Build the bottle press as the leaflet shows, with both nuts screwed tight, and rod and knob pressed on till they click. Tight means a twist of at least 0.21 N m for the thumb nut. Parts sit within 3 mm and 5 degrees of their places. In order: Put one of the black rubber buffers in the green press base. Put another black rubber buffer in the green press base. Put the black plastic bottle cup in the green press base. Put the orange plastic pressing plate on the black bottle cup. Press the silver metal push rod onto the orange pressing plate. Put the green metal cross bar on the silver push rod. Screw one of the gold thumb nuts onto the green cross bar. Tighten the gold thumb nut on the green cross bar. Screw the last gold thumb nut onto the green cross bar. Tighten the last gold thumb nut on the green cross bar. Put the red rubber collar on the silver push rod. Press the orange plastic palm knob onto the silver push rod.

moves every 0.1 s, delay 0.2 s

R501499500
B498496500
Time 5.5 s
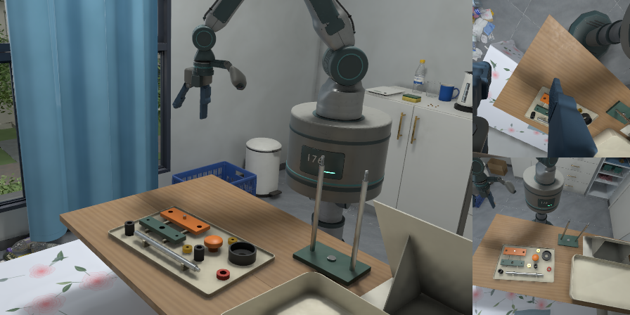C520 R478613649501600500588500453090e540477656

B494485500
R501499502 B488470500
B482456500
B478448500
B478446500
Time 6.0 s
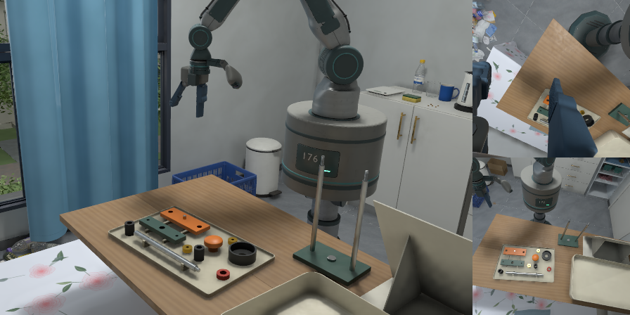C520 R473612655500600501588500453090e536477660

B479450500
B483459500
B489472500
hold
hold
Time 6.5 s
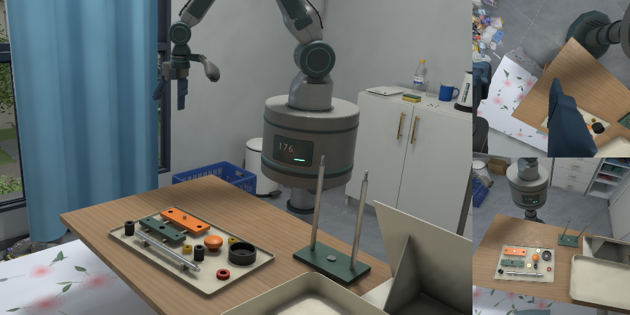C520 R456613676501600500588499453090e519477681

hold
hold
R499499503
hold
hold
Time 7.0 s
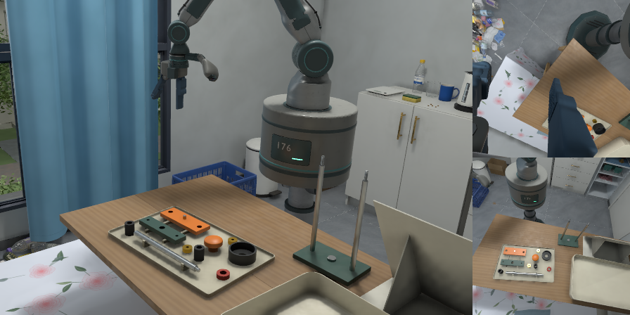C520 R456613677501600500588500453090e517477683

R504499499500499500460
R513503494502496497460
R525508487503492494460
R536513480505488492460
R541514478506486491469
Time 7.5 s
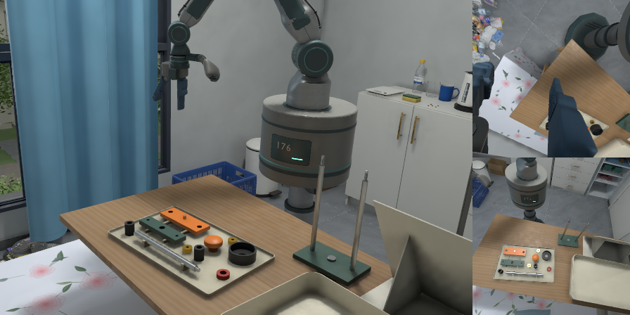C520 R458614676503600502590498456078e517477683

R542514479507484491500
R540513481507484491500
R536513482508483491500
R533512482508483491500
R530512482508483492500
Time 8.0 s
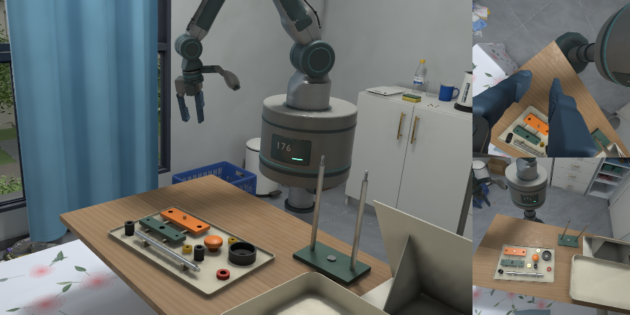C520 R475620665515598514597488477035e516479672

R527511483508483494500
R523511483508483495500
R520510482508482496500
R516510480508482496500
R513511478508482497500
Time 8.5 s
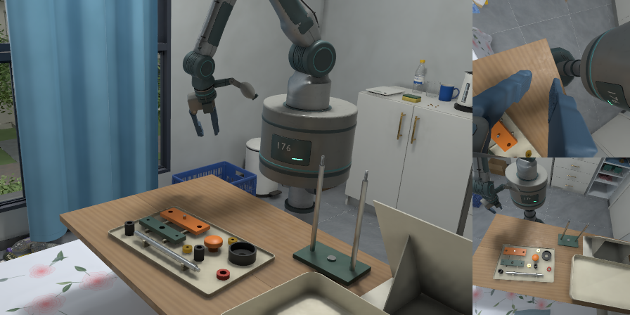C520 R490627655520592535597476507035e515484657

R509512475508482499500
R507512472508482500500
R504513469507481501500
R501514465507481502500
R498515460506481504500
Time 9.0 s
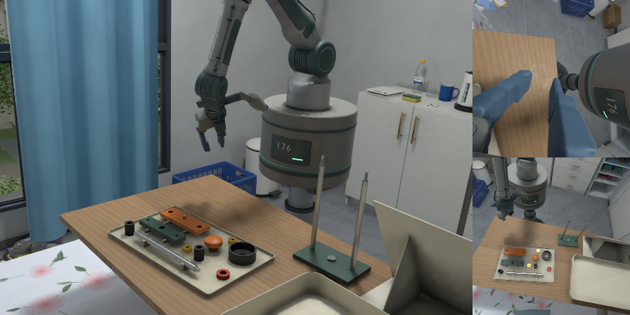C520 R494633642509584553589470533035e516492639

R497515455505482505500
R496516450504482506500
R495516447503482506500
R494516445502483507500
R494516444500485508500
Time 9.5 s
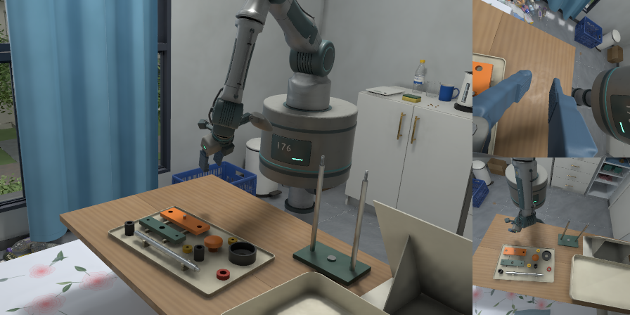C520 R491641620484578561577471557035e523505619

R495515443499486509500
R495515443498487509500
R496514443498487508500
R496513443497488508500
R497512442495489509500
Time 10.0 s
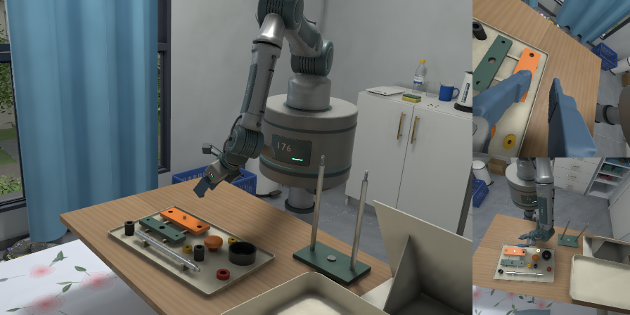C520 R487650591459573555563480575035e532521604

R498511442494490509500
R499510444494491509500
R499509449494492508500
R499506460495494506500
R499503473495496504500
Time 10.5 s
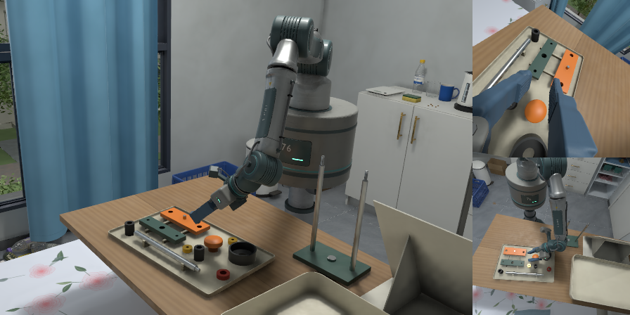C520 R485656562440569542552493585035e540537594

R498500487
R499500497498499501500
hold
R499499501
hold
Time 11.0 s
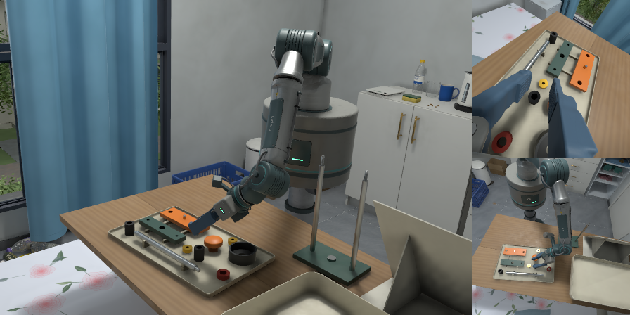C520 R485658552435567536548500588035e543545591

hold
hold
R500498502
R500497503
hold
R499498502
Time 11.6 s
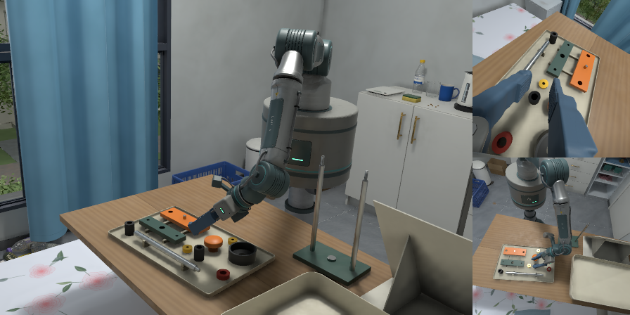C520 R485658552435567535548500588035e543545591

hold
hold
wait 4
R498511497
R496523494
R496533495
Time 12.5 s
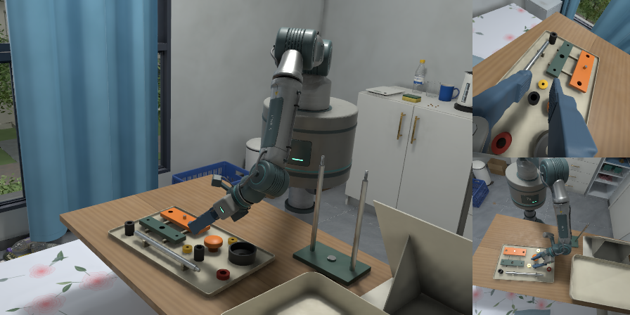C520 R484658552435567535548500588035e543544592

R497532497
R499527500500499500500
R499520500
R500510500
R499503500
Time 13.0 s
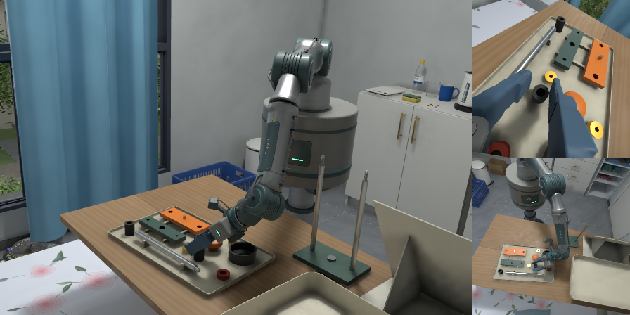C520 R483673549435567536548499588035e542560590

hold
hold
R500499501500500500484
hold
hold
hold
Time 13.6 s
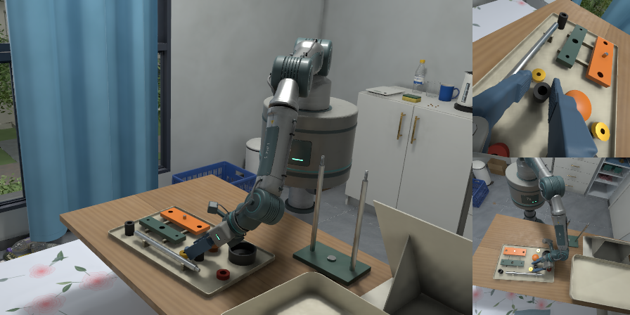C520 R483675549435567535547500588035e542563590

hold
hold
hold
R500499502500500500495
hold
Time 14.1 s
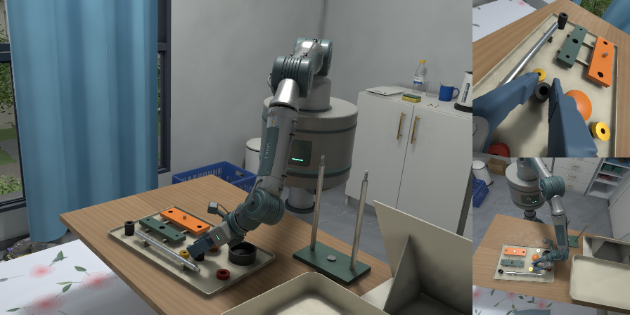C520 R483675549435567536548500588023e542563590

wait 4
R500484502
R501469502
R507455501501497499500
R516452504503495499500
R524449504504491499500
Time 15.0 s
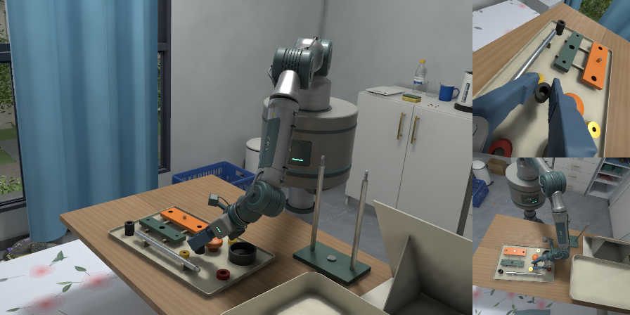C520 R483667549435567535547500588023e542557590

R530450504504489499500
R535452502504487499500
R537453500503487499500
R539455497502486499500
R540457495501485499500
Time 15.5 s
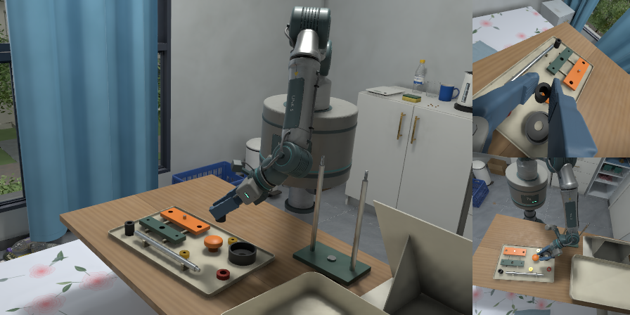C520 R497644550430567526529493595023e551531594

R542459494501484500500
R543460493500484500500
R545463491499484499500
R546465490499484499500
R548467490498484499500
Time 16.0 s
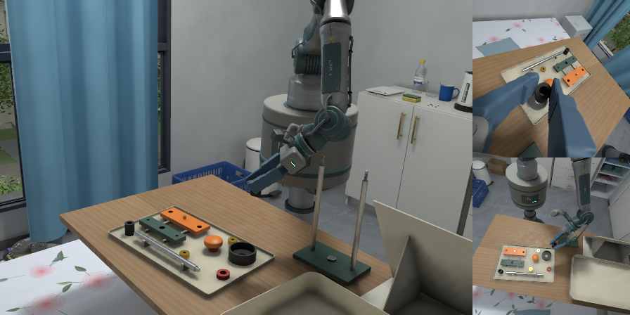C520 R518623546426567507502492600023e566509602

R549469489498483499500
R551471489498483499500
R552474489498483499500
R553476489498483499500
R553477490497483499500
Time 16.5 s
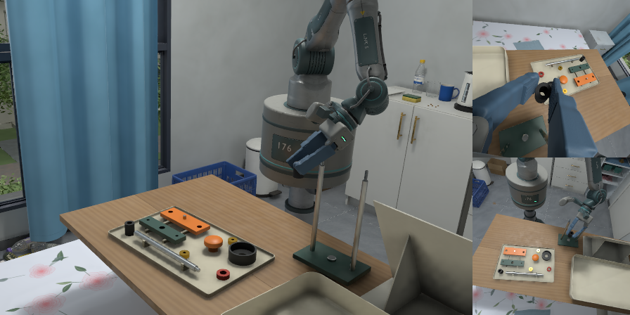C520 R543608539428568483473495596023e578496613

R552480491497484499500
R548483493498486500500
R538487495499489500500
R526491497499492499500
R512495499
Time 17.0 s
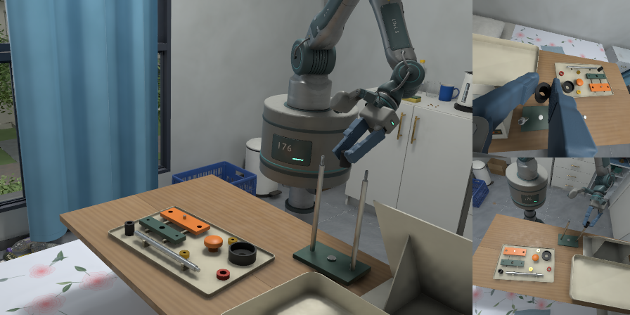C520 R568598533436567462448498585023e589489622

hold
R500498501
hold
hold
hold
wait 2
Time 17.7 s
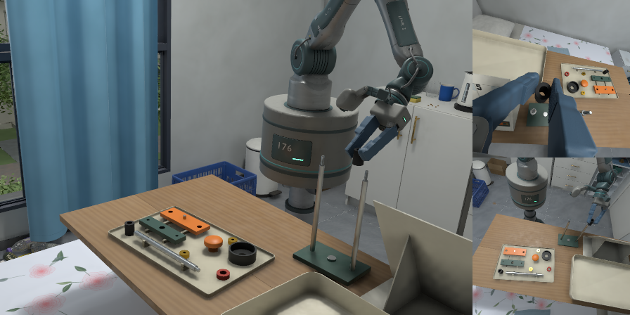C520 R573597532439567458444500583023e591488624

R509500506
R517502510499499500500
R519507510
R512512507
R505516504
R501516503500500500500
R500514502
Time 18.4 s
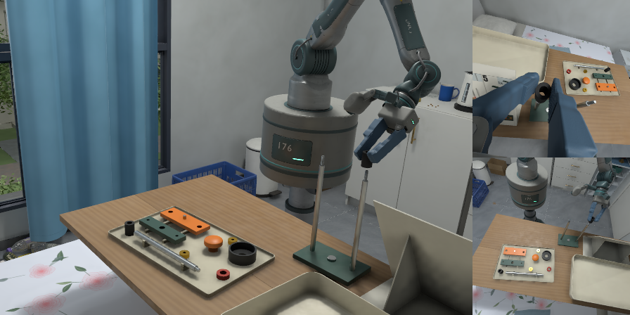C520 R580600535439567457443500582023e595489624

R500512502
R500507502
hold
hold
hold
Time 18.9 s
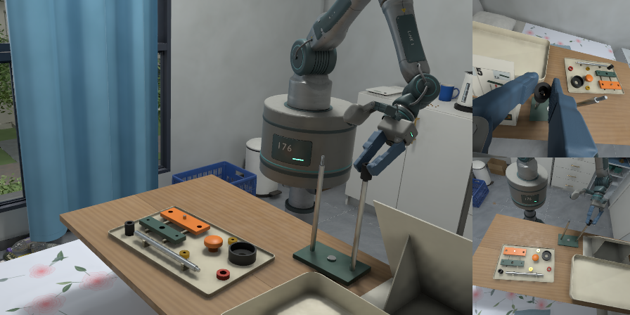C520 R580607535439566457443500582024e596493620

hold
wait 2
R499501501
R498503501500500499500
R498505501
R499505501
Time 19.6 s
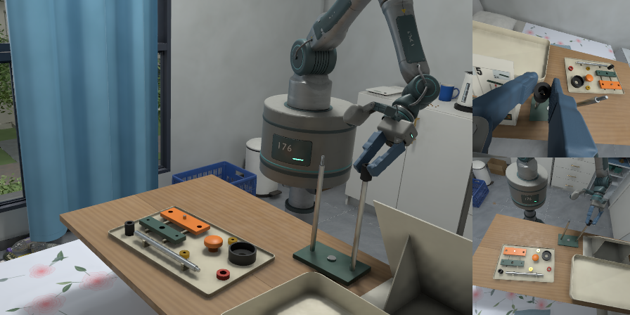C520 R580608535439567457443500582025e596493620

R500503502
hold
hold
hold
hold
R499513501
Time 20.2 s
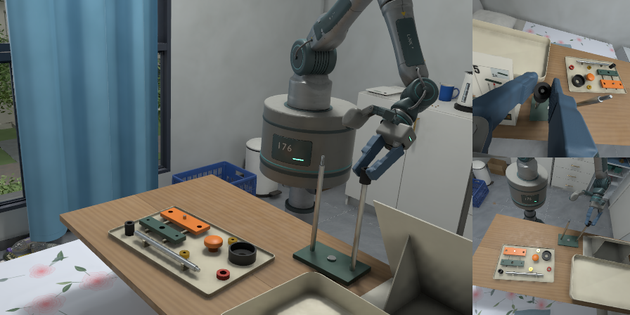C520 R580610535439567457443501582025e596494619

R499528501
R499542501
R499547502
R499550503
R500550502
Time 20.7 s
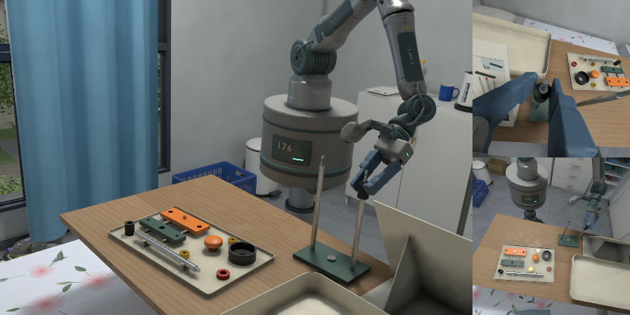C520 R580622535439567458443500582025e598500614

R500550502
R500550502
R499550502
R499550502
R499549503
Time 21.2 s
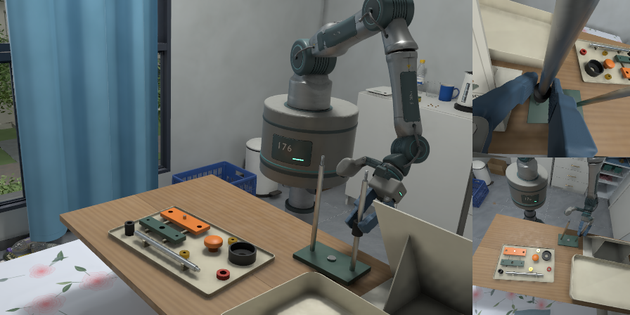C520 R580648535439567458443500582025e603519603

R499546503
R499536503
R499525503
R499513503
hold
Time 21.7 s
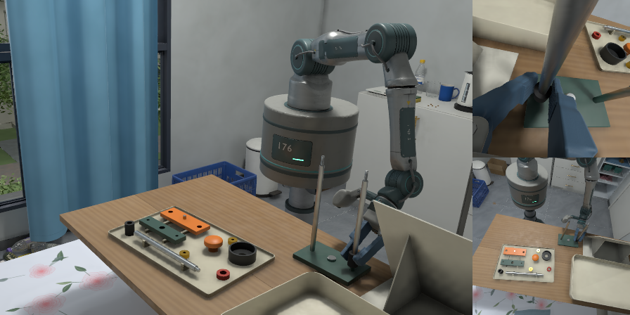C520 R580670534439567457443501582025e605538596

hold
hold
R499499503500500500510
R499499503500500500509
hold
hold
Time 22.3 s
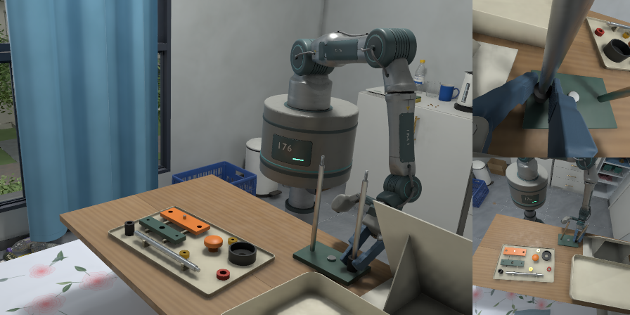C520 R580673535439567457443502582025e606542596

hold
hold
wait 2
R500497501
hold
hold
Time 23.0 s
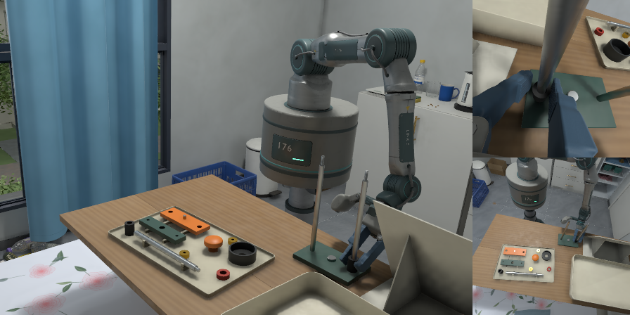C520 R580673535439567457443501582034e606542596

hold
R504493505
R509487510
R518476517
R520470524501500501508
R509470536505500503500
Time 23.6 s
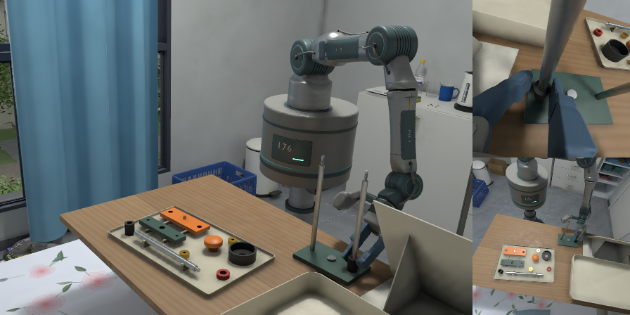C520 R581671536440567457443501582034e607539597

R489477548508501505500
R472482553510502507500
R464485552511503507500
R459487549511505507500
R456487547510507507500
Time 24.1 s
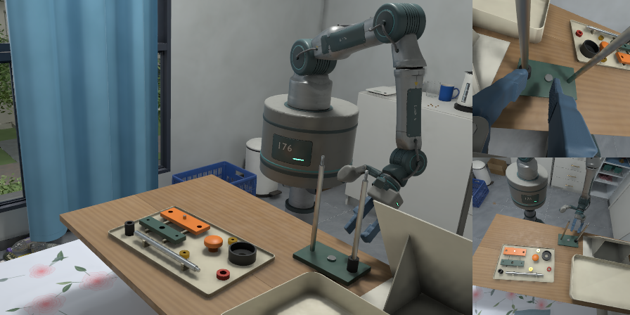C520 R583658555436567463443491582042e611525604

R453488544510508507500
R451489542510509507500
R448490540509511506500
R446490538508512506500
R445492536507514505500
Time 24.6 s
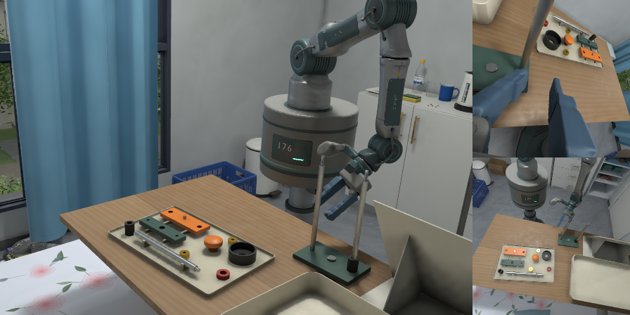C520 R562652578426565482453471584042e604518604

R444494534507516504500
R443495530506518503500
R442496527505519503500
R442499522503520502500
R442501517501521502500
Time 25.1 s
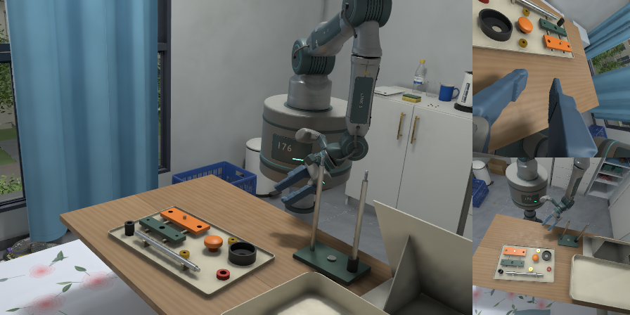C520 R536649596421561509477457587042e585516599

R441503510498521502500
R441505504496520502500
R442507497495519502500
R442508492494518502500
R442508486492517502500
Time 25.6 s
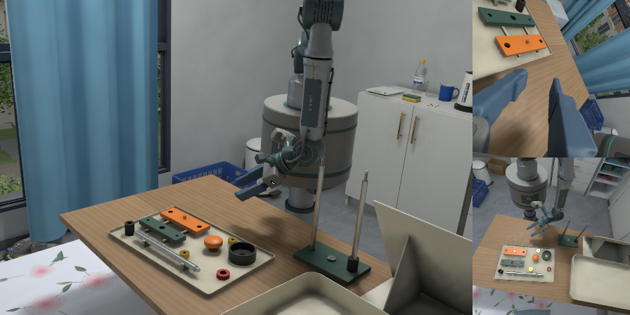C520 R507650603428559536510457590042e556520597

R443509483491515503500
R444508480491513503500
R444508479491511504500
R444508477490510504500
R444508476490510505500
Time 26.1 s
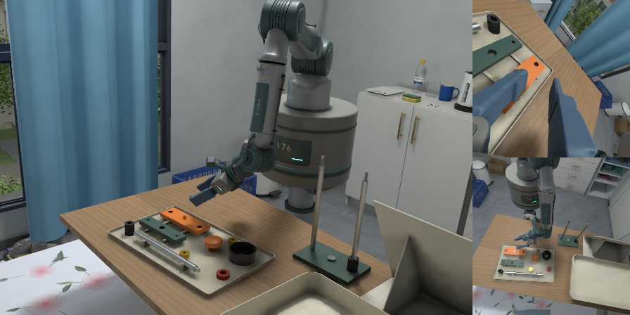C520 R481655599437561549536467587042e532529600

R445506475489509505500
R445505475489508505500
R447504476489507506500
R451504478489506506500
R462502482491504505500
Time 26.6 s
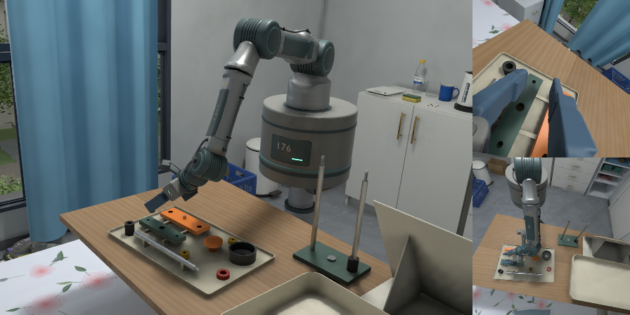C520 R449659587443565550555485582042e516542604

R473500487493502504500
R487499493
hold
R501498499499499501500
hold
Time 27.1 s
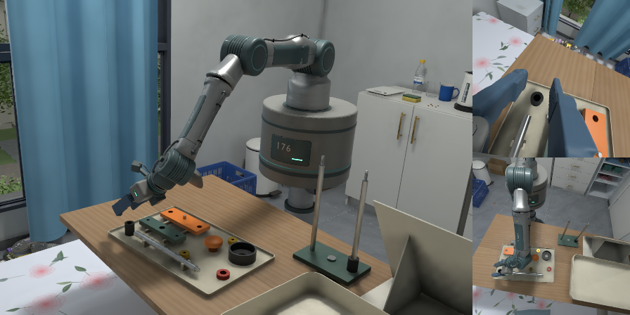C520 R431661580442567547563499578042e509553606

hold
hold
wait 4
R502499500
hold
R502499501
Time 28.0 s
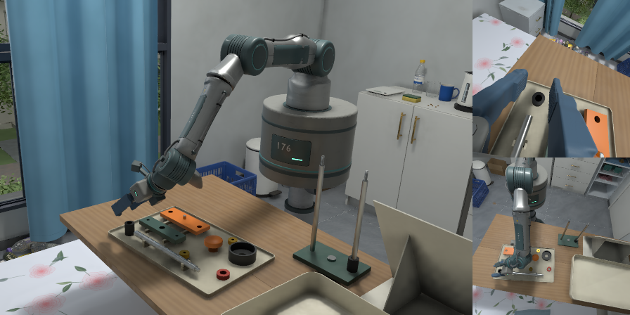C520 R431661580441567546562500579042e510552606

hold
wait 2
R501509501
R501519501500501500500
R502527501
R501525500
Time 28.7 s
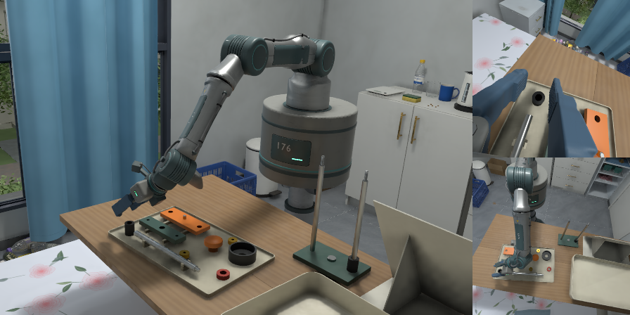C520 R432662579441567546562500579042e510553606

R501521501
R501515501
R500508500
R500502499
hold
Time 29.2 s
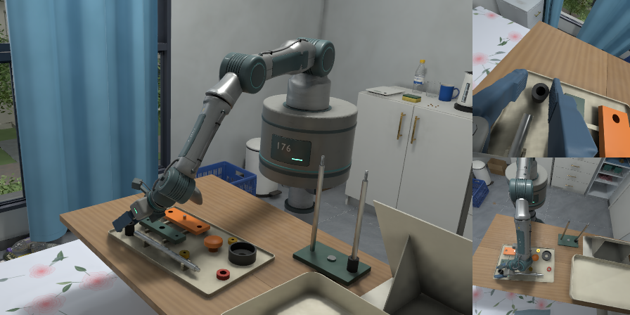C520 R432674579442567547563500578042e509566606

hold
R501498501500500500477
hold
hold
hold
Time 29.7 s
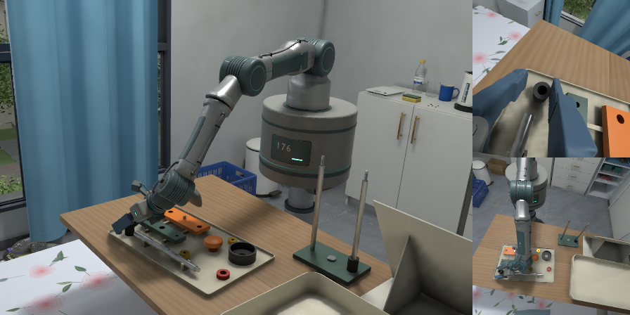C520 R431675579442567547563500578042e509567606

hold
hold
hold
hold
R501483501500500500494
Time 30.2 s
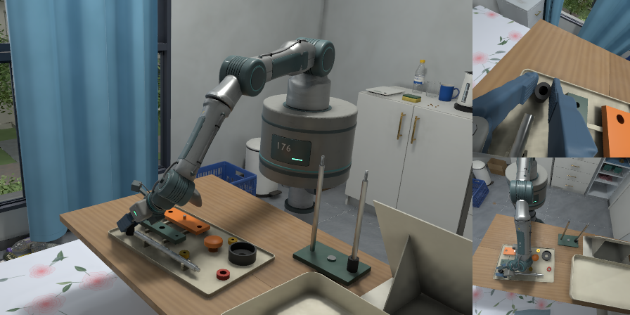C520 R431675579442567547563500578024e509567606

R504468501499501500500
R517459504498506499500
R532463509497512498500
R544468511496517498500
R549473512496520498500
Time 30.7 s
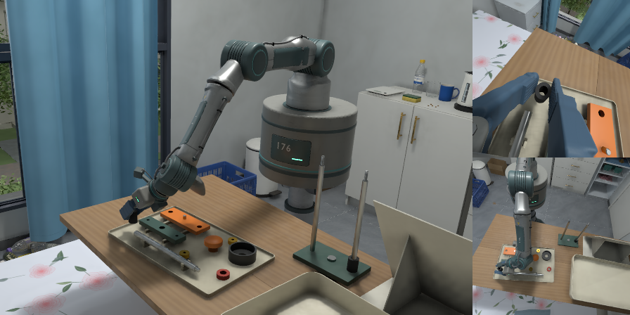C520 R435664580445568548566501575024e510556606

R553476513496521498500
R554475513496522498500
R554472514497522498500
R554470513498522498500
R555469512498521498500
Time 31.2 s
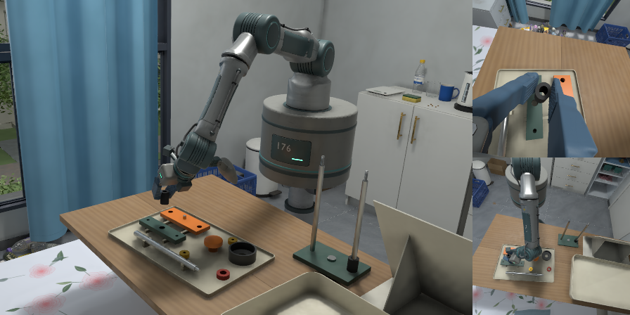C520 R460651585464573557587505549024e517537605

R555469511498521499500
R555468509498521499500
R555468507499521499500
R556467505499521499500
R556467503499521499500
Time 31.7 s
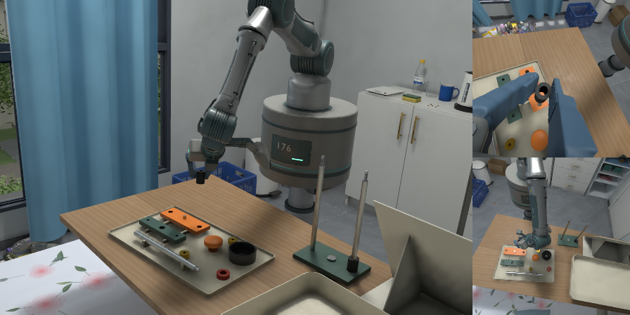C520 R487636589486576563599506516024e526520607

R556467501500521499500
R555468499500520498500
R556470496501520498500
R556470493501520498500
R557471490501519498500
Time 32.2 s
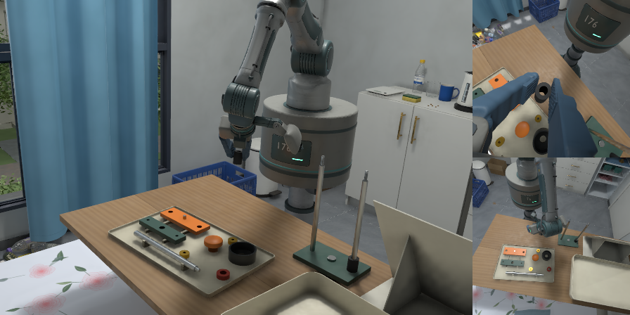C520 R515620589508577563598505481024e535506611

R557472487501518497500
R557474484502518496500
R556476481503517496500
R555479478503517496500
R555481476503516495500
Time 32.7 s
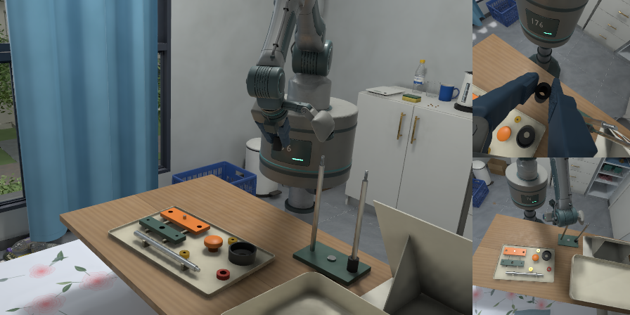C520 R540608583527576559589503455024e544499614

R552484473504515494500
R548488473504513494500
R537492477503510495500
R525495484502507496500
R513497492
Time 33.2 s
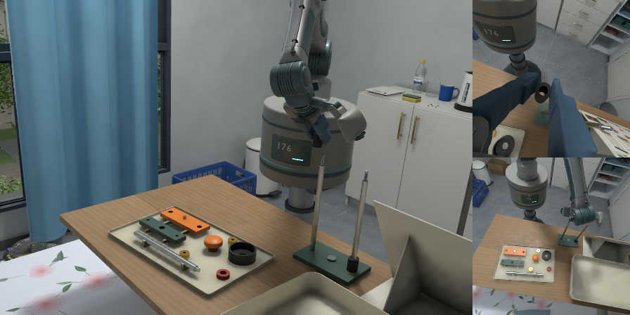C520 R568599568549569554574501432024e552501610

hold
hold
hold
hold
hold
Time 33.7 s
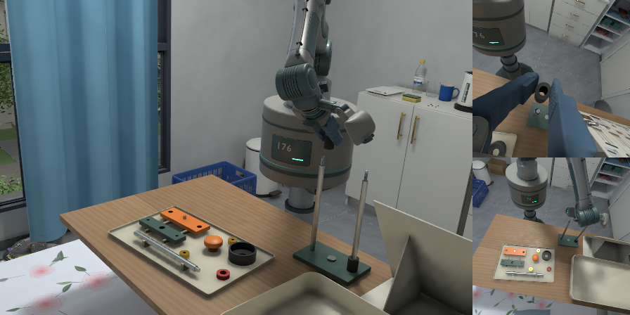C520 R572598564553567552571500429024e553503608

R498499502
hold
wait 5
R493501493
R489504485
R489511486
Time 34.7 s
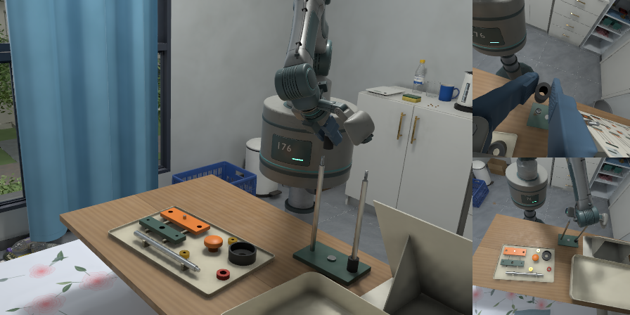C520 R572599564553567553571500429024e553503608

R495516494
R499517500
R500515502
R499509502
R499503502500500501500
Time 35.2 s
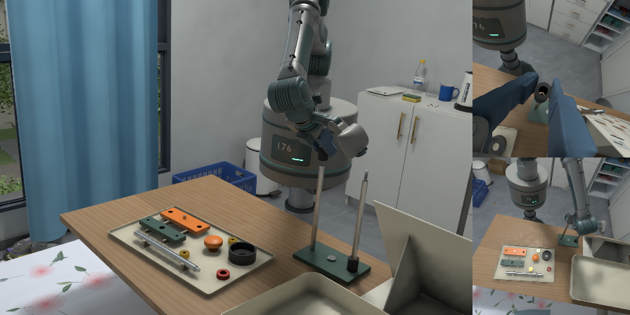C520 R568605559553567553571500429024e550510603

hold
hold
hold
R500499501
hold
hold
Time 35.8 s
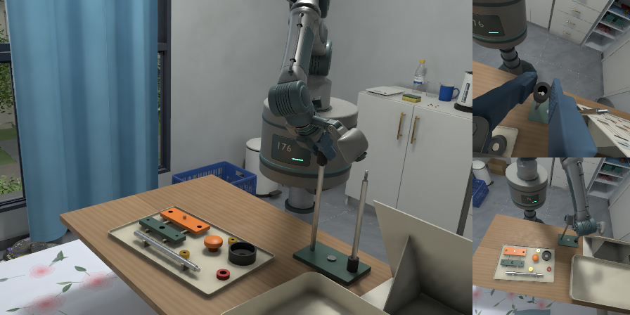C520 R568607559552567553571501429026e551512603

hold
R500500501
R500503500
R500504500
R499504501
R499502502
hold
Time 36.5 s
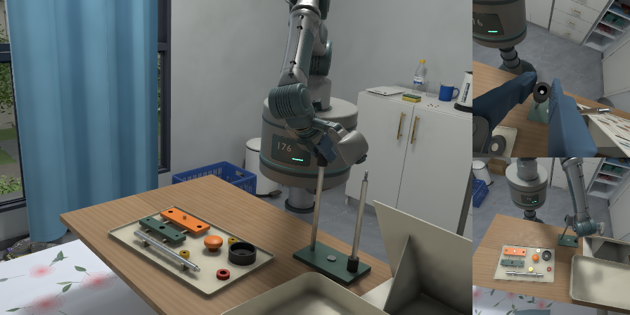C520 R569609559552567553571501429026e551513602

hold
hold
R500513501
R500528501
R499542502
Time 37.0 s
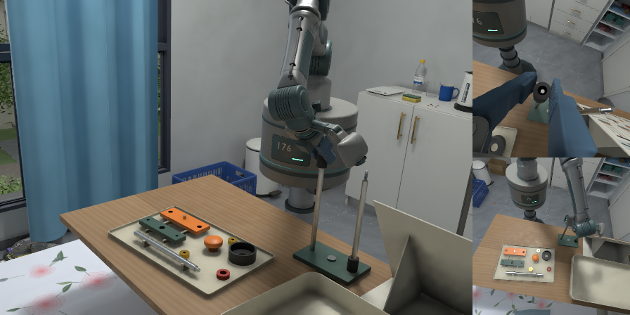C520 R568610559552567553571501429026e550513602

R499547501
R499550502
R499550502
R499550502
R499551502
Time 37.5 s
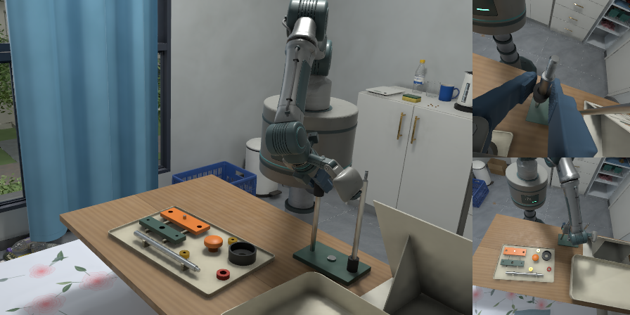C520 R568632559553566553571501429026e549526596

R499551502
R499550502499501500500
R499549502
R499546502
R499536502
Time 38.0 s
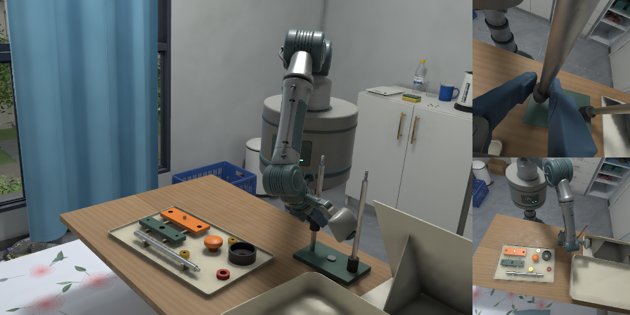C520 R568658559552567553571501429026e548545590

R499526502
R499513502
hold
hold
R499500502500500500510
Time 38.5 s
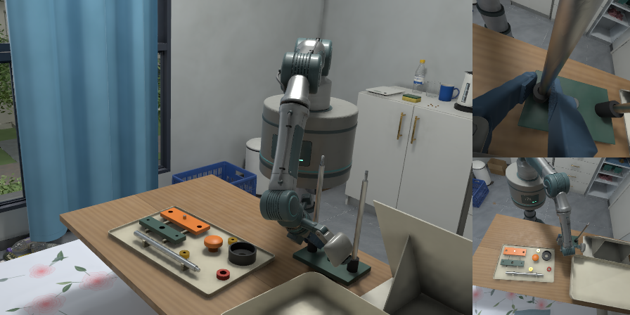C520 R568672559553567553570500429026e547560589

R499500502500500500508
hold
hold
hold
hold
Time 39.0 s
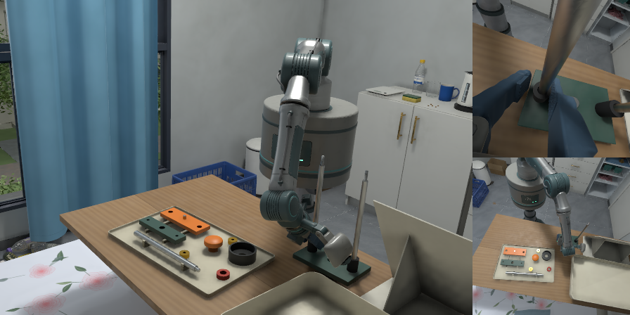C520 R568672558553567552570500429035e547560589

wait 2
R496493498
R492487493
R484477485
R480473481500500501490
R476477485500504506500
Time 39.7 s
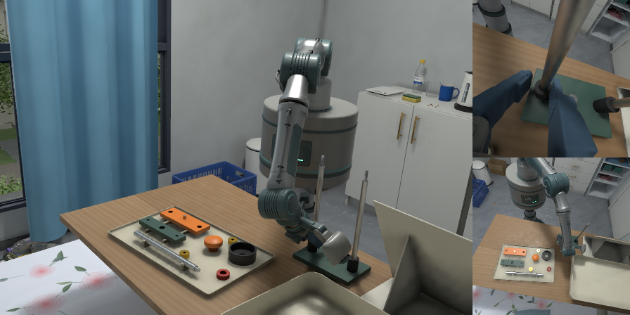C520 R567671557553567552570501429034e547560589

R475486494501508511500
R476494502500510515500
R478499505499511516500
R478500507498511516500
R477500506498511516500
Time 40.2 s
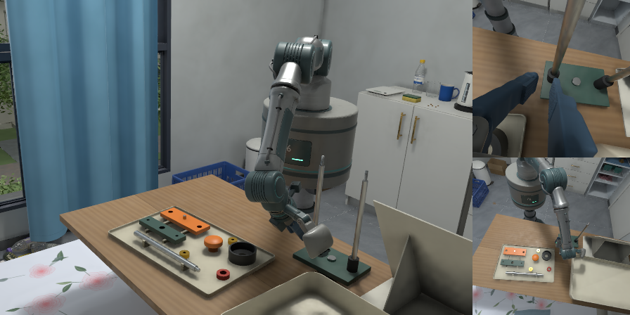C520 R554663552547574548561512422024e542554590

R476499504497511516500
R476498503496512515500
R475497502495512515500
R474497502494512515500
R473497501494512515500
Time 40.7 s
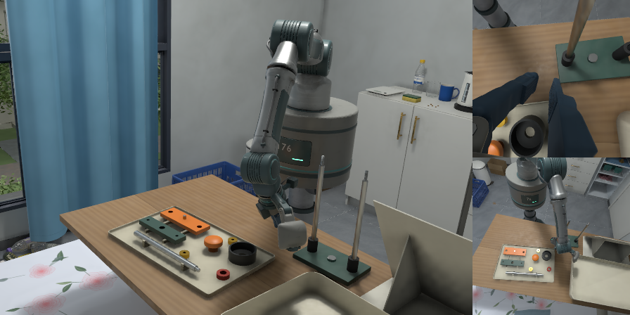C520 R543663554534587536539522411024e540540594

R473496500493512514500
R473497499492512513500
R473497498491512513500
R472498498491513512500
R473499498491513511500
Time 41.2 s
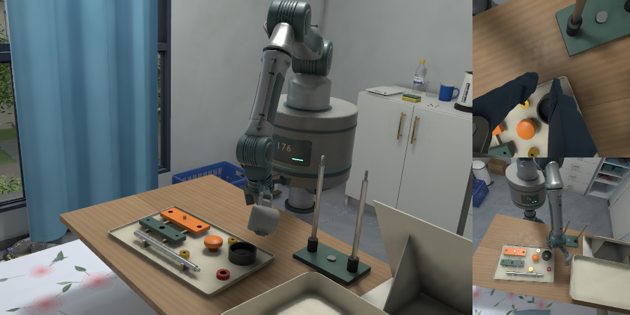C520 R529662554518596520513518403024e538528598

R474501499491512510500
R477502498491511509500
R482503499493509507500
R488503500495507505500
R494501501
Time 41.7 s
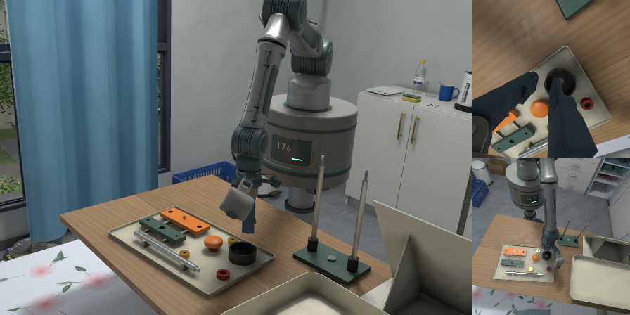C520 R518663554504600505491505400024e535521602

R498499501499501501500
hold
hold
R500499501
hold
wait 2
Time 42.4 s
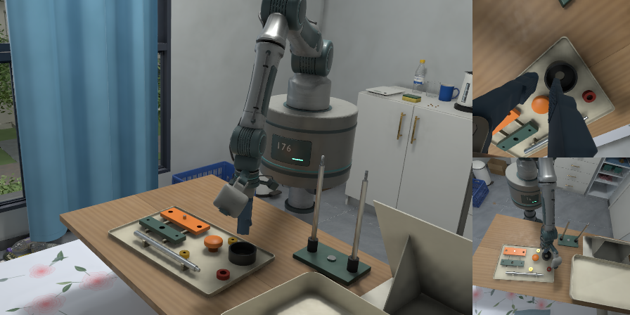C520 R514664553500600500485500401024e534521603

hold
R502509503
R504519505
R505528505
R503527503
R502523503
R501516502499501500500
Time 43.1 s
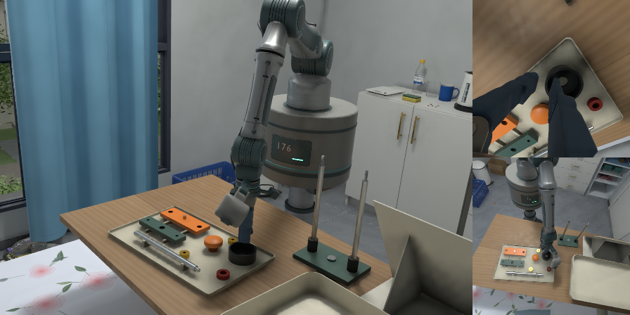C520 R516672554500600500485500401024e534526601

R500508502
R500502503
hold
hold
R500499502
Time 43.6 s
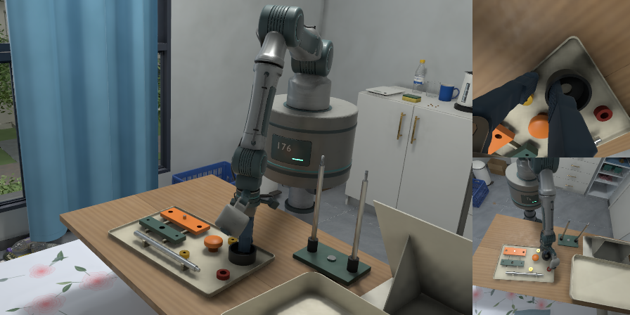C520 R516678555500600499484499401024e533531599

R500499502500500500476
hold
hold
hold
hold
hold
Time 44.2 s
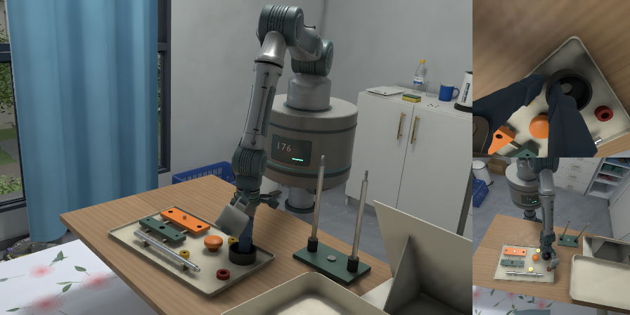C520 R516678555500600499484499401007e533531599

hold
hold
R500484501
R502469499
R511456494500503500500
R522456488500507500500
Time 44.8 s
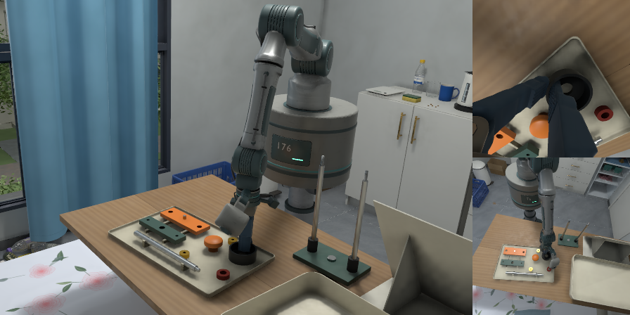C520 R516677556500600500484500401006e533530599

R532458480500510500500
R536462473499511500500
R537466466497511500500
R535469462496511500500
R535469461495511500500
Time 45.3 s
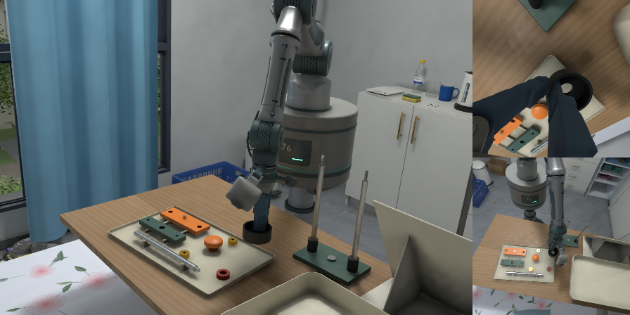C520 R527657547499600499472499404006e543516602

R535468462495512499500
R538466467495513499500
R540465475496514498500
R543464492499514498500
R542465510502514498500
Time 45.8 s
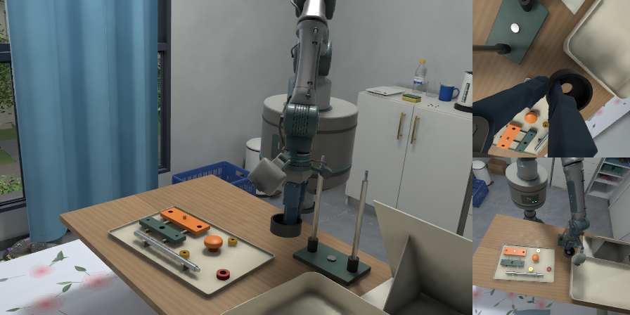C520 R544641528498600492453492412006e555512602

R538468528504513498500
R533474541506511498500
R530482546506508499500
R529489544505505499500
R529496540
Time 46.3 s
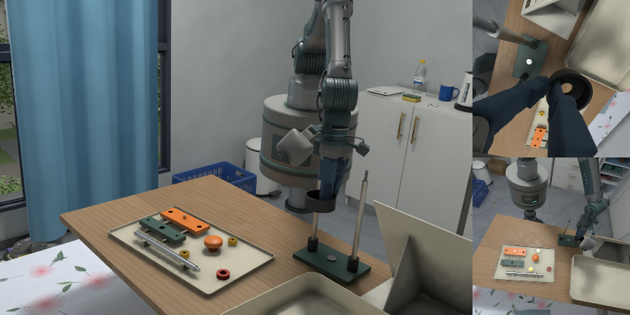C520 R563627531499600494434495425006e567500609

R528504536502500500500
R521521526
R512536515
R503546506
R500547502
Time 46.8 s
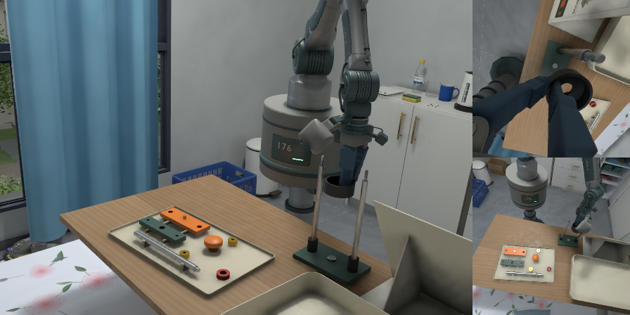C520 R579626551499600499430499429006e574493616

R499546502
R500546502
R499546502
R499544501
R499536501
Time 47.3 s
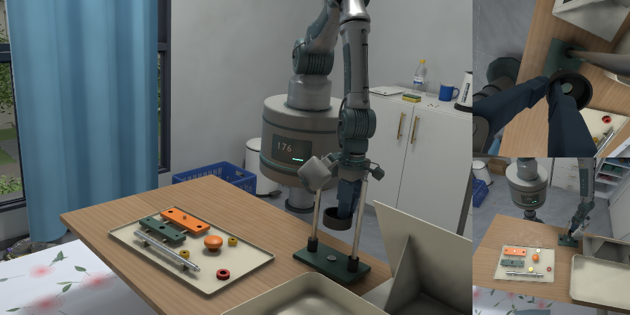C520 R580648552499600500430500429006e576507604

R500525502
R500512502
hold
hold
hold
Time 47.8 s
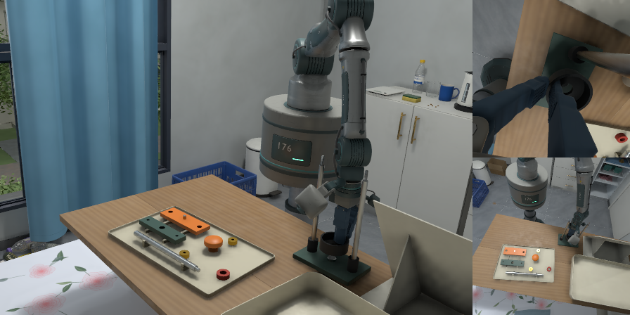C520 R580667552499600500430500429006e576519597

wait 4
R499506500499500501500
R498513500
R499516500499500501500
R499513500
R499511501
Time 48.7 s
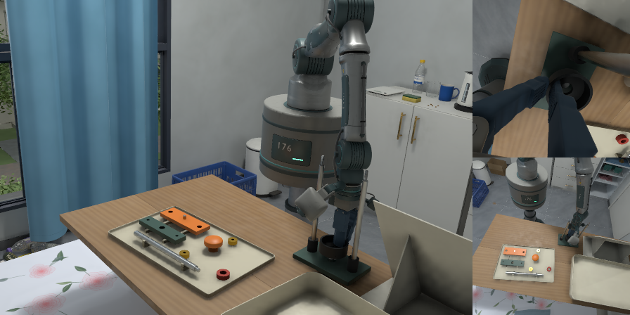C520 R580670552498600499430499429006e577521596

R499509501
R500505501
hold
hold
R500501501500500500514
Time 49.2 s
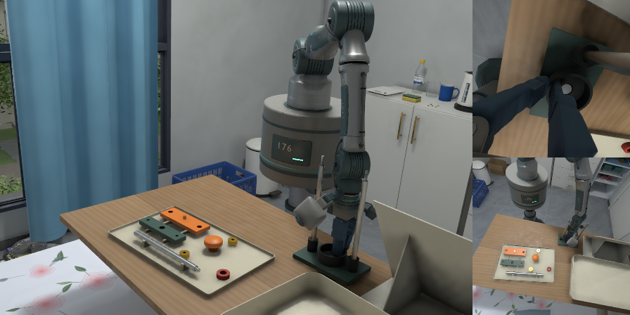C520 R580675551498600499430498429006e577526594

hold
hold
hold
hold
hold
hold
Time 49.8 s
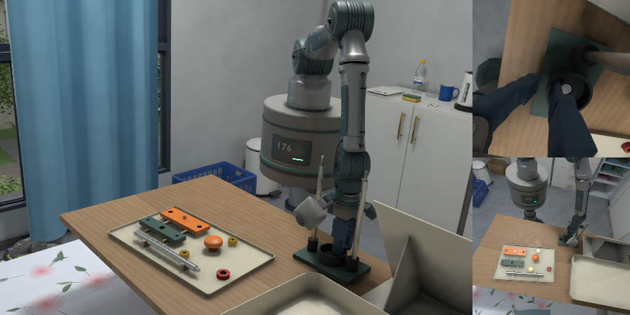C520 R580675551498600499430498429020e577526594

hold
R499493501
R498484500
R498469500
R499456501
R500446501
R500441501
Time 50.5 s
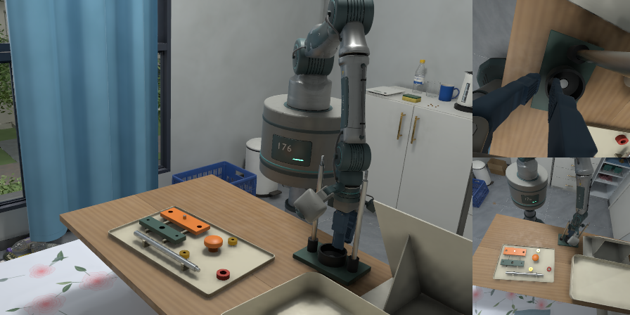C520 R579668551498600499430498429020e576521596

R500439501
R500439500
R500439501
R499442504501499500540
R499456520505495498540
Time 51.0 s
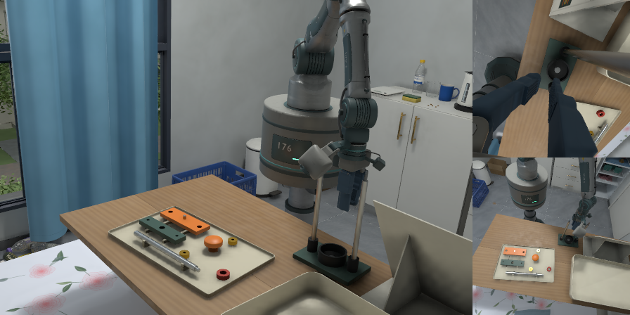C520 R579639551498600498430497429020e575501609

R497474539509490495540
R490490552512489492540
R481499556514490490531
R471505554514494488500
R466508551512497487500
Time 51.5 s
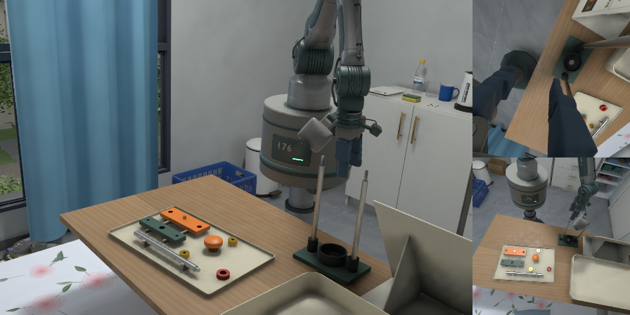C520 R578623564504600507438508422060e572487621

R461510546510500485500
R458511541508503484500
R453513532505506483500
R450514524502508483500
R448516516498509484500
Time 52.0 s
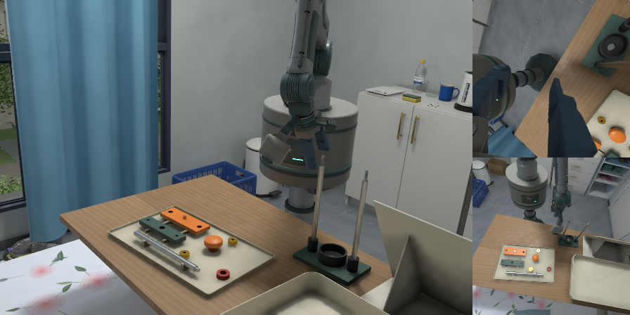C520 R560628589530592526448539424068e555488622

R447518508495509485500
R447518501492509488500
R446519497490509490500
R446518495489508492500
R446519494488507494500
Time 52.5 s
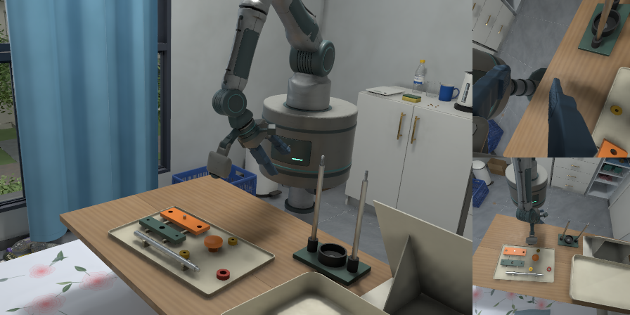C520 R534637595557581512448547428068e525499623

R445519492487507496500
R445518493486507498500
R445518494485506499500
R446518494485506500500
R445518495485505502500
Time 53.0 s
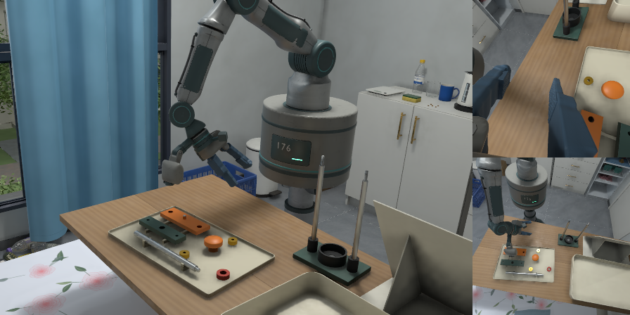C520 R506646592564576487443535426068e502514630

R444517497485505503500
R444517499485505504500
R445517501485505505500
R447515503486504506500
R451513504487503507500
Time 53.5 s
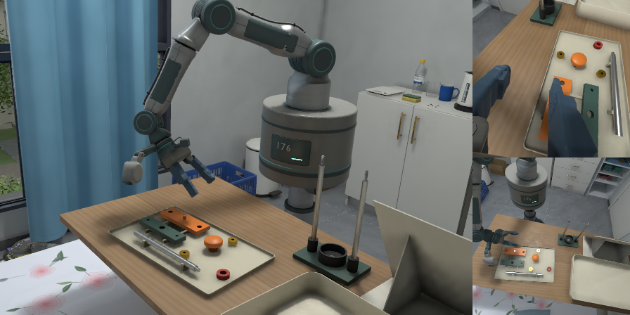C520 R477656592560571463436514424068e486530641

R462510504489503506500
R475507503492503504500
R488503502
hold
R501498500500500501500
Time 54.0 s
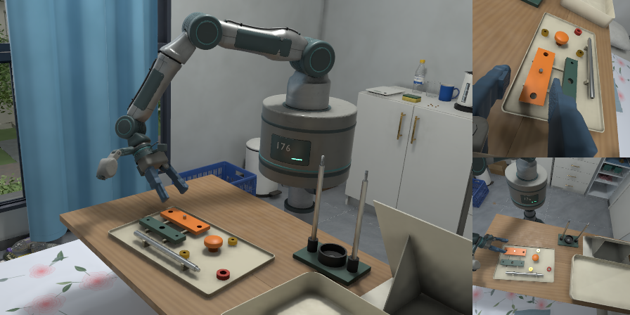C520 R458661594552568448433495426068e477542651

hold
hold
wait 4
R502499500
R503498499
hold
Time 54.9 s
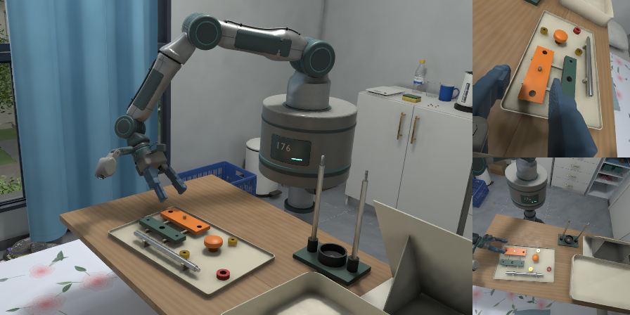C520 R456662594551568447432493427068e477543651

R502498500
hold
hold
R502508500500499500500
R503518499
R503525498500499501500
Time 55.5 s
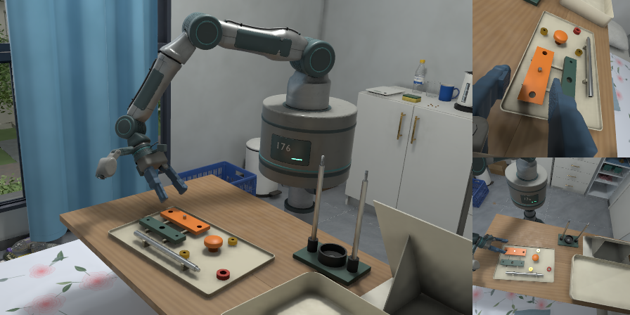C520 R457662594551568447432493427068e477542651

R502524499
R502520500
R501515501500500500500
R501507502
R503502502
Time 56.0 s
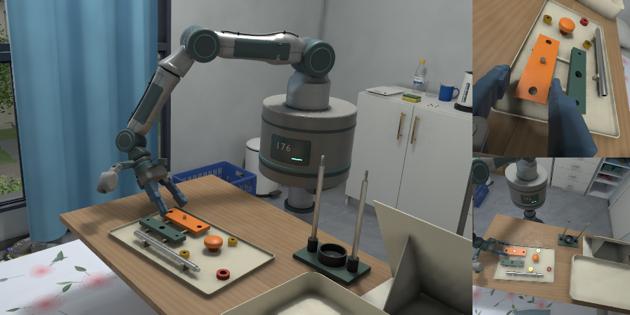C520 R457673593551568448433493426068e476552650

hold
R502498501
hold
R501499501500500500460
R501499500500500500460
R501498500500500500460
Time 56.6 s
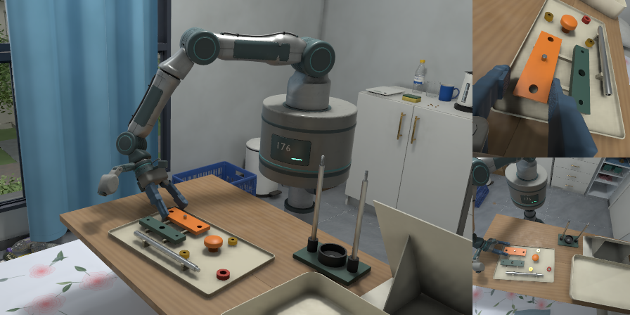C520 R458675594551568448433493426068e475554650

R501498500500500500460
R501498501500500500490
R501498501500500500490
R501498501499500500490
hold
R502498500500500500500
hold
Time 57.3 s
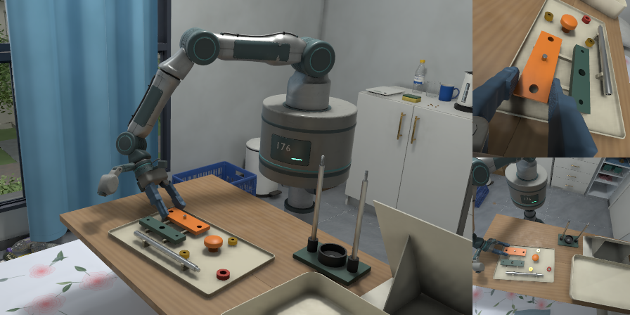C520 R457675594551568448434493426056e475554650

hold
hold
hold
R501484501
R503469500
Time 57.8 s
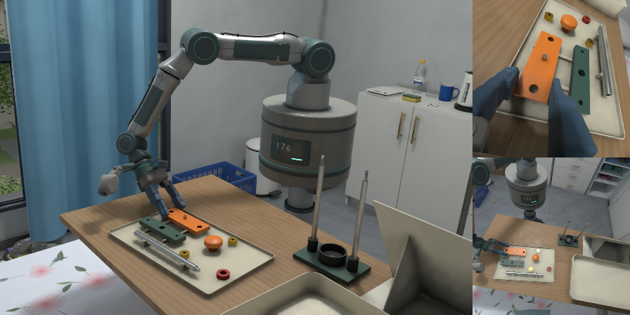C520 R458675594551568448434493426056e475554650

R511457498500500499500
R522455495500501497500
R532455492500501496500
R538456491500501496500
R542457489500502497500
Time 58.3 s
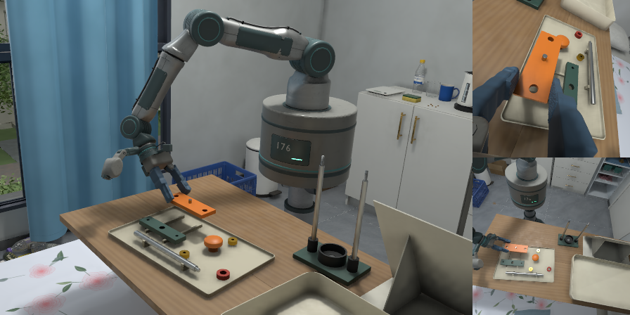C520 R463659592551567447432494427056e478540649

R542457489500502497500
R542457490500502497500
R541457490500502498500
R540456490499503499500
R540456490499503500500
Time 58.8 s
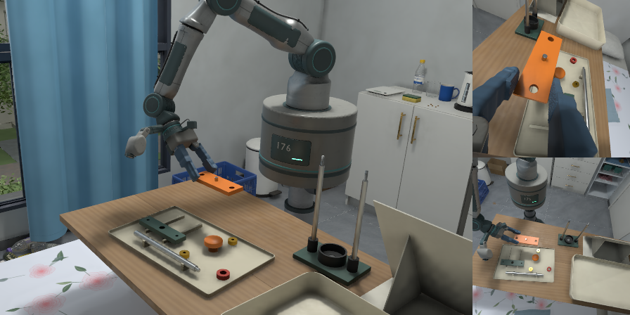C520 R483638586552566445429497430056e490516646

R540456491499503501500
R540456491498503501500
R541457490498503502500
R542459490497503502500
R544461490497502502500
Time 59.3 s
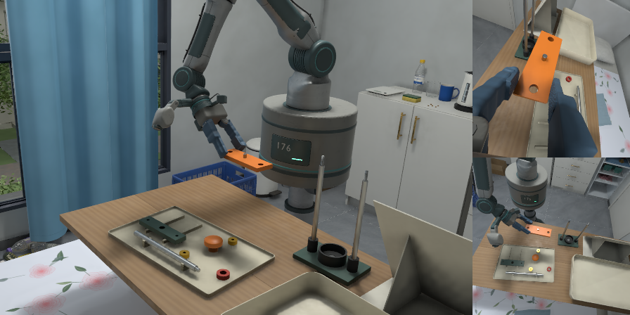C520 R502617580546566440424494435056e508494646

R546464491497502502500
R549469491
R553475491498499501500
R556482491
R558489493500497500500
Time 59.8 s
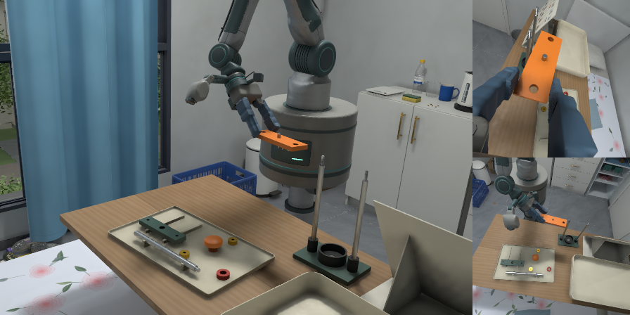C520 R525600575541566436422488438056e531477651

R559496495501495499500
R558502496502494499500
R555508497503494498500
R550511498503494498500
R539511500502495498500
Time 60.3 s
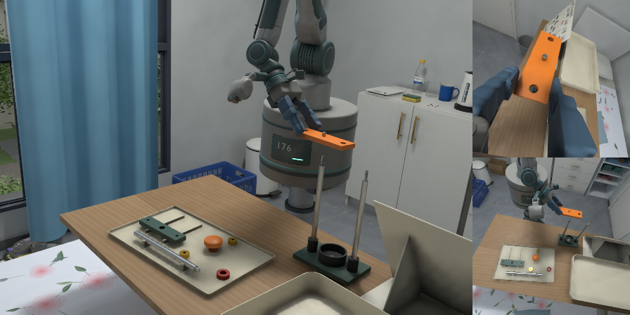C520 R553597570544567440426489433056e546472650

R527508501502497499500
R513504501501498499500
R504500501
hold
hold
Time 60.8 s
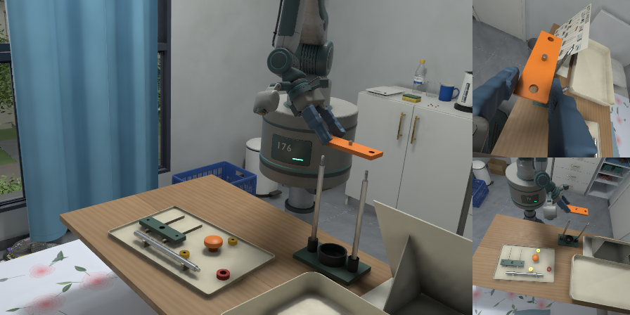C520 R568602569548568445430493429056e552473645

hold
hold
hold
R499499502
hold
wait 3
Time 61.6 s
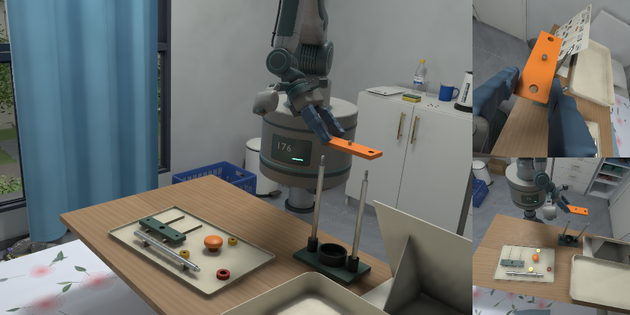C520 R568602569549568446431493428056e552474644

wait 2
R496499489
R493499477
R490499466499499499500
R489499464
R490501468
R493505476
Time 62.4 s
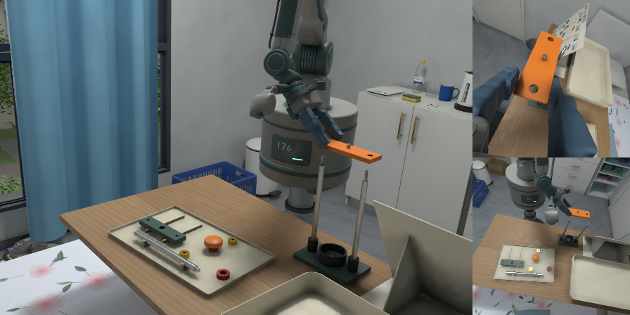C520 R565602561550568446431493428056e550476640

R496510487
R498514495
R499516500
R500514501
R500508501
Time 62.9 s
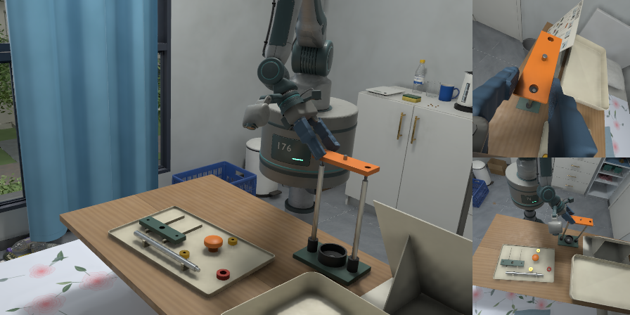C520 R562606550550568446431493428056e547482632

hold
hold
hold
hold
hold
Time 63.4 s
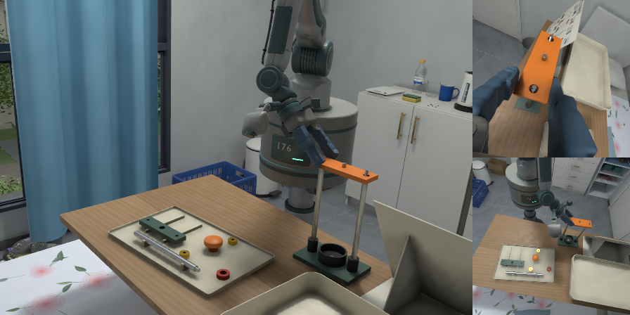C520 R561611550550568445431493428056e546485629

hold
R500503502
R500506502499499500500
R500505501
hold
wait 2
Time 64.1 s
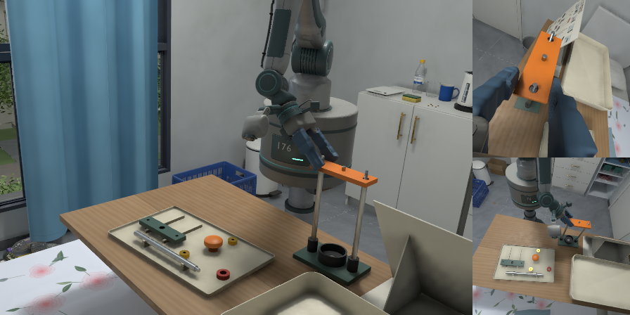C520 R561613550550567445432492427056e545486627

hold
R500499501
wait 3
R500513502
R500529502
R500543501
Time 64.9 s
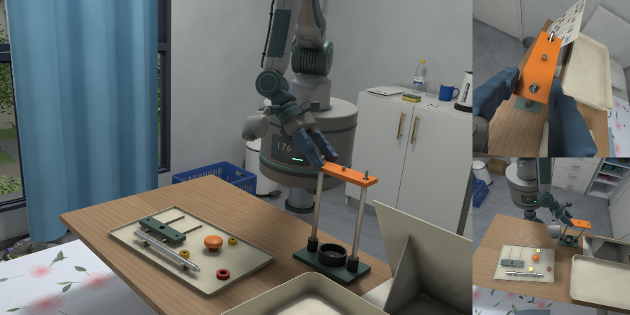C520 R561613550550567445432492427055e545486627

R500548501
R500550502
R500551502
R500550502
R500551502
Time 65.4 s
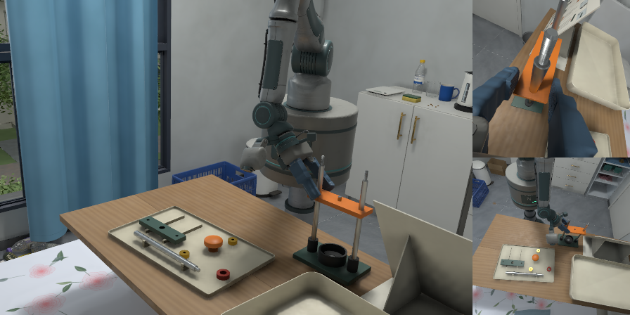C520 R561636550550567445432492427055e540501614

R500549502
R500546502
R500536502
R500525502
R500512502
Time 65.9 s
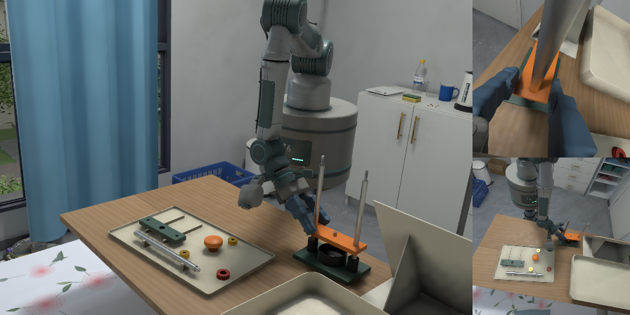C520 R561661550550567445432492428055e535523602

hold
hold
R501502502500500501510
hold
hold
R501501502
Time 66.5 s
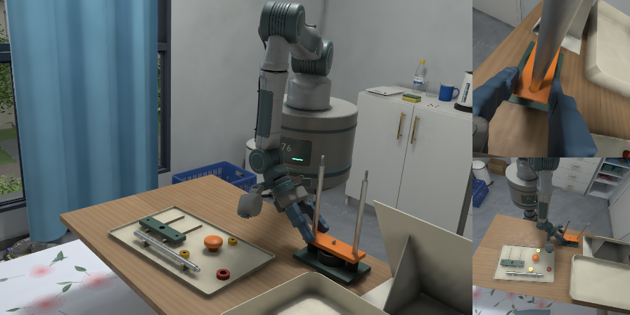C520 R561665550550567445431493428055e534529599

hold
hold
R497493505
R491487509
R483477517
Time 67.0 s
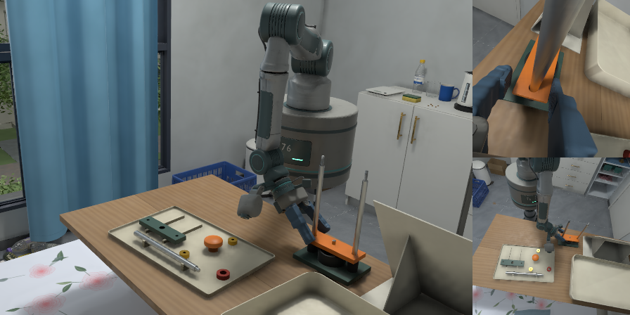C520 R561666550550567445431492428066e534530599

R478470522500499500468
R474467517501497498500
R472469509503495496500
R470478498506492495500
R469487493508490496500
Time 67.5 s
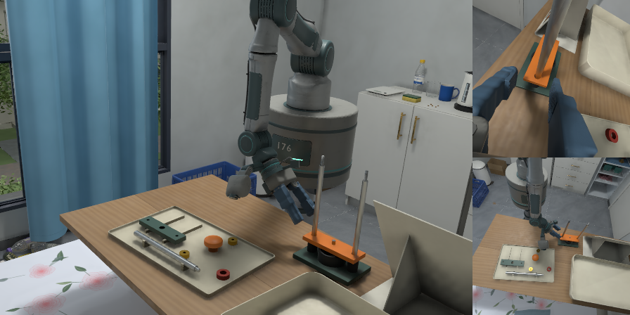C520 R552654558552567447433493426047e527519607

R463495492511490500500
R456500494513491504500
R448504496514493508500
R444508497514495511500
R441511496513497513500
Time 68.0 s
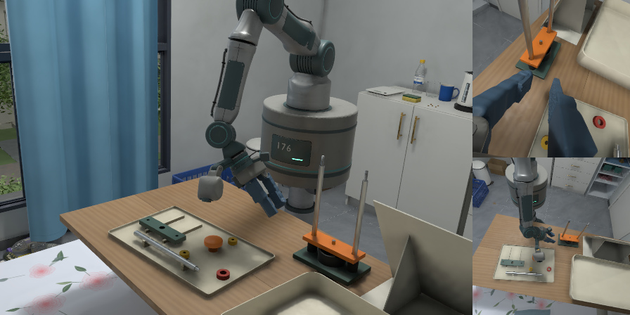C520 R533650555560573468445509417034e518518613

R441512495512498515500
R442513495511500516500
R442513494509501517500
R442514493508502517500
R442513491507503517500
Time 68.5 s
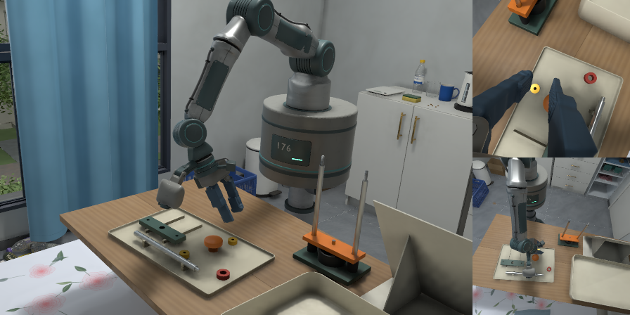C520 R502656554543590489446516418034e512526612

R442513490506504517500
R443512489504504517500
R445511488503505517500
R450509488502505516500
R462507490501504513500
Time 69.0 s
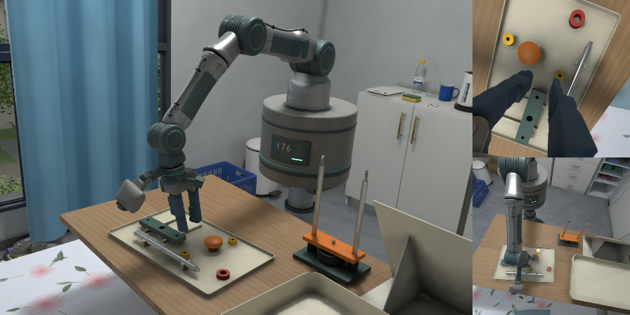C520 R475663551520598498438511422034e508539611

R474505493500502510500
R488502496
hold
hold
hold
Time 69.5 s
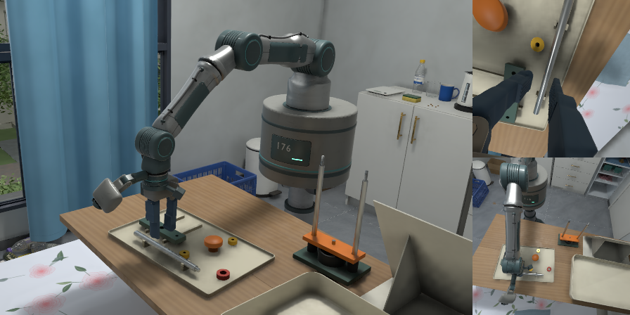C520 R457666547501600500433501426034e506550610

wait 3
R502499501
hold
R502498501
R502498501
hold
hold
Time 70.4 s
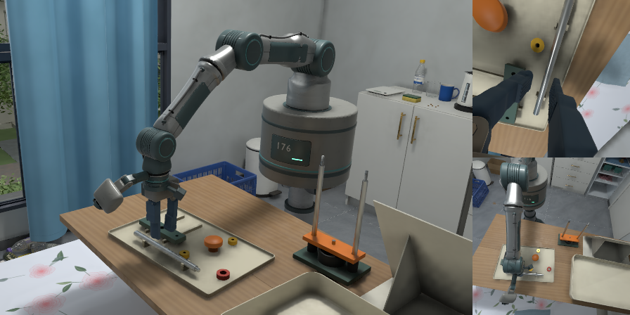C520 R457666546501600500433500426034e506550610

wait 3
R500508502500500501490
R500519503
R500527504
R500526502
R501522502
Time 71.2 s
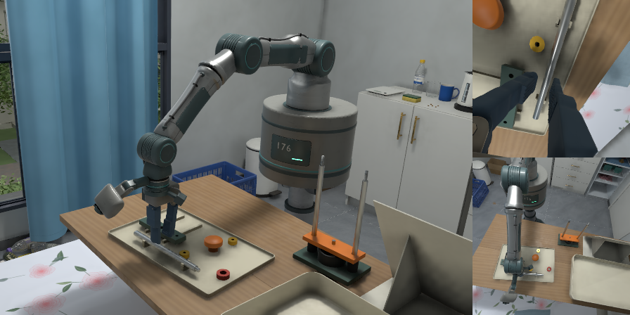C520 R457672547500600500433500426024e506552609

R502516501
R502507501
R502502502
hold
hold
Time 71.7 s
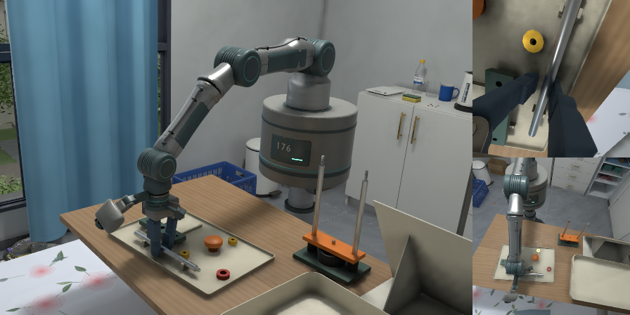C520 R457680547500600500433500426024e505561609

hold
R502498501500500500476
hold
R501498501
hold
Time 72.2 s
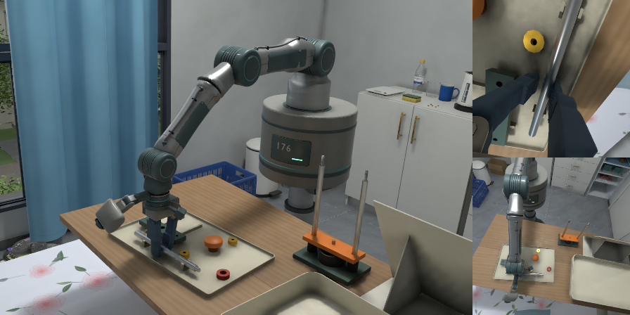C520 R457680547500600500433500426023e505561609

hold
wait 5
R501482501
R503467503501500500500
R512459512504496499500
R523465525508492497500
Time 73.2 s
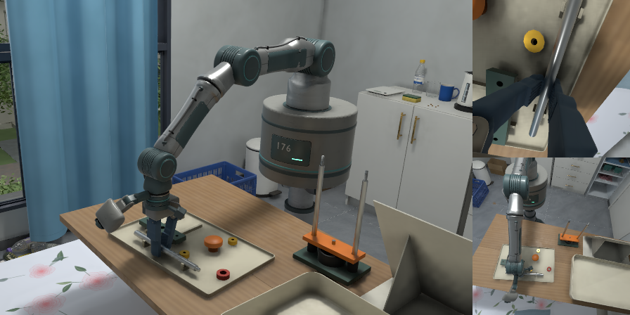C520 R457679548500600500433500426014e505559609

R532471535511488496500
R536477540513486495500
R538482542514484495500
R537483542514484495500
R536484542513484495500
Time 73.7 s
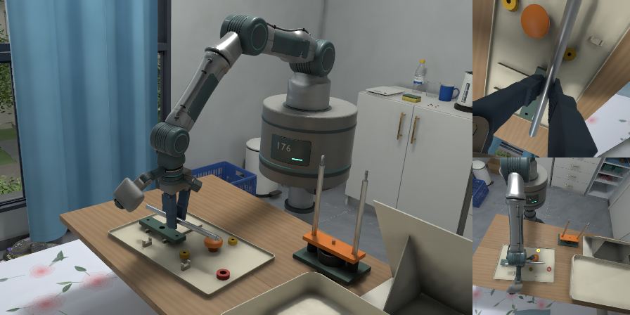C520 R468663559503599512445512417014e510537610

R535484541513483495500
R533484540513483495500
R531484538513483495500
R529484537512483494500
R528484536512483494500
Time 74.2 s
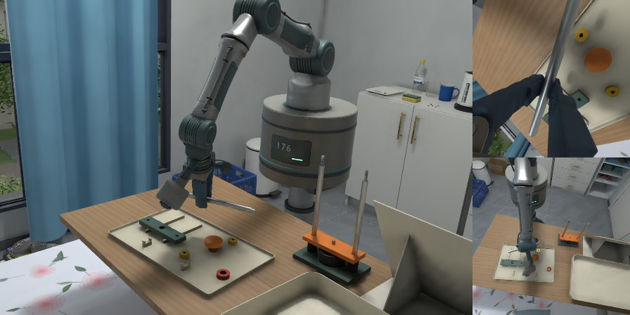C520 R486656579504594534472534410014e518524610

R526483535512483494500
R525484534512483495500
R523484532512482495500
R522485530511482494500
R520485528511483494500
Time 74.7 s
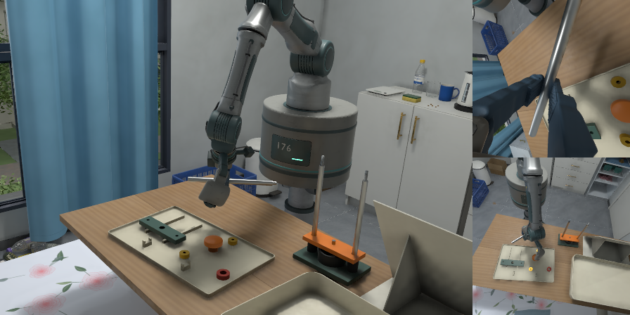C520 R499649595501586551500551414014e526515610

R519484528511483494500
R517484526512483495500
R516485524512483495500
R514486522511483495500
R513486520511483495500
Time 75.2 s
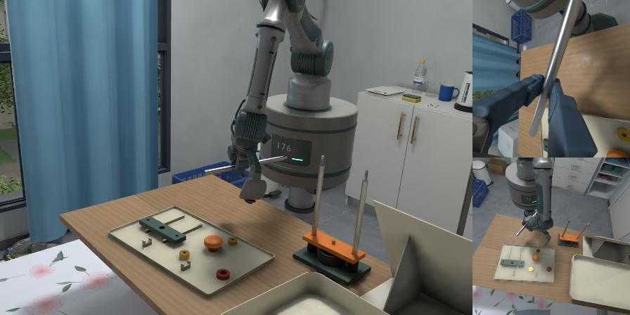C520 R510641609491576565531564429014e535510609

R512486518511483495500
R512487516511483495500
R510487515511483496500
R509487513511483496500
R509488510511483496500
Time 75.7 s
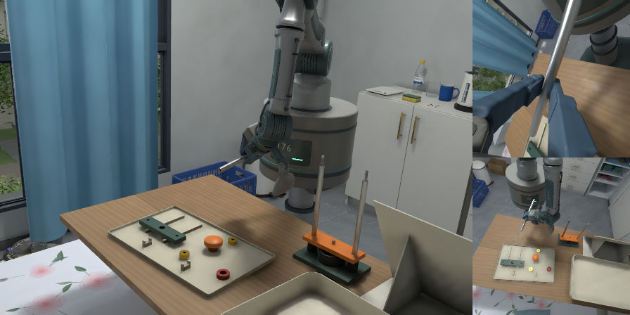C520 R517634619474563573557571459014e544507607

R508488508511483496500
R508489506511483496500
R507490504511483497500
R507491502511483497500
R507491500511483497500
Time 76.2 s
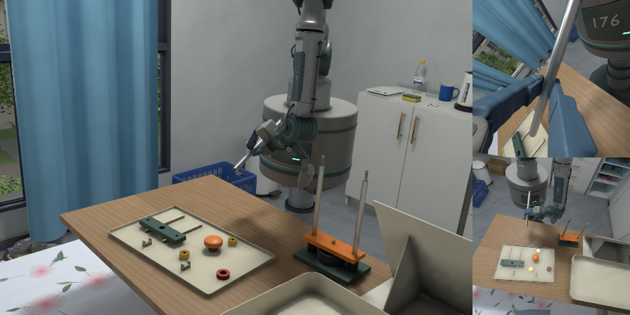C520 R522629623456552573570571492014e555506606

R507491497511483497500
R507492495511483498500
R507493493511483498500
R507493491511483499500
R508494489511483499500
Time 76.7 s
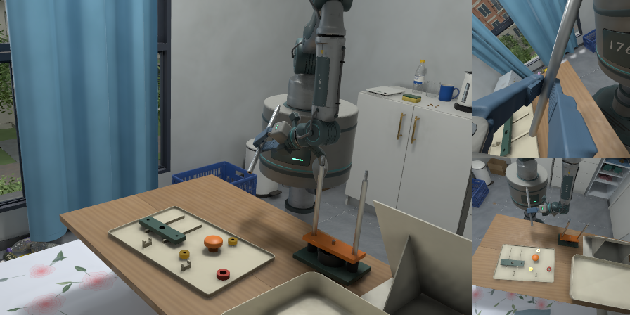C520 R525625622437541566571565527014e566507603

R510495487511483499500
R511496484511482499500
R512497482510482500500
R513497480510482501500
R515498479510482501500
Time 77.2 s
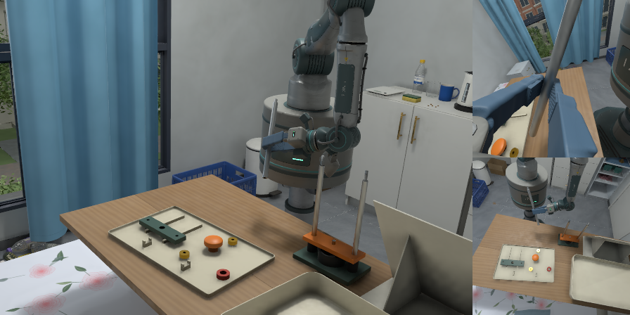C520 R530623615420531551559554559014e579510602

R517498477511482501500
R518499475511482501500
R520500473510482502500
R522501472509482503500
R525501470509482503500
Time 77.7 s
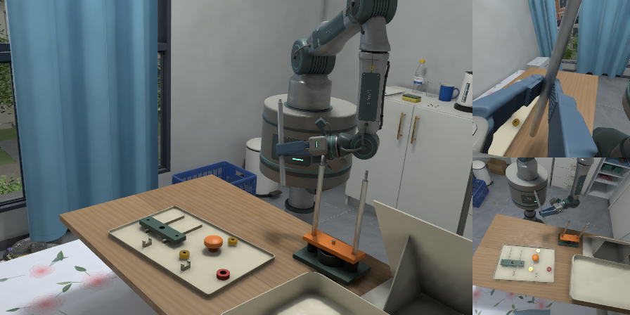C520 R537622603407523529536541584014e592515602

R527502469510482504500
R530502468510482504500
R532503467509481505500
R535503466508481505500
R537503465508482506500
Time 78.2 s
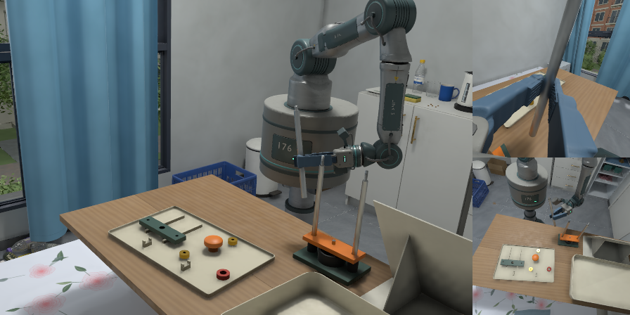C520 R550624586401515502506525597014e606522603

R540503464508482507500
R541504463507482508500
R537506461507482509500
R527508460506484509500
R502511464504489506500
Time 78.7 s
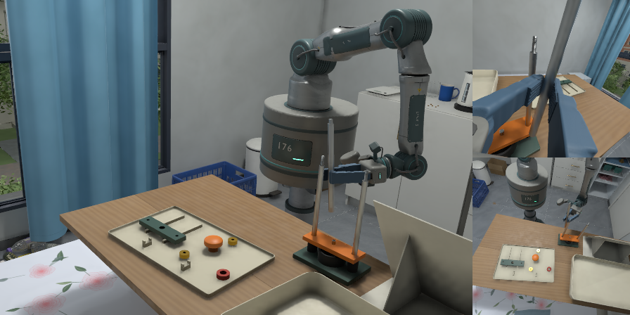C520 R569626567404506473473509596014e618531605

R479514470501494503500
R470512479
R475509488
R486503496
hold
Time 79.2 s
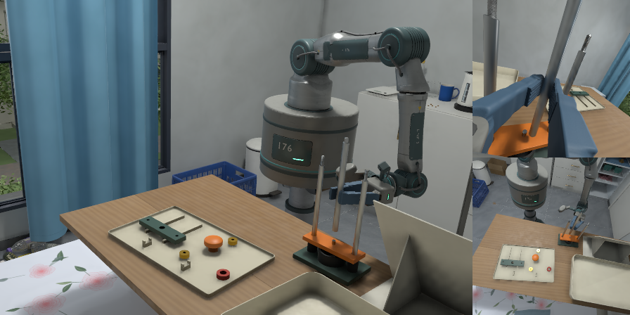C520 R569632550409500458458500591014e615541600

hold
R499499501
R499499501
R499499501500499500500
hold
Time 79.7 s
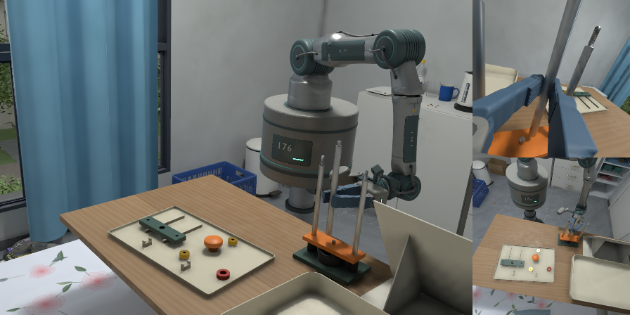C520 R565633549409500458458500591014e613542598

hold
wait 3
R498498502
hold
hold
hold
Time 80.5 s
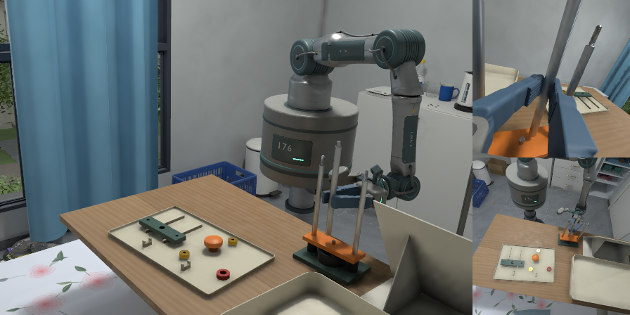C520 R565633549410500457457500590014e613542598

R508500496
R515502492500500501500
R514506493
R506509498
R500507500
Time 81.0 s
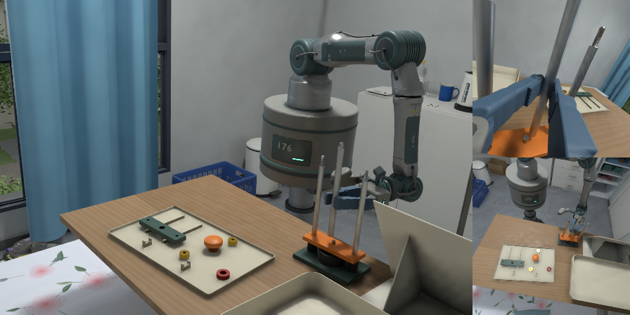C520 R568634547410500457457500590014e614544599

hold
R500499502500500499500
R500498502
hold
hold
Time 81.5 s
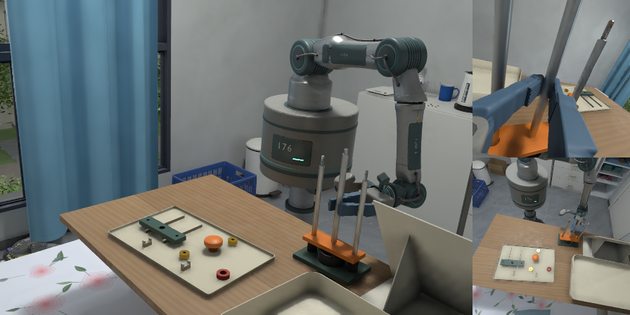C520 R569637546410499457457500590014e615547598

R500501501
R500504501
R500507502
R500507502
R500508501
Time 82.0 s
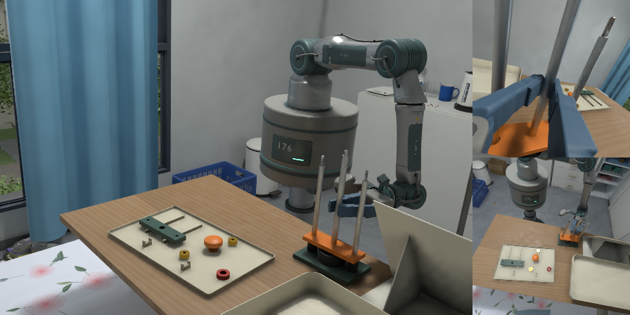C520 R569638546410499457457500590014e615548598

R499511501
R500511501
R500510501
hold
hold
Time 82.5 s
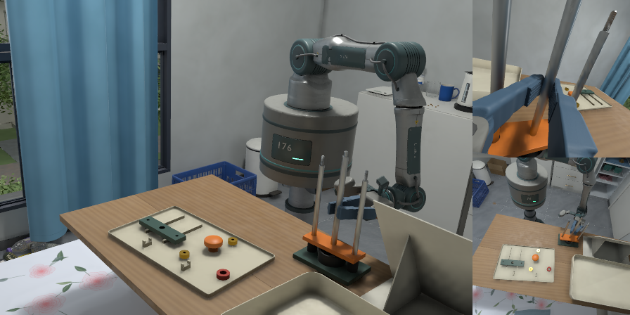C520 R569640546409499458458500591014e615551598

R501502502
R501497502
R501493502
R501491502
R500492503
hold
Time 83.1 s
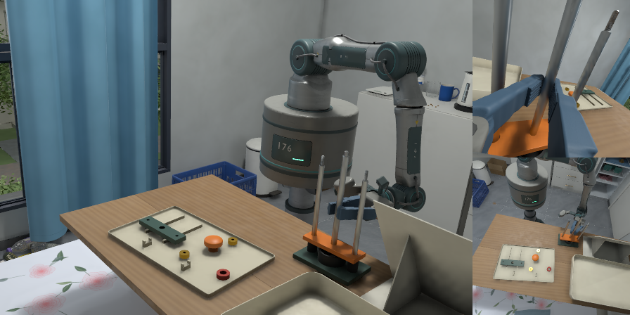C520 R569640545410499457457500590014e615550598

hold
hold
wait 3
R500502502
R500506502
R500506502
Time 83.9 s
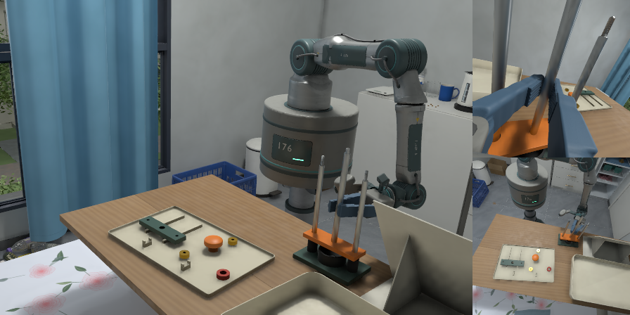C520 R569638546410499457457500590014e615548598

hold
R499500501
hold
hold
R500500501501500501514
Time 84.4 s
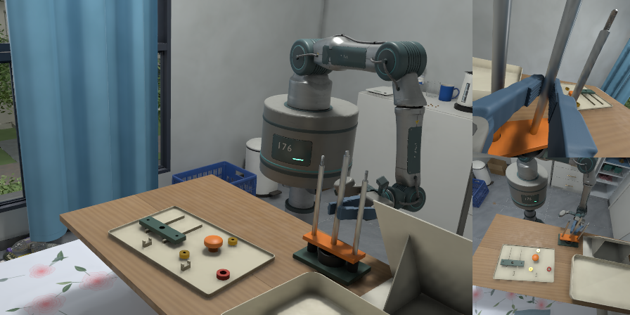C520 R569640546410499457457501590014e615550598

hold
hold
hold
R500498502
hold
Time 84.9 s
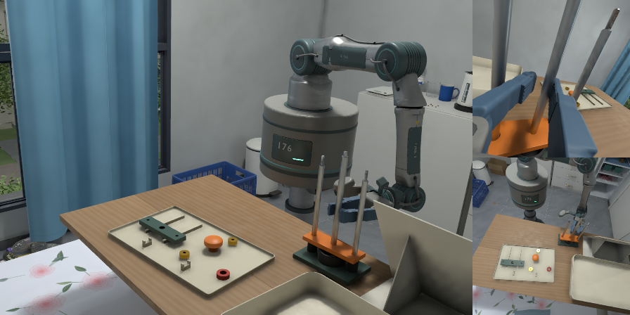C520 R569640546410500457457499590028e615550598

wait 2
R506499505
R514499511
R527498518
R534495523501501500526
R526480529506505499500
R509464534511509497500
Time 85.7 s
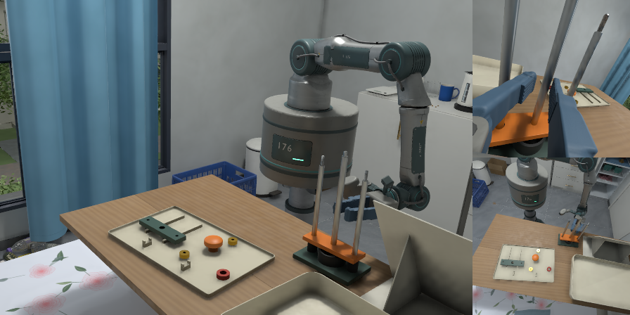C520 R575640549410499457457499590028e620550601

R491455535514512495500
R482458534514513493500
R477464532514514492500
R475469532514515492500
R473475531513515491500
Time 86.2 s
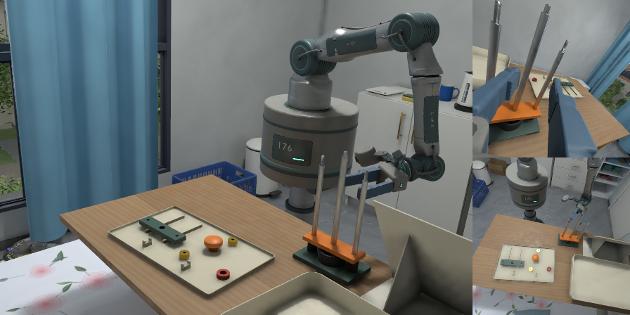C520 R579625564405512470469485594054e623529609

R472480530512515490500
R473485529511515489500
R474488529510516489500
R475492527509516488500
R475494526509515488500
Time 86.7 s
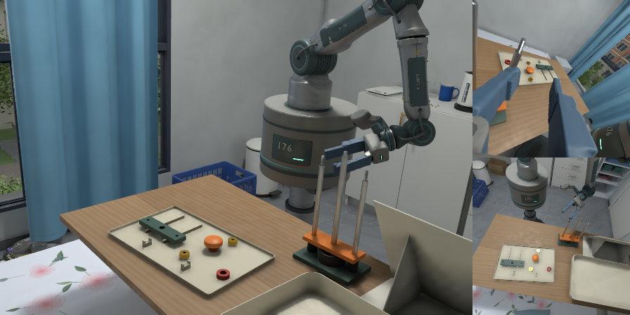C520 R568615578405530495486470594054e610507614

R476497524508515487500
R478500523507515486500
R480502520506515486500
R481504518505515486500
R482506516504515486500
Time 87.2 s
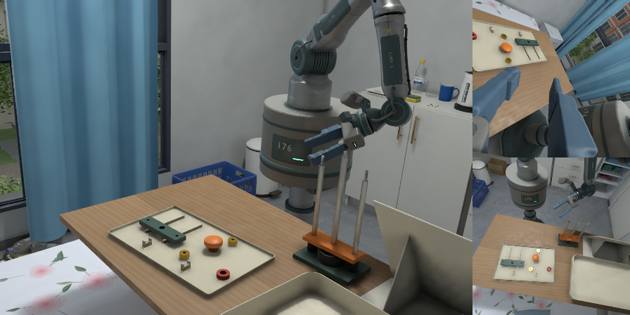C520 R556613592418550527503456590054e594496616

R482508513502514485500
R483510510501514485500
R484511507500514485500
R484513503499515485500
R483514500498514484500
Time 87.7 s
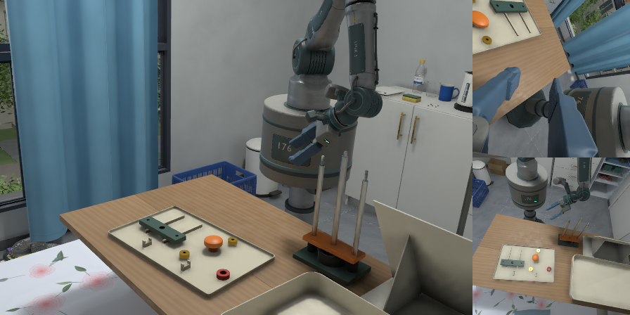C520 R548616599440565547512449585054e578492616

R481516496496514485500
R480517493495514485500
R478519490493514486500
R476520486492514486500
R472521483491514487500
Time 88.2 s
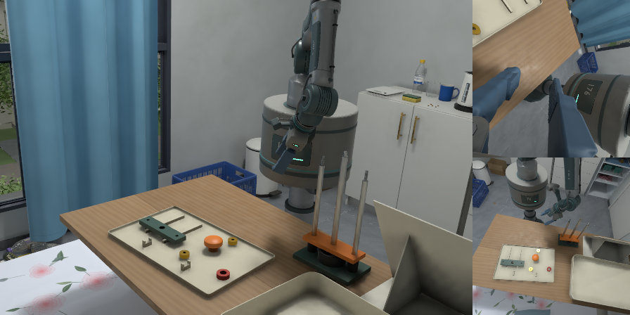C520 R538625599476580555520448583054e560494615

R469522481490513488500
R464524479488513489500
R460524478486513490500
R455525478485513492500
R452525479485513494500
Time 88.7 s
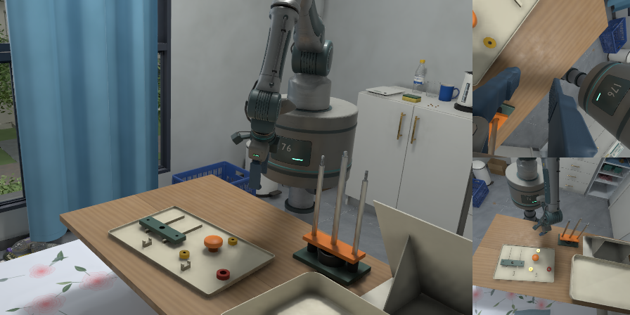C520 R526635591504589546529455585054e539501614

R450525481486512495500
R448524483486512497500
R446523486486511498500
R445522490486511499500
R444521495487510501500
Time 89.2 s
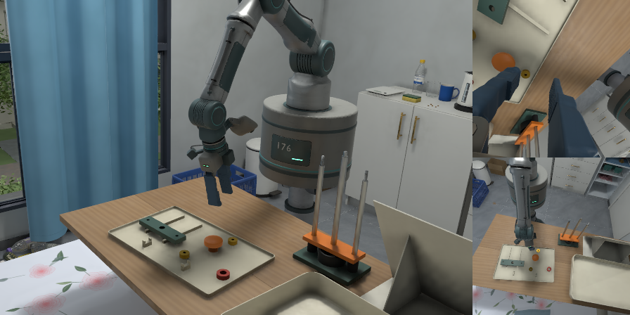C520 R502648581523595520543471586054e517513617

R444520499488510502500
R447519502489510503500
R451517505490510503500
R462512506492507503500
R474508505495505502500
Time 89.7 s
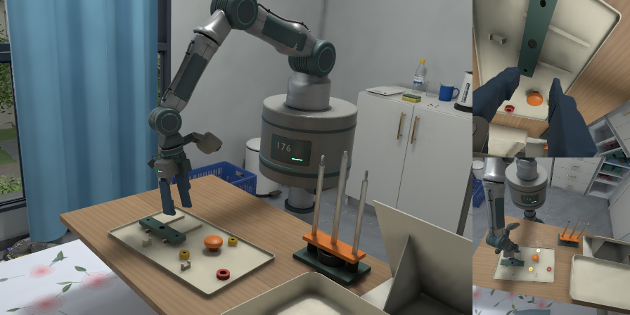C520 R473659578524597495558490581054e500525625

R488503503
R497501501499501501500
hold
hold
hold
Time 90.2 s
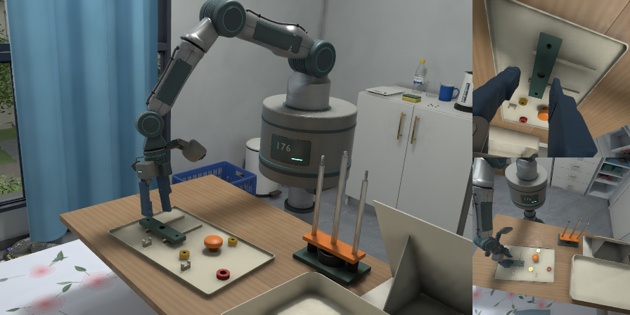C520 R458665581521596483566499575054e493530630

hold
hold
R503498500
hold
hold
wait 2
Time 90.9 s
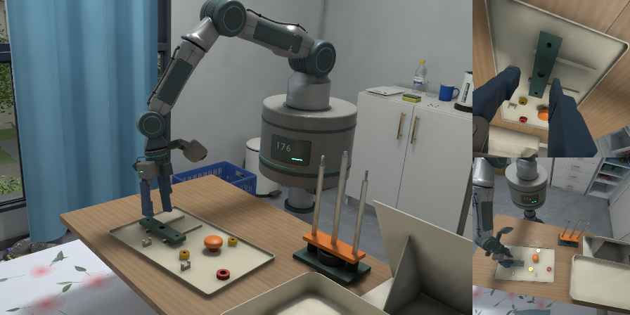C520 R459665580520596483566499575054e493530630

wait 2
R501508500500501500500
R500518499500502501500
R500526499
R500525499
R501521501
R501515501
R500507500
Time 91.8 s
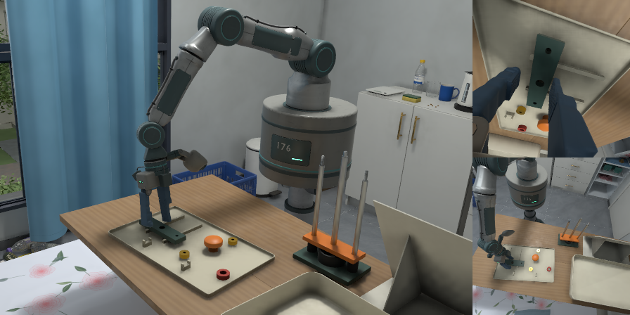C520 R458674580519597483567499574054e492537628

R500501498
hold
hold
hold
R501499500500500500460
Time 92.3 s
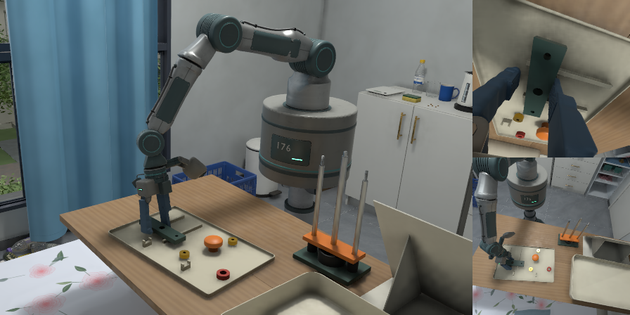C520 R458678580519597483567500574054e491541627

R501499500500500500460
R501499501500500500460
R501498501
R501498501500500500460
hold
hold
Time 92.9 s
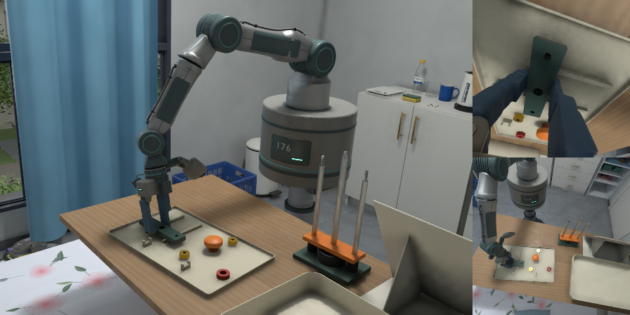C520 R458678580519597483567500574040e491541627

hold
R502484500
R506470499
R518460497501501499500
R532461495503501497500
R543463492505501496500
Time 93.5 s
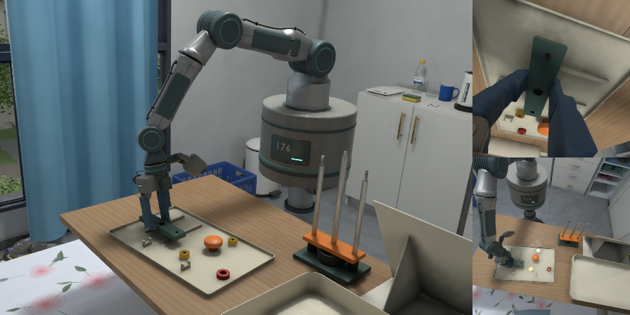C520 R458673579519597483567500574039e492536628

R548466491505500496500
R549468490504500497500
R549468489504500497500
R548467487504500497500
R548467486504500498500
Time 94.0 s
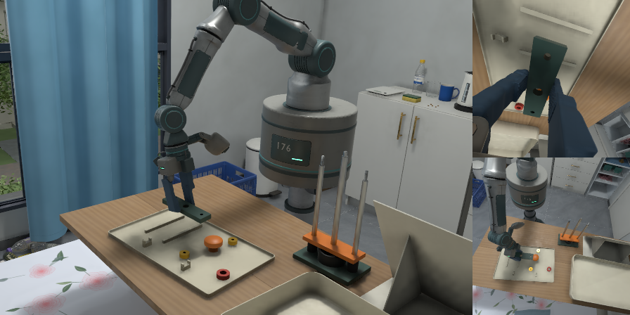C520 R478656575523597489568492572039e504519624

R547467485
R547467484502500500500
R545467482
R544467480501500500500
R544467479500500501500
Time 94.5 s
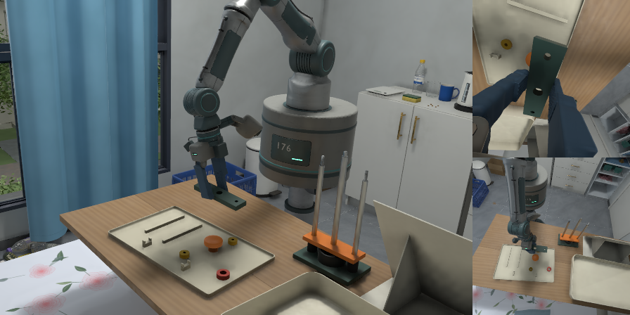C520 R501641567525597494569486571039e520506621

R544468478
R543468477499500501500
R541468475498500501500
R541467474497500502500
R541468474497500501500
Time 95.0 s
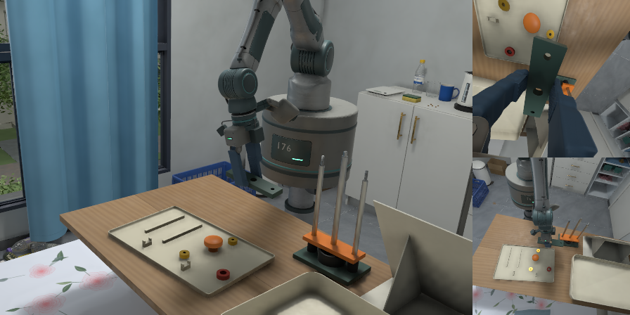C520 R523625555523597495569487571039e536496620

R541468473496500501500
R539468472496500501500
R539468472495500501500
R539469471495501500500
R537471472495501500500
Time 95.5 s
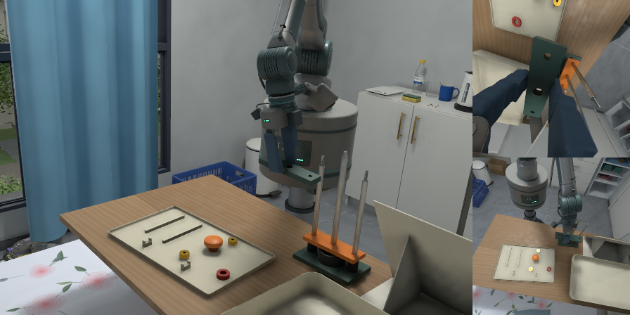C520 R543610540519598491570493571039e550490620

R534473474495501500500
R526478481495500500500
R518484487
R508491494498500499500
hold
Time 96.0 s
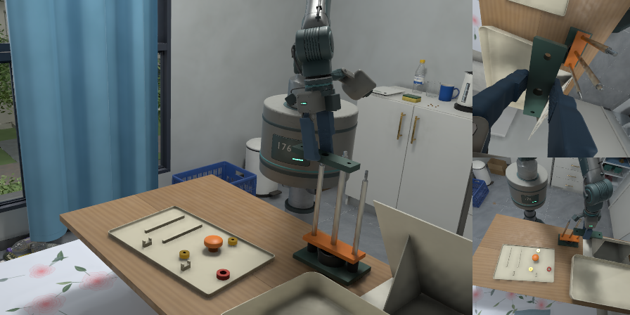C520 R560597526518597484571499571039e559489620

hold
hold
hold
hold
hold
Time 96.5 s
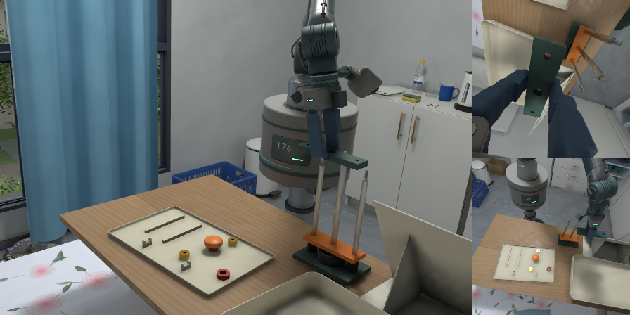C520 R562595524518597482571500571039e560489620

R498498503
hold
hold
R499498502
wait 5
R505498514
R511498526
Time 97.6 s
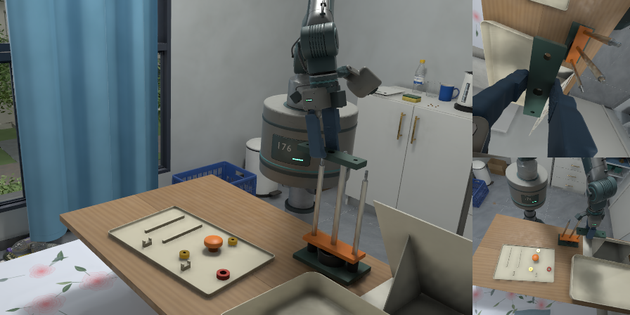C520 R562596525518597482571500571039e560489620

R517498537
R519498541
R520500542500501500500
R519500541
R516503536
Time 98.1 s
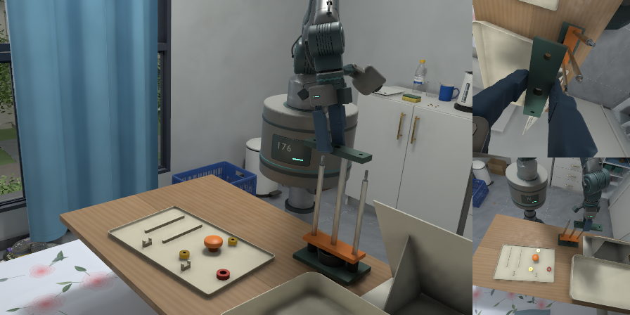C520 R568596537518597481571500571039e563482628

R512506528
R507512517
R503516508
R500518503
R499517501
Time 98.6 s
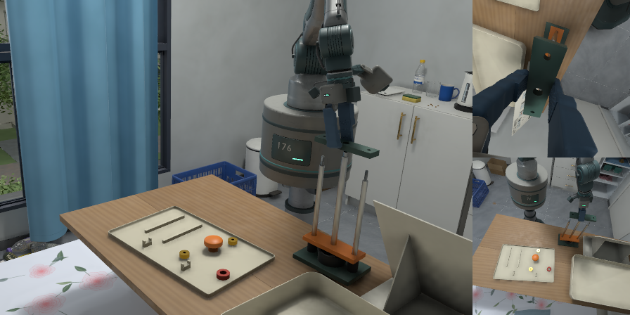C520 R576599552518597481571500570040e567476637

R499515502500500500500
R499512502
R499506502
hold
hold
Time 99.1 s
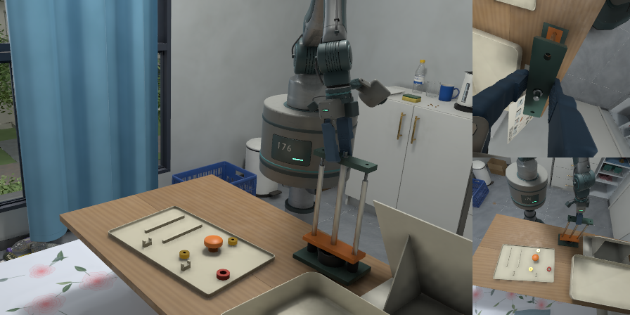C520 R576608552518597482571500570039e567479631

hold
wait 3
R499504502
R499511502
R499513502
R499510502
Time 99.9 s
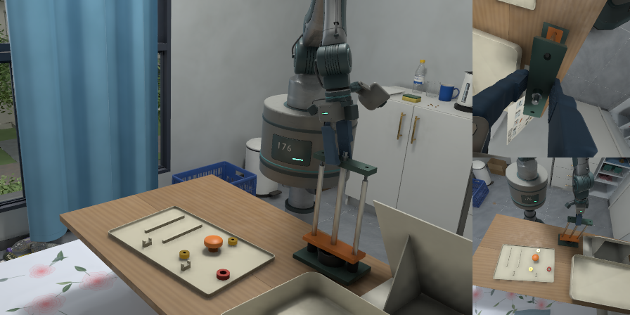C520 R576610552518597482571500570039e567480631

R499504502
R499501502
hold
hold
R499499502500500500512
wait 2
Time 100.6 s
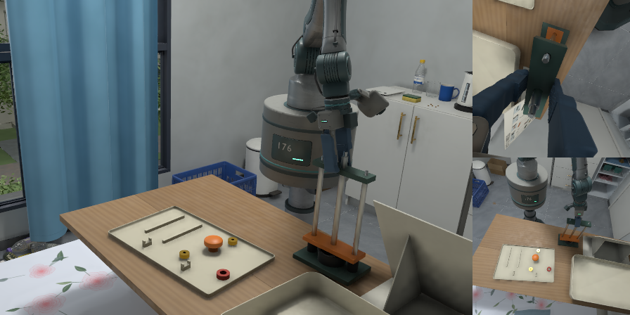C520 R576615552518597482571500570039e567482628

hold
hold
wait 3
R501491502
R501482502
R501467503
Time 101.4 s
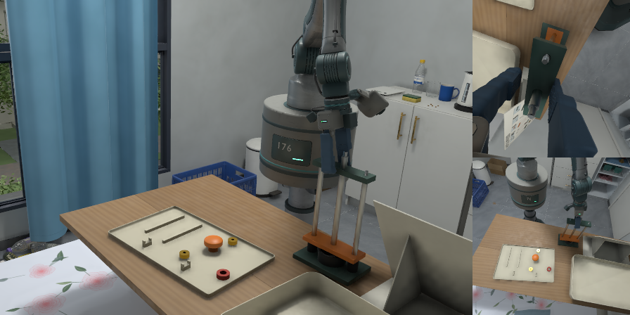C520 R576615552518597482571500570052e567482628

R498458501499499500488
R488455495496495502500
R477462490493490505500
R468474489492486507500
R464487491492484509500
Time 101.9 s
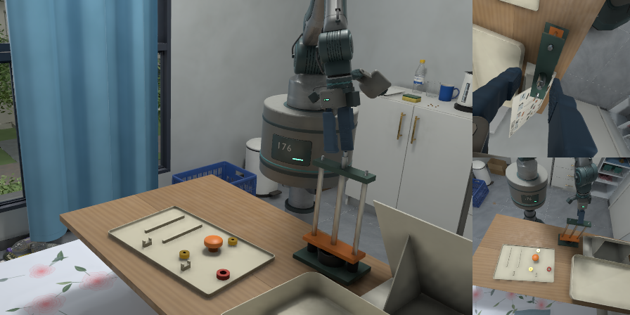C520 R575599552517596480569502572051e567476637

R462499496494483509500
R462509500497482510500
R462518505499482510500
R463525509501482509500
R464532513503483508500
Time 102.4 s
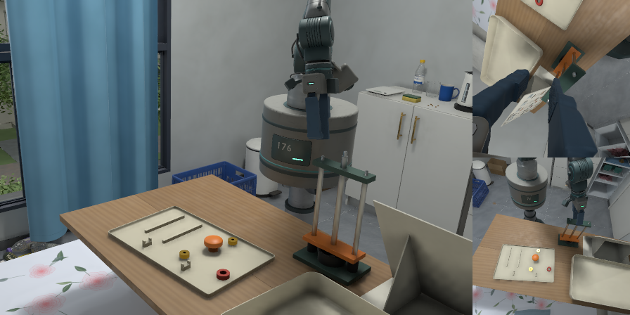C520 R557595548511596474545519587040e562475639

R465537515504482508500
R466541517505482507500
R468544518506482506500
R469546519506482505500
R471548518506481505500
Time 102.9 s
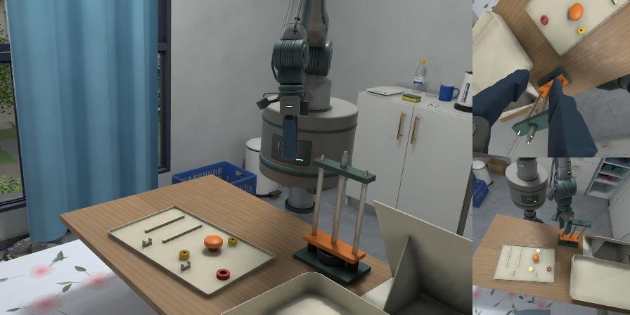C520 R540611554506598482512518598040e553481631

R471549518506481504500
R472549517505481503500
R472548516505481503500
R472547514504481502500
R471545511503481502500
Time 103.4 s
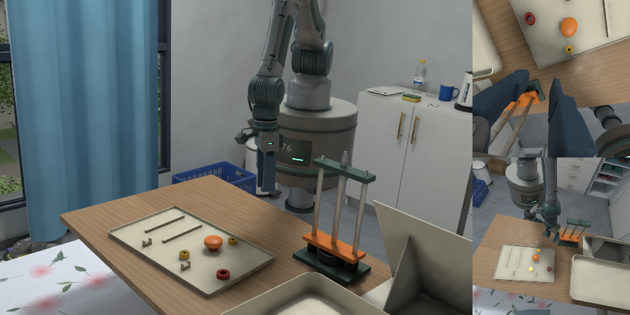C520 R525636563504600494478507597040e542495619

R471543509502480502500
R472538507501481502500
R474533505500483502500
R479523502499487502500
R486514501499490502500
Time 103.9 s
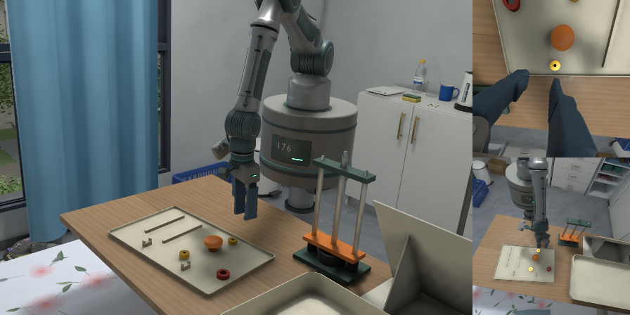C520 R511659569503600501446501584040e530512610

R493506501
hold
hold
R501498500500500501500
hold
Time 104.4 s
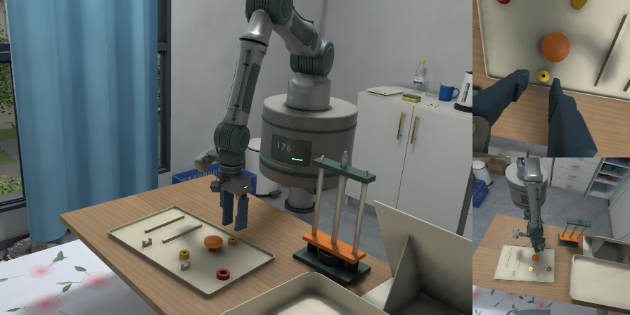C520 R504667569501600500434501575040e525518609

hold
hold
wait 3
R501499500
hold
hold
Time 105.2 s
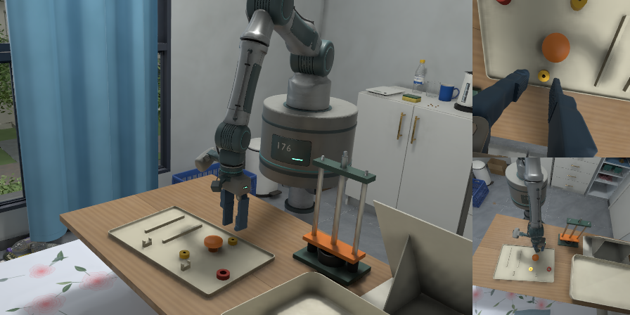C520 R504667569500600500434500575040e525518608

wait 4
R501508501
R502518501
R502526501
R502526501
R501521501
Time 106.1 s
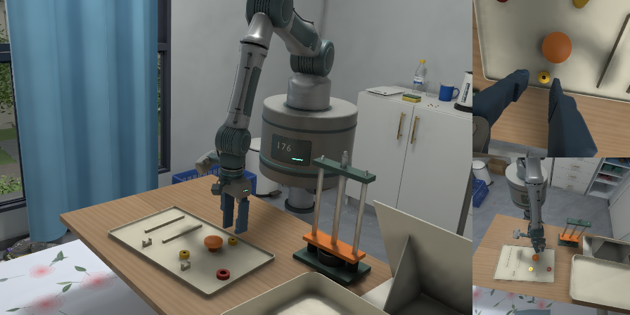C520 R505670569500600500434500575040e525521607

R501515501
R501507500
R502502500
hold
hold
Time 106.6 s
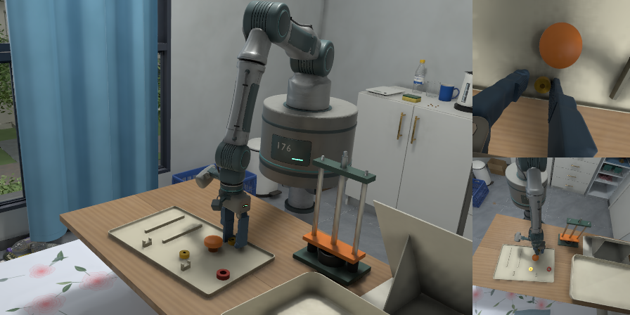C520 R505680569501600501434500575040e523530604

hold
R500499500500500500460
hold
hold
hold
hold
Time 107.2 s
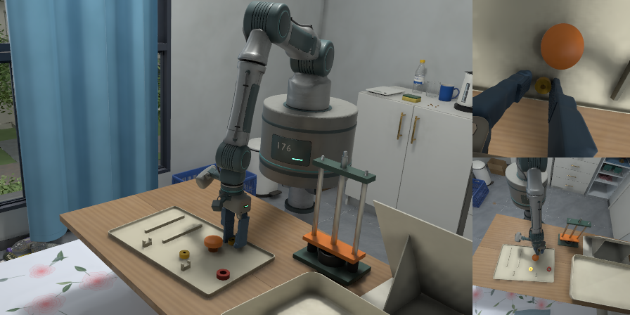C520 R505680568500600500434500575027e523530604

hold
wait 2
R501483501
R503468500
R512455497500498500500
R523454494501495499500
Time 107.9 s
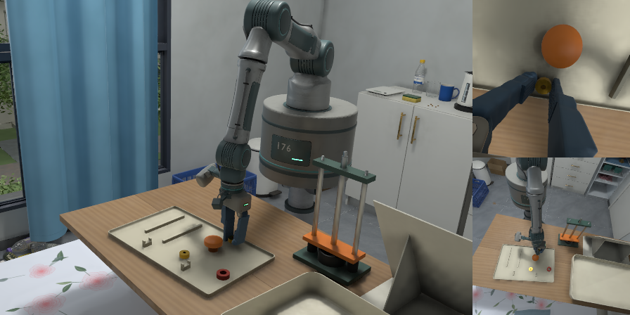C520 R505677568500600500434500575026e524528604

R532455488501493499500
R537457483501491500500
R538458478500491500500
R537458473498491500500
R534459469497492500500
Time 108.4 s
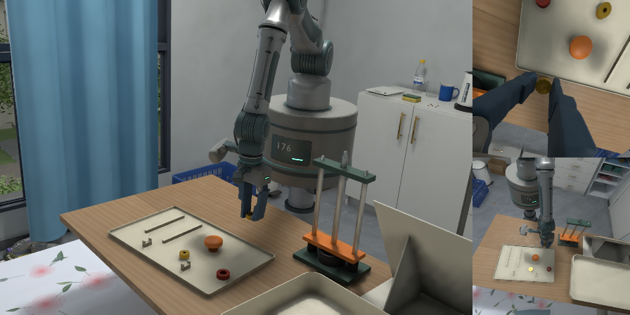C520 R519655562500600501426499567026e535511608

R533460467496492500500
R533460467495492500500
R533460467495492500500
R533460468495493501500
R534461468495493501500
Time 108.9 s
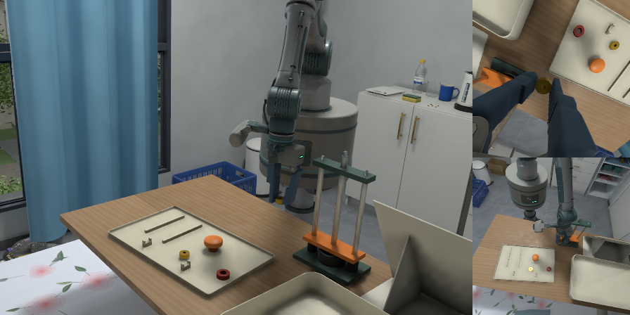C520 R535635546499600495417502556026e549501611

R536461470495493500500
R538461473495492499500
R541461478496492499500
R544463485498492500500
R548468498501491500500
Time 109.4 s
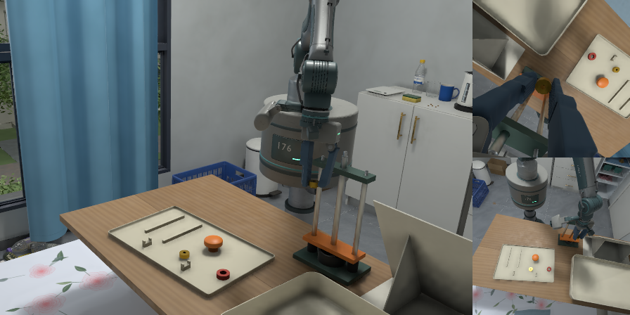C520 R551618531498599488411504546026e560495613

R549474513504491499500
R543484529507492499500
R535492538509493500500
R523499537508495500500
R514501528506497500500
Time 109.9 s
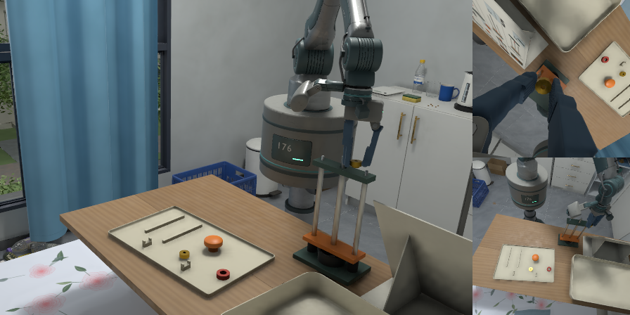C520 R576604533500600493405502531026e571490618

R505501516504499500500
hold
hold
hold
hold
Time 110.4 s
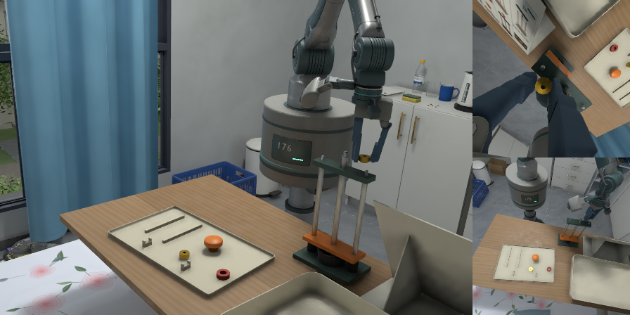C520 R582604542500600500404500528026e575488621

hold
hold
R499498502
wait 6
R501499493
R503500486
R504503485
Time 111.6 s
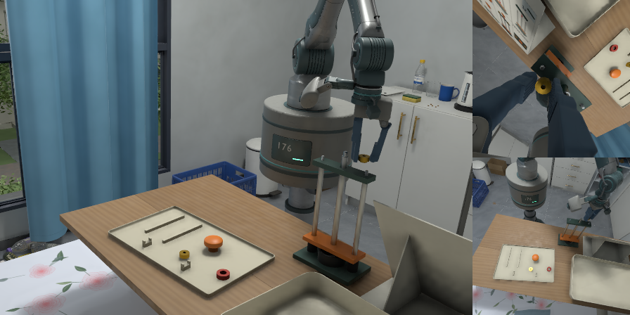C520 R581604542500600500404500528026e575488621

R502507491
R501508496
R500508500
R500505501
hold
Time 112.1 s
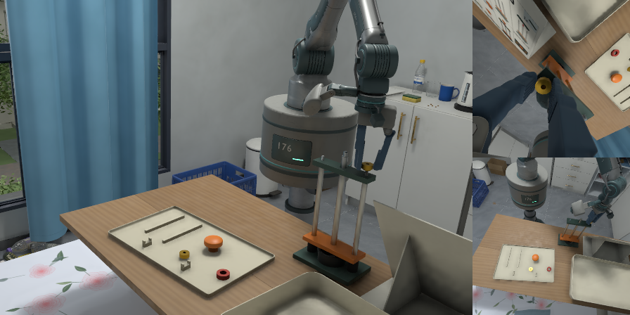C520 R583607536500600500404500528026e575492616

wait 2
R499500501
R499502502500504499500
R500502504500524499500
R502500507500546499500
R504499508500559500500
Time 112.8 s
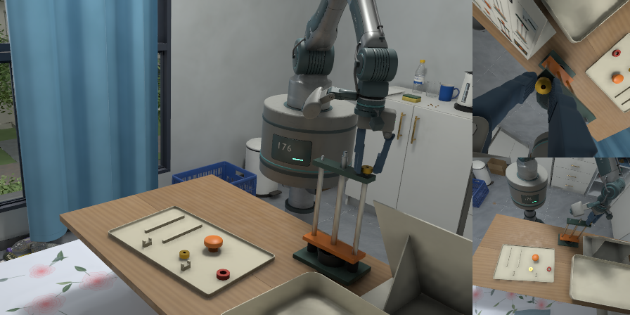C520 R583609536500600500404500529026e575493615

R505499507500561499500
R506499506500561499500
R507499505500561499500
R508499503500562498500
R508499501500562498500
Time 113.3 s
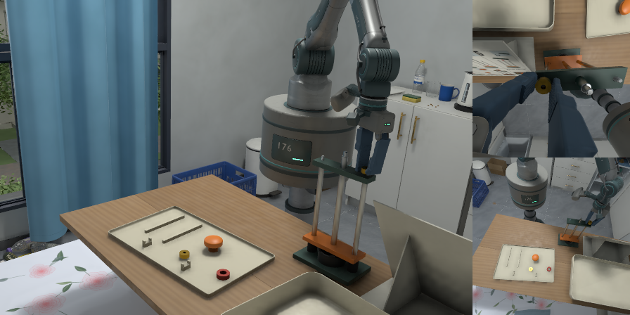C520 R584610538499600499468500595026e576492617

R507499500500561498500
R507499498500561499500
R506499497499562499500
R505499496499562499500
R503499495499561499500
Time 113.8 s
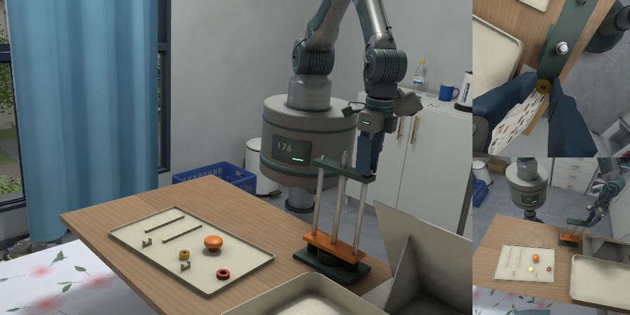C520 R588610538499600500561501580026e578493616

R502499494499561499500
R500499494499562499500
R499499494499562500500
R497499495499562500500
R496499495499562500500
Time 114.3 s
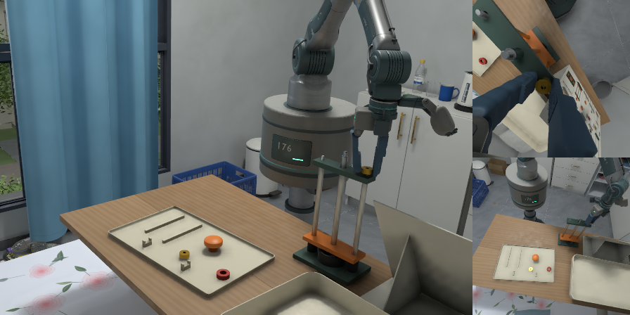C520 R589610534499600501596501473026e579495614

R494499497499562500500
R493499498499562500500
R493499499500561501500
R492499501500561501500
R493499503500562501500
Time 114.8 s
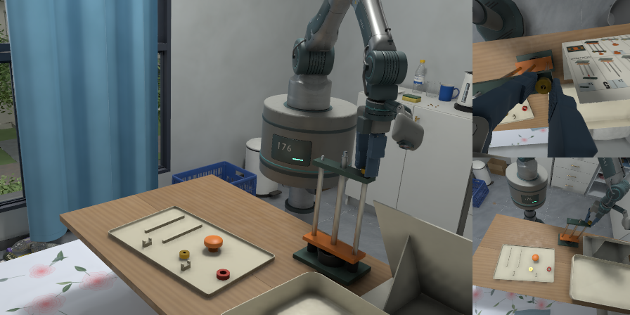C520 R587610532501600501520501402026e577496612

R493499504500562500500
R494499506500562500500
R495499507501558500500
R496499505501537500500
R498499503501515500500
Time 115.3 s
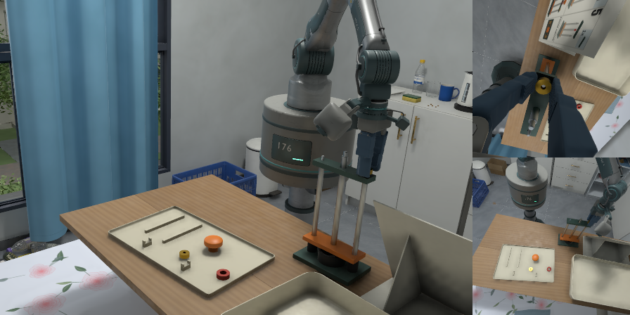C520 R584610532501600500430500428026e575495613

R499499502
hold
hold
R499499502500500500512
hold
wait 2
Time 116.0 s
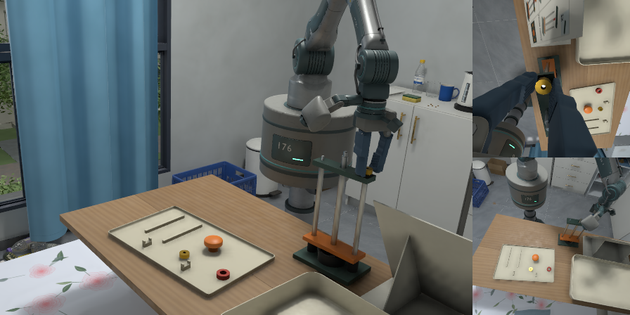C520 R583610534500600500406500465026e575495614

hold
hold
R500498499500487500500
R500498496500465500500
R502499494499447501500
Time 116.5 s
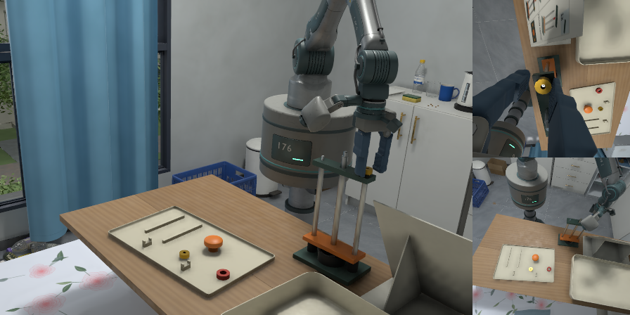C520 R583610534500600500406500465038e575495614

R504499495499441501500
R507499497499440501500
R508498499499441500500
R509498500498441499500
R509498502498441499500
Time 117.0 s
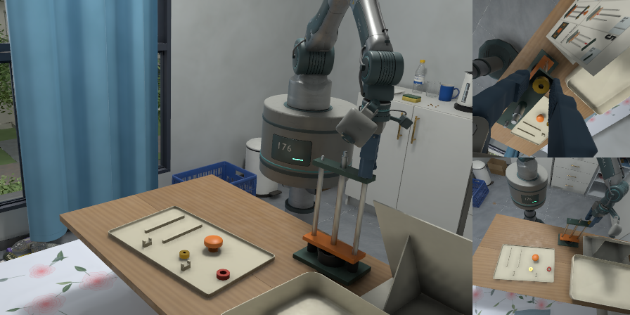C520 R585610531499600500473499404038e576496612

R508498505498440499500
R508498507499440499500
R506498508499440499500
R505498508499441499500
R503498509500441499500
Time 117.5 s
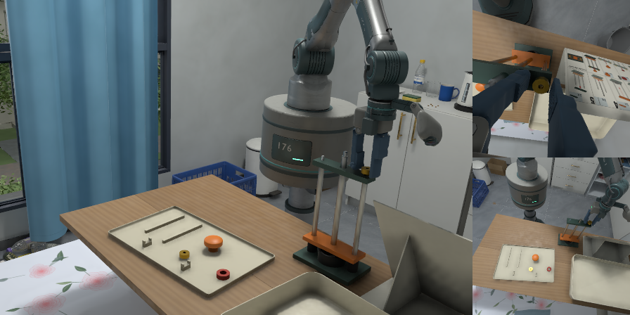C520 R589610532502600498570497428038e578495613

R501498511500441499500
R499499511500440499500
R497498511500440499500
R496499510501441499500
R494499509502441499500
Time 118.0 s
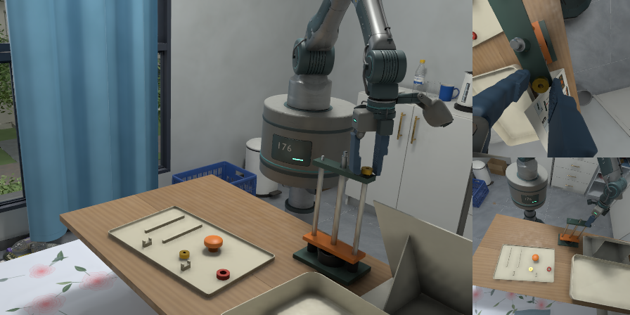C520 R590610536504600500599496514038e578494615

R492499508502441500500
R491498506501440500500
R491498505501440500500
R490498503501440500500
R490499500501441501500
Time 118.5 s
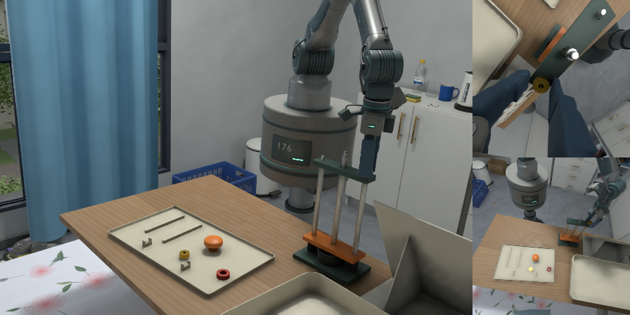C520 R587610539502600506527494596038e577494615

R491499498501441501500
R494499497501453501500
R499498497500475501500
R501498498499493501462
hold
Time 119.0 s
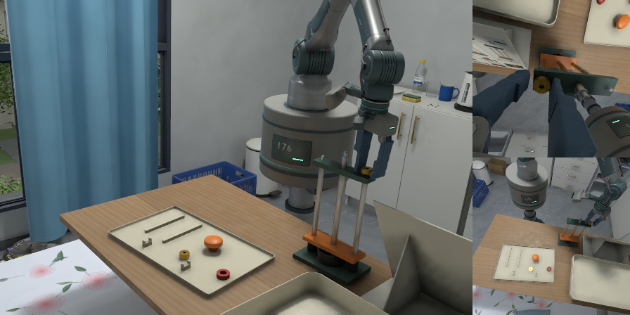C520 R583610539496600507442492581038e577495614

hold
hold
R501498502500513500500
R503498503500535500500
R505498503500552500500
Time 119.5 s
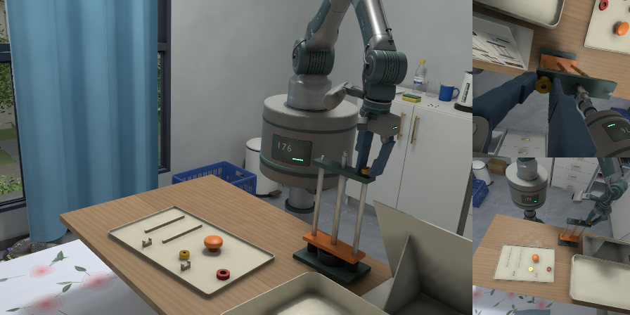C520 R584610538495600507438491578027e577495614

R506498503500558499500
R507498501500558499500
R506498500500559499500
R506498499500559499500
R505498498499558499500
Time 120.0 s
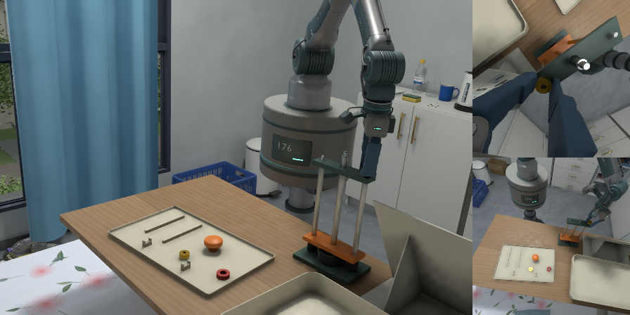C520 R587610538501600509523491597027e577495613

R504498497499558499500
R503498496500558499500
R502498495500558499500
R501498495500558500500
R499498495499559500500
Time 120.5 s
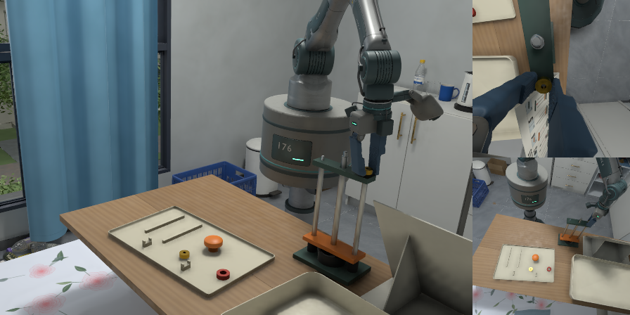C520 R589610536507600503595492531027e576495614

R498498495499559500500
R497498496499558500500
R496498497499558500500
R495498498499558500500
R494498499499558500500
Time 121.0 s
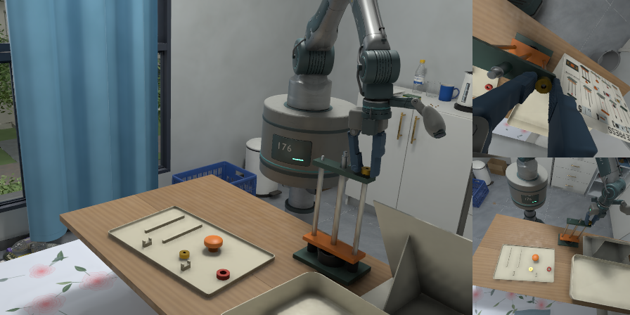C520 R588610533506600495575492435027e576494615

R494498500499558500500
R493498501500558500500
R494498503500558500500
R494498504500558500500
R495498505500559500500
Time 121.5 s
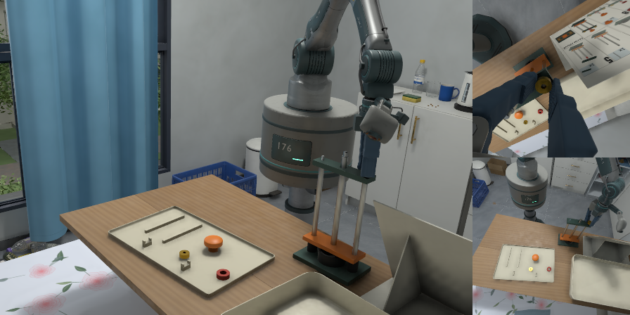C520 R585610531499600492484492402027e577493615

R495498506500559500500
R497498506500546500500
R499498504500524501500
hold
hold
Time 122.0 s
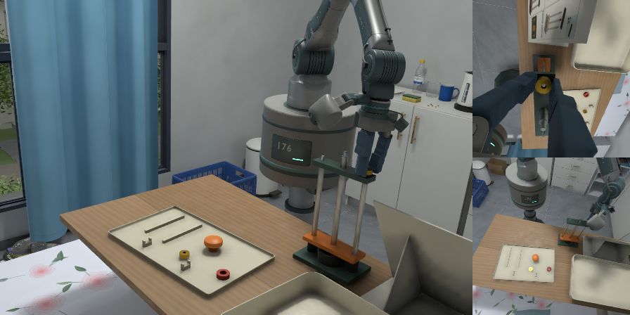C520 R583610533493600496412492453027e577493615

hold
R501498501500500500511
hold
hold
R501499502500499500500
R501499500500487500500
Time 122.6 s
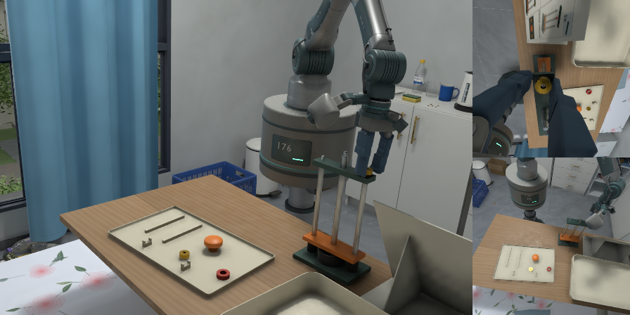C520 R582610533493600496411492456038e578494615

R501499496500465500500
R503499494500448500500
R504499495500442500500
R507498497499441500500
R508498499499441499500
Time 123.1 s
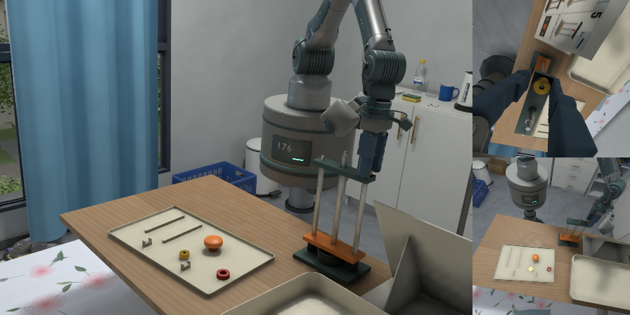C520 R584610531495600494444492418038e577494615

R509498502499441499500
R508499504500442500500
R508498505500442500500
R508498507500442499500
R506498508500442499500
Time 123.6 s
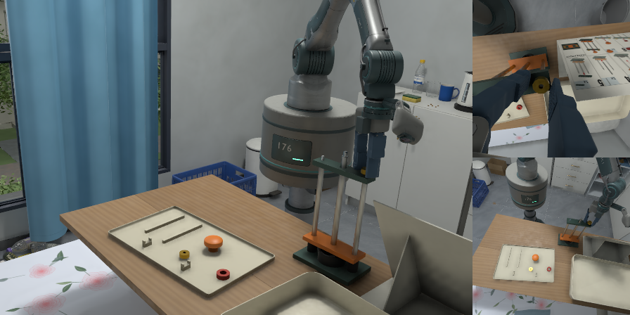C520 R588610531502600493542492409038e577494615

R504499509500442499500
R502499510500442500500
R501499511500442500500
R499498511500442500500
R497498511501442500500
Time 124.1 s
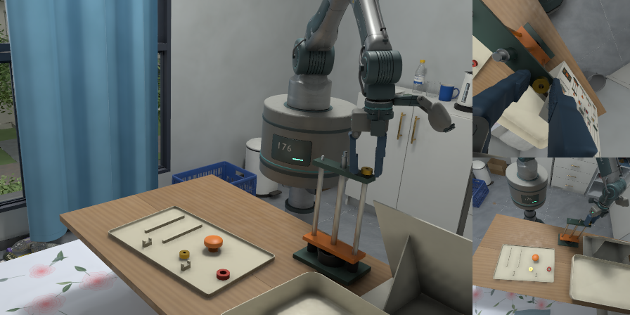C520 R590610534508600498597492478038e577494615

R495499510501442500500
R494499509501442500500
R493499507500442500500
R491498506500442500500
R491498504500442500500
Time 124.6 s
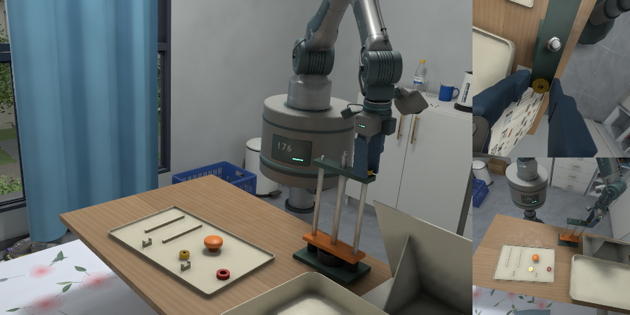C520 R589610539505600506562492578038e577494614

R490498502500442501500
R490499500500441501500
R491499499500441501500
R494498497500454501500
R498498497500476501500
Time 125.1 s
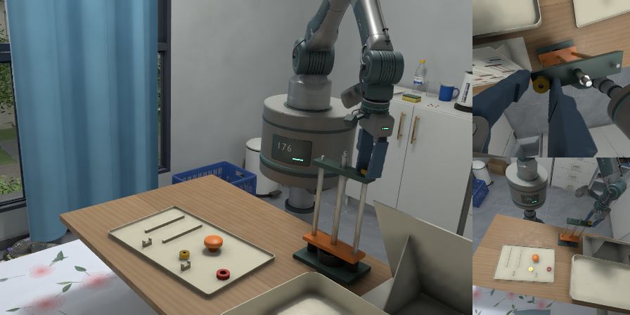C520 R584610539498600508464492593038e577494614

R501499498500494501462
R501499500
R500498501499501500500
hold
R501498502500512500500
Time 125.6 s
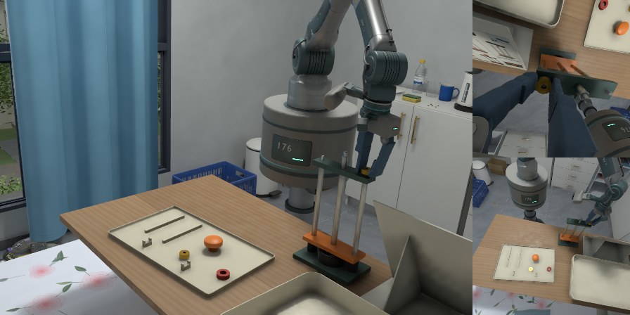C520 R584610538494600507437491577025e578495613

R503498503500534500500
R505498504500552500500
R506498503500558499500
R506498502500558499500
R506498501500558499500
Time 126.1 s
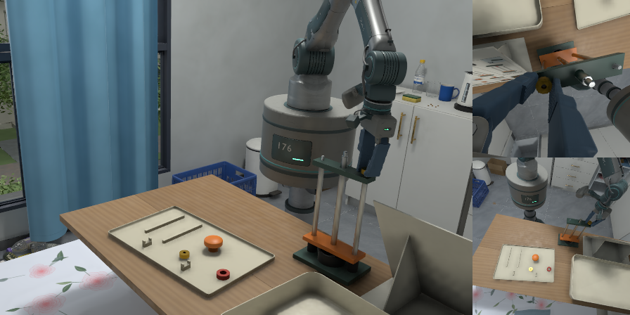C520 R585610538498600508483492598025e577495613

R506498499500558499500
R505498498500558499500
R504498497500558499500
R503498496500558499500
R502498496499559499500
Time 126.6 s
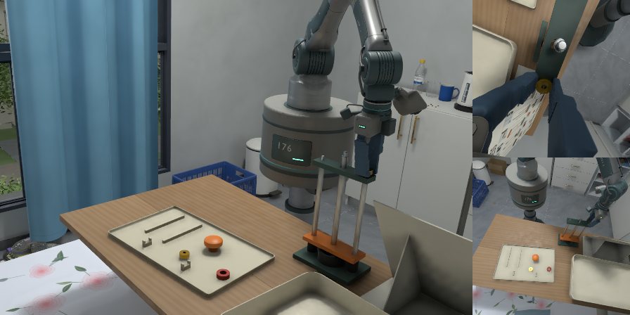C520 R588610537505600506575492566025e576495613

R501498495499559499500
R500498495499558499500
R498498495500558499500
R497498496499558499500
R496498496499558500500
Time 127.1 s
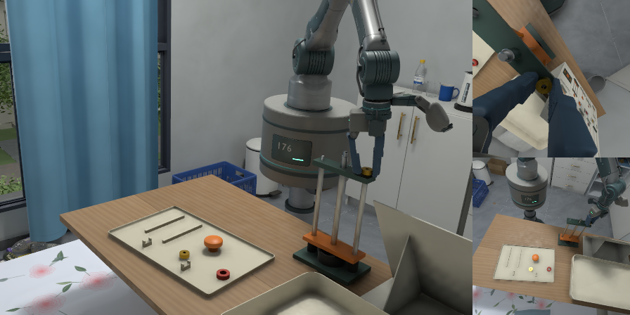C520 R589610534507600498595492470025e576494614

R495498497499558500500
R494498498499558500500
R494498499500558500500
R493498501500558500500
R493498502500558500500
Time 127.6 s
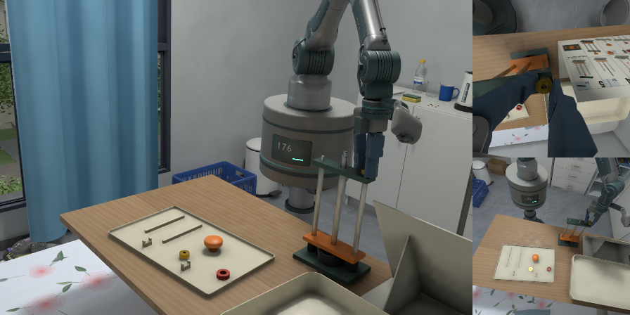C520 R586610532502600492524492403025e576493615

R494498503500558501500
R494498504500559500500
R495499506500559500500
R496499505500546500500
R498498503500524501500
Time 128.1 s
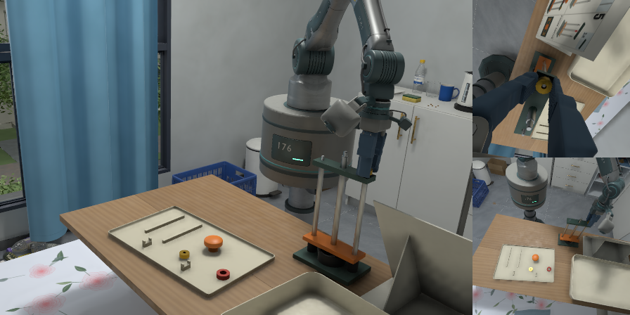C520 R583610533495600494430492429025e577493615

hold
hold
hold
R500498501500500500513
hold
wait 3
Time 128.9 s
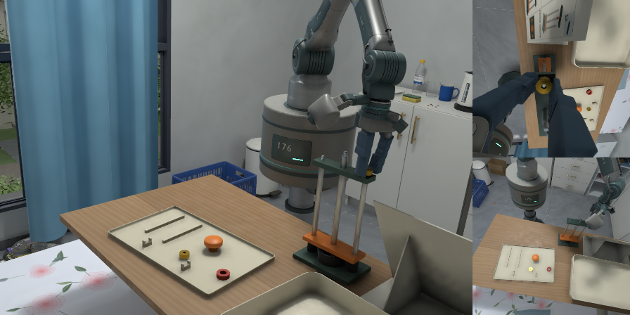C520 R583610534493600496411492455025e578494615

hold
hold
hold
R500499499500487500500
R500499496500466500500
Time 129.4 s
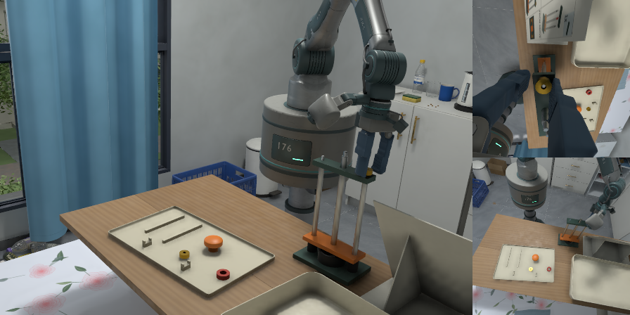C520 R583610533493600496411492455038e578494615

R502499494500449500500
R504498495499442500500
R507498497499441500500
R508498499499442500500
R509499502500442500500
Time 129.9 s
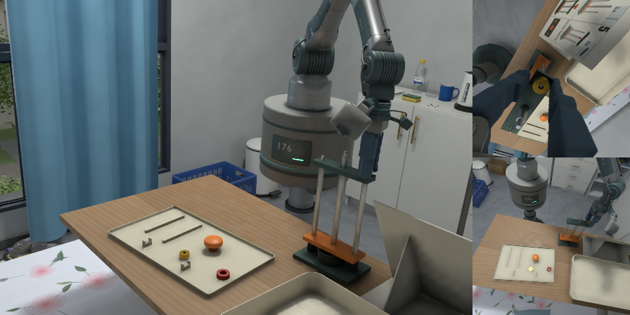C520 R584610531497600493462492408038e577494614

R509499504500442499500
R508498505500441499500
R507498506499442499500
R506498508500442499500
R504498510500442500500
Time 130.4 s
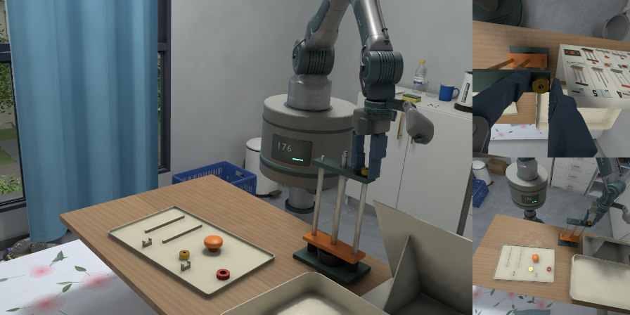C520 R588610531504600493551492414038e577494615

R502499510500442500500
R501499511500442500500
R499499511501442500500
R497498511501441500500
R496498509501442500500
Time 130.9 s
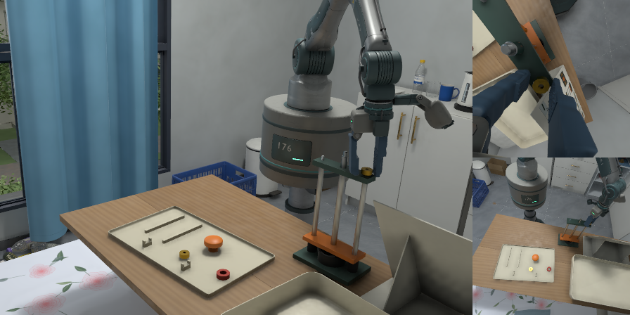C520 R590610535508600500599492509038e577494615

R494498508500442500500
R493499507500442500500
R491499507500442500500
R490499504501442501500
R490498502500442501500
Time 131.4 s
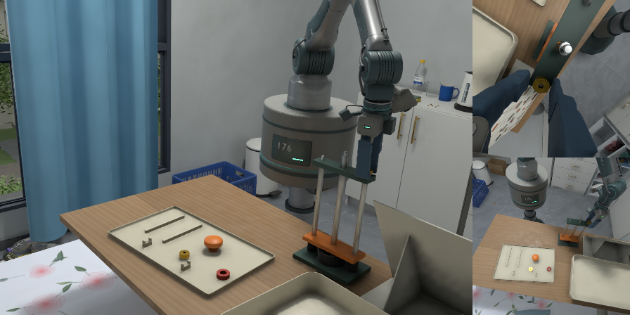C520 R588610539504600506553492584038e577494614

R491498500500442501500
R491498499500442501500
R493499498500454501500
R498499497500476500500
R501499498500493500462
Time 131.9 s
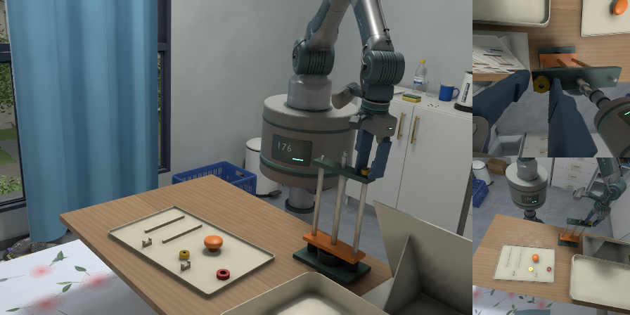C520 R583610539496600507447492585038e577495614

hold
hold
hold
hold
hold
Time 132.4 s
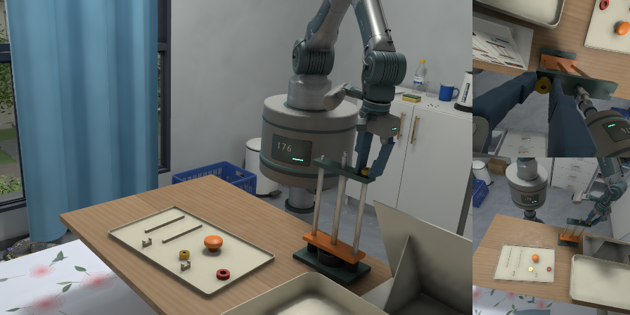C520 R584610538495600507437492577026e577495613

R501498502500513500500
R504498503500536500500
R506498504500554500500
R507499503500560500500
R507499502500560499500
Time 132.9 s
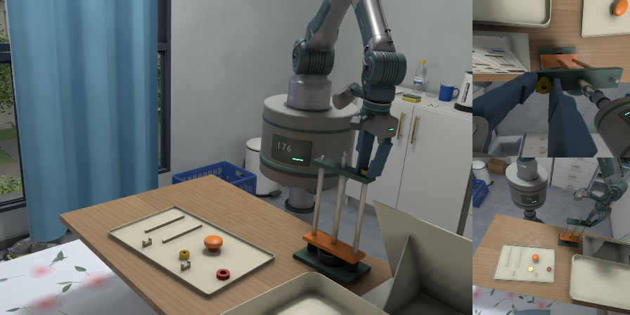C520 R585610538497600508465491593025e577495613

R507498500500560499500
R506498498500560499500
R506498497500561499500
R505498496499561499500
R504498495499561499500
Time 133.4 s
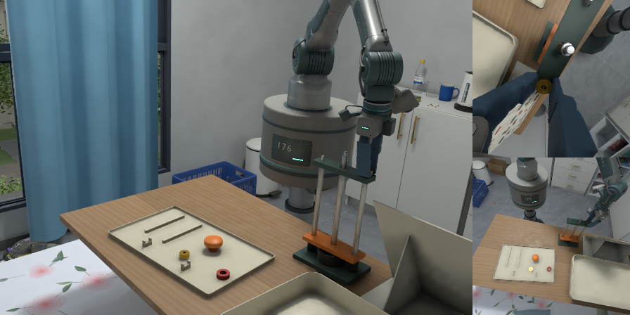C520 R588610538505600507564492576025e577495613

R502498494499560499500
R501498494499560499500
R499498494499560499500
R498498494499561499500
R496498495499561499500
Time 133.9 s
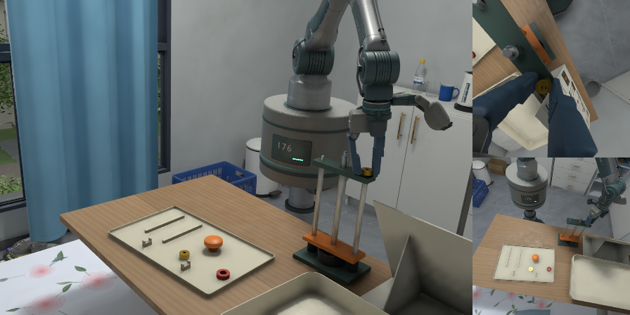C520 R589610534508600499598492480025e576494614

R495498496499561500500
R496498497499548500500
R497498499499525500500
hold
hold
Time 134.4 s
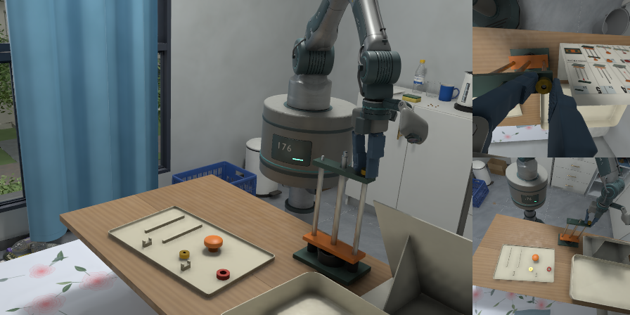C520 R587610532503600493540492409025e576493615

R500498501
R500498501500502500500
R498498500500516500500
R497498500499529500500
R497498500499524500500
hold
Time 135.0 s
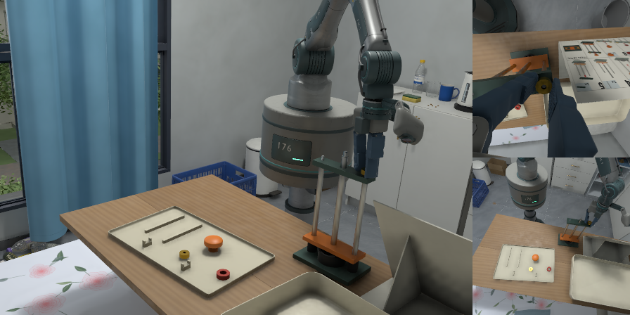C520 R587610532503600493536492407025e577493615

hold
hold
R499498501500509500500
R498498501500517500500
R498498501499514500500
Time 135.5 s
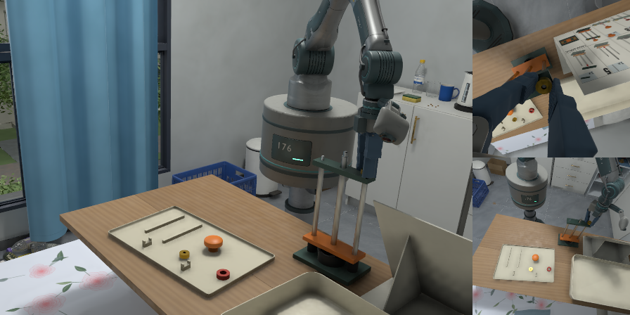C520 R586610532501600492511492401025e577493615

R499498501499506500500
hold
hold
R499498501499508499500
R498498501499513499500
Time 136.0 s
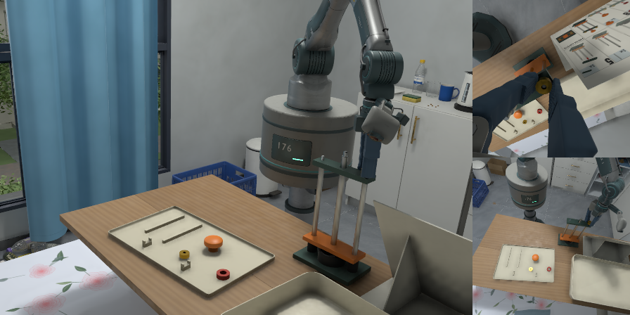C520 R586610532499600492495492400025e577493615

R498498501500511500500
hold
hold
hold
R500498501499501500513
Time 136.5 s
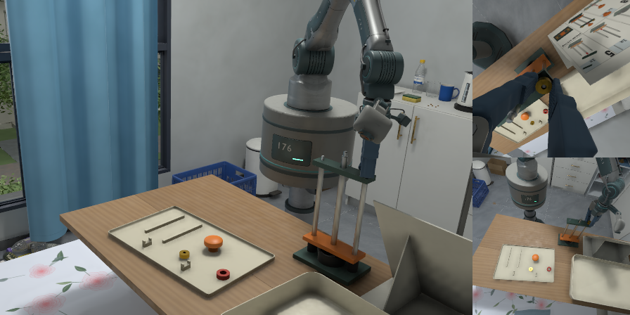C520 R585610532498600493484492402025e577493615

hold
hold
hold
hold
hold
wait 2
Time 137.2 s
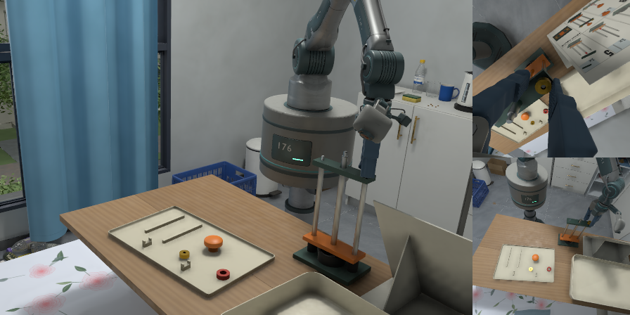C520 R585610531498600492483492402038e577493615

R499491500
R498483498
R494473491498497500500
R489470484497493500500
R479477474495487501500
R470491470495483502500
R458506474496481503500
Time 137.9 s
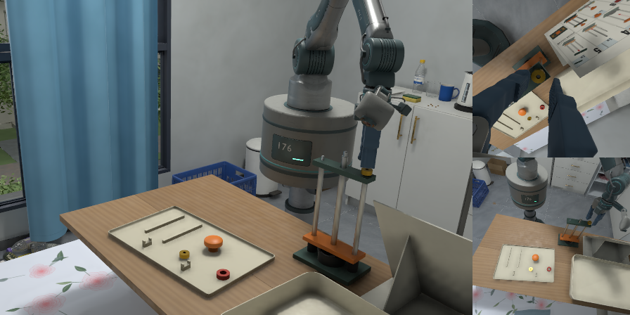C520 R584603529498600490485490402038e576491617

R450513483497481503500
R446519494499482504500
R445522502501484504500
R447526509503486504500
R448528513504487503500
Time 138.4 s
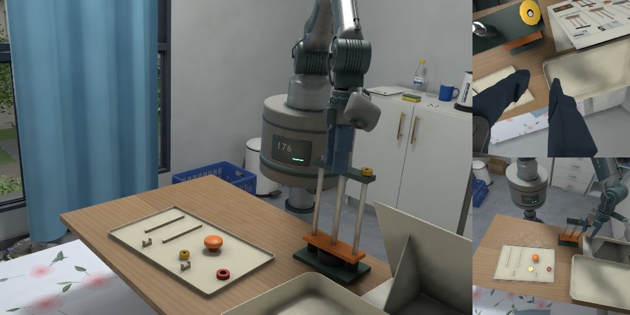C520 R562604517498599485519485403038e566497612

R449529516504488502500
R450530518504489502500
R452531520504489501500
R453531521504489501500
R454532521504489501500
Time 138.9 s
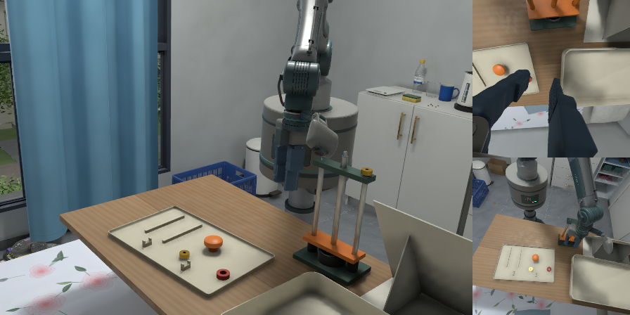C520 R536619524497600490541493409038e553503608

R454533522504489501500
R455534522504489500500
R456534522503488500500
R457535521502488500500
R457536521502487500500
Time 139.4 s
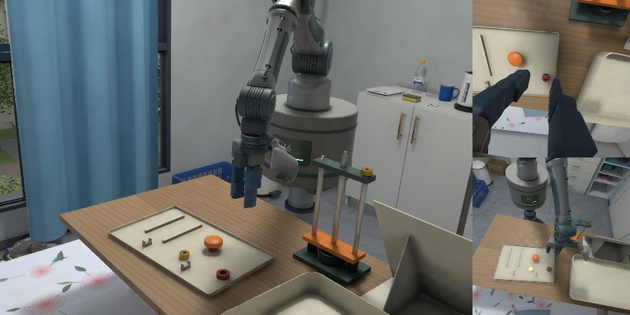C520 R513636535498600497559499419038e539512606

R457537520502486500500
R458537519501485500500
R461536518500484500500
R465532515500484500500
R474525511500487500500
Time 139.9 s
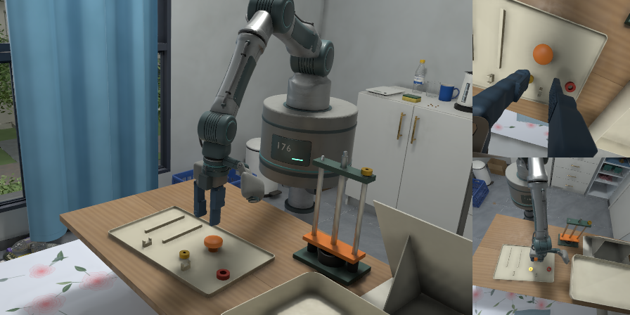C520 R492655545500600501577501436038e524525606

R483516507500491501500
R493507504499495501500
hold
hold
hold
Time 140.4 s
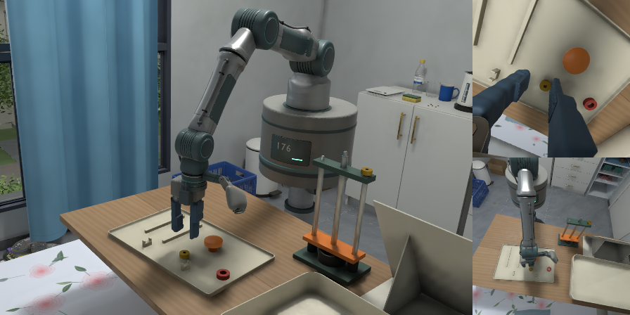C520 R480667550500600500588500453038e516534606

hold
hold
hold
R502499500
hold
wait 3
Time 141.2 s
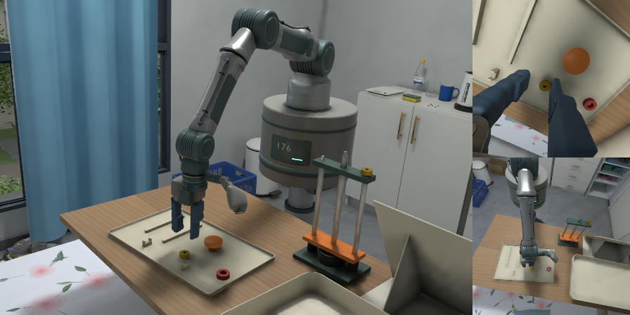C520 R480667550500600500588500453038e516534606

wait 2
R500498493
R499498486
R498498483
R499498487
R500498493500500500500
hold
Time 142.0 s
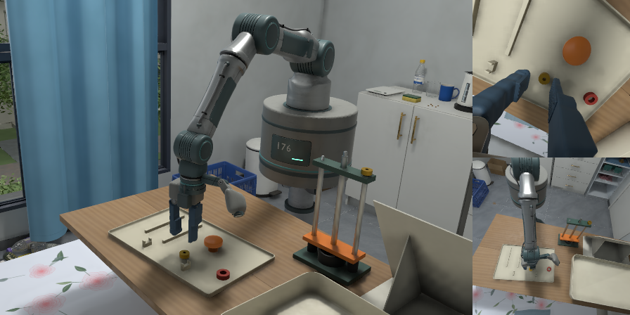C520 R479667545500600500588500452038e517538605

hold
hold
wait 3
R499509501
R499519501499500499500
R499527502
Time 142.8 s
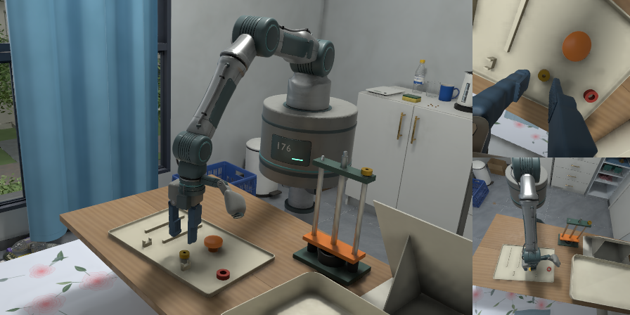C520 R479667543500600500588500452038e517539604

R499525501
R501522502
R501515501
R500507501
R498501502
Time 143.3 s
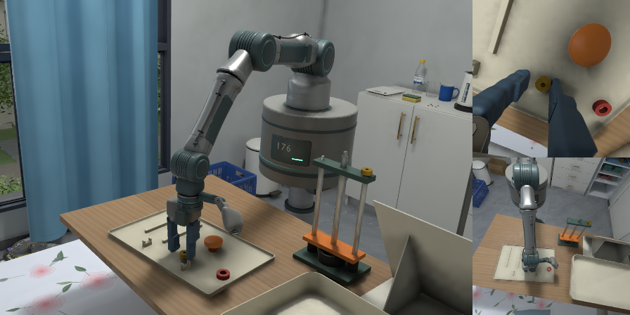C520 R479679544501600500588499452038e515549603

hold
hold
hold
R500499501500500500462
hold
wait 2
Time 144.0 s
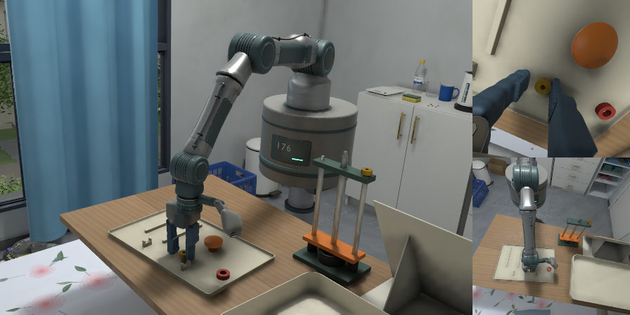C520 R478680544501600500588499452038e515551603

hold
hold
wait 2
R501485501
R502471501500499500500
R509459503501494500500
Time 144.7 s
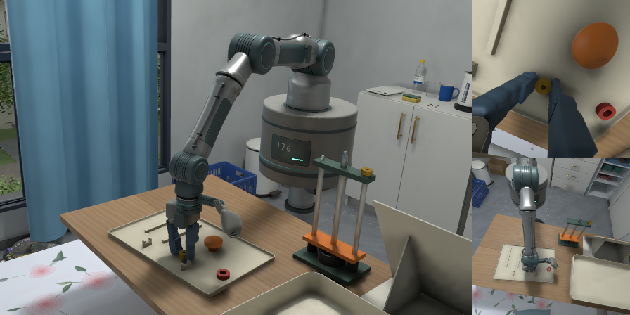C520 R478680544501600500588499452027e514551603

R517460507502489499500
R524464510503484499500
R526469511503482498500
R527468512503481498500
R526464512502481498500
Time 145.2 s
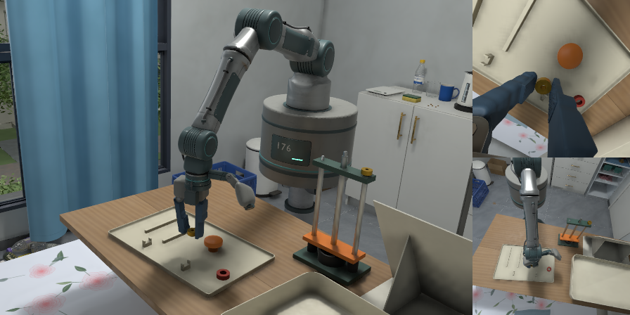C520 R485663547501600502595499468027e518534605

R527460512501480498500
R527458511501480499500
R527457510500480499500
R528457510500480499500
R528457509499481499500
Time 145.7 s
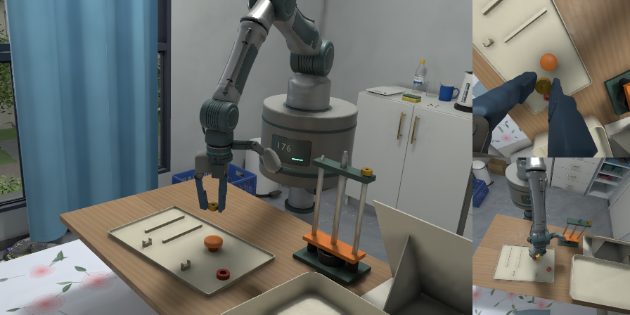C520 R498645551502600504600498502027e527516609

R530457508499481500500
R531459508499480500500
R533462508499480500500
R534466507499480500500
R536468506498481500500
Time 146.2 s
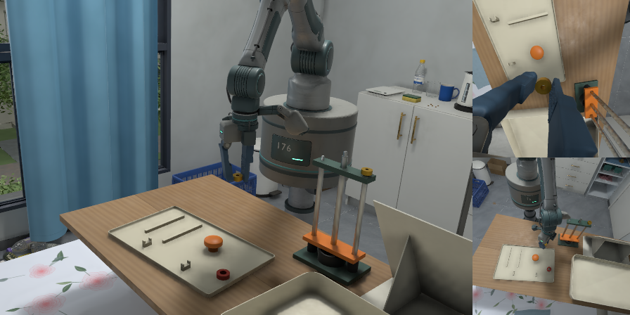C520 R512626555501600502595498533027e538497618

R538471506499481500500
R539474507499481500500
R540478507499480500500
R541481507499480500500
R543484508500480500500
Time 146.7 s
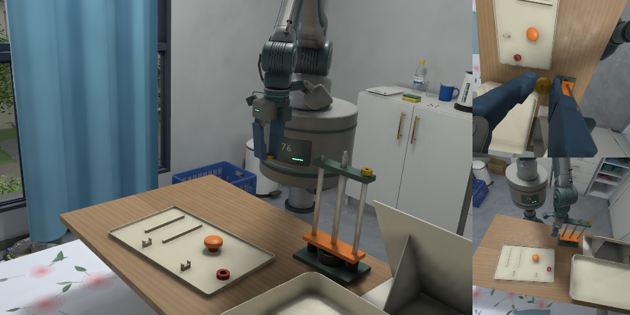C520 R532610557500600499576500565027e550485627

R544487508500481500500
R545490508500481499500
R545493508501481499500
R543496509501481499500
R540498508501483500500
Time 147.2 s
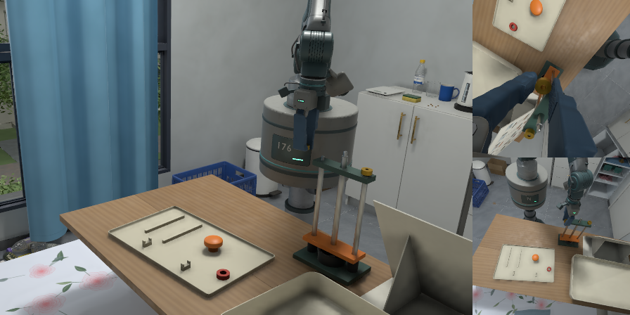C520 R554604560500600499549501587027e561479633

R531499507501487500500
R522500505501491499500
R510500503500495499500
hold
hold
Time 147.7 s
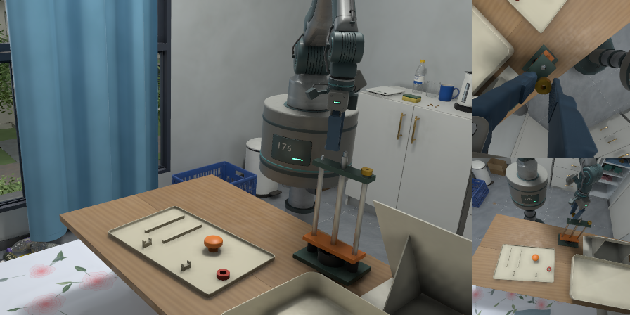C520 R570604562500600501528499596027e569478634

hold
hold
hold
R499499502
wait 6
R490498500
R481499499
R480503499
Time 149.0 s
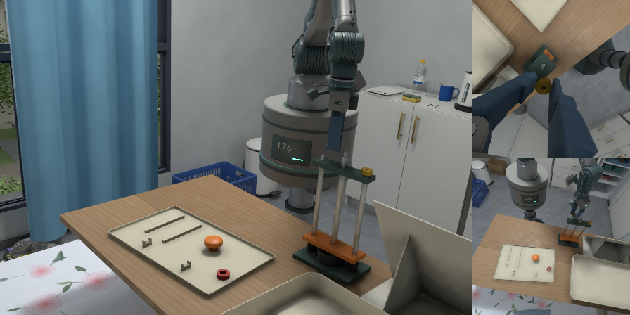C520 R570604562500600500526500597027e569478634

R486507500
R493508501
R497508501
R499505502
hold
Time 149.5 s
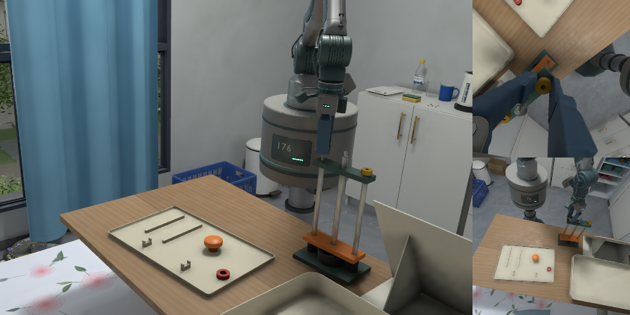C520 R563607562500600501526499597027e566479632

hold
R500502502
R500504501500504500500
R502504501500524500500
R505504500500545500500
R506504498501558499500
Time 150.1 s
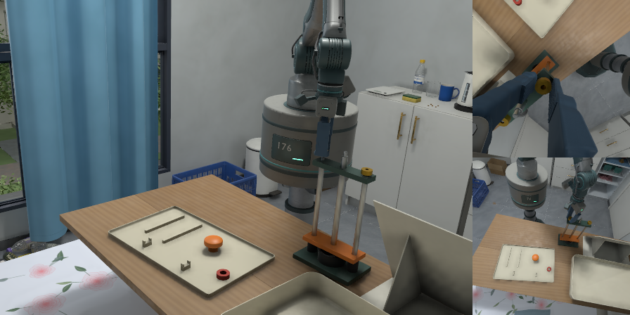C520 R563608562500600500526500596027e566479631

R506503496500560499500
R505503495500561499500
R503503494500561499500
R501500495499561499500
R499498495499560500500
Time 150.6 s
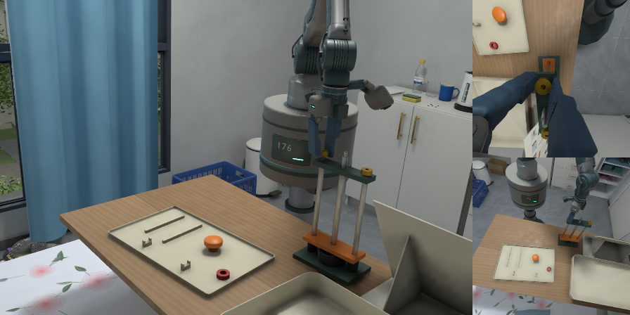C520 R566609560499600500593500536027e567481630

R497498495499560500500
R496498495499560500500
R495498496499560500500
R494498497499560501500
R492498498499560501500
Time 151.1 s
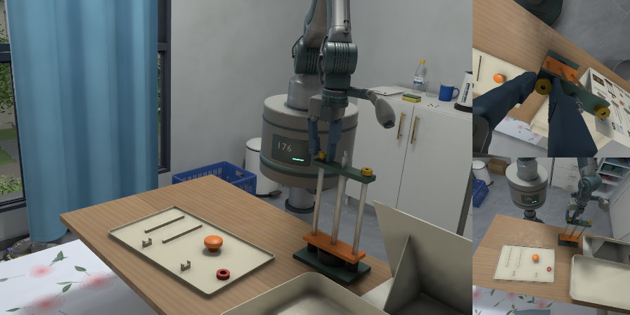C520 R566609556500600501583500444027e567482627

R492498499499559501500
R491498501500560500500
R491498502500560500500
R492499503500560501500
R492499505500559501500
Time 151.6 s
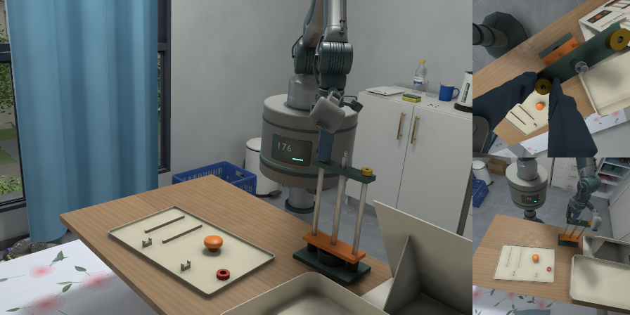C520 R562609555500600500481500402027e566483627

R493499506501560501500
R494498507501556500500
R496498505501536500500
R497498503500515500500
hold
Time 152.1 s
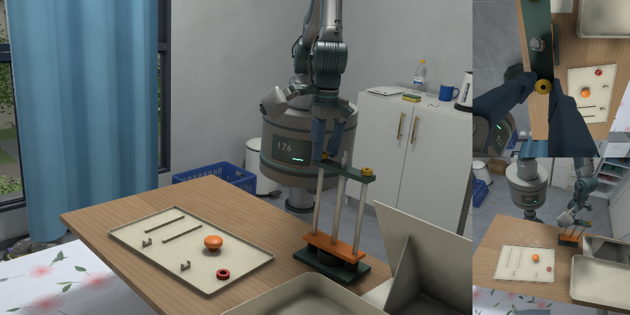C520 R560610556500600500409500458027e564482628

hold
R498498501500499501511
hold
hold
hold
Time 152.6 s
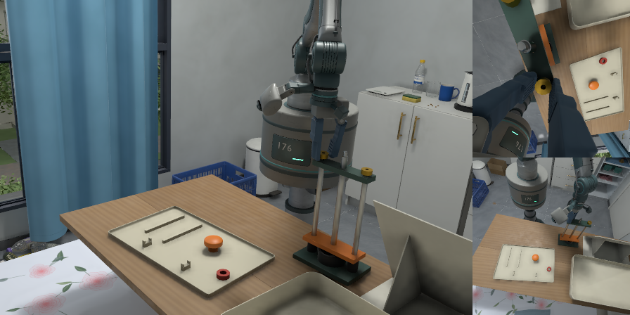C520 R560610557500600500402500480027e564482628

R500499501500495500500
R500499499500476500500
R500499496499455501500
R502498495499442501500
R505498495499439501500
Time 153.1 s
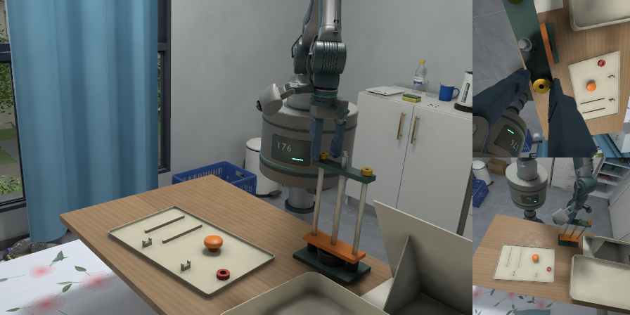C520 R559610557500600500403500475038e564482627

R507498496499439500500
R508499498499440500500
R509499501498440500500
R509498503498440500500
R509498504499440499500
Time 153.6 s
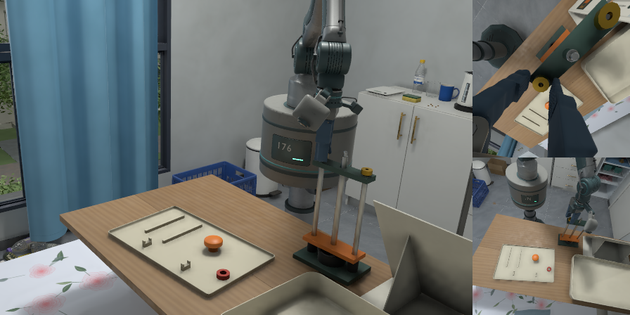C520 R561609554499600499480499402038e566483626

R508498505499440499500
R506499507499440499500
R505498509499440499500
R503498511500440499500
R502498511500440499500
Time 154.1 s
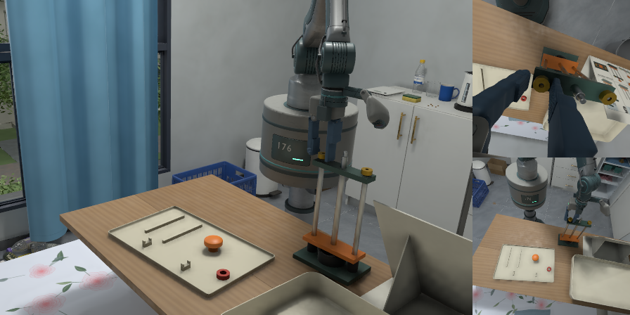C520 R566609555502600497568497427038e567482628

R499499511501440499500
R498499511501440499500
R495499510501440499500
R494499509501440499500
R492499508501440500500
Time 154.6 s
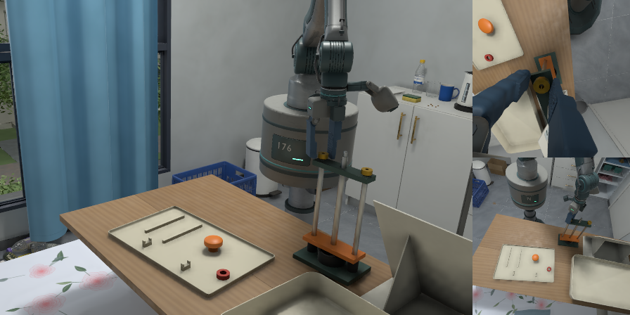C520 R567609560505600501594495534038e566481629

R492499506501440500500
R491498504502440500500
R490498502502439501500
R490499500501440501500
R491499499500440501500
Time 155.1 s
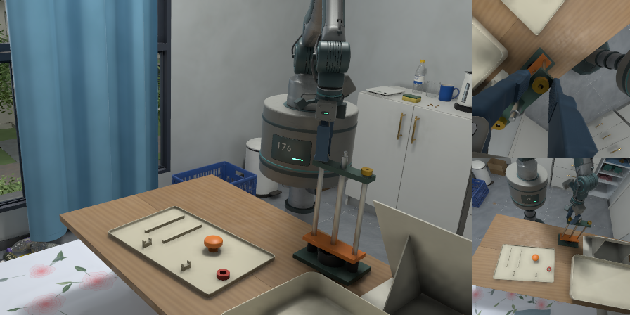C520 R563609563502600507517493598038e566481629

R491498497500440501500
R493498495500443502500
R497498495500463501500
R502499497500485501462
hold
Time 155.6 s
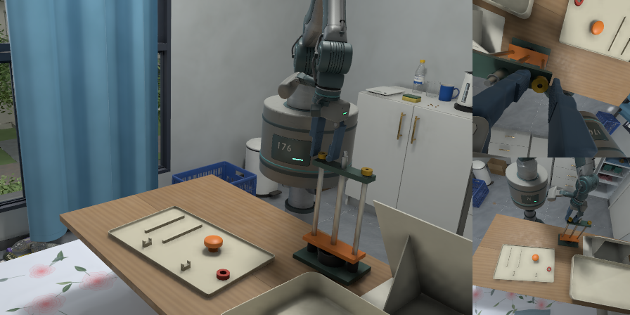C520 R559609562495600506429492570038e566482628

hold
hold
hold
hold
R499498502500504500500
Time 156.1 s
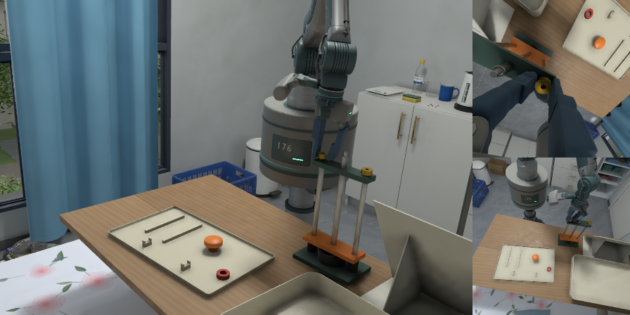C520 R560609560492600505415491552027e567482628

R501498504500523500500
R503498506500545499500
R504498506500557499500
R505498505500559499500
R506498503500559500500
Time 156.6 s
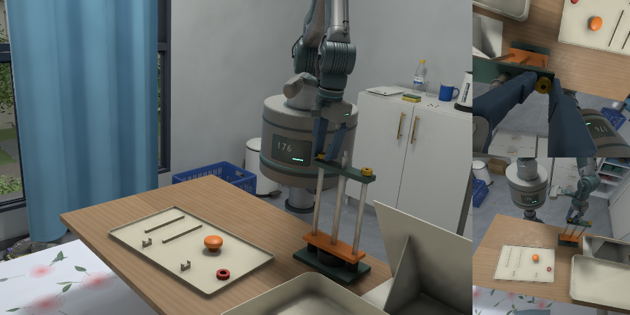C520 R560609561494600507435491575027e567482627

R506498502500559500500
R506498500500559499500
R505498499499559499500
R504498497499559499500
R503498496500559499500
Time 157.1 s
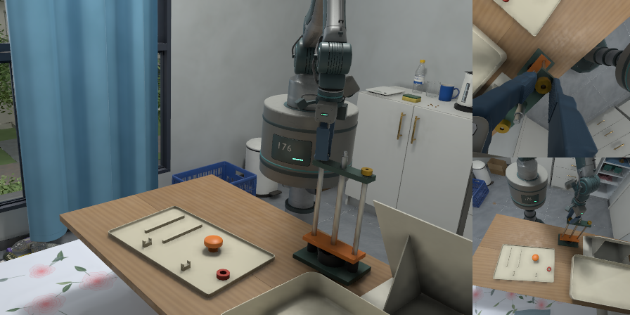C520 R564609561503600509541491591027e566482627

R502498495500559499500
R501498495499559499500
R500498494499559500500
R498498494499560500500
R496498494499560499500
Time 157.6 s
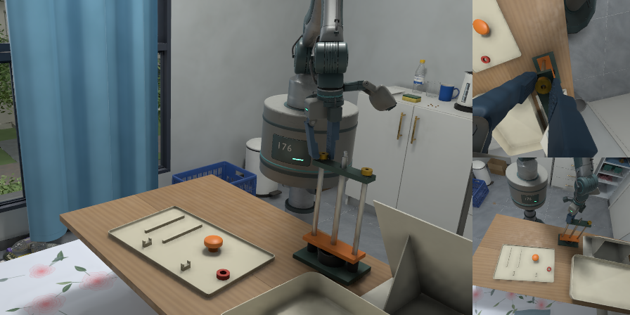C520 R566609559508600502597491521027e565482628

R495498495499559500500
R493498496499559500500
R492498497499559500500
R492498498499559500500
R491498499499558500500
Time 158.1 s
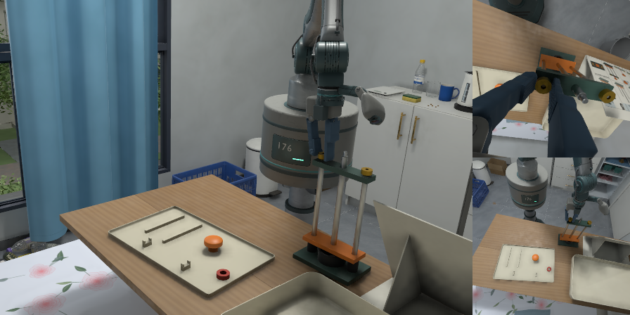C520 R565609555505600493559492420027e565481629

R491498501499558500500
R491498503500559500500
R491498504500559501500
R492498506500559501500
R493499507500558501500
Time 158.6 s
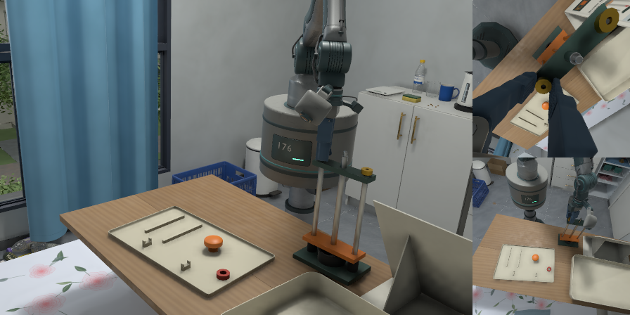C520 R561609555497600492461492408027e566481630

R494499507500555500500
R496499506501536500500
hold
R499498502501502501500
hold
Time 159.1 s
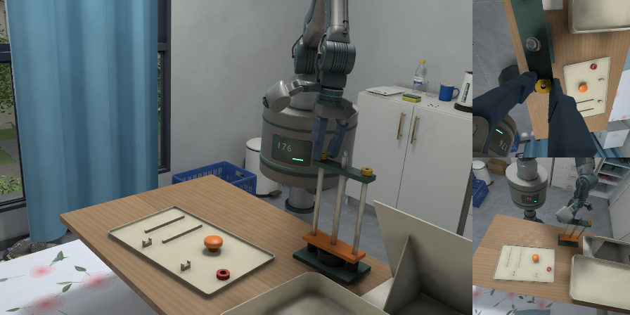C520 R559609557492600497406491467027e567481629

hold
hold
R499498502500499500511
hold
hold
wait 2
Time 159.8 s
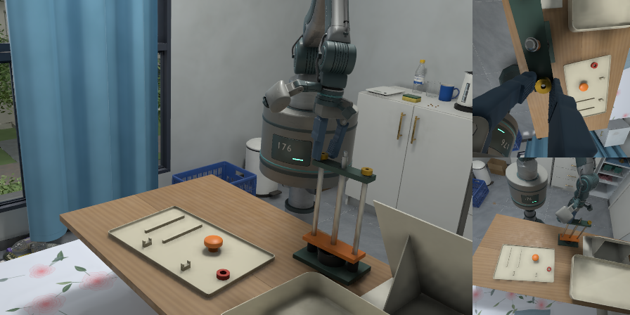C520 R559609557492600498406491467035e567481629

hold
R500499499500488500500
R499499495500466500500
R501499493499448500500
R504499494499442500500
R507498497499441500500
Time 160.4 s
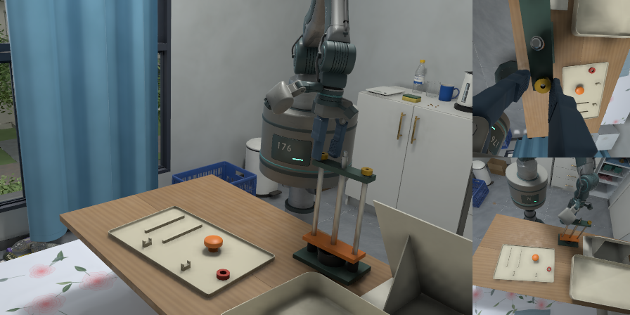C520 R559609556492600496414491449038e567481629

R508498499500441500500
R509499500500441500500
R509499501500441499500
R509499504499441499500
R507498506499441499500
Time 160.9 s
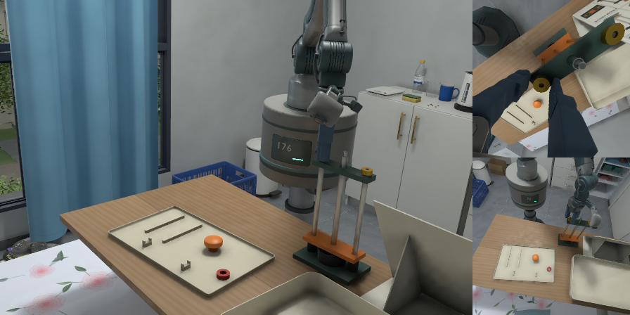C520 R563609554499600492500492400038e566481629

R506498508500441500500
R505498509500441500500
R504499510501441499500
R502499511501441499500
R500499511500441500500
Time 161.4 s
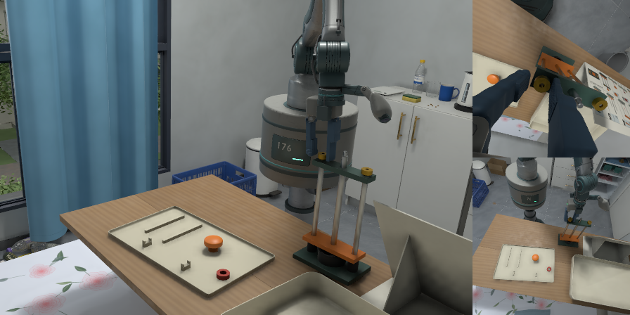C520 R566609556507600495586492449038e566481629

R498499511500441500500
R497498510500441500500
R495499509501441500500
R493499508500441500500
R491499507500442500500
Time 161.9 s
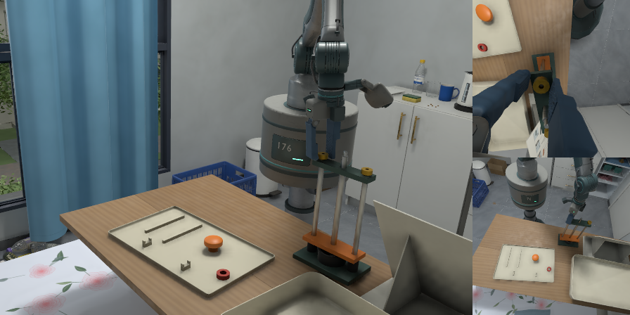C520 R567609560508600504587491548038e565482628

R490498505500442501500
R490498503500441501500
R491499501500441501500
R490499499500441501500
R491499497500441501500
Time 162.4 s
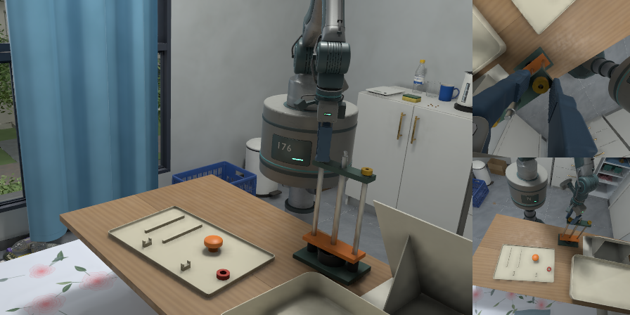C520 R563609563501600508503492600038e566482628

R492498495500441501500
R496499496500454501500
R500499497499476501500
R502499499499494500462
R501498500
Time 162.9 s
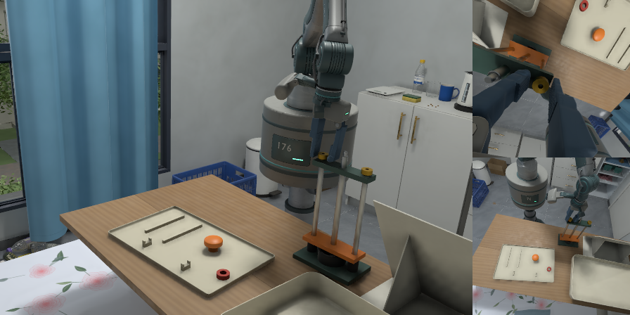C520 R559609561493600506419491557038e566482628

R500498501500501500500
hold
hold
hold
R500499503500512500500
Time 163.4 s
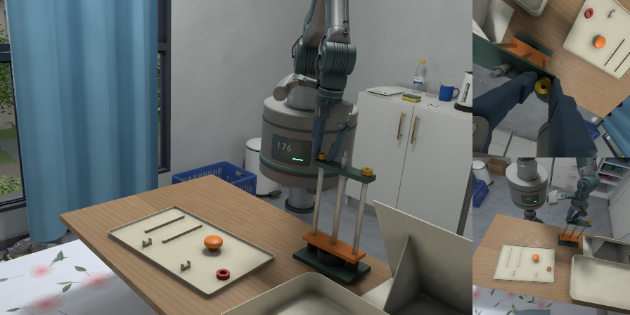C520 R560609560493600505416491553027e567482628

R502499505500534500500
R504499506500552500500
R505499505500559500500
R506499504500559499500
R506499502500559499500
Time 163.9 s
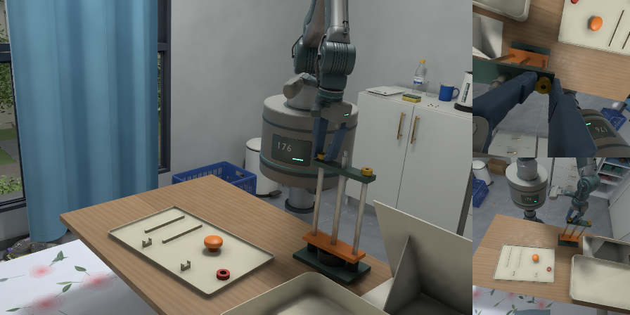C520 R561609561495600507443491582027e567482627

R506499501500559499500
R506499499500559499500
R505499498500559499500
R505499496499559499500
R503499495499559499500
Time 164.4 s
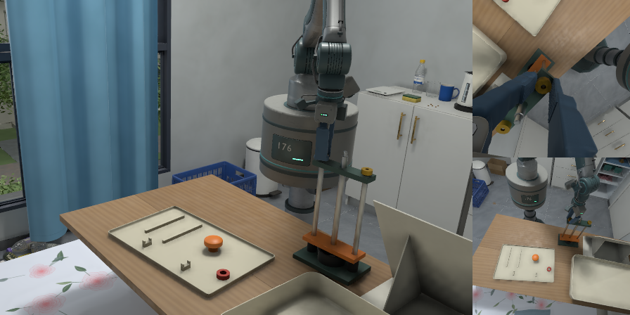C520 R564610561503600508542491590027e566483627

R502499495499559499500
R500499494499559500500
R499499494500558500500
R497499494499558499500
R496499494499559500500
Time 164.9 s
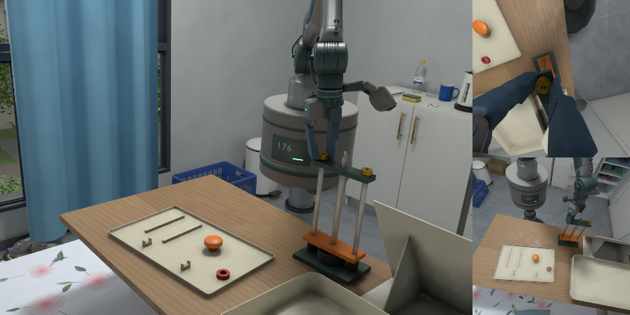C520 R566610559509600501599491510027e565482628

R495499495499559500500
R493499496499559500500
R492499497499559500500
R492499498499559500500
R491499500499558500500
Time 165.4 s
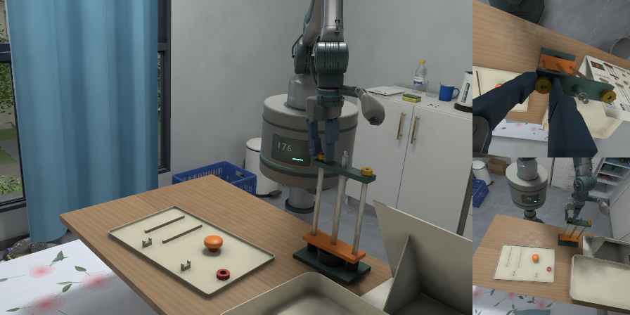C520 R565610555505600493559492420027e565481629

R491499502499558501500
R491499503500559501500
R492499505500559501500
R493499506500559500500
R494499507500558500500
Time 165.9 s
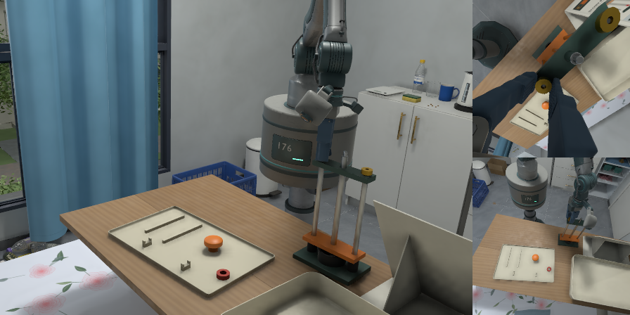C520 R561610555497600492461491408027e566481629

R496499506500546500500
R498499504501524501500
hold
R499499501500501500500
hold
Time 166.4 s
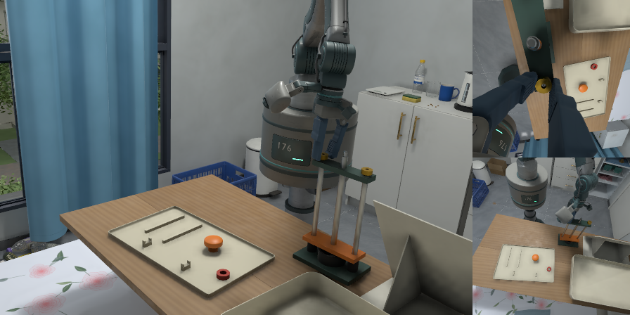C520 R559610557492600497406491467026e567481629

hold
R499499500500499500512
hold
hold
hold
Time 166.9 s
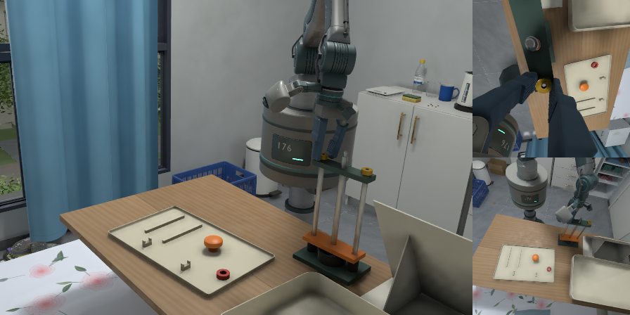C520 R559610557492600498406491467026e567481629

R500498501499496500500
R500498498499477500500
R500498495500456500500
R502499494500444500500
R505499495500441500500
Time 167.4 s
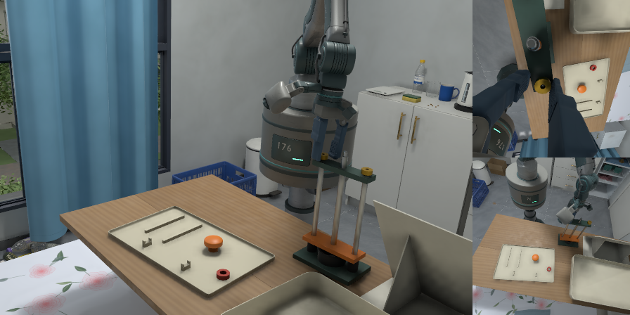C520 R559610556492600496410491457038e567481629

R508498497499441500500
R509498499499441500500
R509498501499441500500
R509499503500441499500
R509499505500441499500
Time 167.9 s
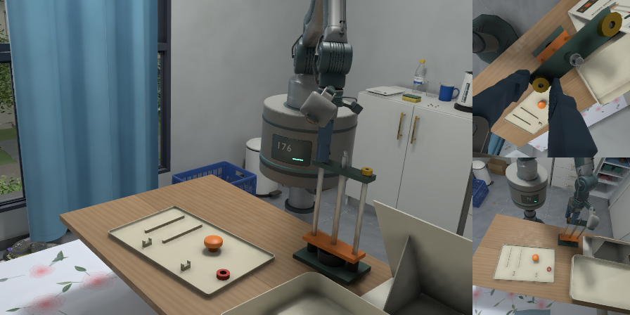C520 R562610553498600492489491401038e566481629

R508499507500441499500
R506498509500441499500
R504498510500441499500
R502499510500441500500
R501499511500441500500
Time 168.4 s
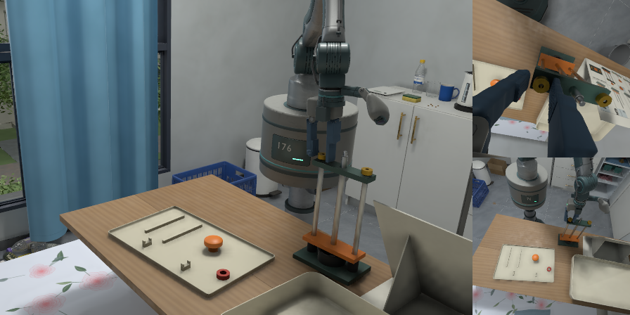C520 R566610555506600494573492433038e566481629

R500499510500441500500
R497498511501441500500
R495499510501441500500
R494499509500441500500
R492499507500442500500
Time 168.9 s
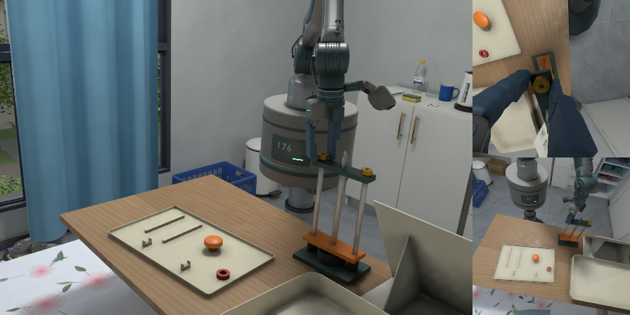C520 R567610560508600503592492539038e565482628

R491498506500442501500
R490498503500441501500
R490499502501441501500
R490499500501441501500
R491499498500441501500
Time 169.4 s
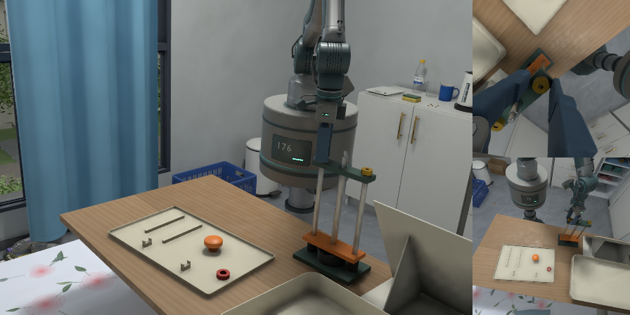C520 R564610563503600508524492597038e566482628

R492499496499441500500
R493499496500445500500
R497498496500465501500
R502498497499486501462
hold
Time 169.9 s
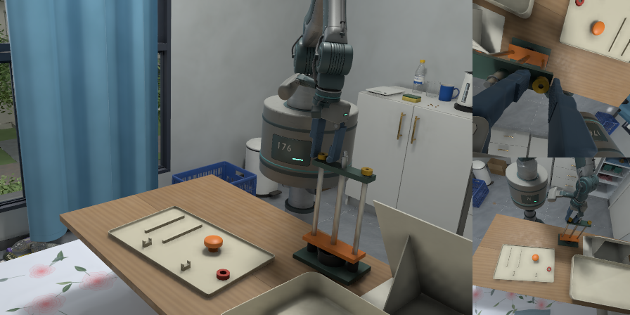C520 R559610561494600506423491563038e566482628

hold
hold
hold
hold
R499499502500504500500
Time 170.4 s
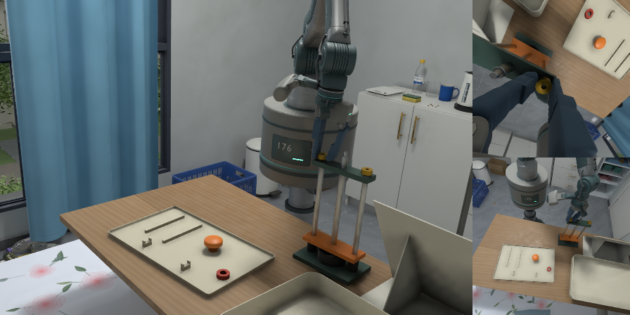C520 R560610560492600505416491553025e567482628

R501499504500524500500
R503499506500546500500
R505499506500559499500
R506499505501561499500
R506499504501561499500
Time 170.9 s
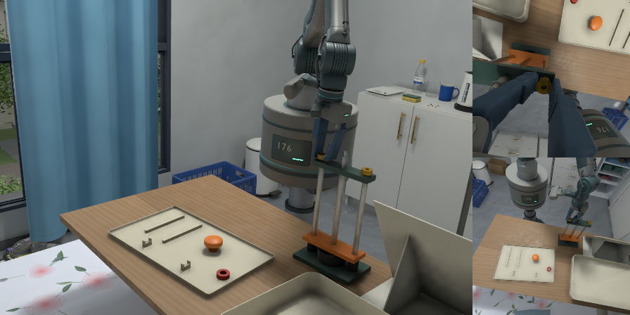C520 R561610561495600507445491583025e567482627

R507499502500561499500
R507498500500562499500
R506498499500562499500
R505498497500561499500
R504498496500561499500
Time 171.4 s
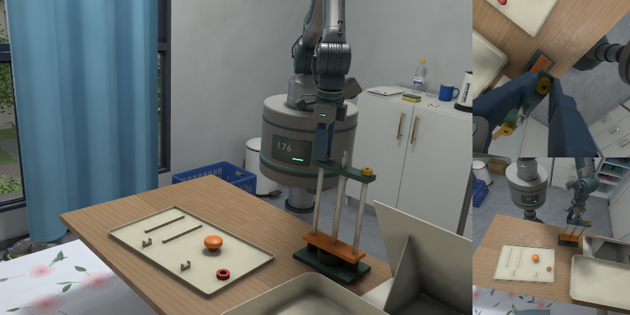C520 R564610561504600508547491588025e566483627

R503498495500561499500
R502498494499562499500
R500498493499561499500
R498498493499561499500
R497498494499561499500
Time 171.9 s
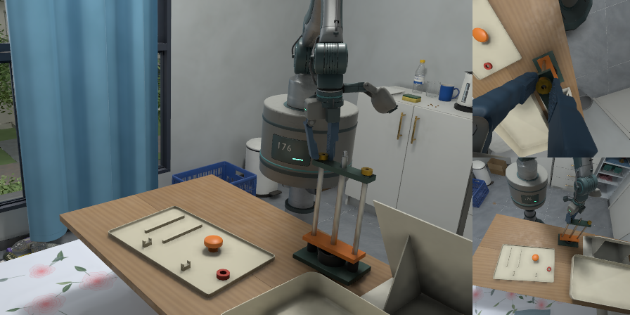C520 R566610558508600500600492500025e565482628

R495498494499562500500
R494498495499561500500
R493498496499557500500
R495498498499537500500
R497498500499515500500
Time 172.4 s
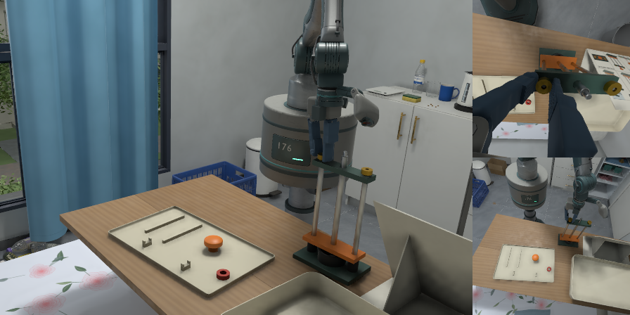C520 R565610555505600493556492418025e565481629

hold
hold
R496498500499516500500
R495498500499530500500
R495498500499525500500
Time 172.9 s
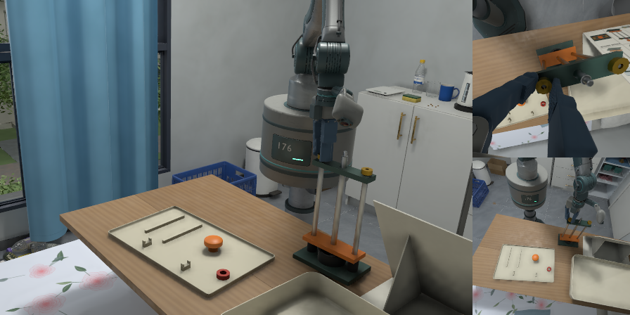C520 R564610555502600492524492403025e566481629

hold
hold
hold
R496498501500516501500
R495498501500530501500
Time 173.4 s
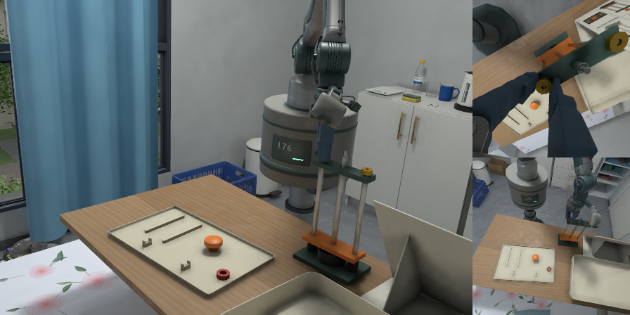C520 R563610555500600491496491400025e566481629

R495498502500525501500
R497498501499510500500
hold
hold
R496498502500516501500
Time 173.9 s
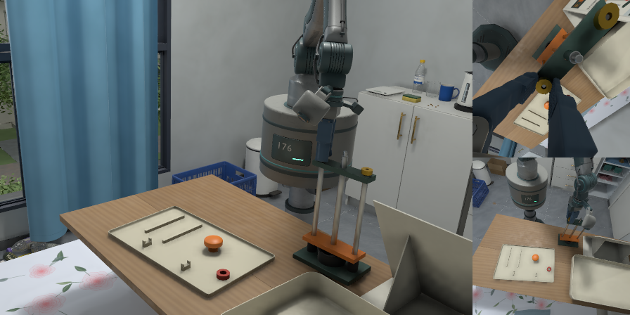C520 R562610555497600492466491406025e566481629

R495498503500530501500
R495498502500525500500
R497498502
hold
hold
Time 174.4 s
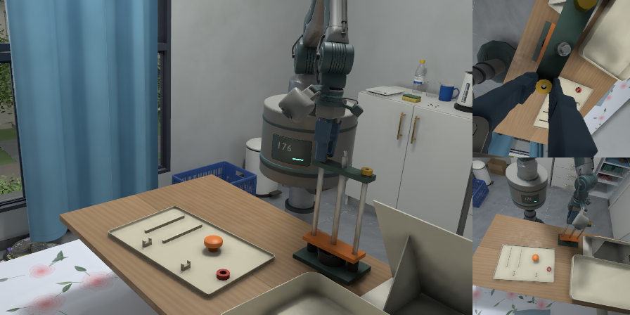C520 R561610555495600493441491420025e566481629

R497498502500516501500
R495498504500530501500
R496498503500525500500
R497498502500510500500
hold
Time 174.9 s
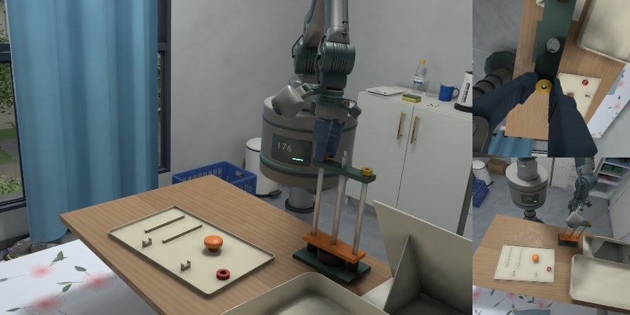C520 R560610556493600494425491434025e567481629

hold
R497498503500516500500
R496498505500530500500
R497498504500525500500
hold
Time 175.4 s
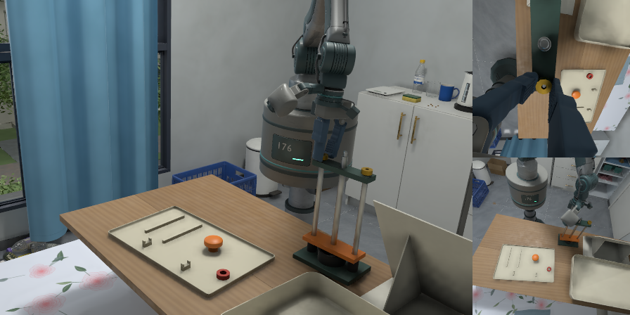C520 R560610556492600496412491453025e567481629

hold
hold
R498498502501500501513
hold
hold
R498498501500499500500
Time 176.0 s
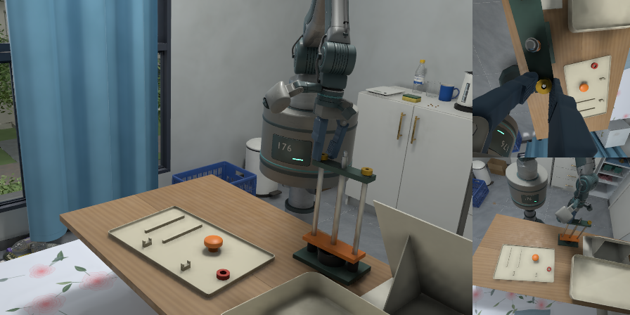C520 R560610557492600497406491468025e567481629

R500498501
hold
R500499500500489500500
R499499496499470500500
R500499494499455500500
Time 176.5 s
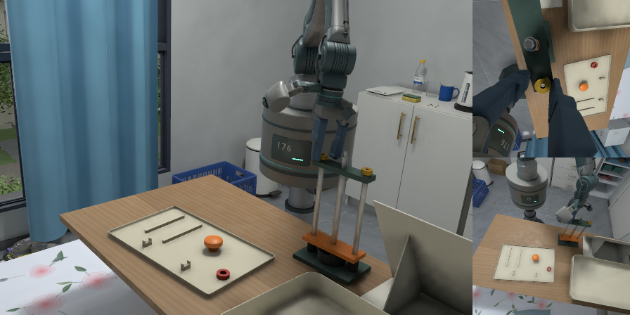C520 R559610557491600498406491467038e567482628

R503498495500449500500
R505498497500449500500
R507498498499449500500
R507499499499449500500
R508499500500449500500
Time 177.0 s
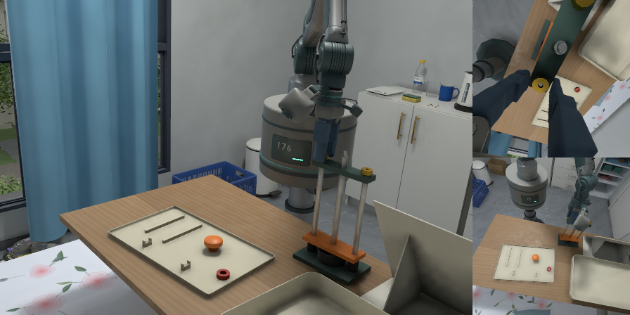C520 R560610554495600493450492414038e566481629

R508499502500449499500
R508498504500449499500
R504498505500459499500
R501498506500478500500
R498499505500494499462
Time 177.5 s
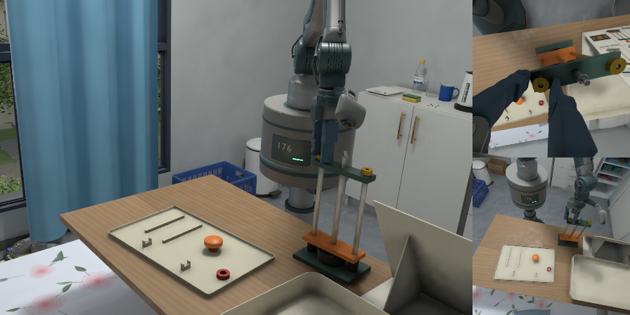C520 R564610554503600492536492407038e566481629

hold
hold
hold
hold
hold
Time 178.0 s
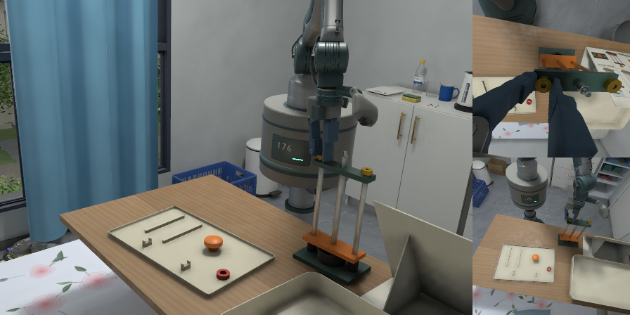C520 R565610555505600493554491416027e565481629

R498499501500509500500
R497499500500525500500
R495499500500538500500
R494499500500542501500
R495499501500533501500
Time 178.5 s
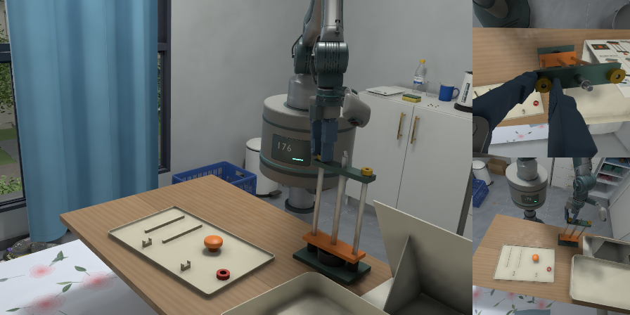C520 R564610555503600492534491406026e565481629

R497499501500517501500
R499499501500505500500
hold
hold
R498499501500517500500
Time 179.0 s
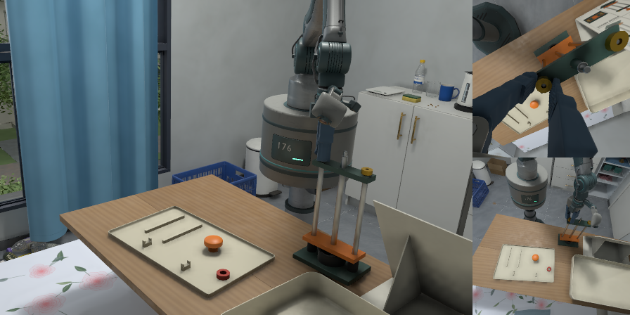C520 R562610555499600491497491400026e566481629

R496499502500533500500
R495499502500542500500
R495499503500540500500
R497498502500526500500
R498498501500511500500
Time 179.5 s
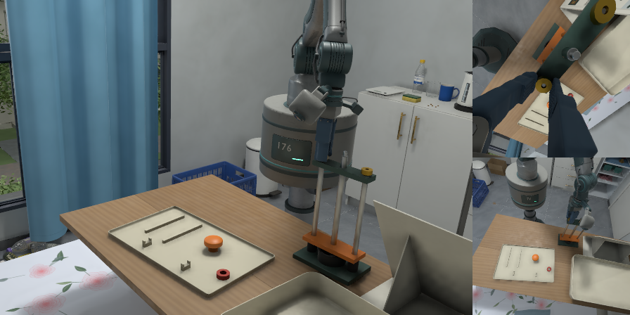C520 R561610555496600493455492411026e566481629

hold
hold
R498498502499516500500
R497498503499533500500
R496498505500542500500
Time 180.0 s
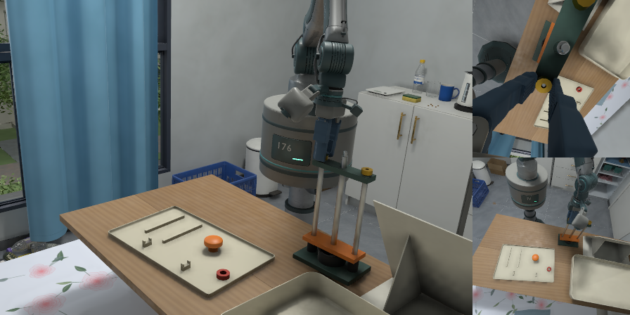C520 R560610555495600494440492421026e566481629

R497498505500540500500
R498498503500526500500
hold
hold
hold
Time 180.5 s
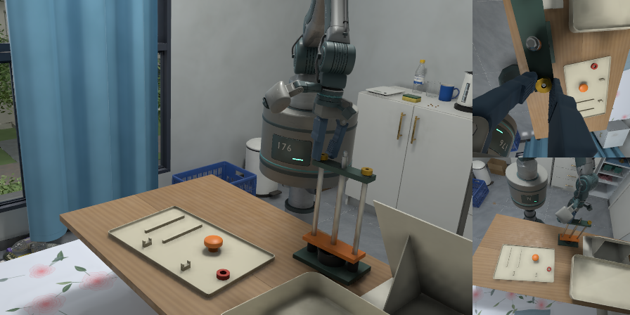C520 R559610557492600497406491466026e567481629

R499498500500500500512
hold
hold
hold
hold
hold
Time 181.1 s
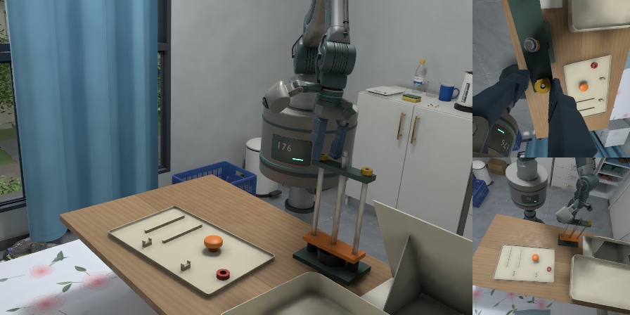C520 R559610557492600498406491467038e567482628

R500499500499488500500
R499499496499467500500
R501499494500450500500
R503499494500444501500
R507499496499443500500
R508498499499443500500
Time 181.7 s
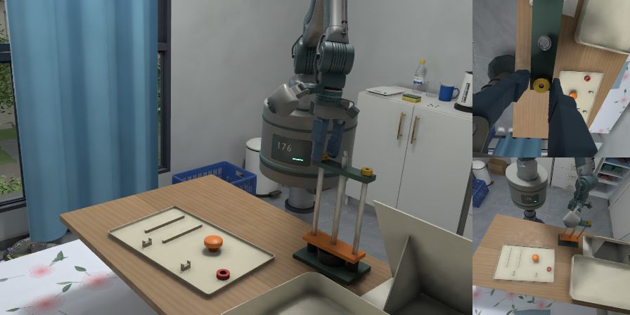C520 R559610555493600495425491434038e566481629

R508498500499443500500
R508498502500443500500
R509499504500443499500
R508499505500443499500
R507499507500443499500
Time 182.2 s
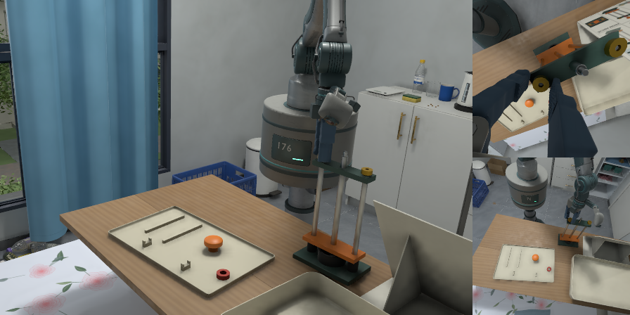C520 R563610553500600491515491402038e566481629

R506498508500443500500
R504498509500443500500
R503498510500443500500
R501499511501443499500
R499499511501443499500
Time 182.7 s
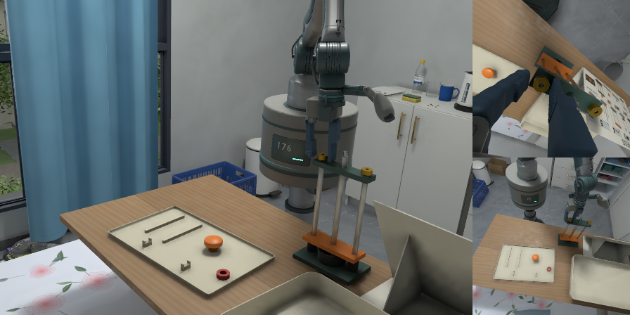C520 R567610556507600496591492460038e566481629

R497499510500444500500
R495499509500444500500
R494499509500443500500
R492499507500443501500
R493498504500455501500
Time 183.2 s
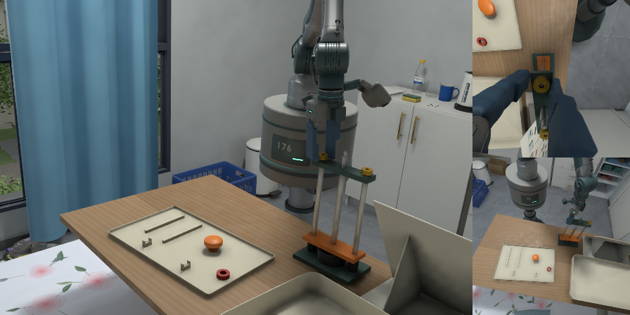C520 R567610560508600503588491546038e565482628

R495498500501477501500
R497499498501494500462
hold
R499499500
hold
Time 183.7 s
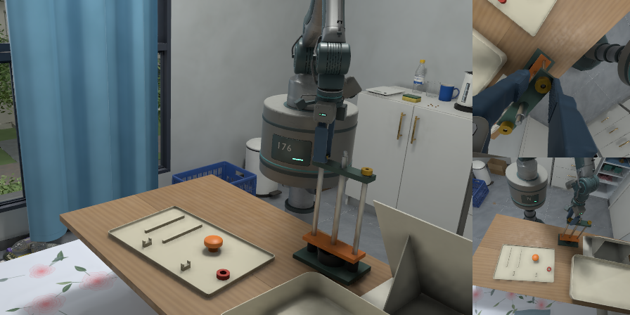C520 R564610562504600509536491593038e565483627

hold
hold
R500499500499509500500
R502499499499525500500
R503499498499538500500
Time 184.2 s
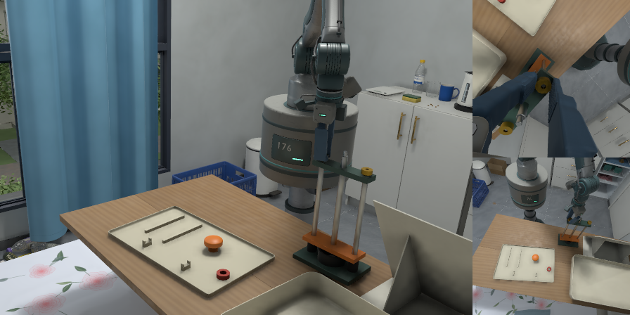C520 R564610562504600509537490593026e565483627

R503499497499543500500
R502499497499534500500
R501499499499519500500
hold
hold
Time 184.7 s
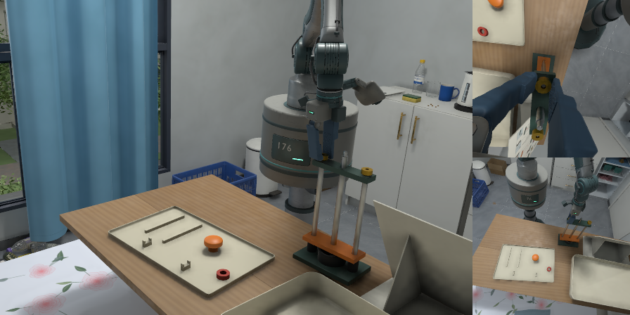C520 R566610560507600506581491558026e565482627

hold
R500499498500517500500
R501499497500533500500
R501499495499543500500
R500499495499540500500
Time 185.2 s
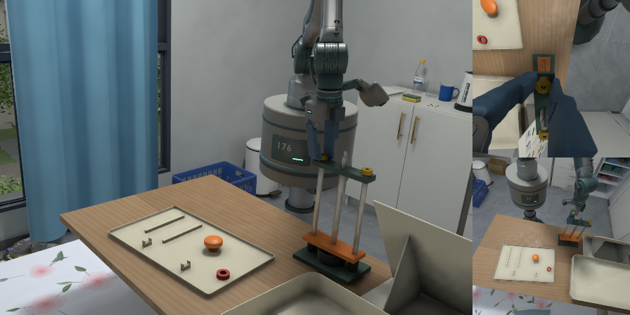C520 R566610560508600505590491544026e565482627

R499499497499527500500
hold
hold
hold
R499498499500517500500
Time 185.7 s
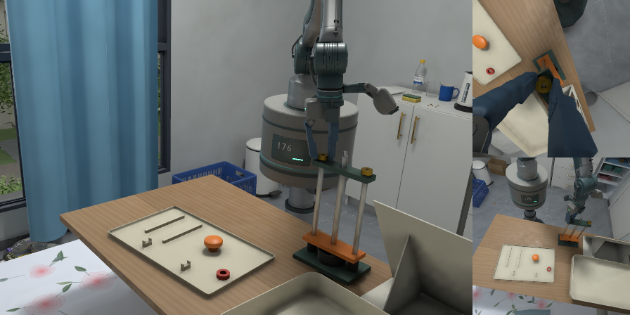C520 R566610558509600500600491500026e565482628

R498498497500534500500
R498498496499543500500
R498499497499540500500
R498498498499527500500
hold
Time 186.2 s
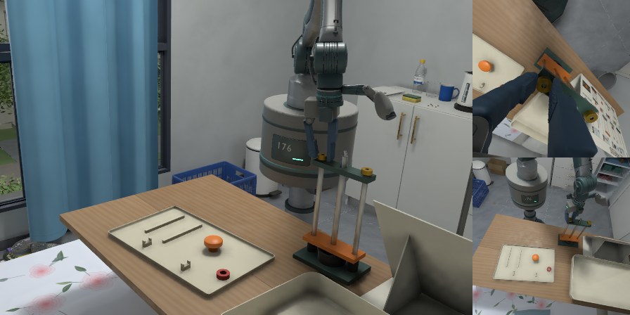C520 R566610557508600497593492464025e565482628

hold
hold
R500499501500508500500
R499499501500513500500
R499499501500512499500
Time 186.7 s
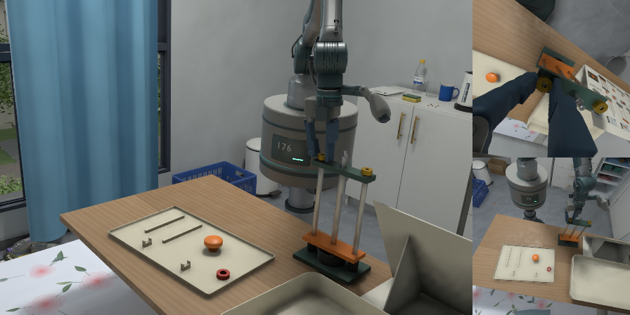C520 R565610556507600495582491444025e565481629

hold
hold
hold
R500499502500501500512
hold
hold
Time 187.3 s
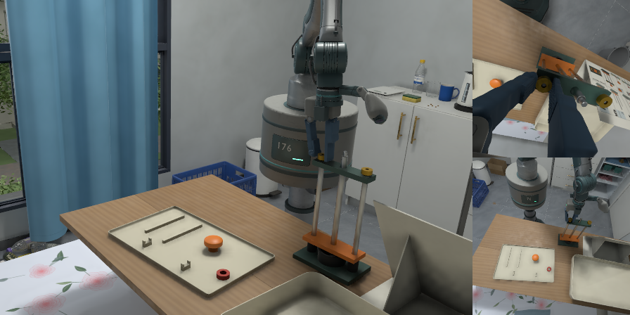C520 R565610556507600494575491435026e565481629

hold
hold
hold
R500492501
R500483500
R499471498499501500500
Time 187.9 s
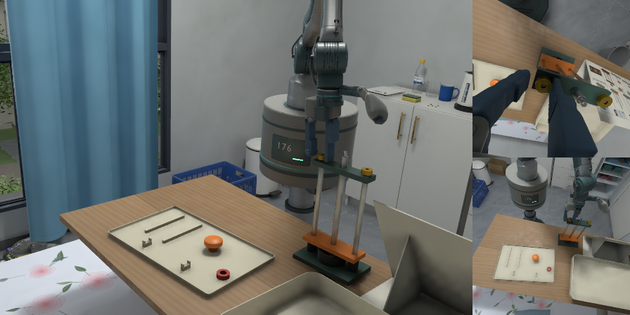C520 R565610556507600494574491434038e565481629

R495465497499503500508
R485472490499509500500
R474487483499516500500
R468504480501519500500
R468513482501520500500
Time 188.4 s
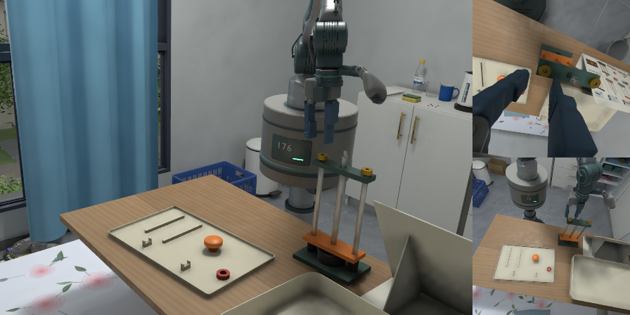C520 R562597553506600493569490428046e565477635

R469520486502519500500
R469524489502519501500
R469529490503519501500
R469533491503519500500
R470537491504519500500
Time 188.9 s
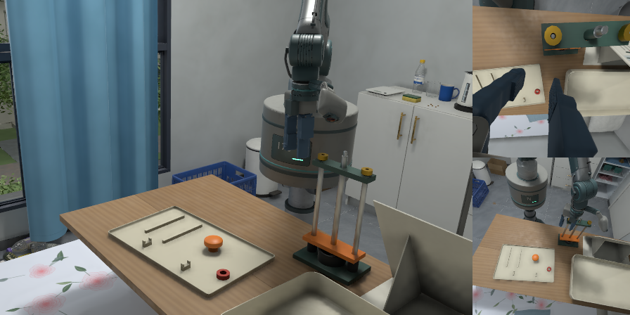C520 R546606545504600495540494409046e558485625

R470540491504519501500
R470543491503519501500
R470545490503519501500
R470545489502518501500
R470546487501517502500
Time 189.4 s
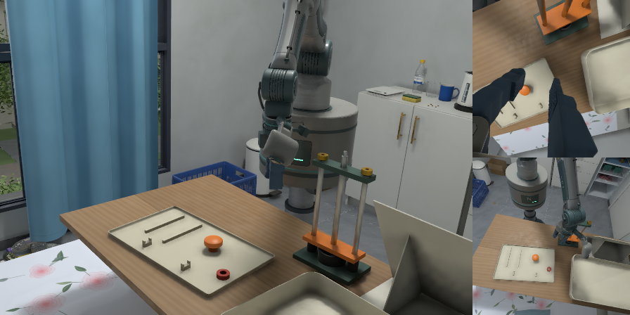C520 R530627540504600501508501400046e548500612

R470545485500517502500
R470544483499517502500
R469542480498517502500
R469540478497517503500
R470536477495516503500
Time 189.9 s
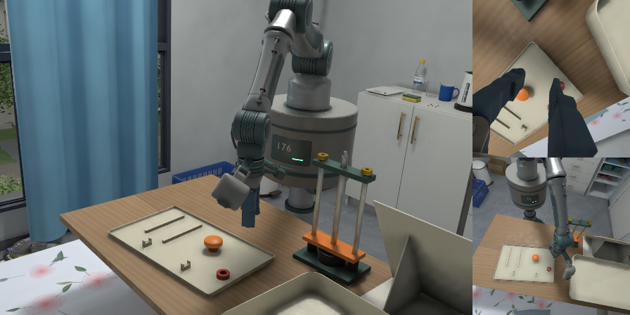C520 R515650532502600503477503403046e538522600

R472532477494514503500
R477522481495510503500
R484514485496507502500
R492505492
R498501498498501501500
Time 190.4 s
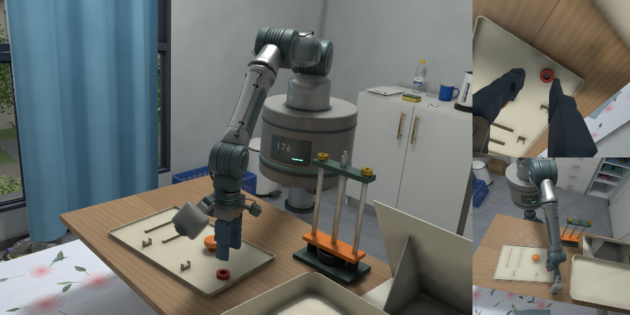C520 R501666522498600497454497411046e531545596

hold
hold
hold
hold
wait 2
R500508502
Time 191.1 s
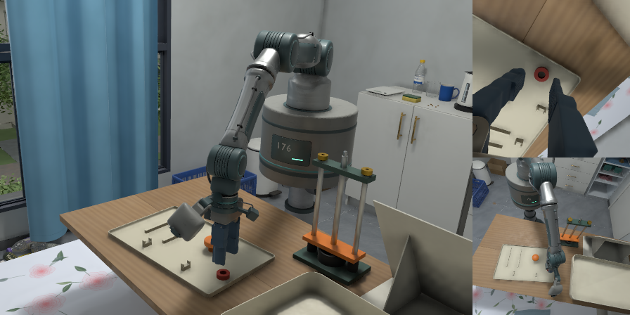C520 R500667520497600495452495412046e530548595

R501518502
R501525502
R501524501
R501520502
R501515502
R501507502
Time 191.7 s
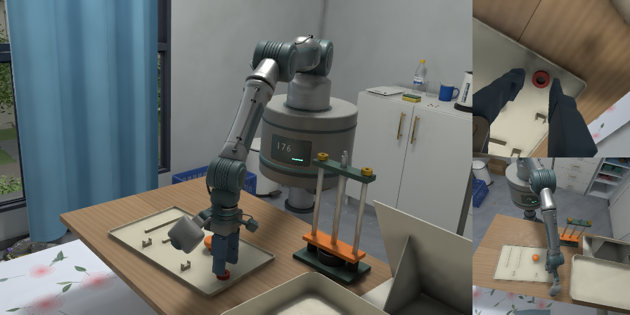C520 R500676520497600496452495412046e530555594

R501501503
R501499503500501500481
hold
hold
hold
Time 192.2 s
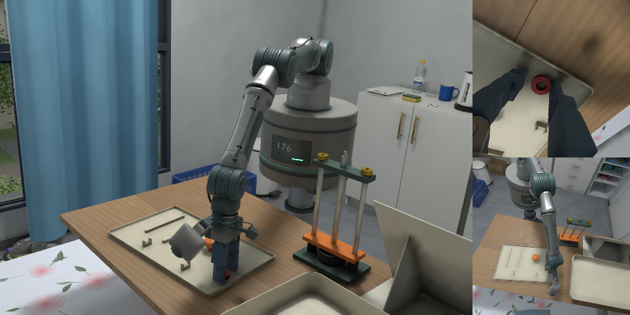C520 R500680521497600495452494412046e530558594

hold
hold
hold
hold
R500485501499500500497
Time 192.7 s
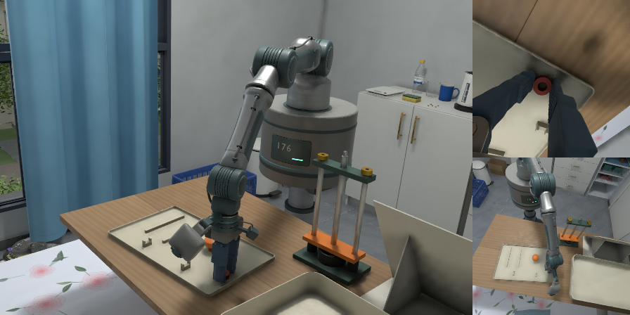C520 R500680521497600496452495413030e530558594

R501470502500499500500
R506456505501499500500
R515454511502498499500
R522452514503497499500
R527452516503496499500
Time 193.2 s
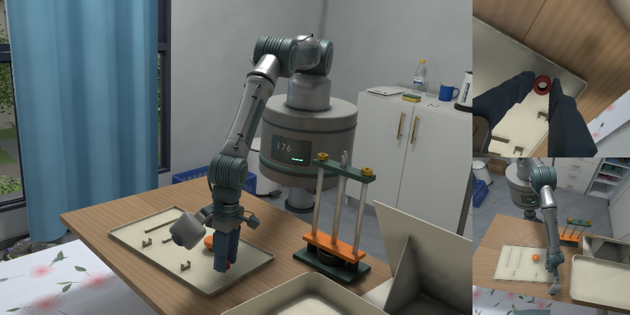C520 R501671522497600496452495412030e531549595

R531452516503496499500
R532452516503495499500
R532453515503495499500
R533453514502494499500
R534454513501494499500
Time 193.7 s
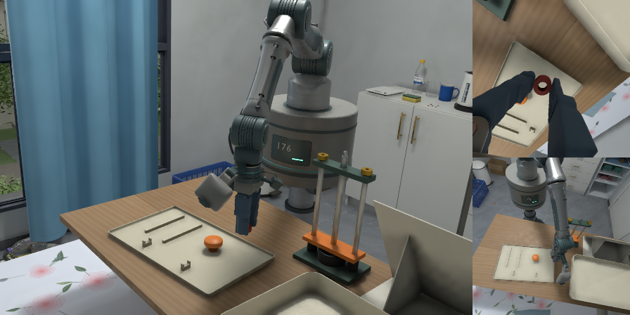C520 R515648528499600499458499409030e539524600

R535454513500494499500
R536455512500494500500
R537455511499493500500
R540457511499492500500
R540459511499492499500
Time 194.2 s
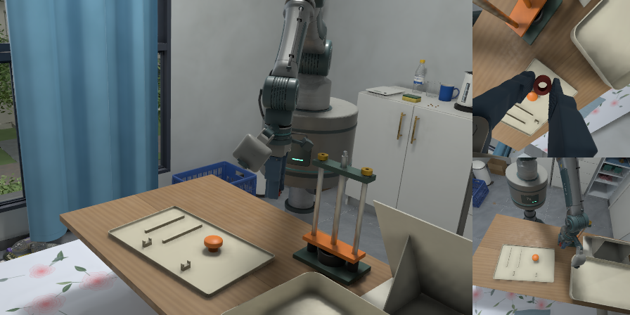C520 R532625534499600499468499405030e550504608

R541461512499492499500
R542462512498491500500
R543466512498491500500
R540470511499492500500
R531479509500494499500
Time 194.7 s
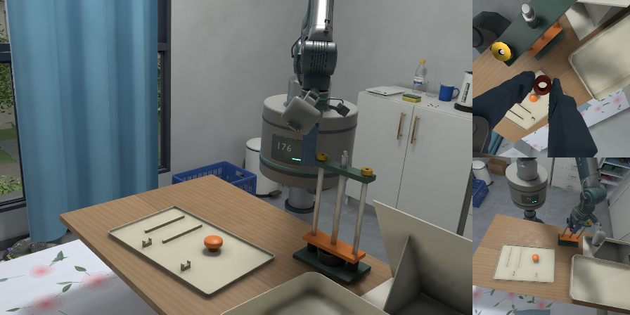C520 R552606539499600496481496402030e561489620

R521486507500495499500
R510493505
hold
R500498502
hold
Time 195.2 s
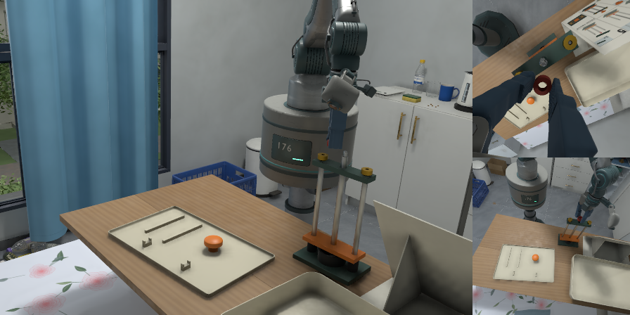C520 R566597542499600495492495401030e568483627

hold
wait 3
R510499503
R519500504
R521504505
R514510504
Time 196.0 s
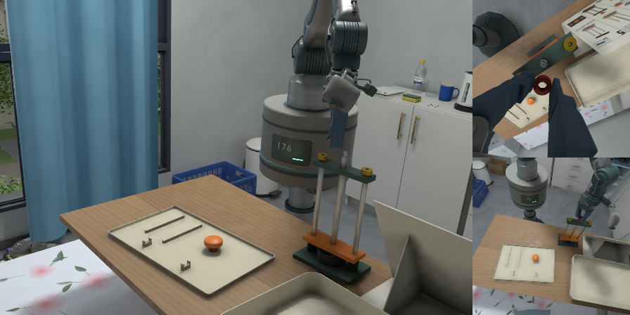C520 R568596542500600495492495400030e568483627

R506513503
R502512502
R500506502
hold
hold
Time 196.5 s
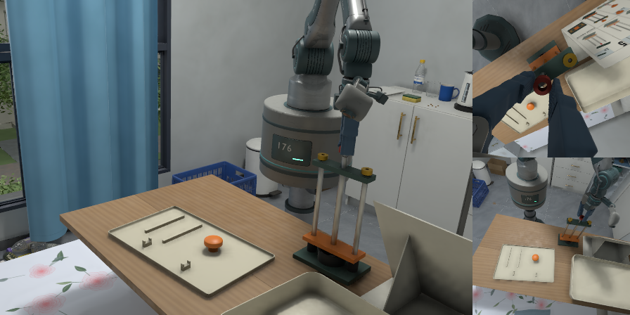C520 R574601543499600495491495400030e571484625

hold
R500499501500500500505
hold
hold
hold
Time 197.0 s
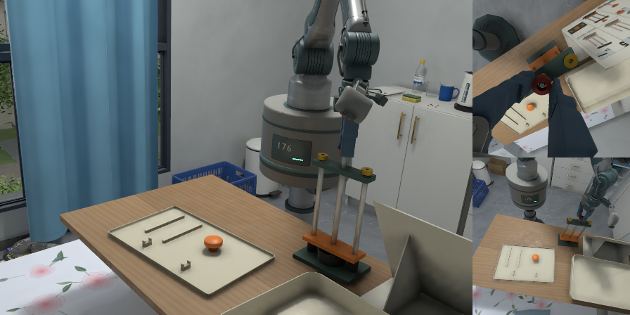C520 R574602543500600495492495400032e571484625

hold
hold
R499503502
R499507502
R499506501
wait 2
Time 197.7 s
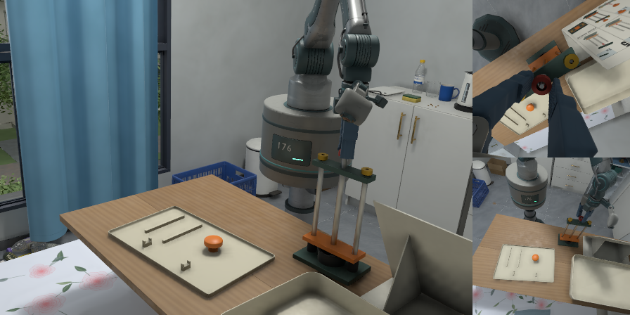C520 R574603543500600495492495400033e571485624

R500498502
hold
R500503502
R499510501
R499515501
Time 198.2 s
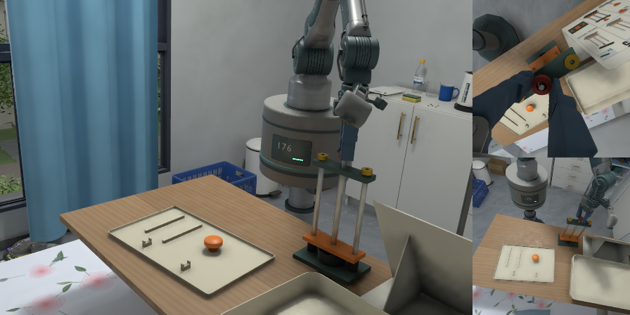C520 R574604543500600495492495400033e571485624

R499514501
R500510502
hold
hold
R499500502500500500510
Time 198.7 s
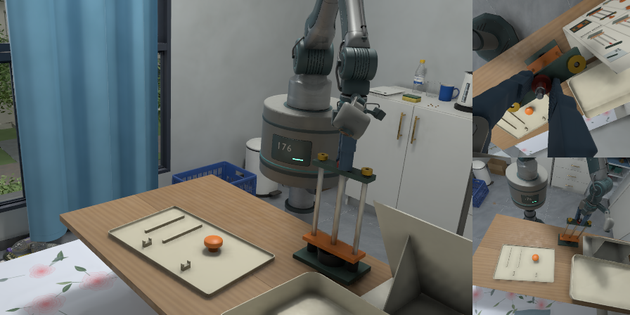C520 R574611543499600495492495400033e571488621

R499500502500500500509
hold
hold
hold
hold
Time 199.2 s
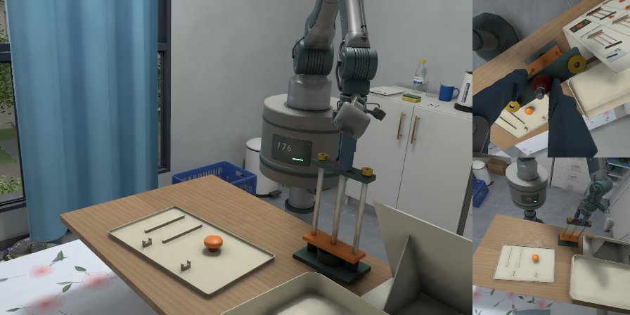C520 R574611543499600495492495400042e571488621

R499493500
R499484499
R499469499
R494461500499500500524
R476468498498499500500
R457484495497499500500
R445503496498499500500
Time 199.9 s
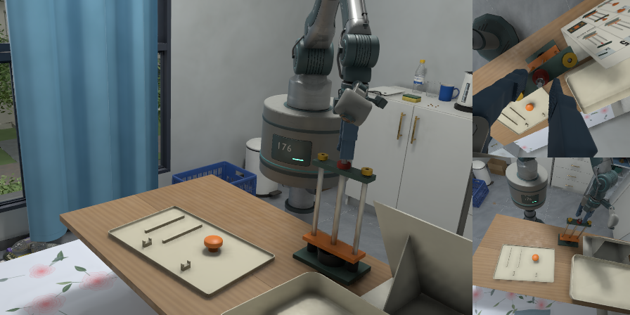C520 R574603542499600495492495400042e571484625

R445515500499499501500
R448525505501498501500
R451530507
R454535508502499501500
R456537509503499501500
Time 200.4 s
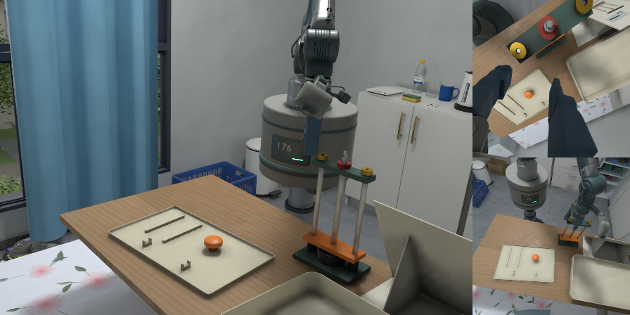C520 R549603541499600492494492400066e560485624

R459540510503498501500
R461541510503499500500
R463543509503499500500
R463543508502499500500
R464545507501498500500
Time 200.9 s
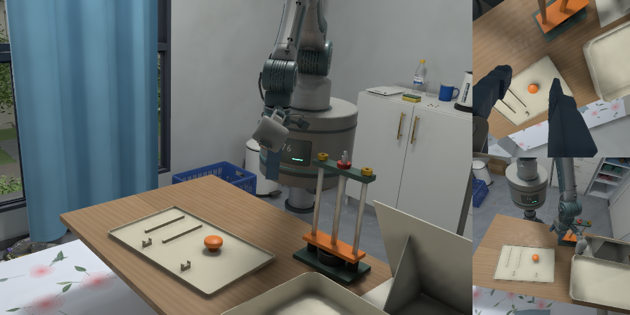C520 R528622546500600497497497400066e548495616

R464545507501498500500
R465545505501498500500
R466545503500498500500
R467543501
R469539500499499501500
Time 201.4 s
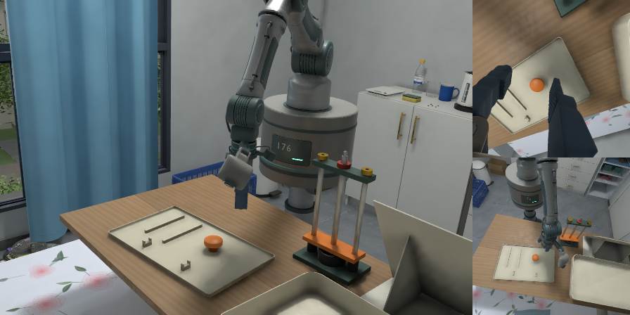C520 R510646549501600501500501400066e534511608

R476529500498499501500
R484520500498499501500
R492509500
hold
hold
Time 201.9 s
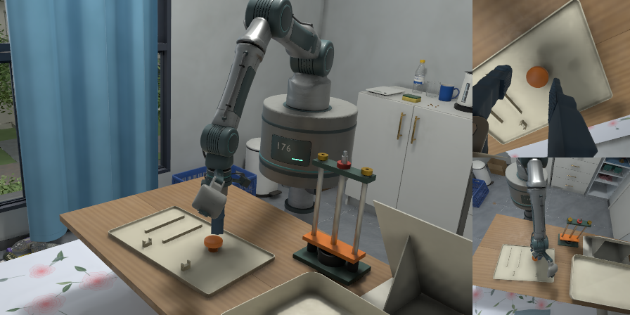C520 R496663549501600500502500400066e524527605

hold
hold
hold
R501498500
hold
hold
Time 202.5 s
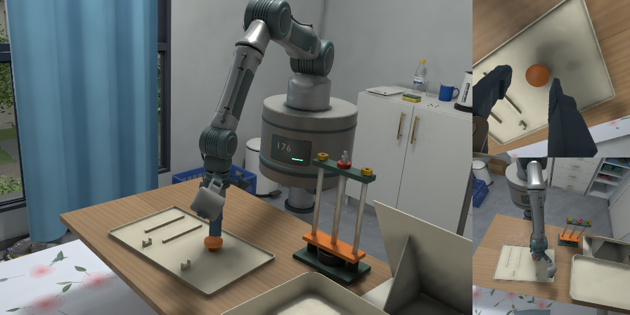C520 R495664549500600499502499400066e524528605

R501499501
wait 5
R498508503
R496518504
R497526505
R498525502500500501500
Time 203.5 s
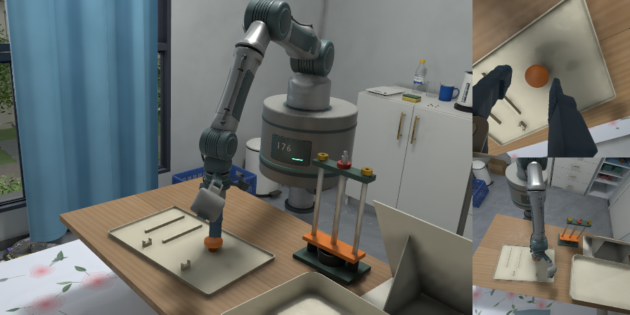C520 R495667550500600500502500400066e524528604

R500521502
R501515501
R501508502
R500502503
hold
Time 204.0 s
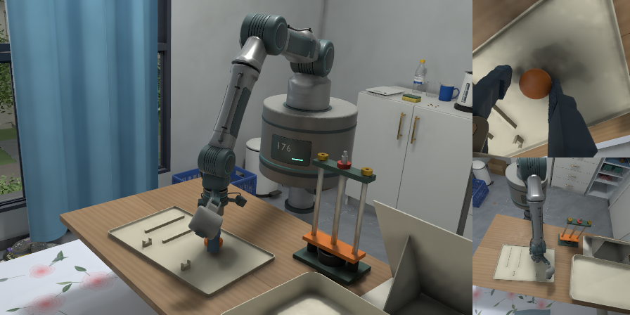C520 R495678550500600500502500400066e522537602

hold
hold
R501499501500500500460
R501499501500500500460
R501499501500500500460
R501499501500500500460
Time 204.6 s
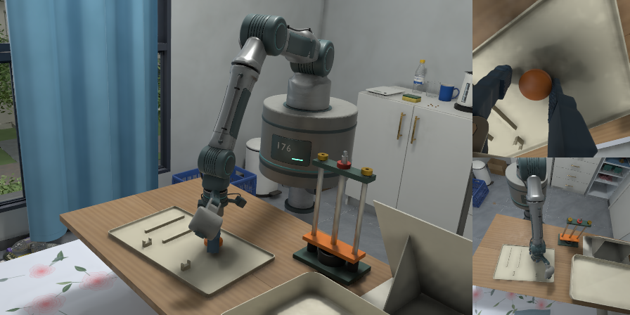C520 R494678551500600500502500400066e522538602

R500499501500500500490
R500499501500500500490
R500499501500500500490
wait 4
R501483501
R503468501
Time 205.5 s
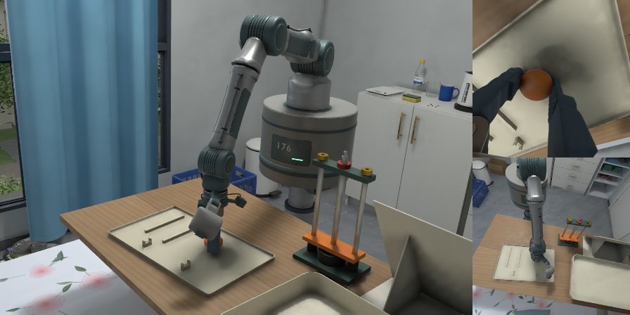C520 R494678551500600500502500400050e522538602

R511454501501498499500
R523453503503496499500
R533452502503493499500
R539453501503492499500
R540452500502492498500
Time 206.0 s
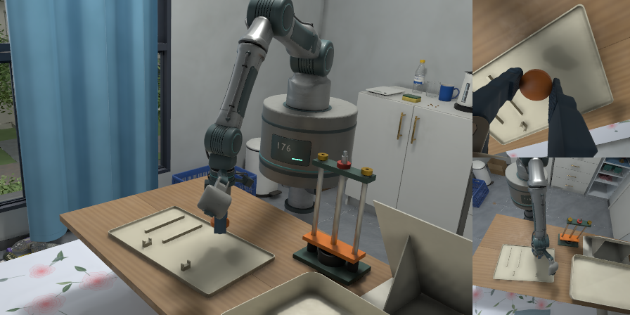C520 R500661551500600501506501400050e526525605

R539451498502492499500
R538451496501491499500
R538451494500491500500
R537451492499491500500
R536450490498492500500
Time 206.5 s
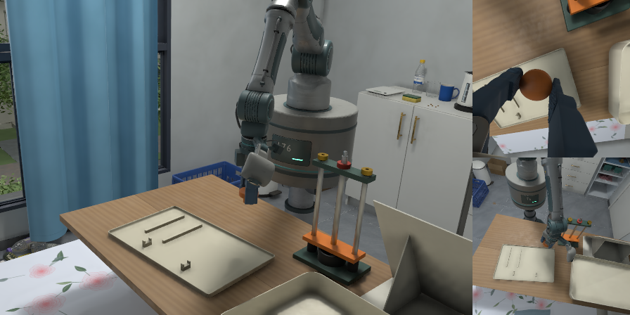C520 R520637550501600504520504402050e540507609

R537451490497492500500
R538452490497491500500
R539454489497490500500
R541456488498490500500
R544459490498490499500
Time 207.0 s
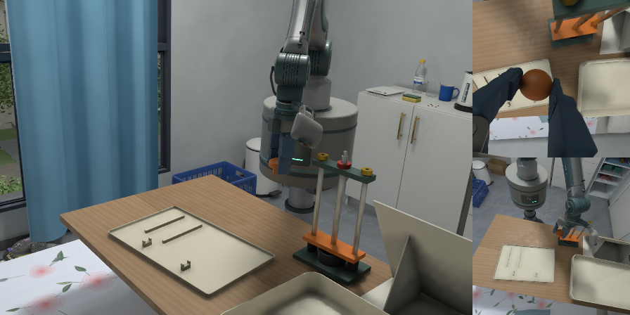C520 R538614544499600499535500406050e553492617

R547463491498490499500
R549470495500489499500
R548479498502489499500
R539489501502491499500
R527496504502494499500
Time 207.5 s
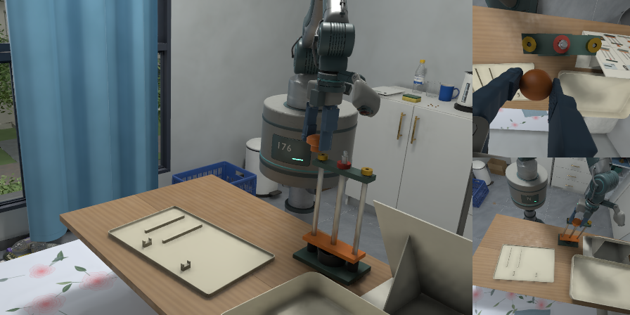C520 R561596538499600497552498414050e564486623

R514499504
R505498503501499500500
hold
hold
R499499501
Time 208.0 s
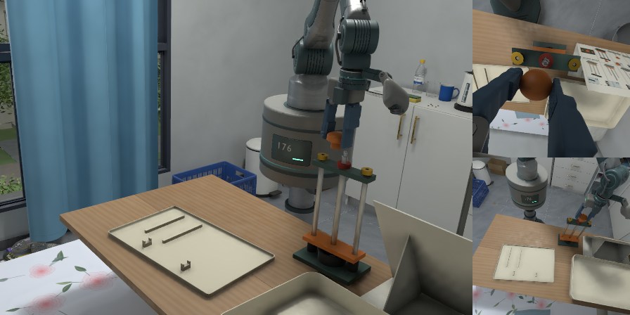C520 R571594538500600500558500419050e570486623

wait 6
R499498503
R498498503
hold
hold
R500499501
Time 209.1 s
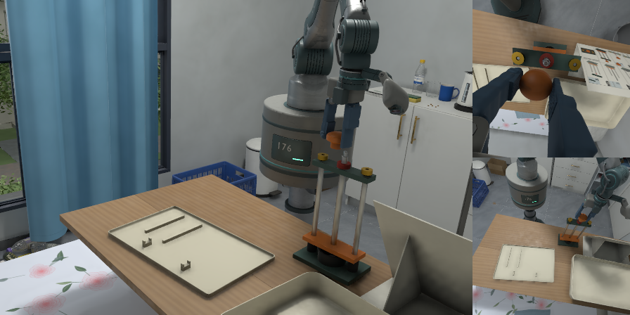C520 R571594538500600500558500419050e570486623

hold
R505499504
R514498509
R519500512
R516505511
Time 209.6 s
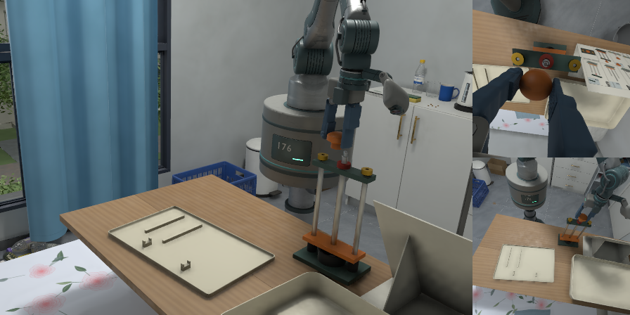C520 R572595539500600500558500418050e570486623

R509510507
R503512503
R501509502
hold
hold
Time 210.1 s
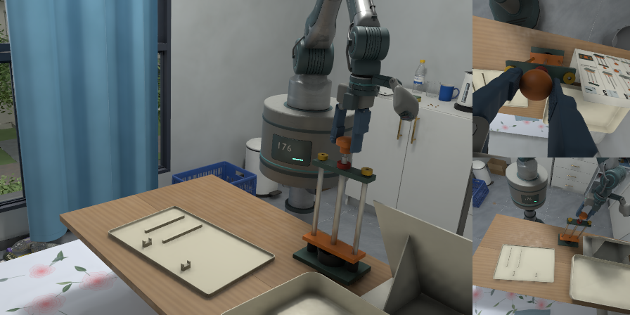C520 R578599542500600500558500419050e573485623

hold
hold
R499502501
R500506502
R500508502
R500508502
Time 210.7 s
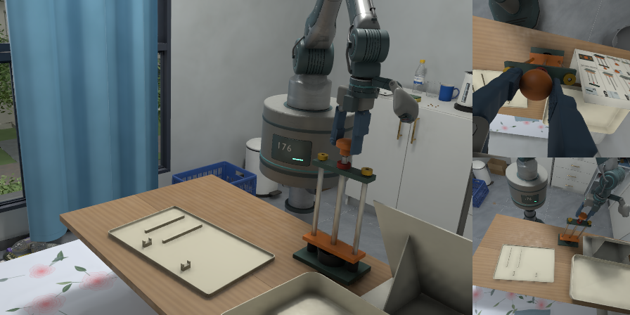C520 R578599542500600500558500419050e573486623

R500511502
R500514502
hold
hold
hold
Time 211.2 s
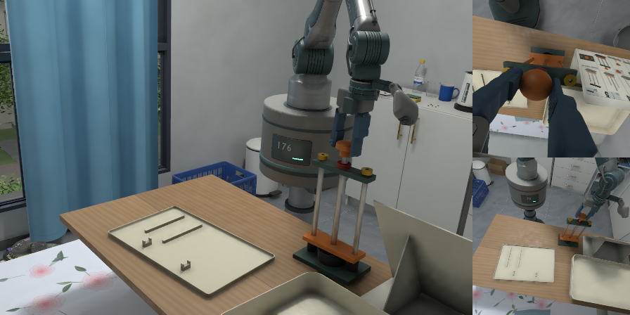C520 R578601542499600501558501419050e573487622

R501505502
R501497502
R501490502
R501485502
R500485502
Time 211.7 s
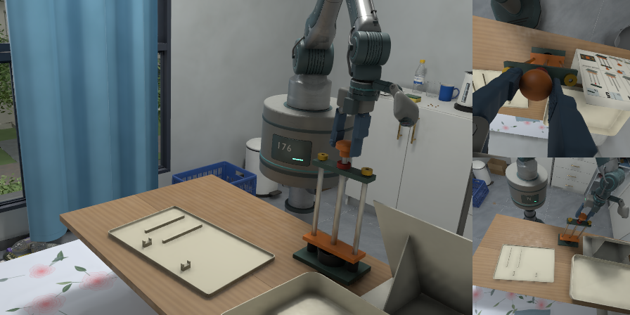C520 R578601542499600501558502419050e573487622

R500491502
hold
hold
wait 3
R500502501
R500506501
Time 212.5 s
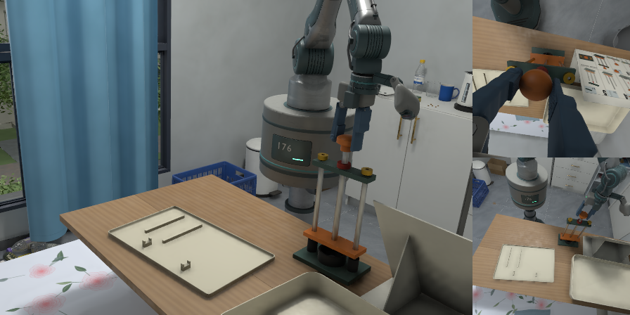C520 R578597542499600501558501419050e573485624

R500509501
R500507501
hold
hold
R500500502499500499514
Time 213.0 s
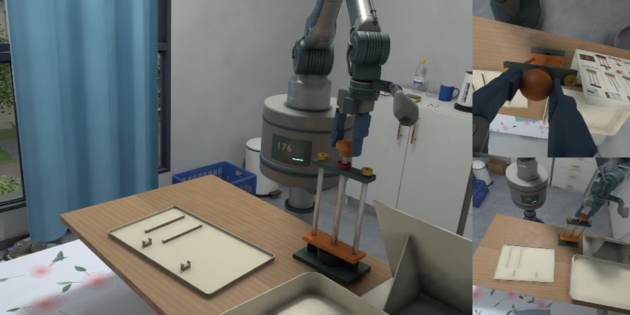C520 R578601542499600501558501419050e573486622

hold
hold
hold
hold
hold
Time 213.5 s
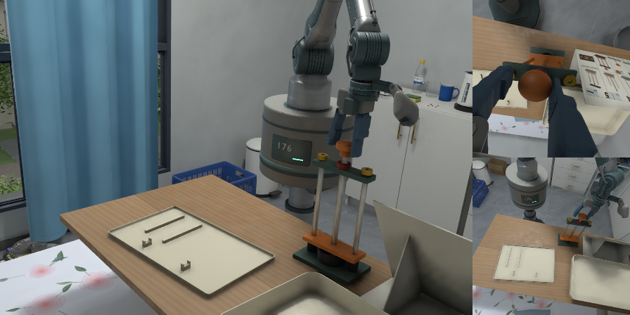C520 R578601542499600500558501419064e573486622

R500492500
R501483500
R501469500
R499460503500500500526
R492458511
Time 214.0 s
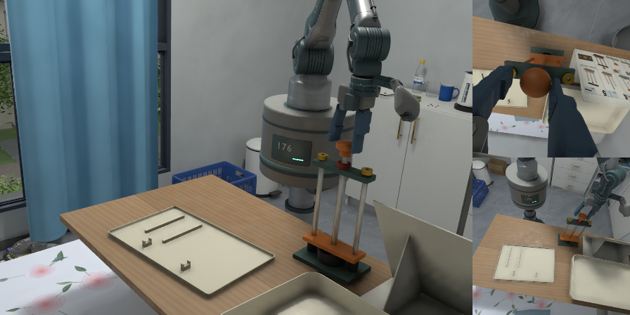C520 R578599542500600500558500419064e573486623

R483463522501499500500
R474475535
R467486543502498500500
R464494546
R463496546
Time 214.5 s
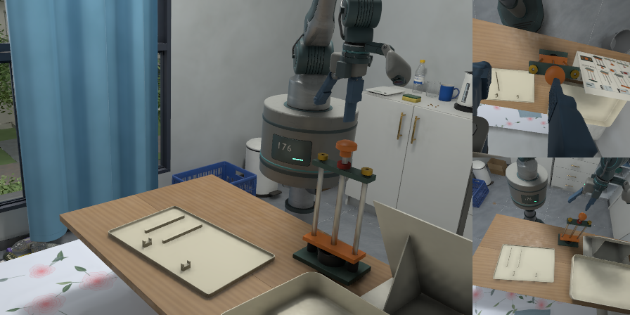C520 R573581549500600501559501419090e571477635

R463496545
R463495544
R463495542500501500500
R465495538499502500500
R472496530
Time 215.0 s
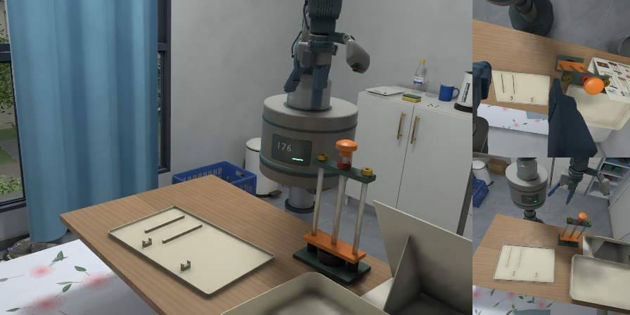C520 R556579572500600501560501420090e565468653

R481497520500501501500
R490499510
hold
hold
hold
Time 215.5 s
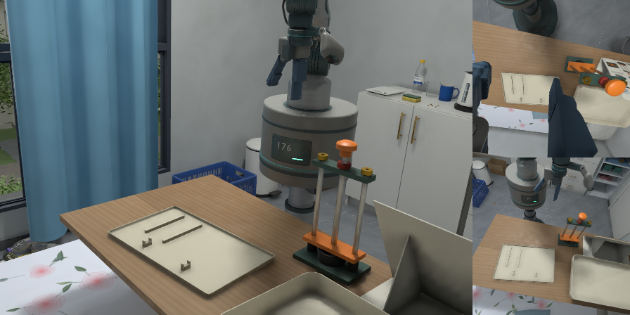C520 R544578585501600500558500419090e563465664

hold
hold
hold
hold
hold
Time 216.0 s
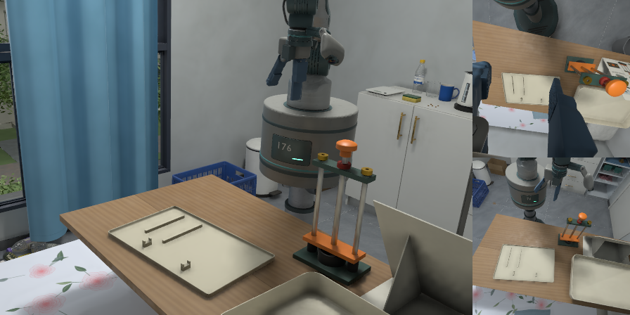C520 R544578585500600500558500419090e563465664

hold
hold
hold
hold
hold
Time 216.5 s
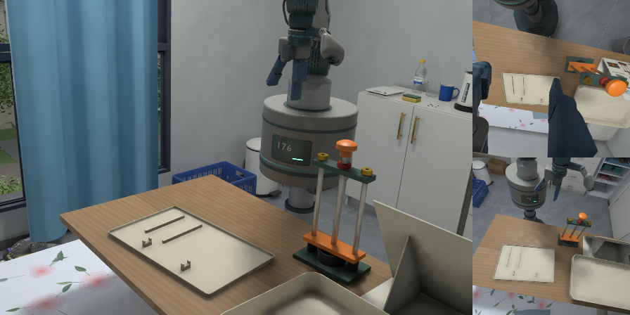C520 R544578585500600500558500419090e563465664

done
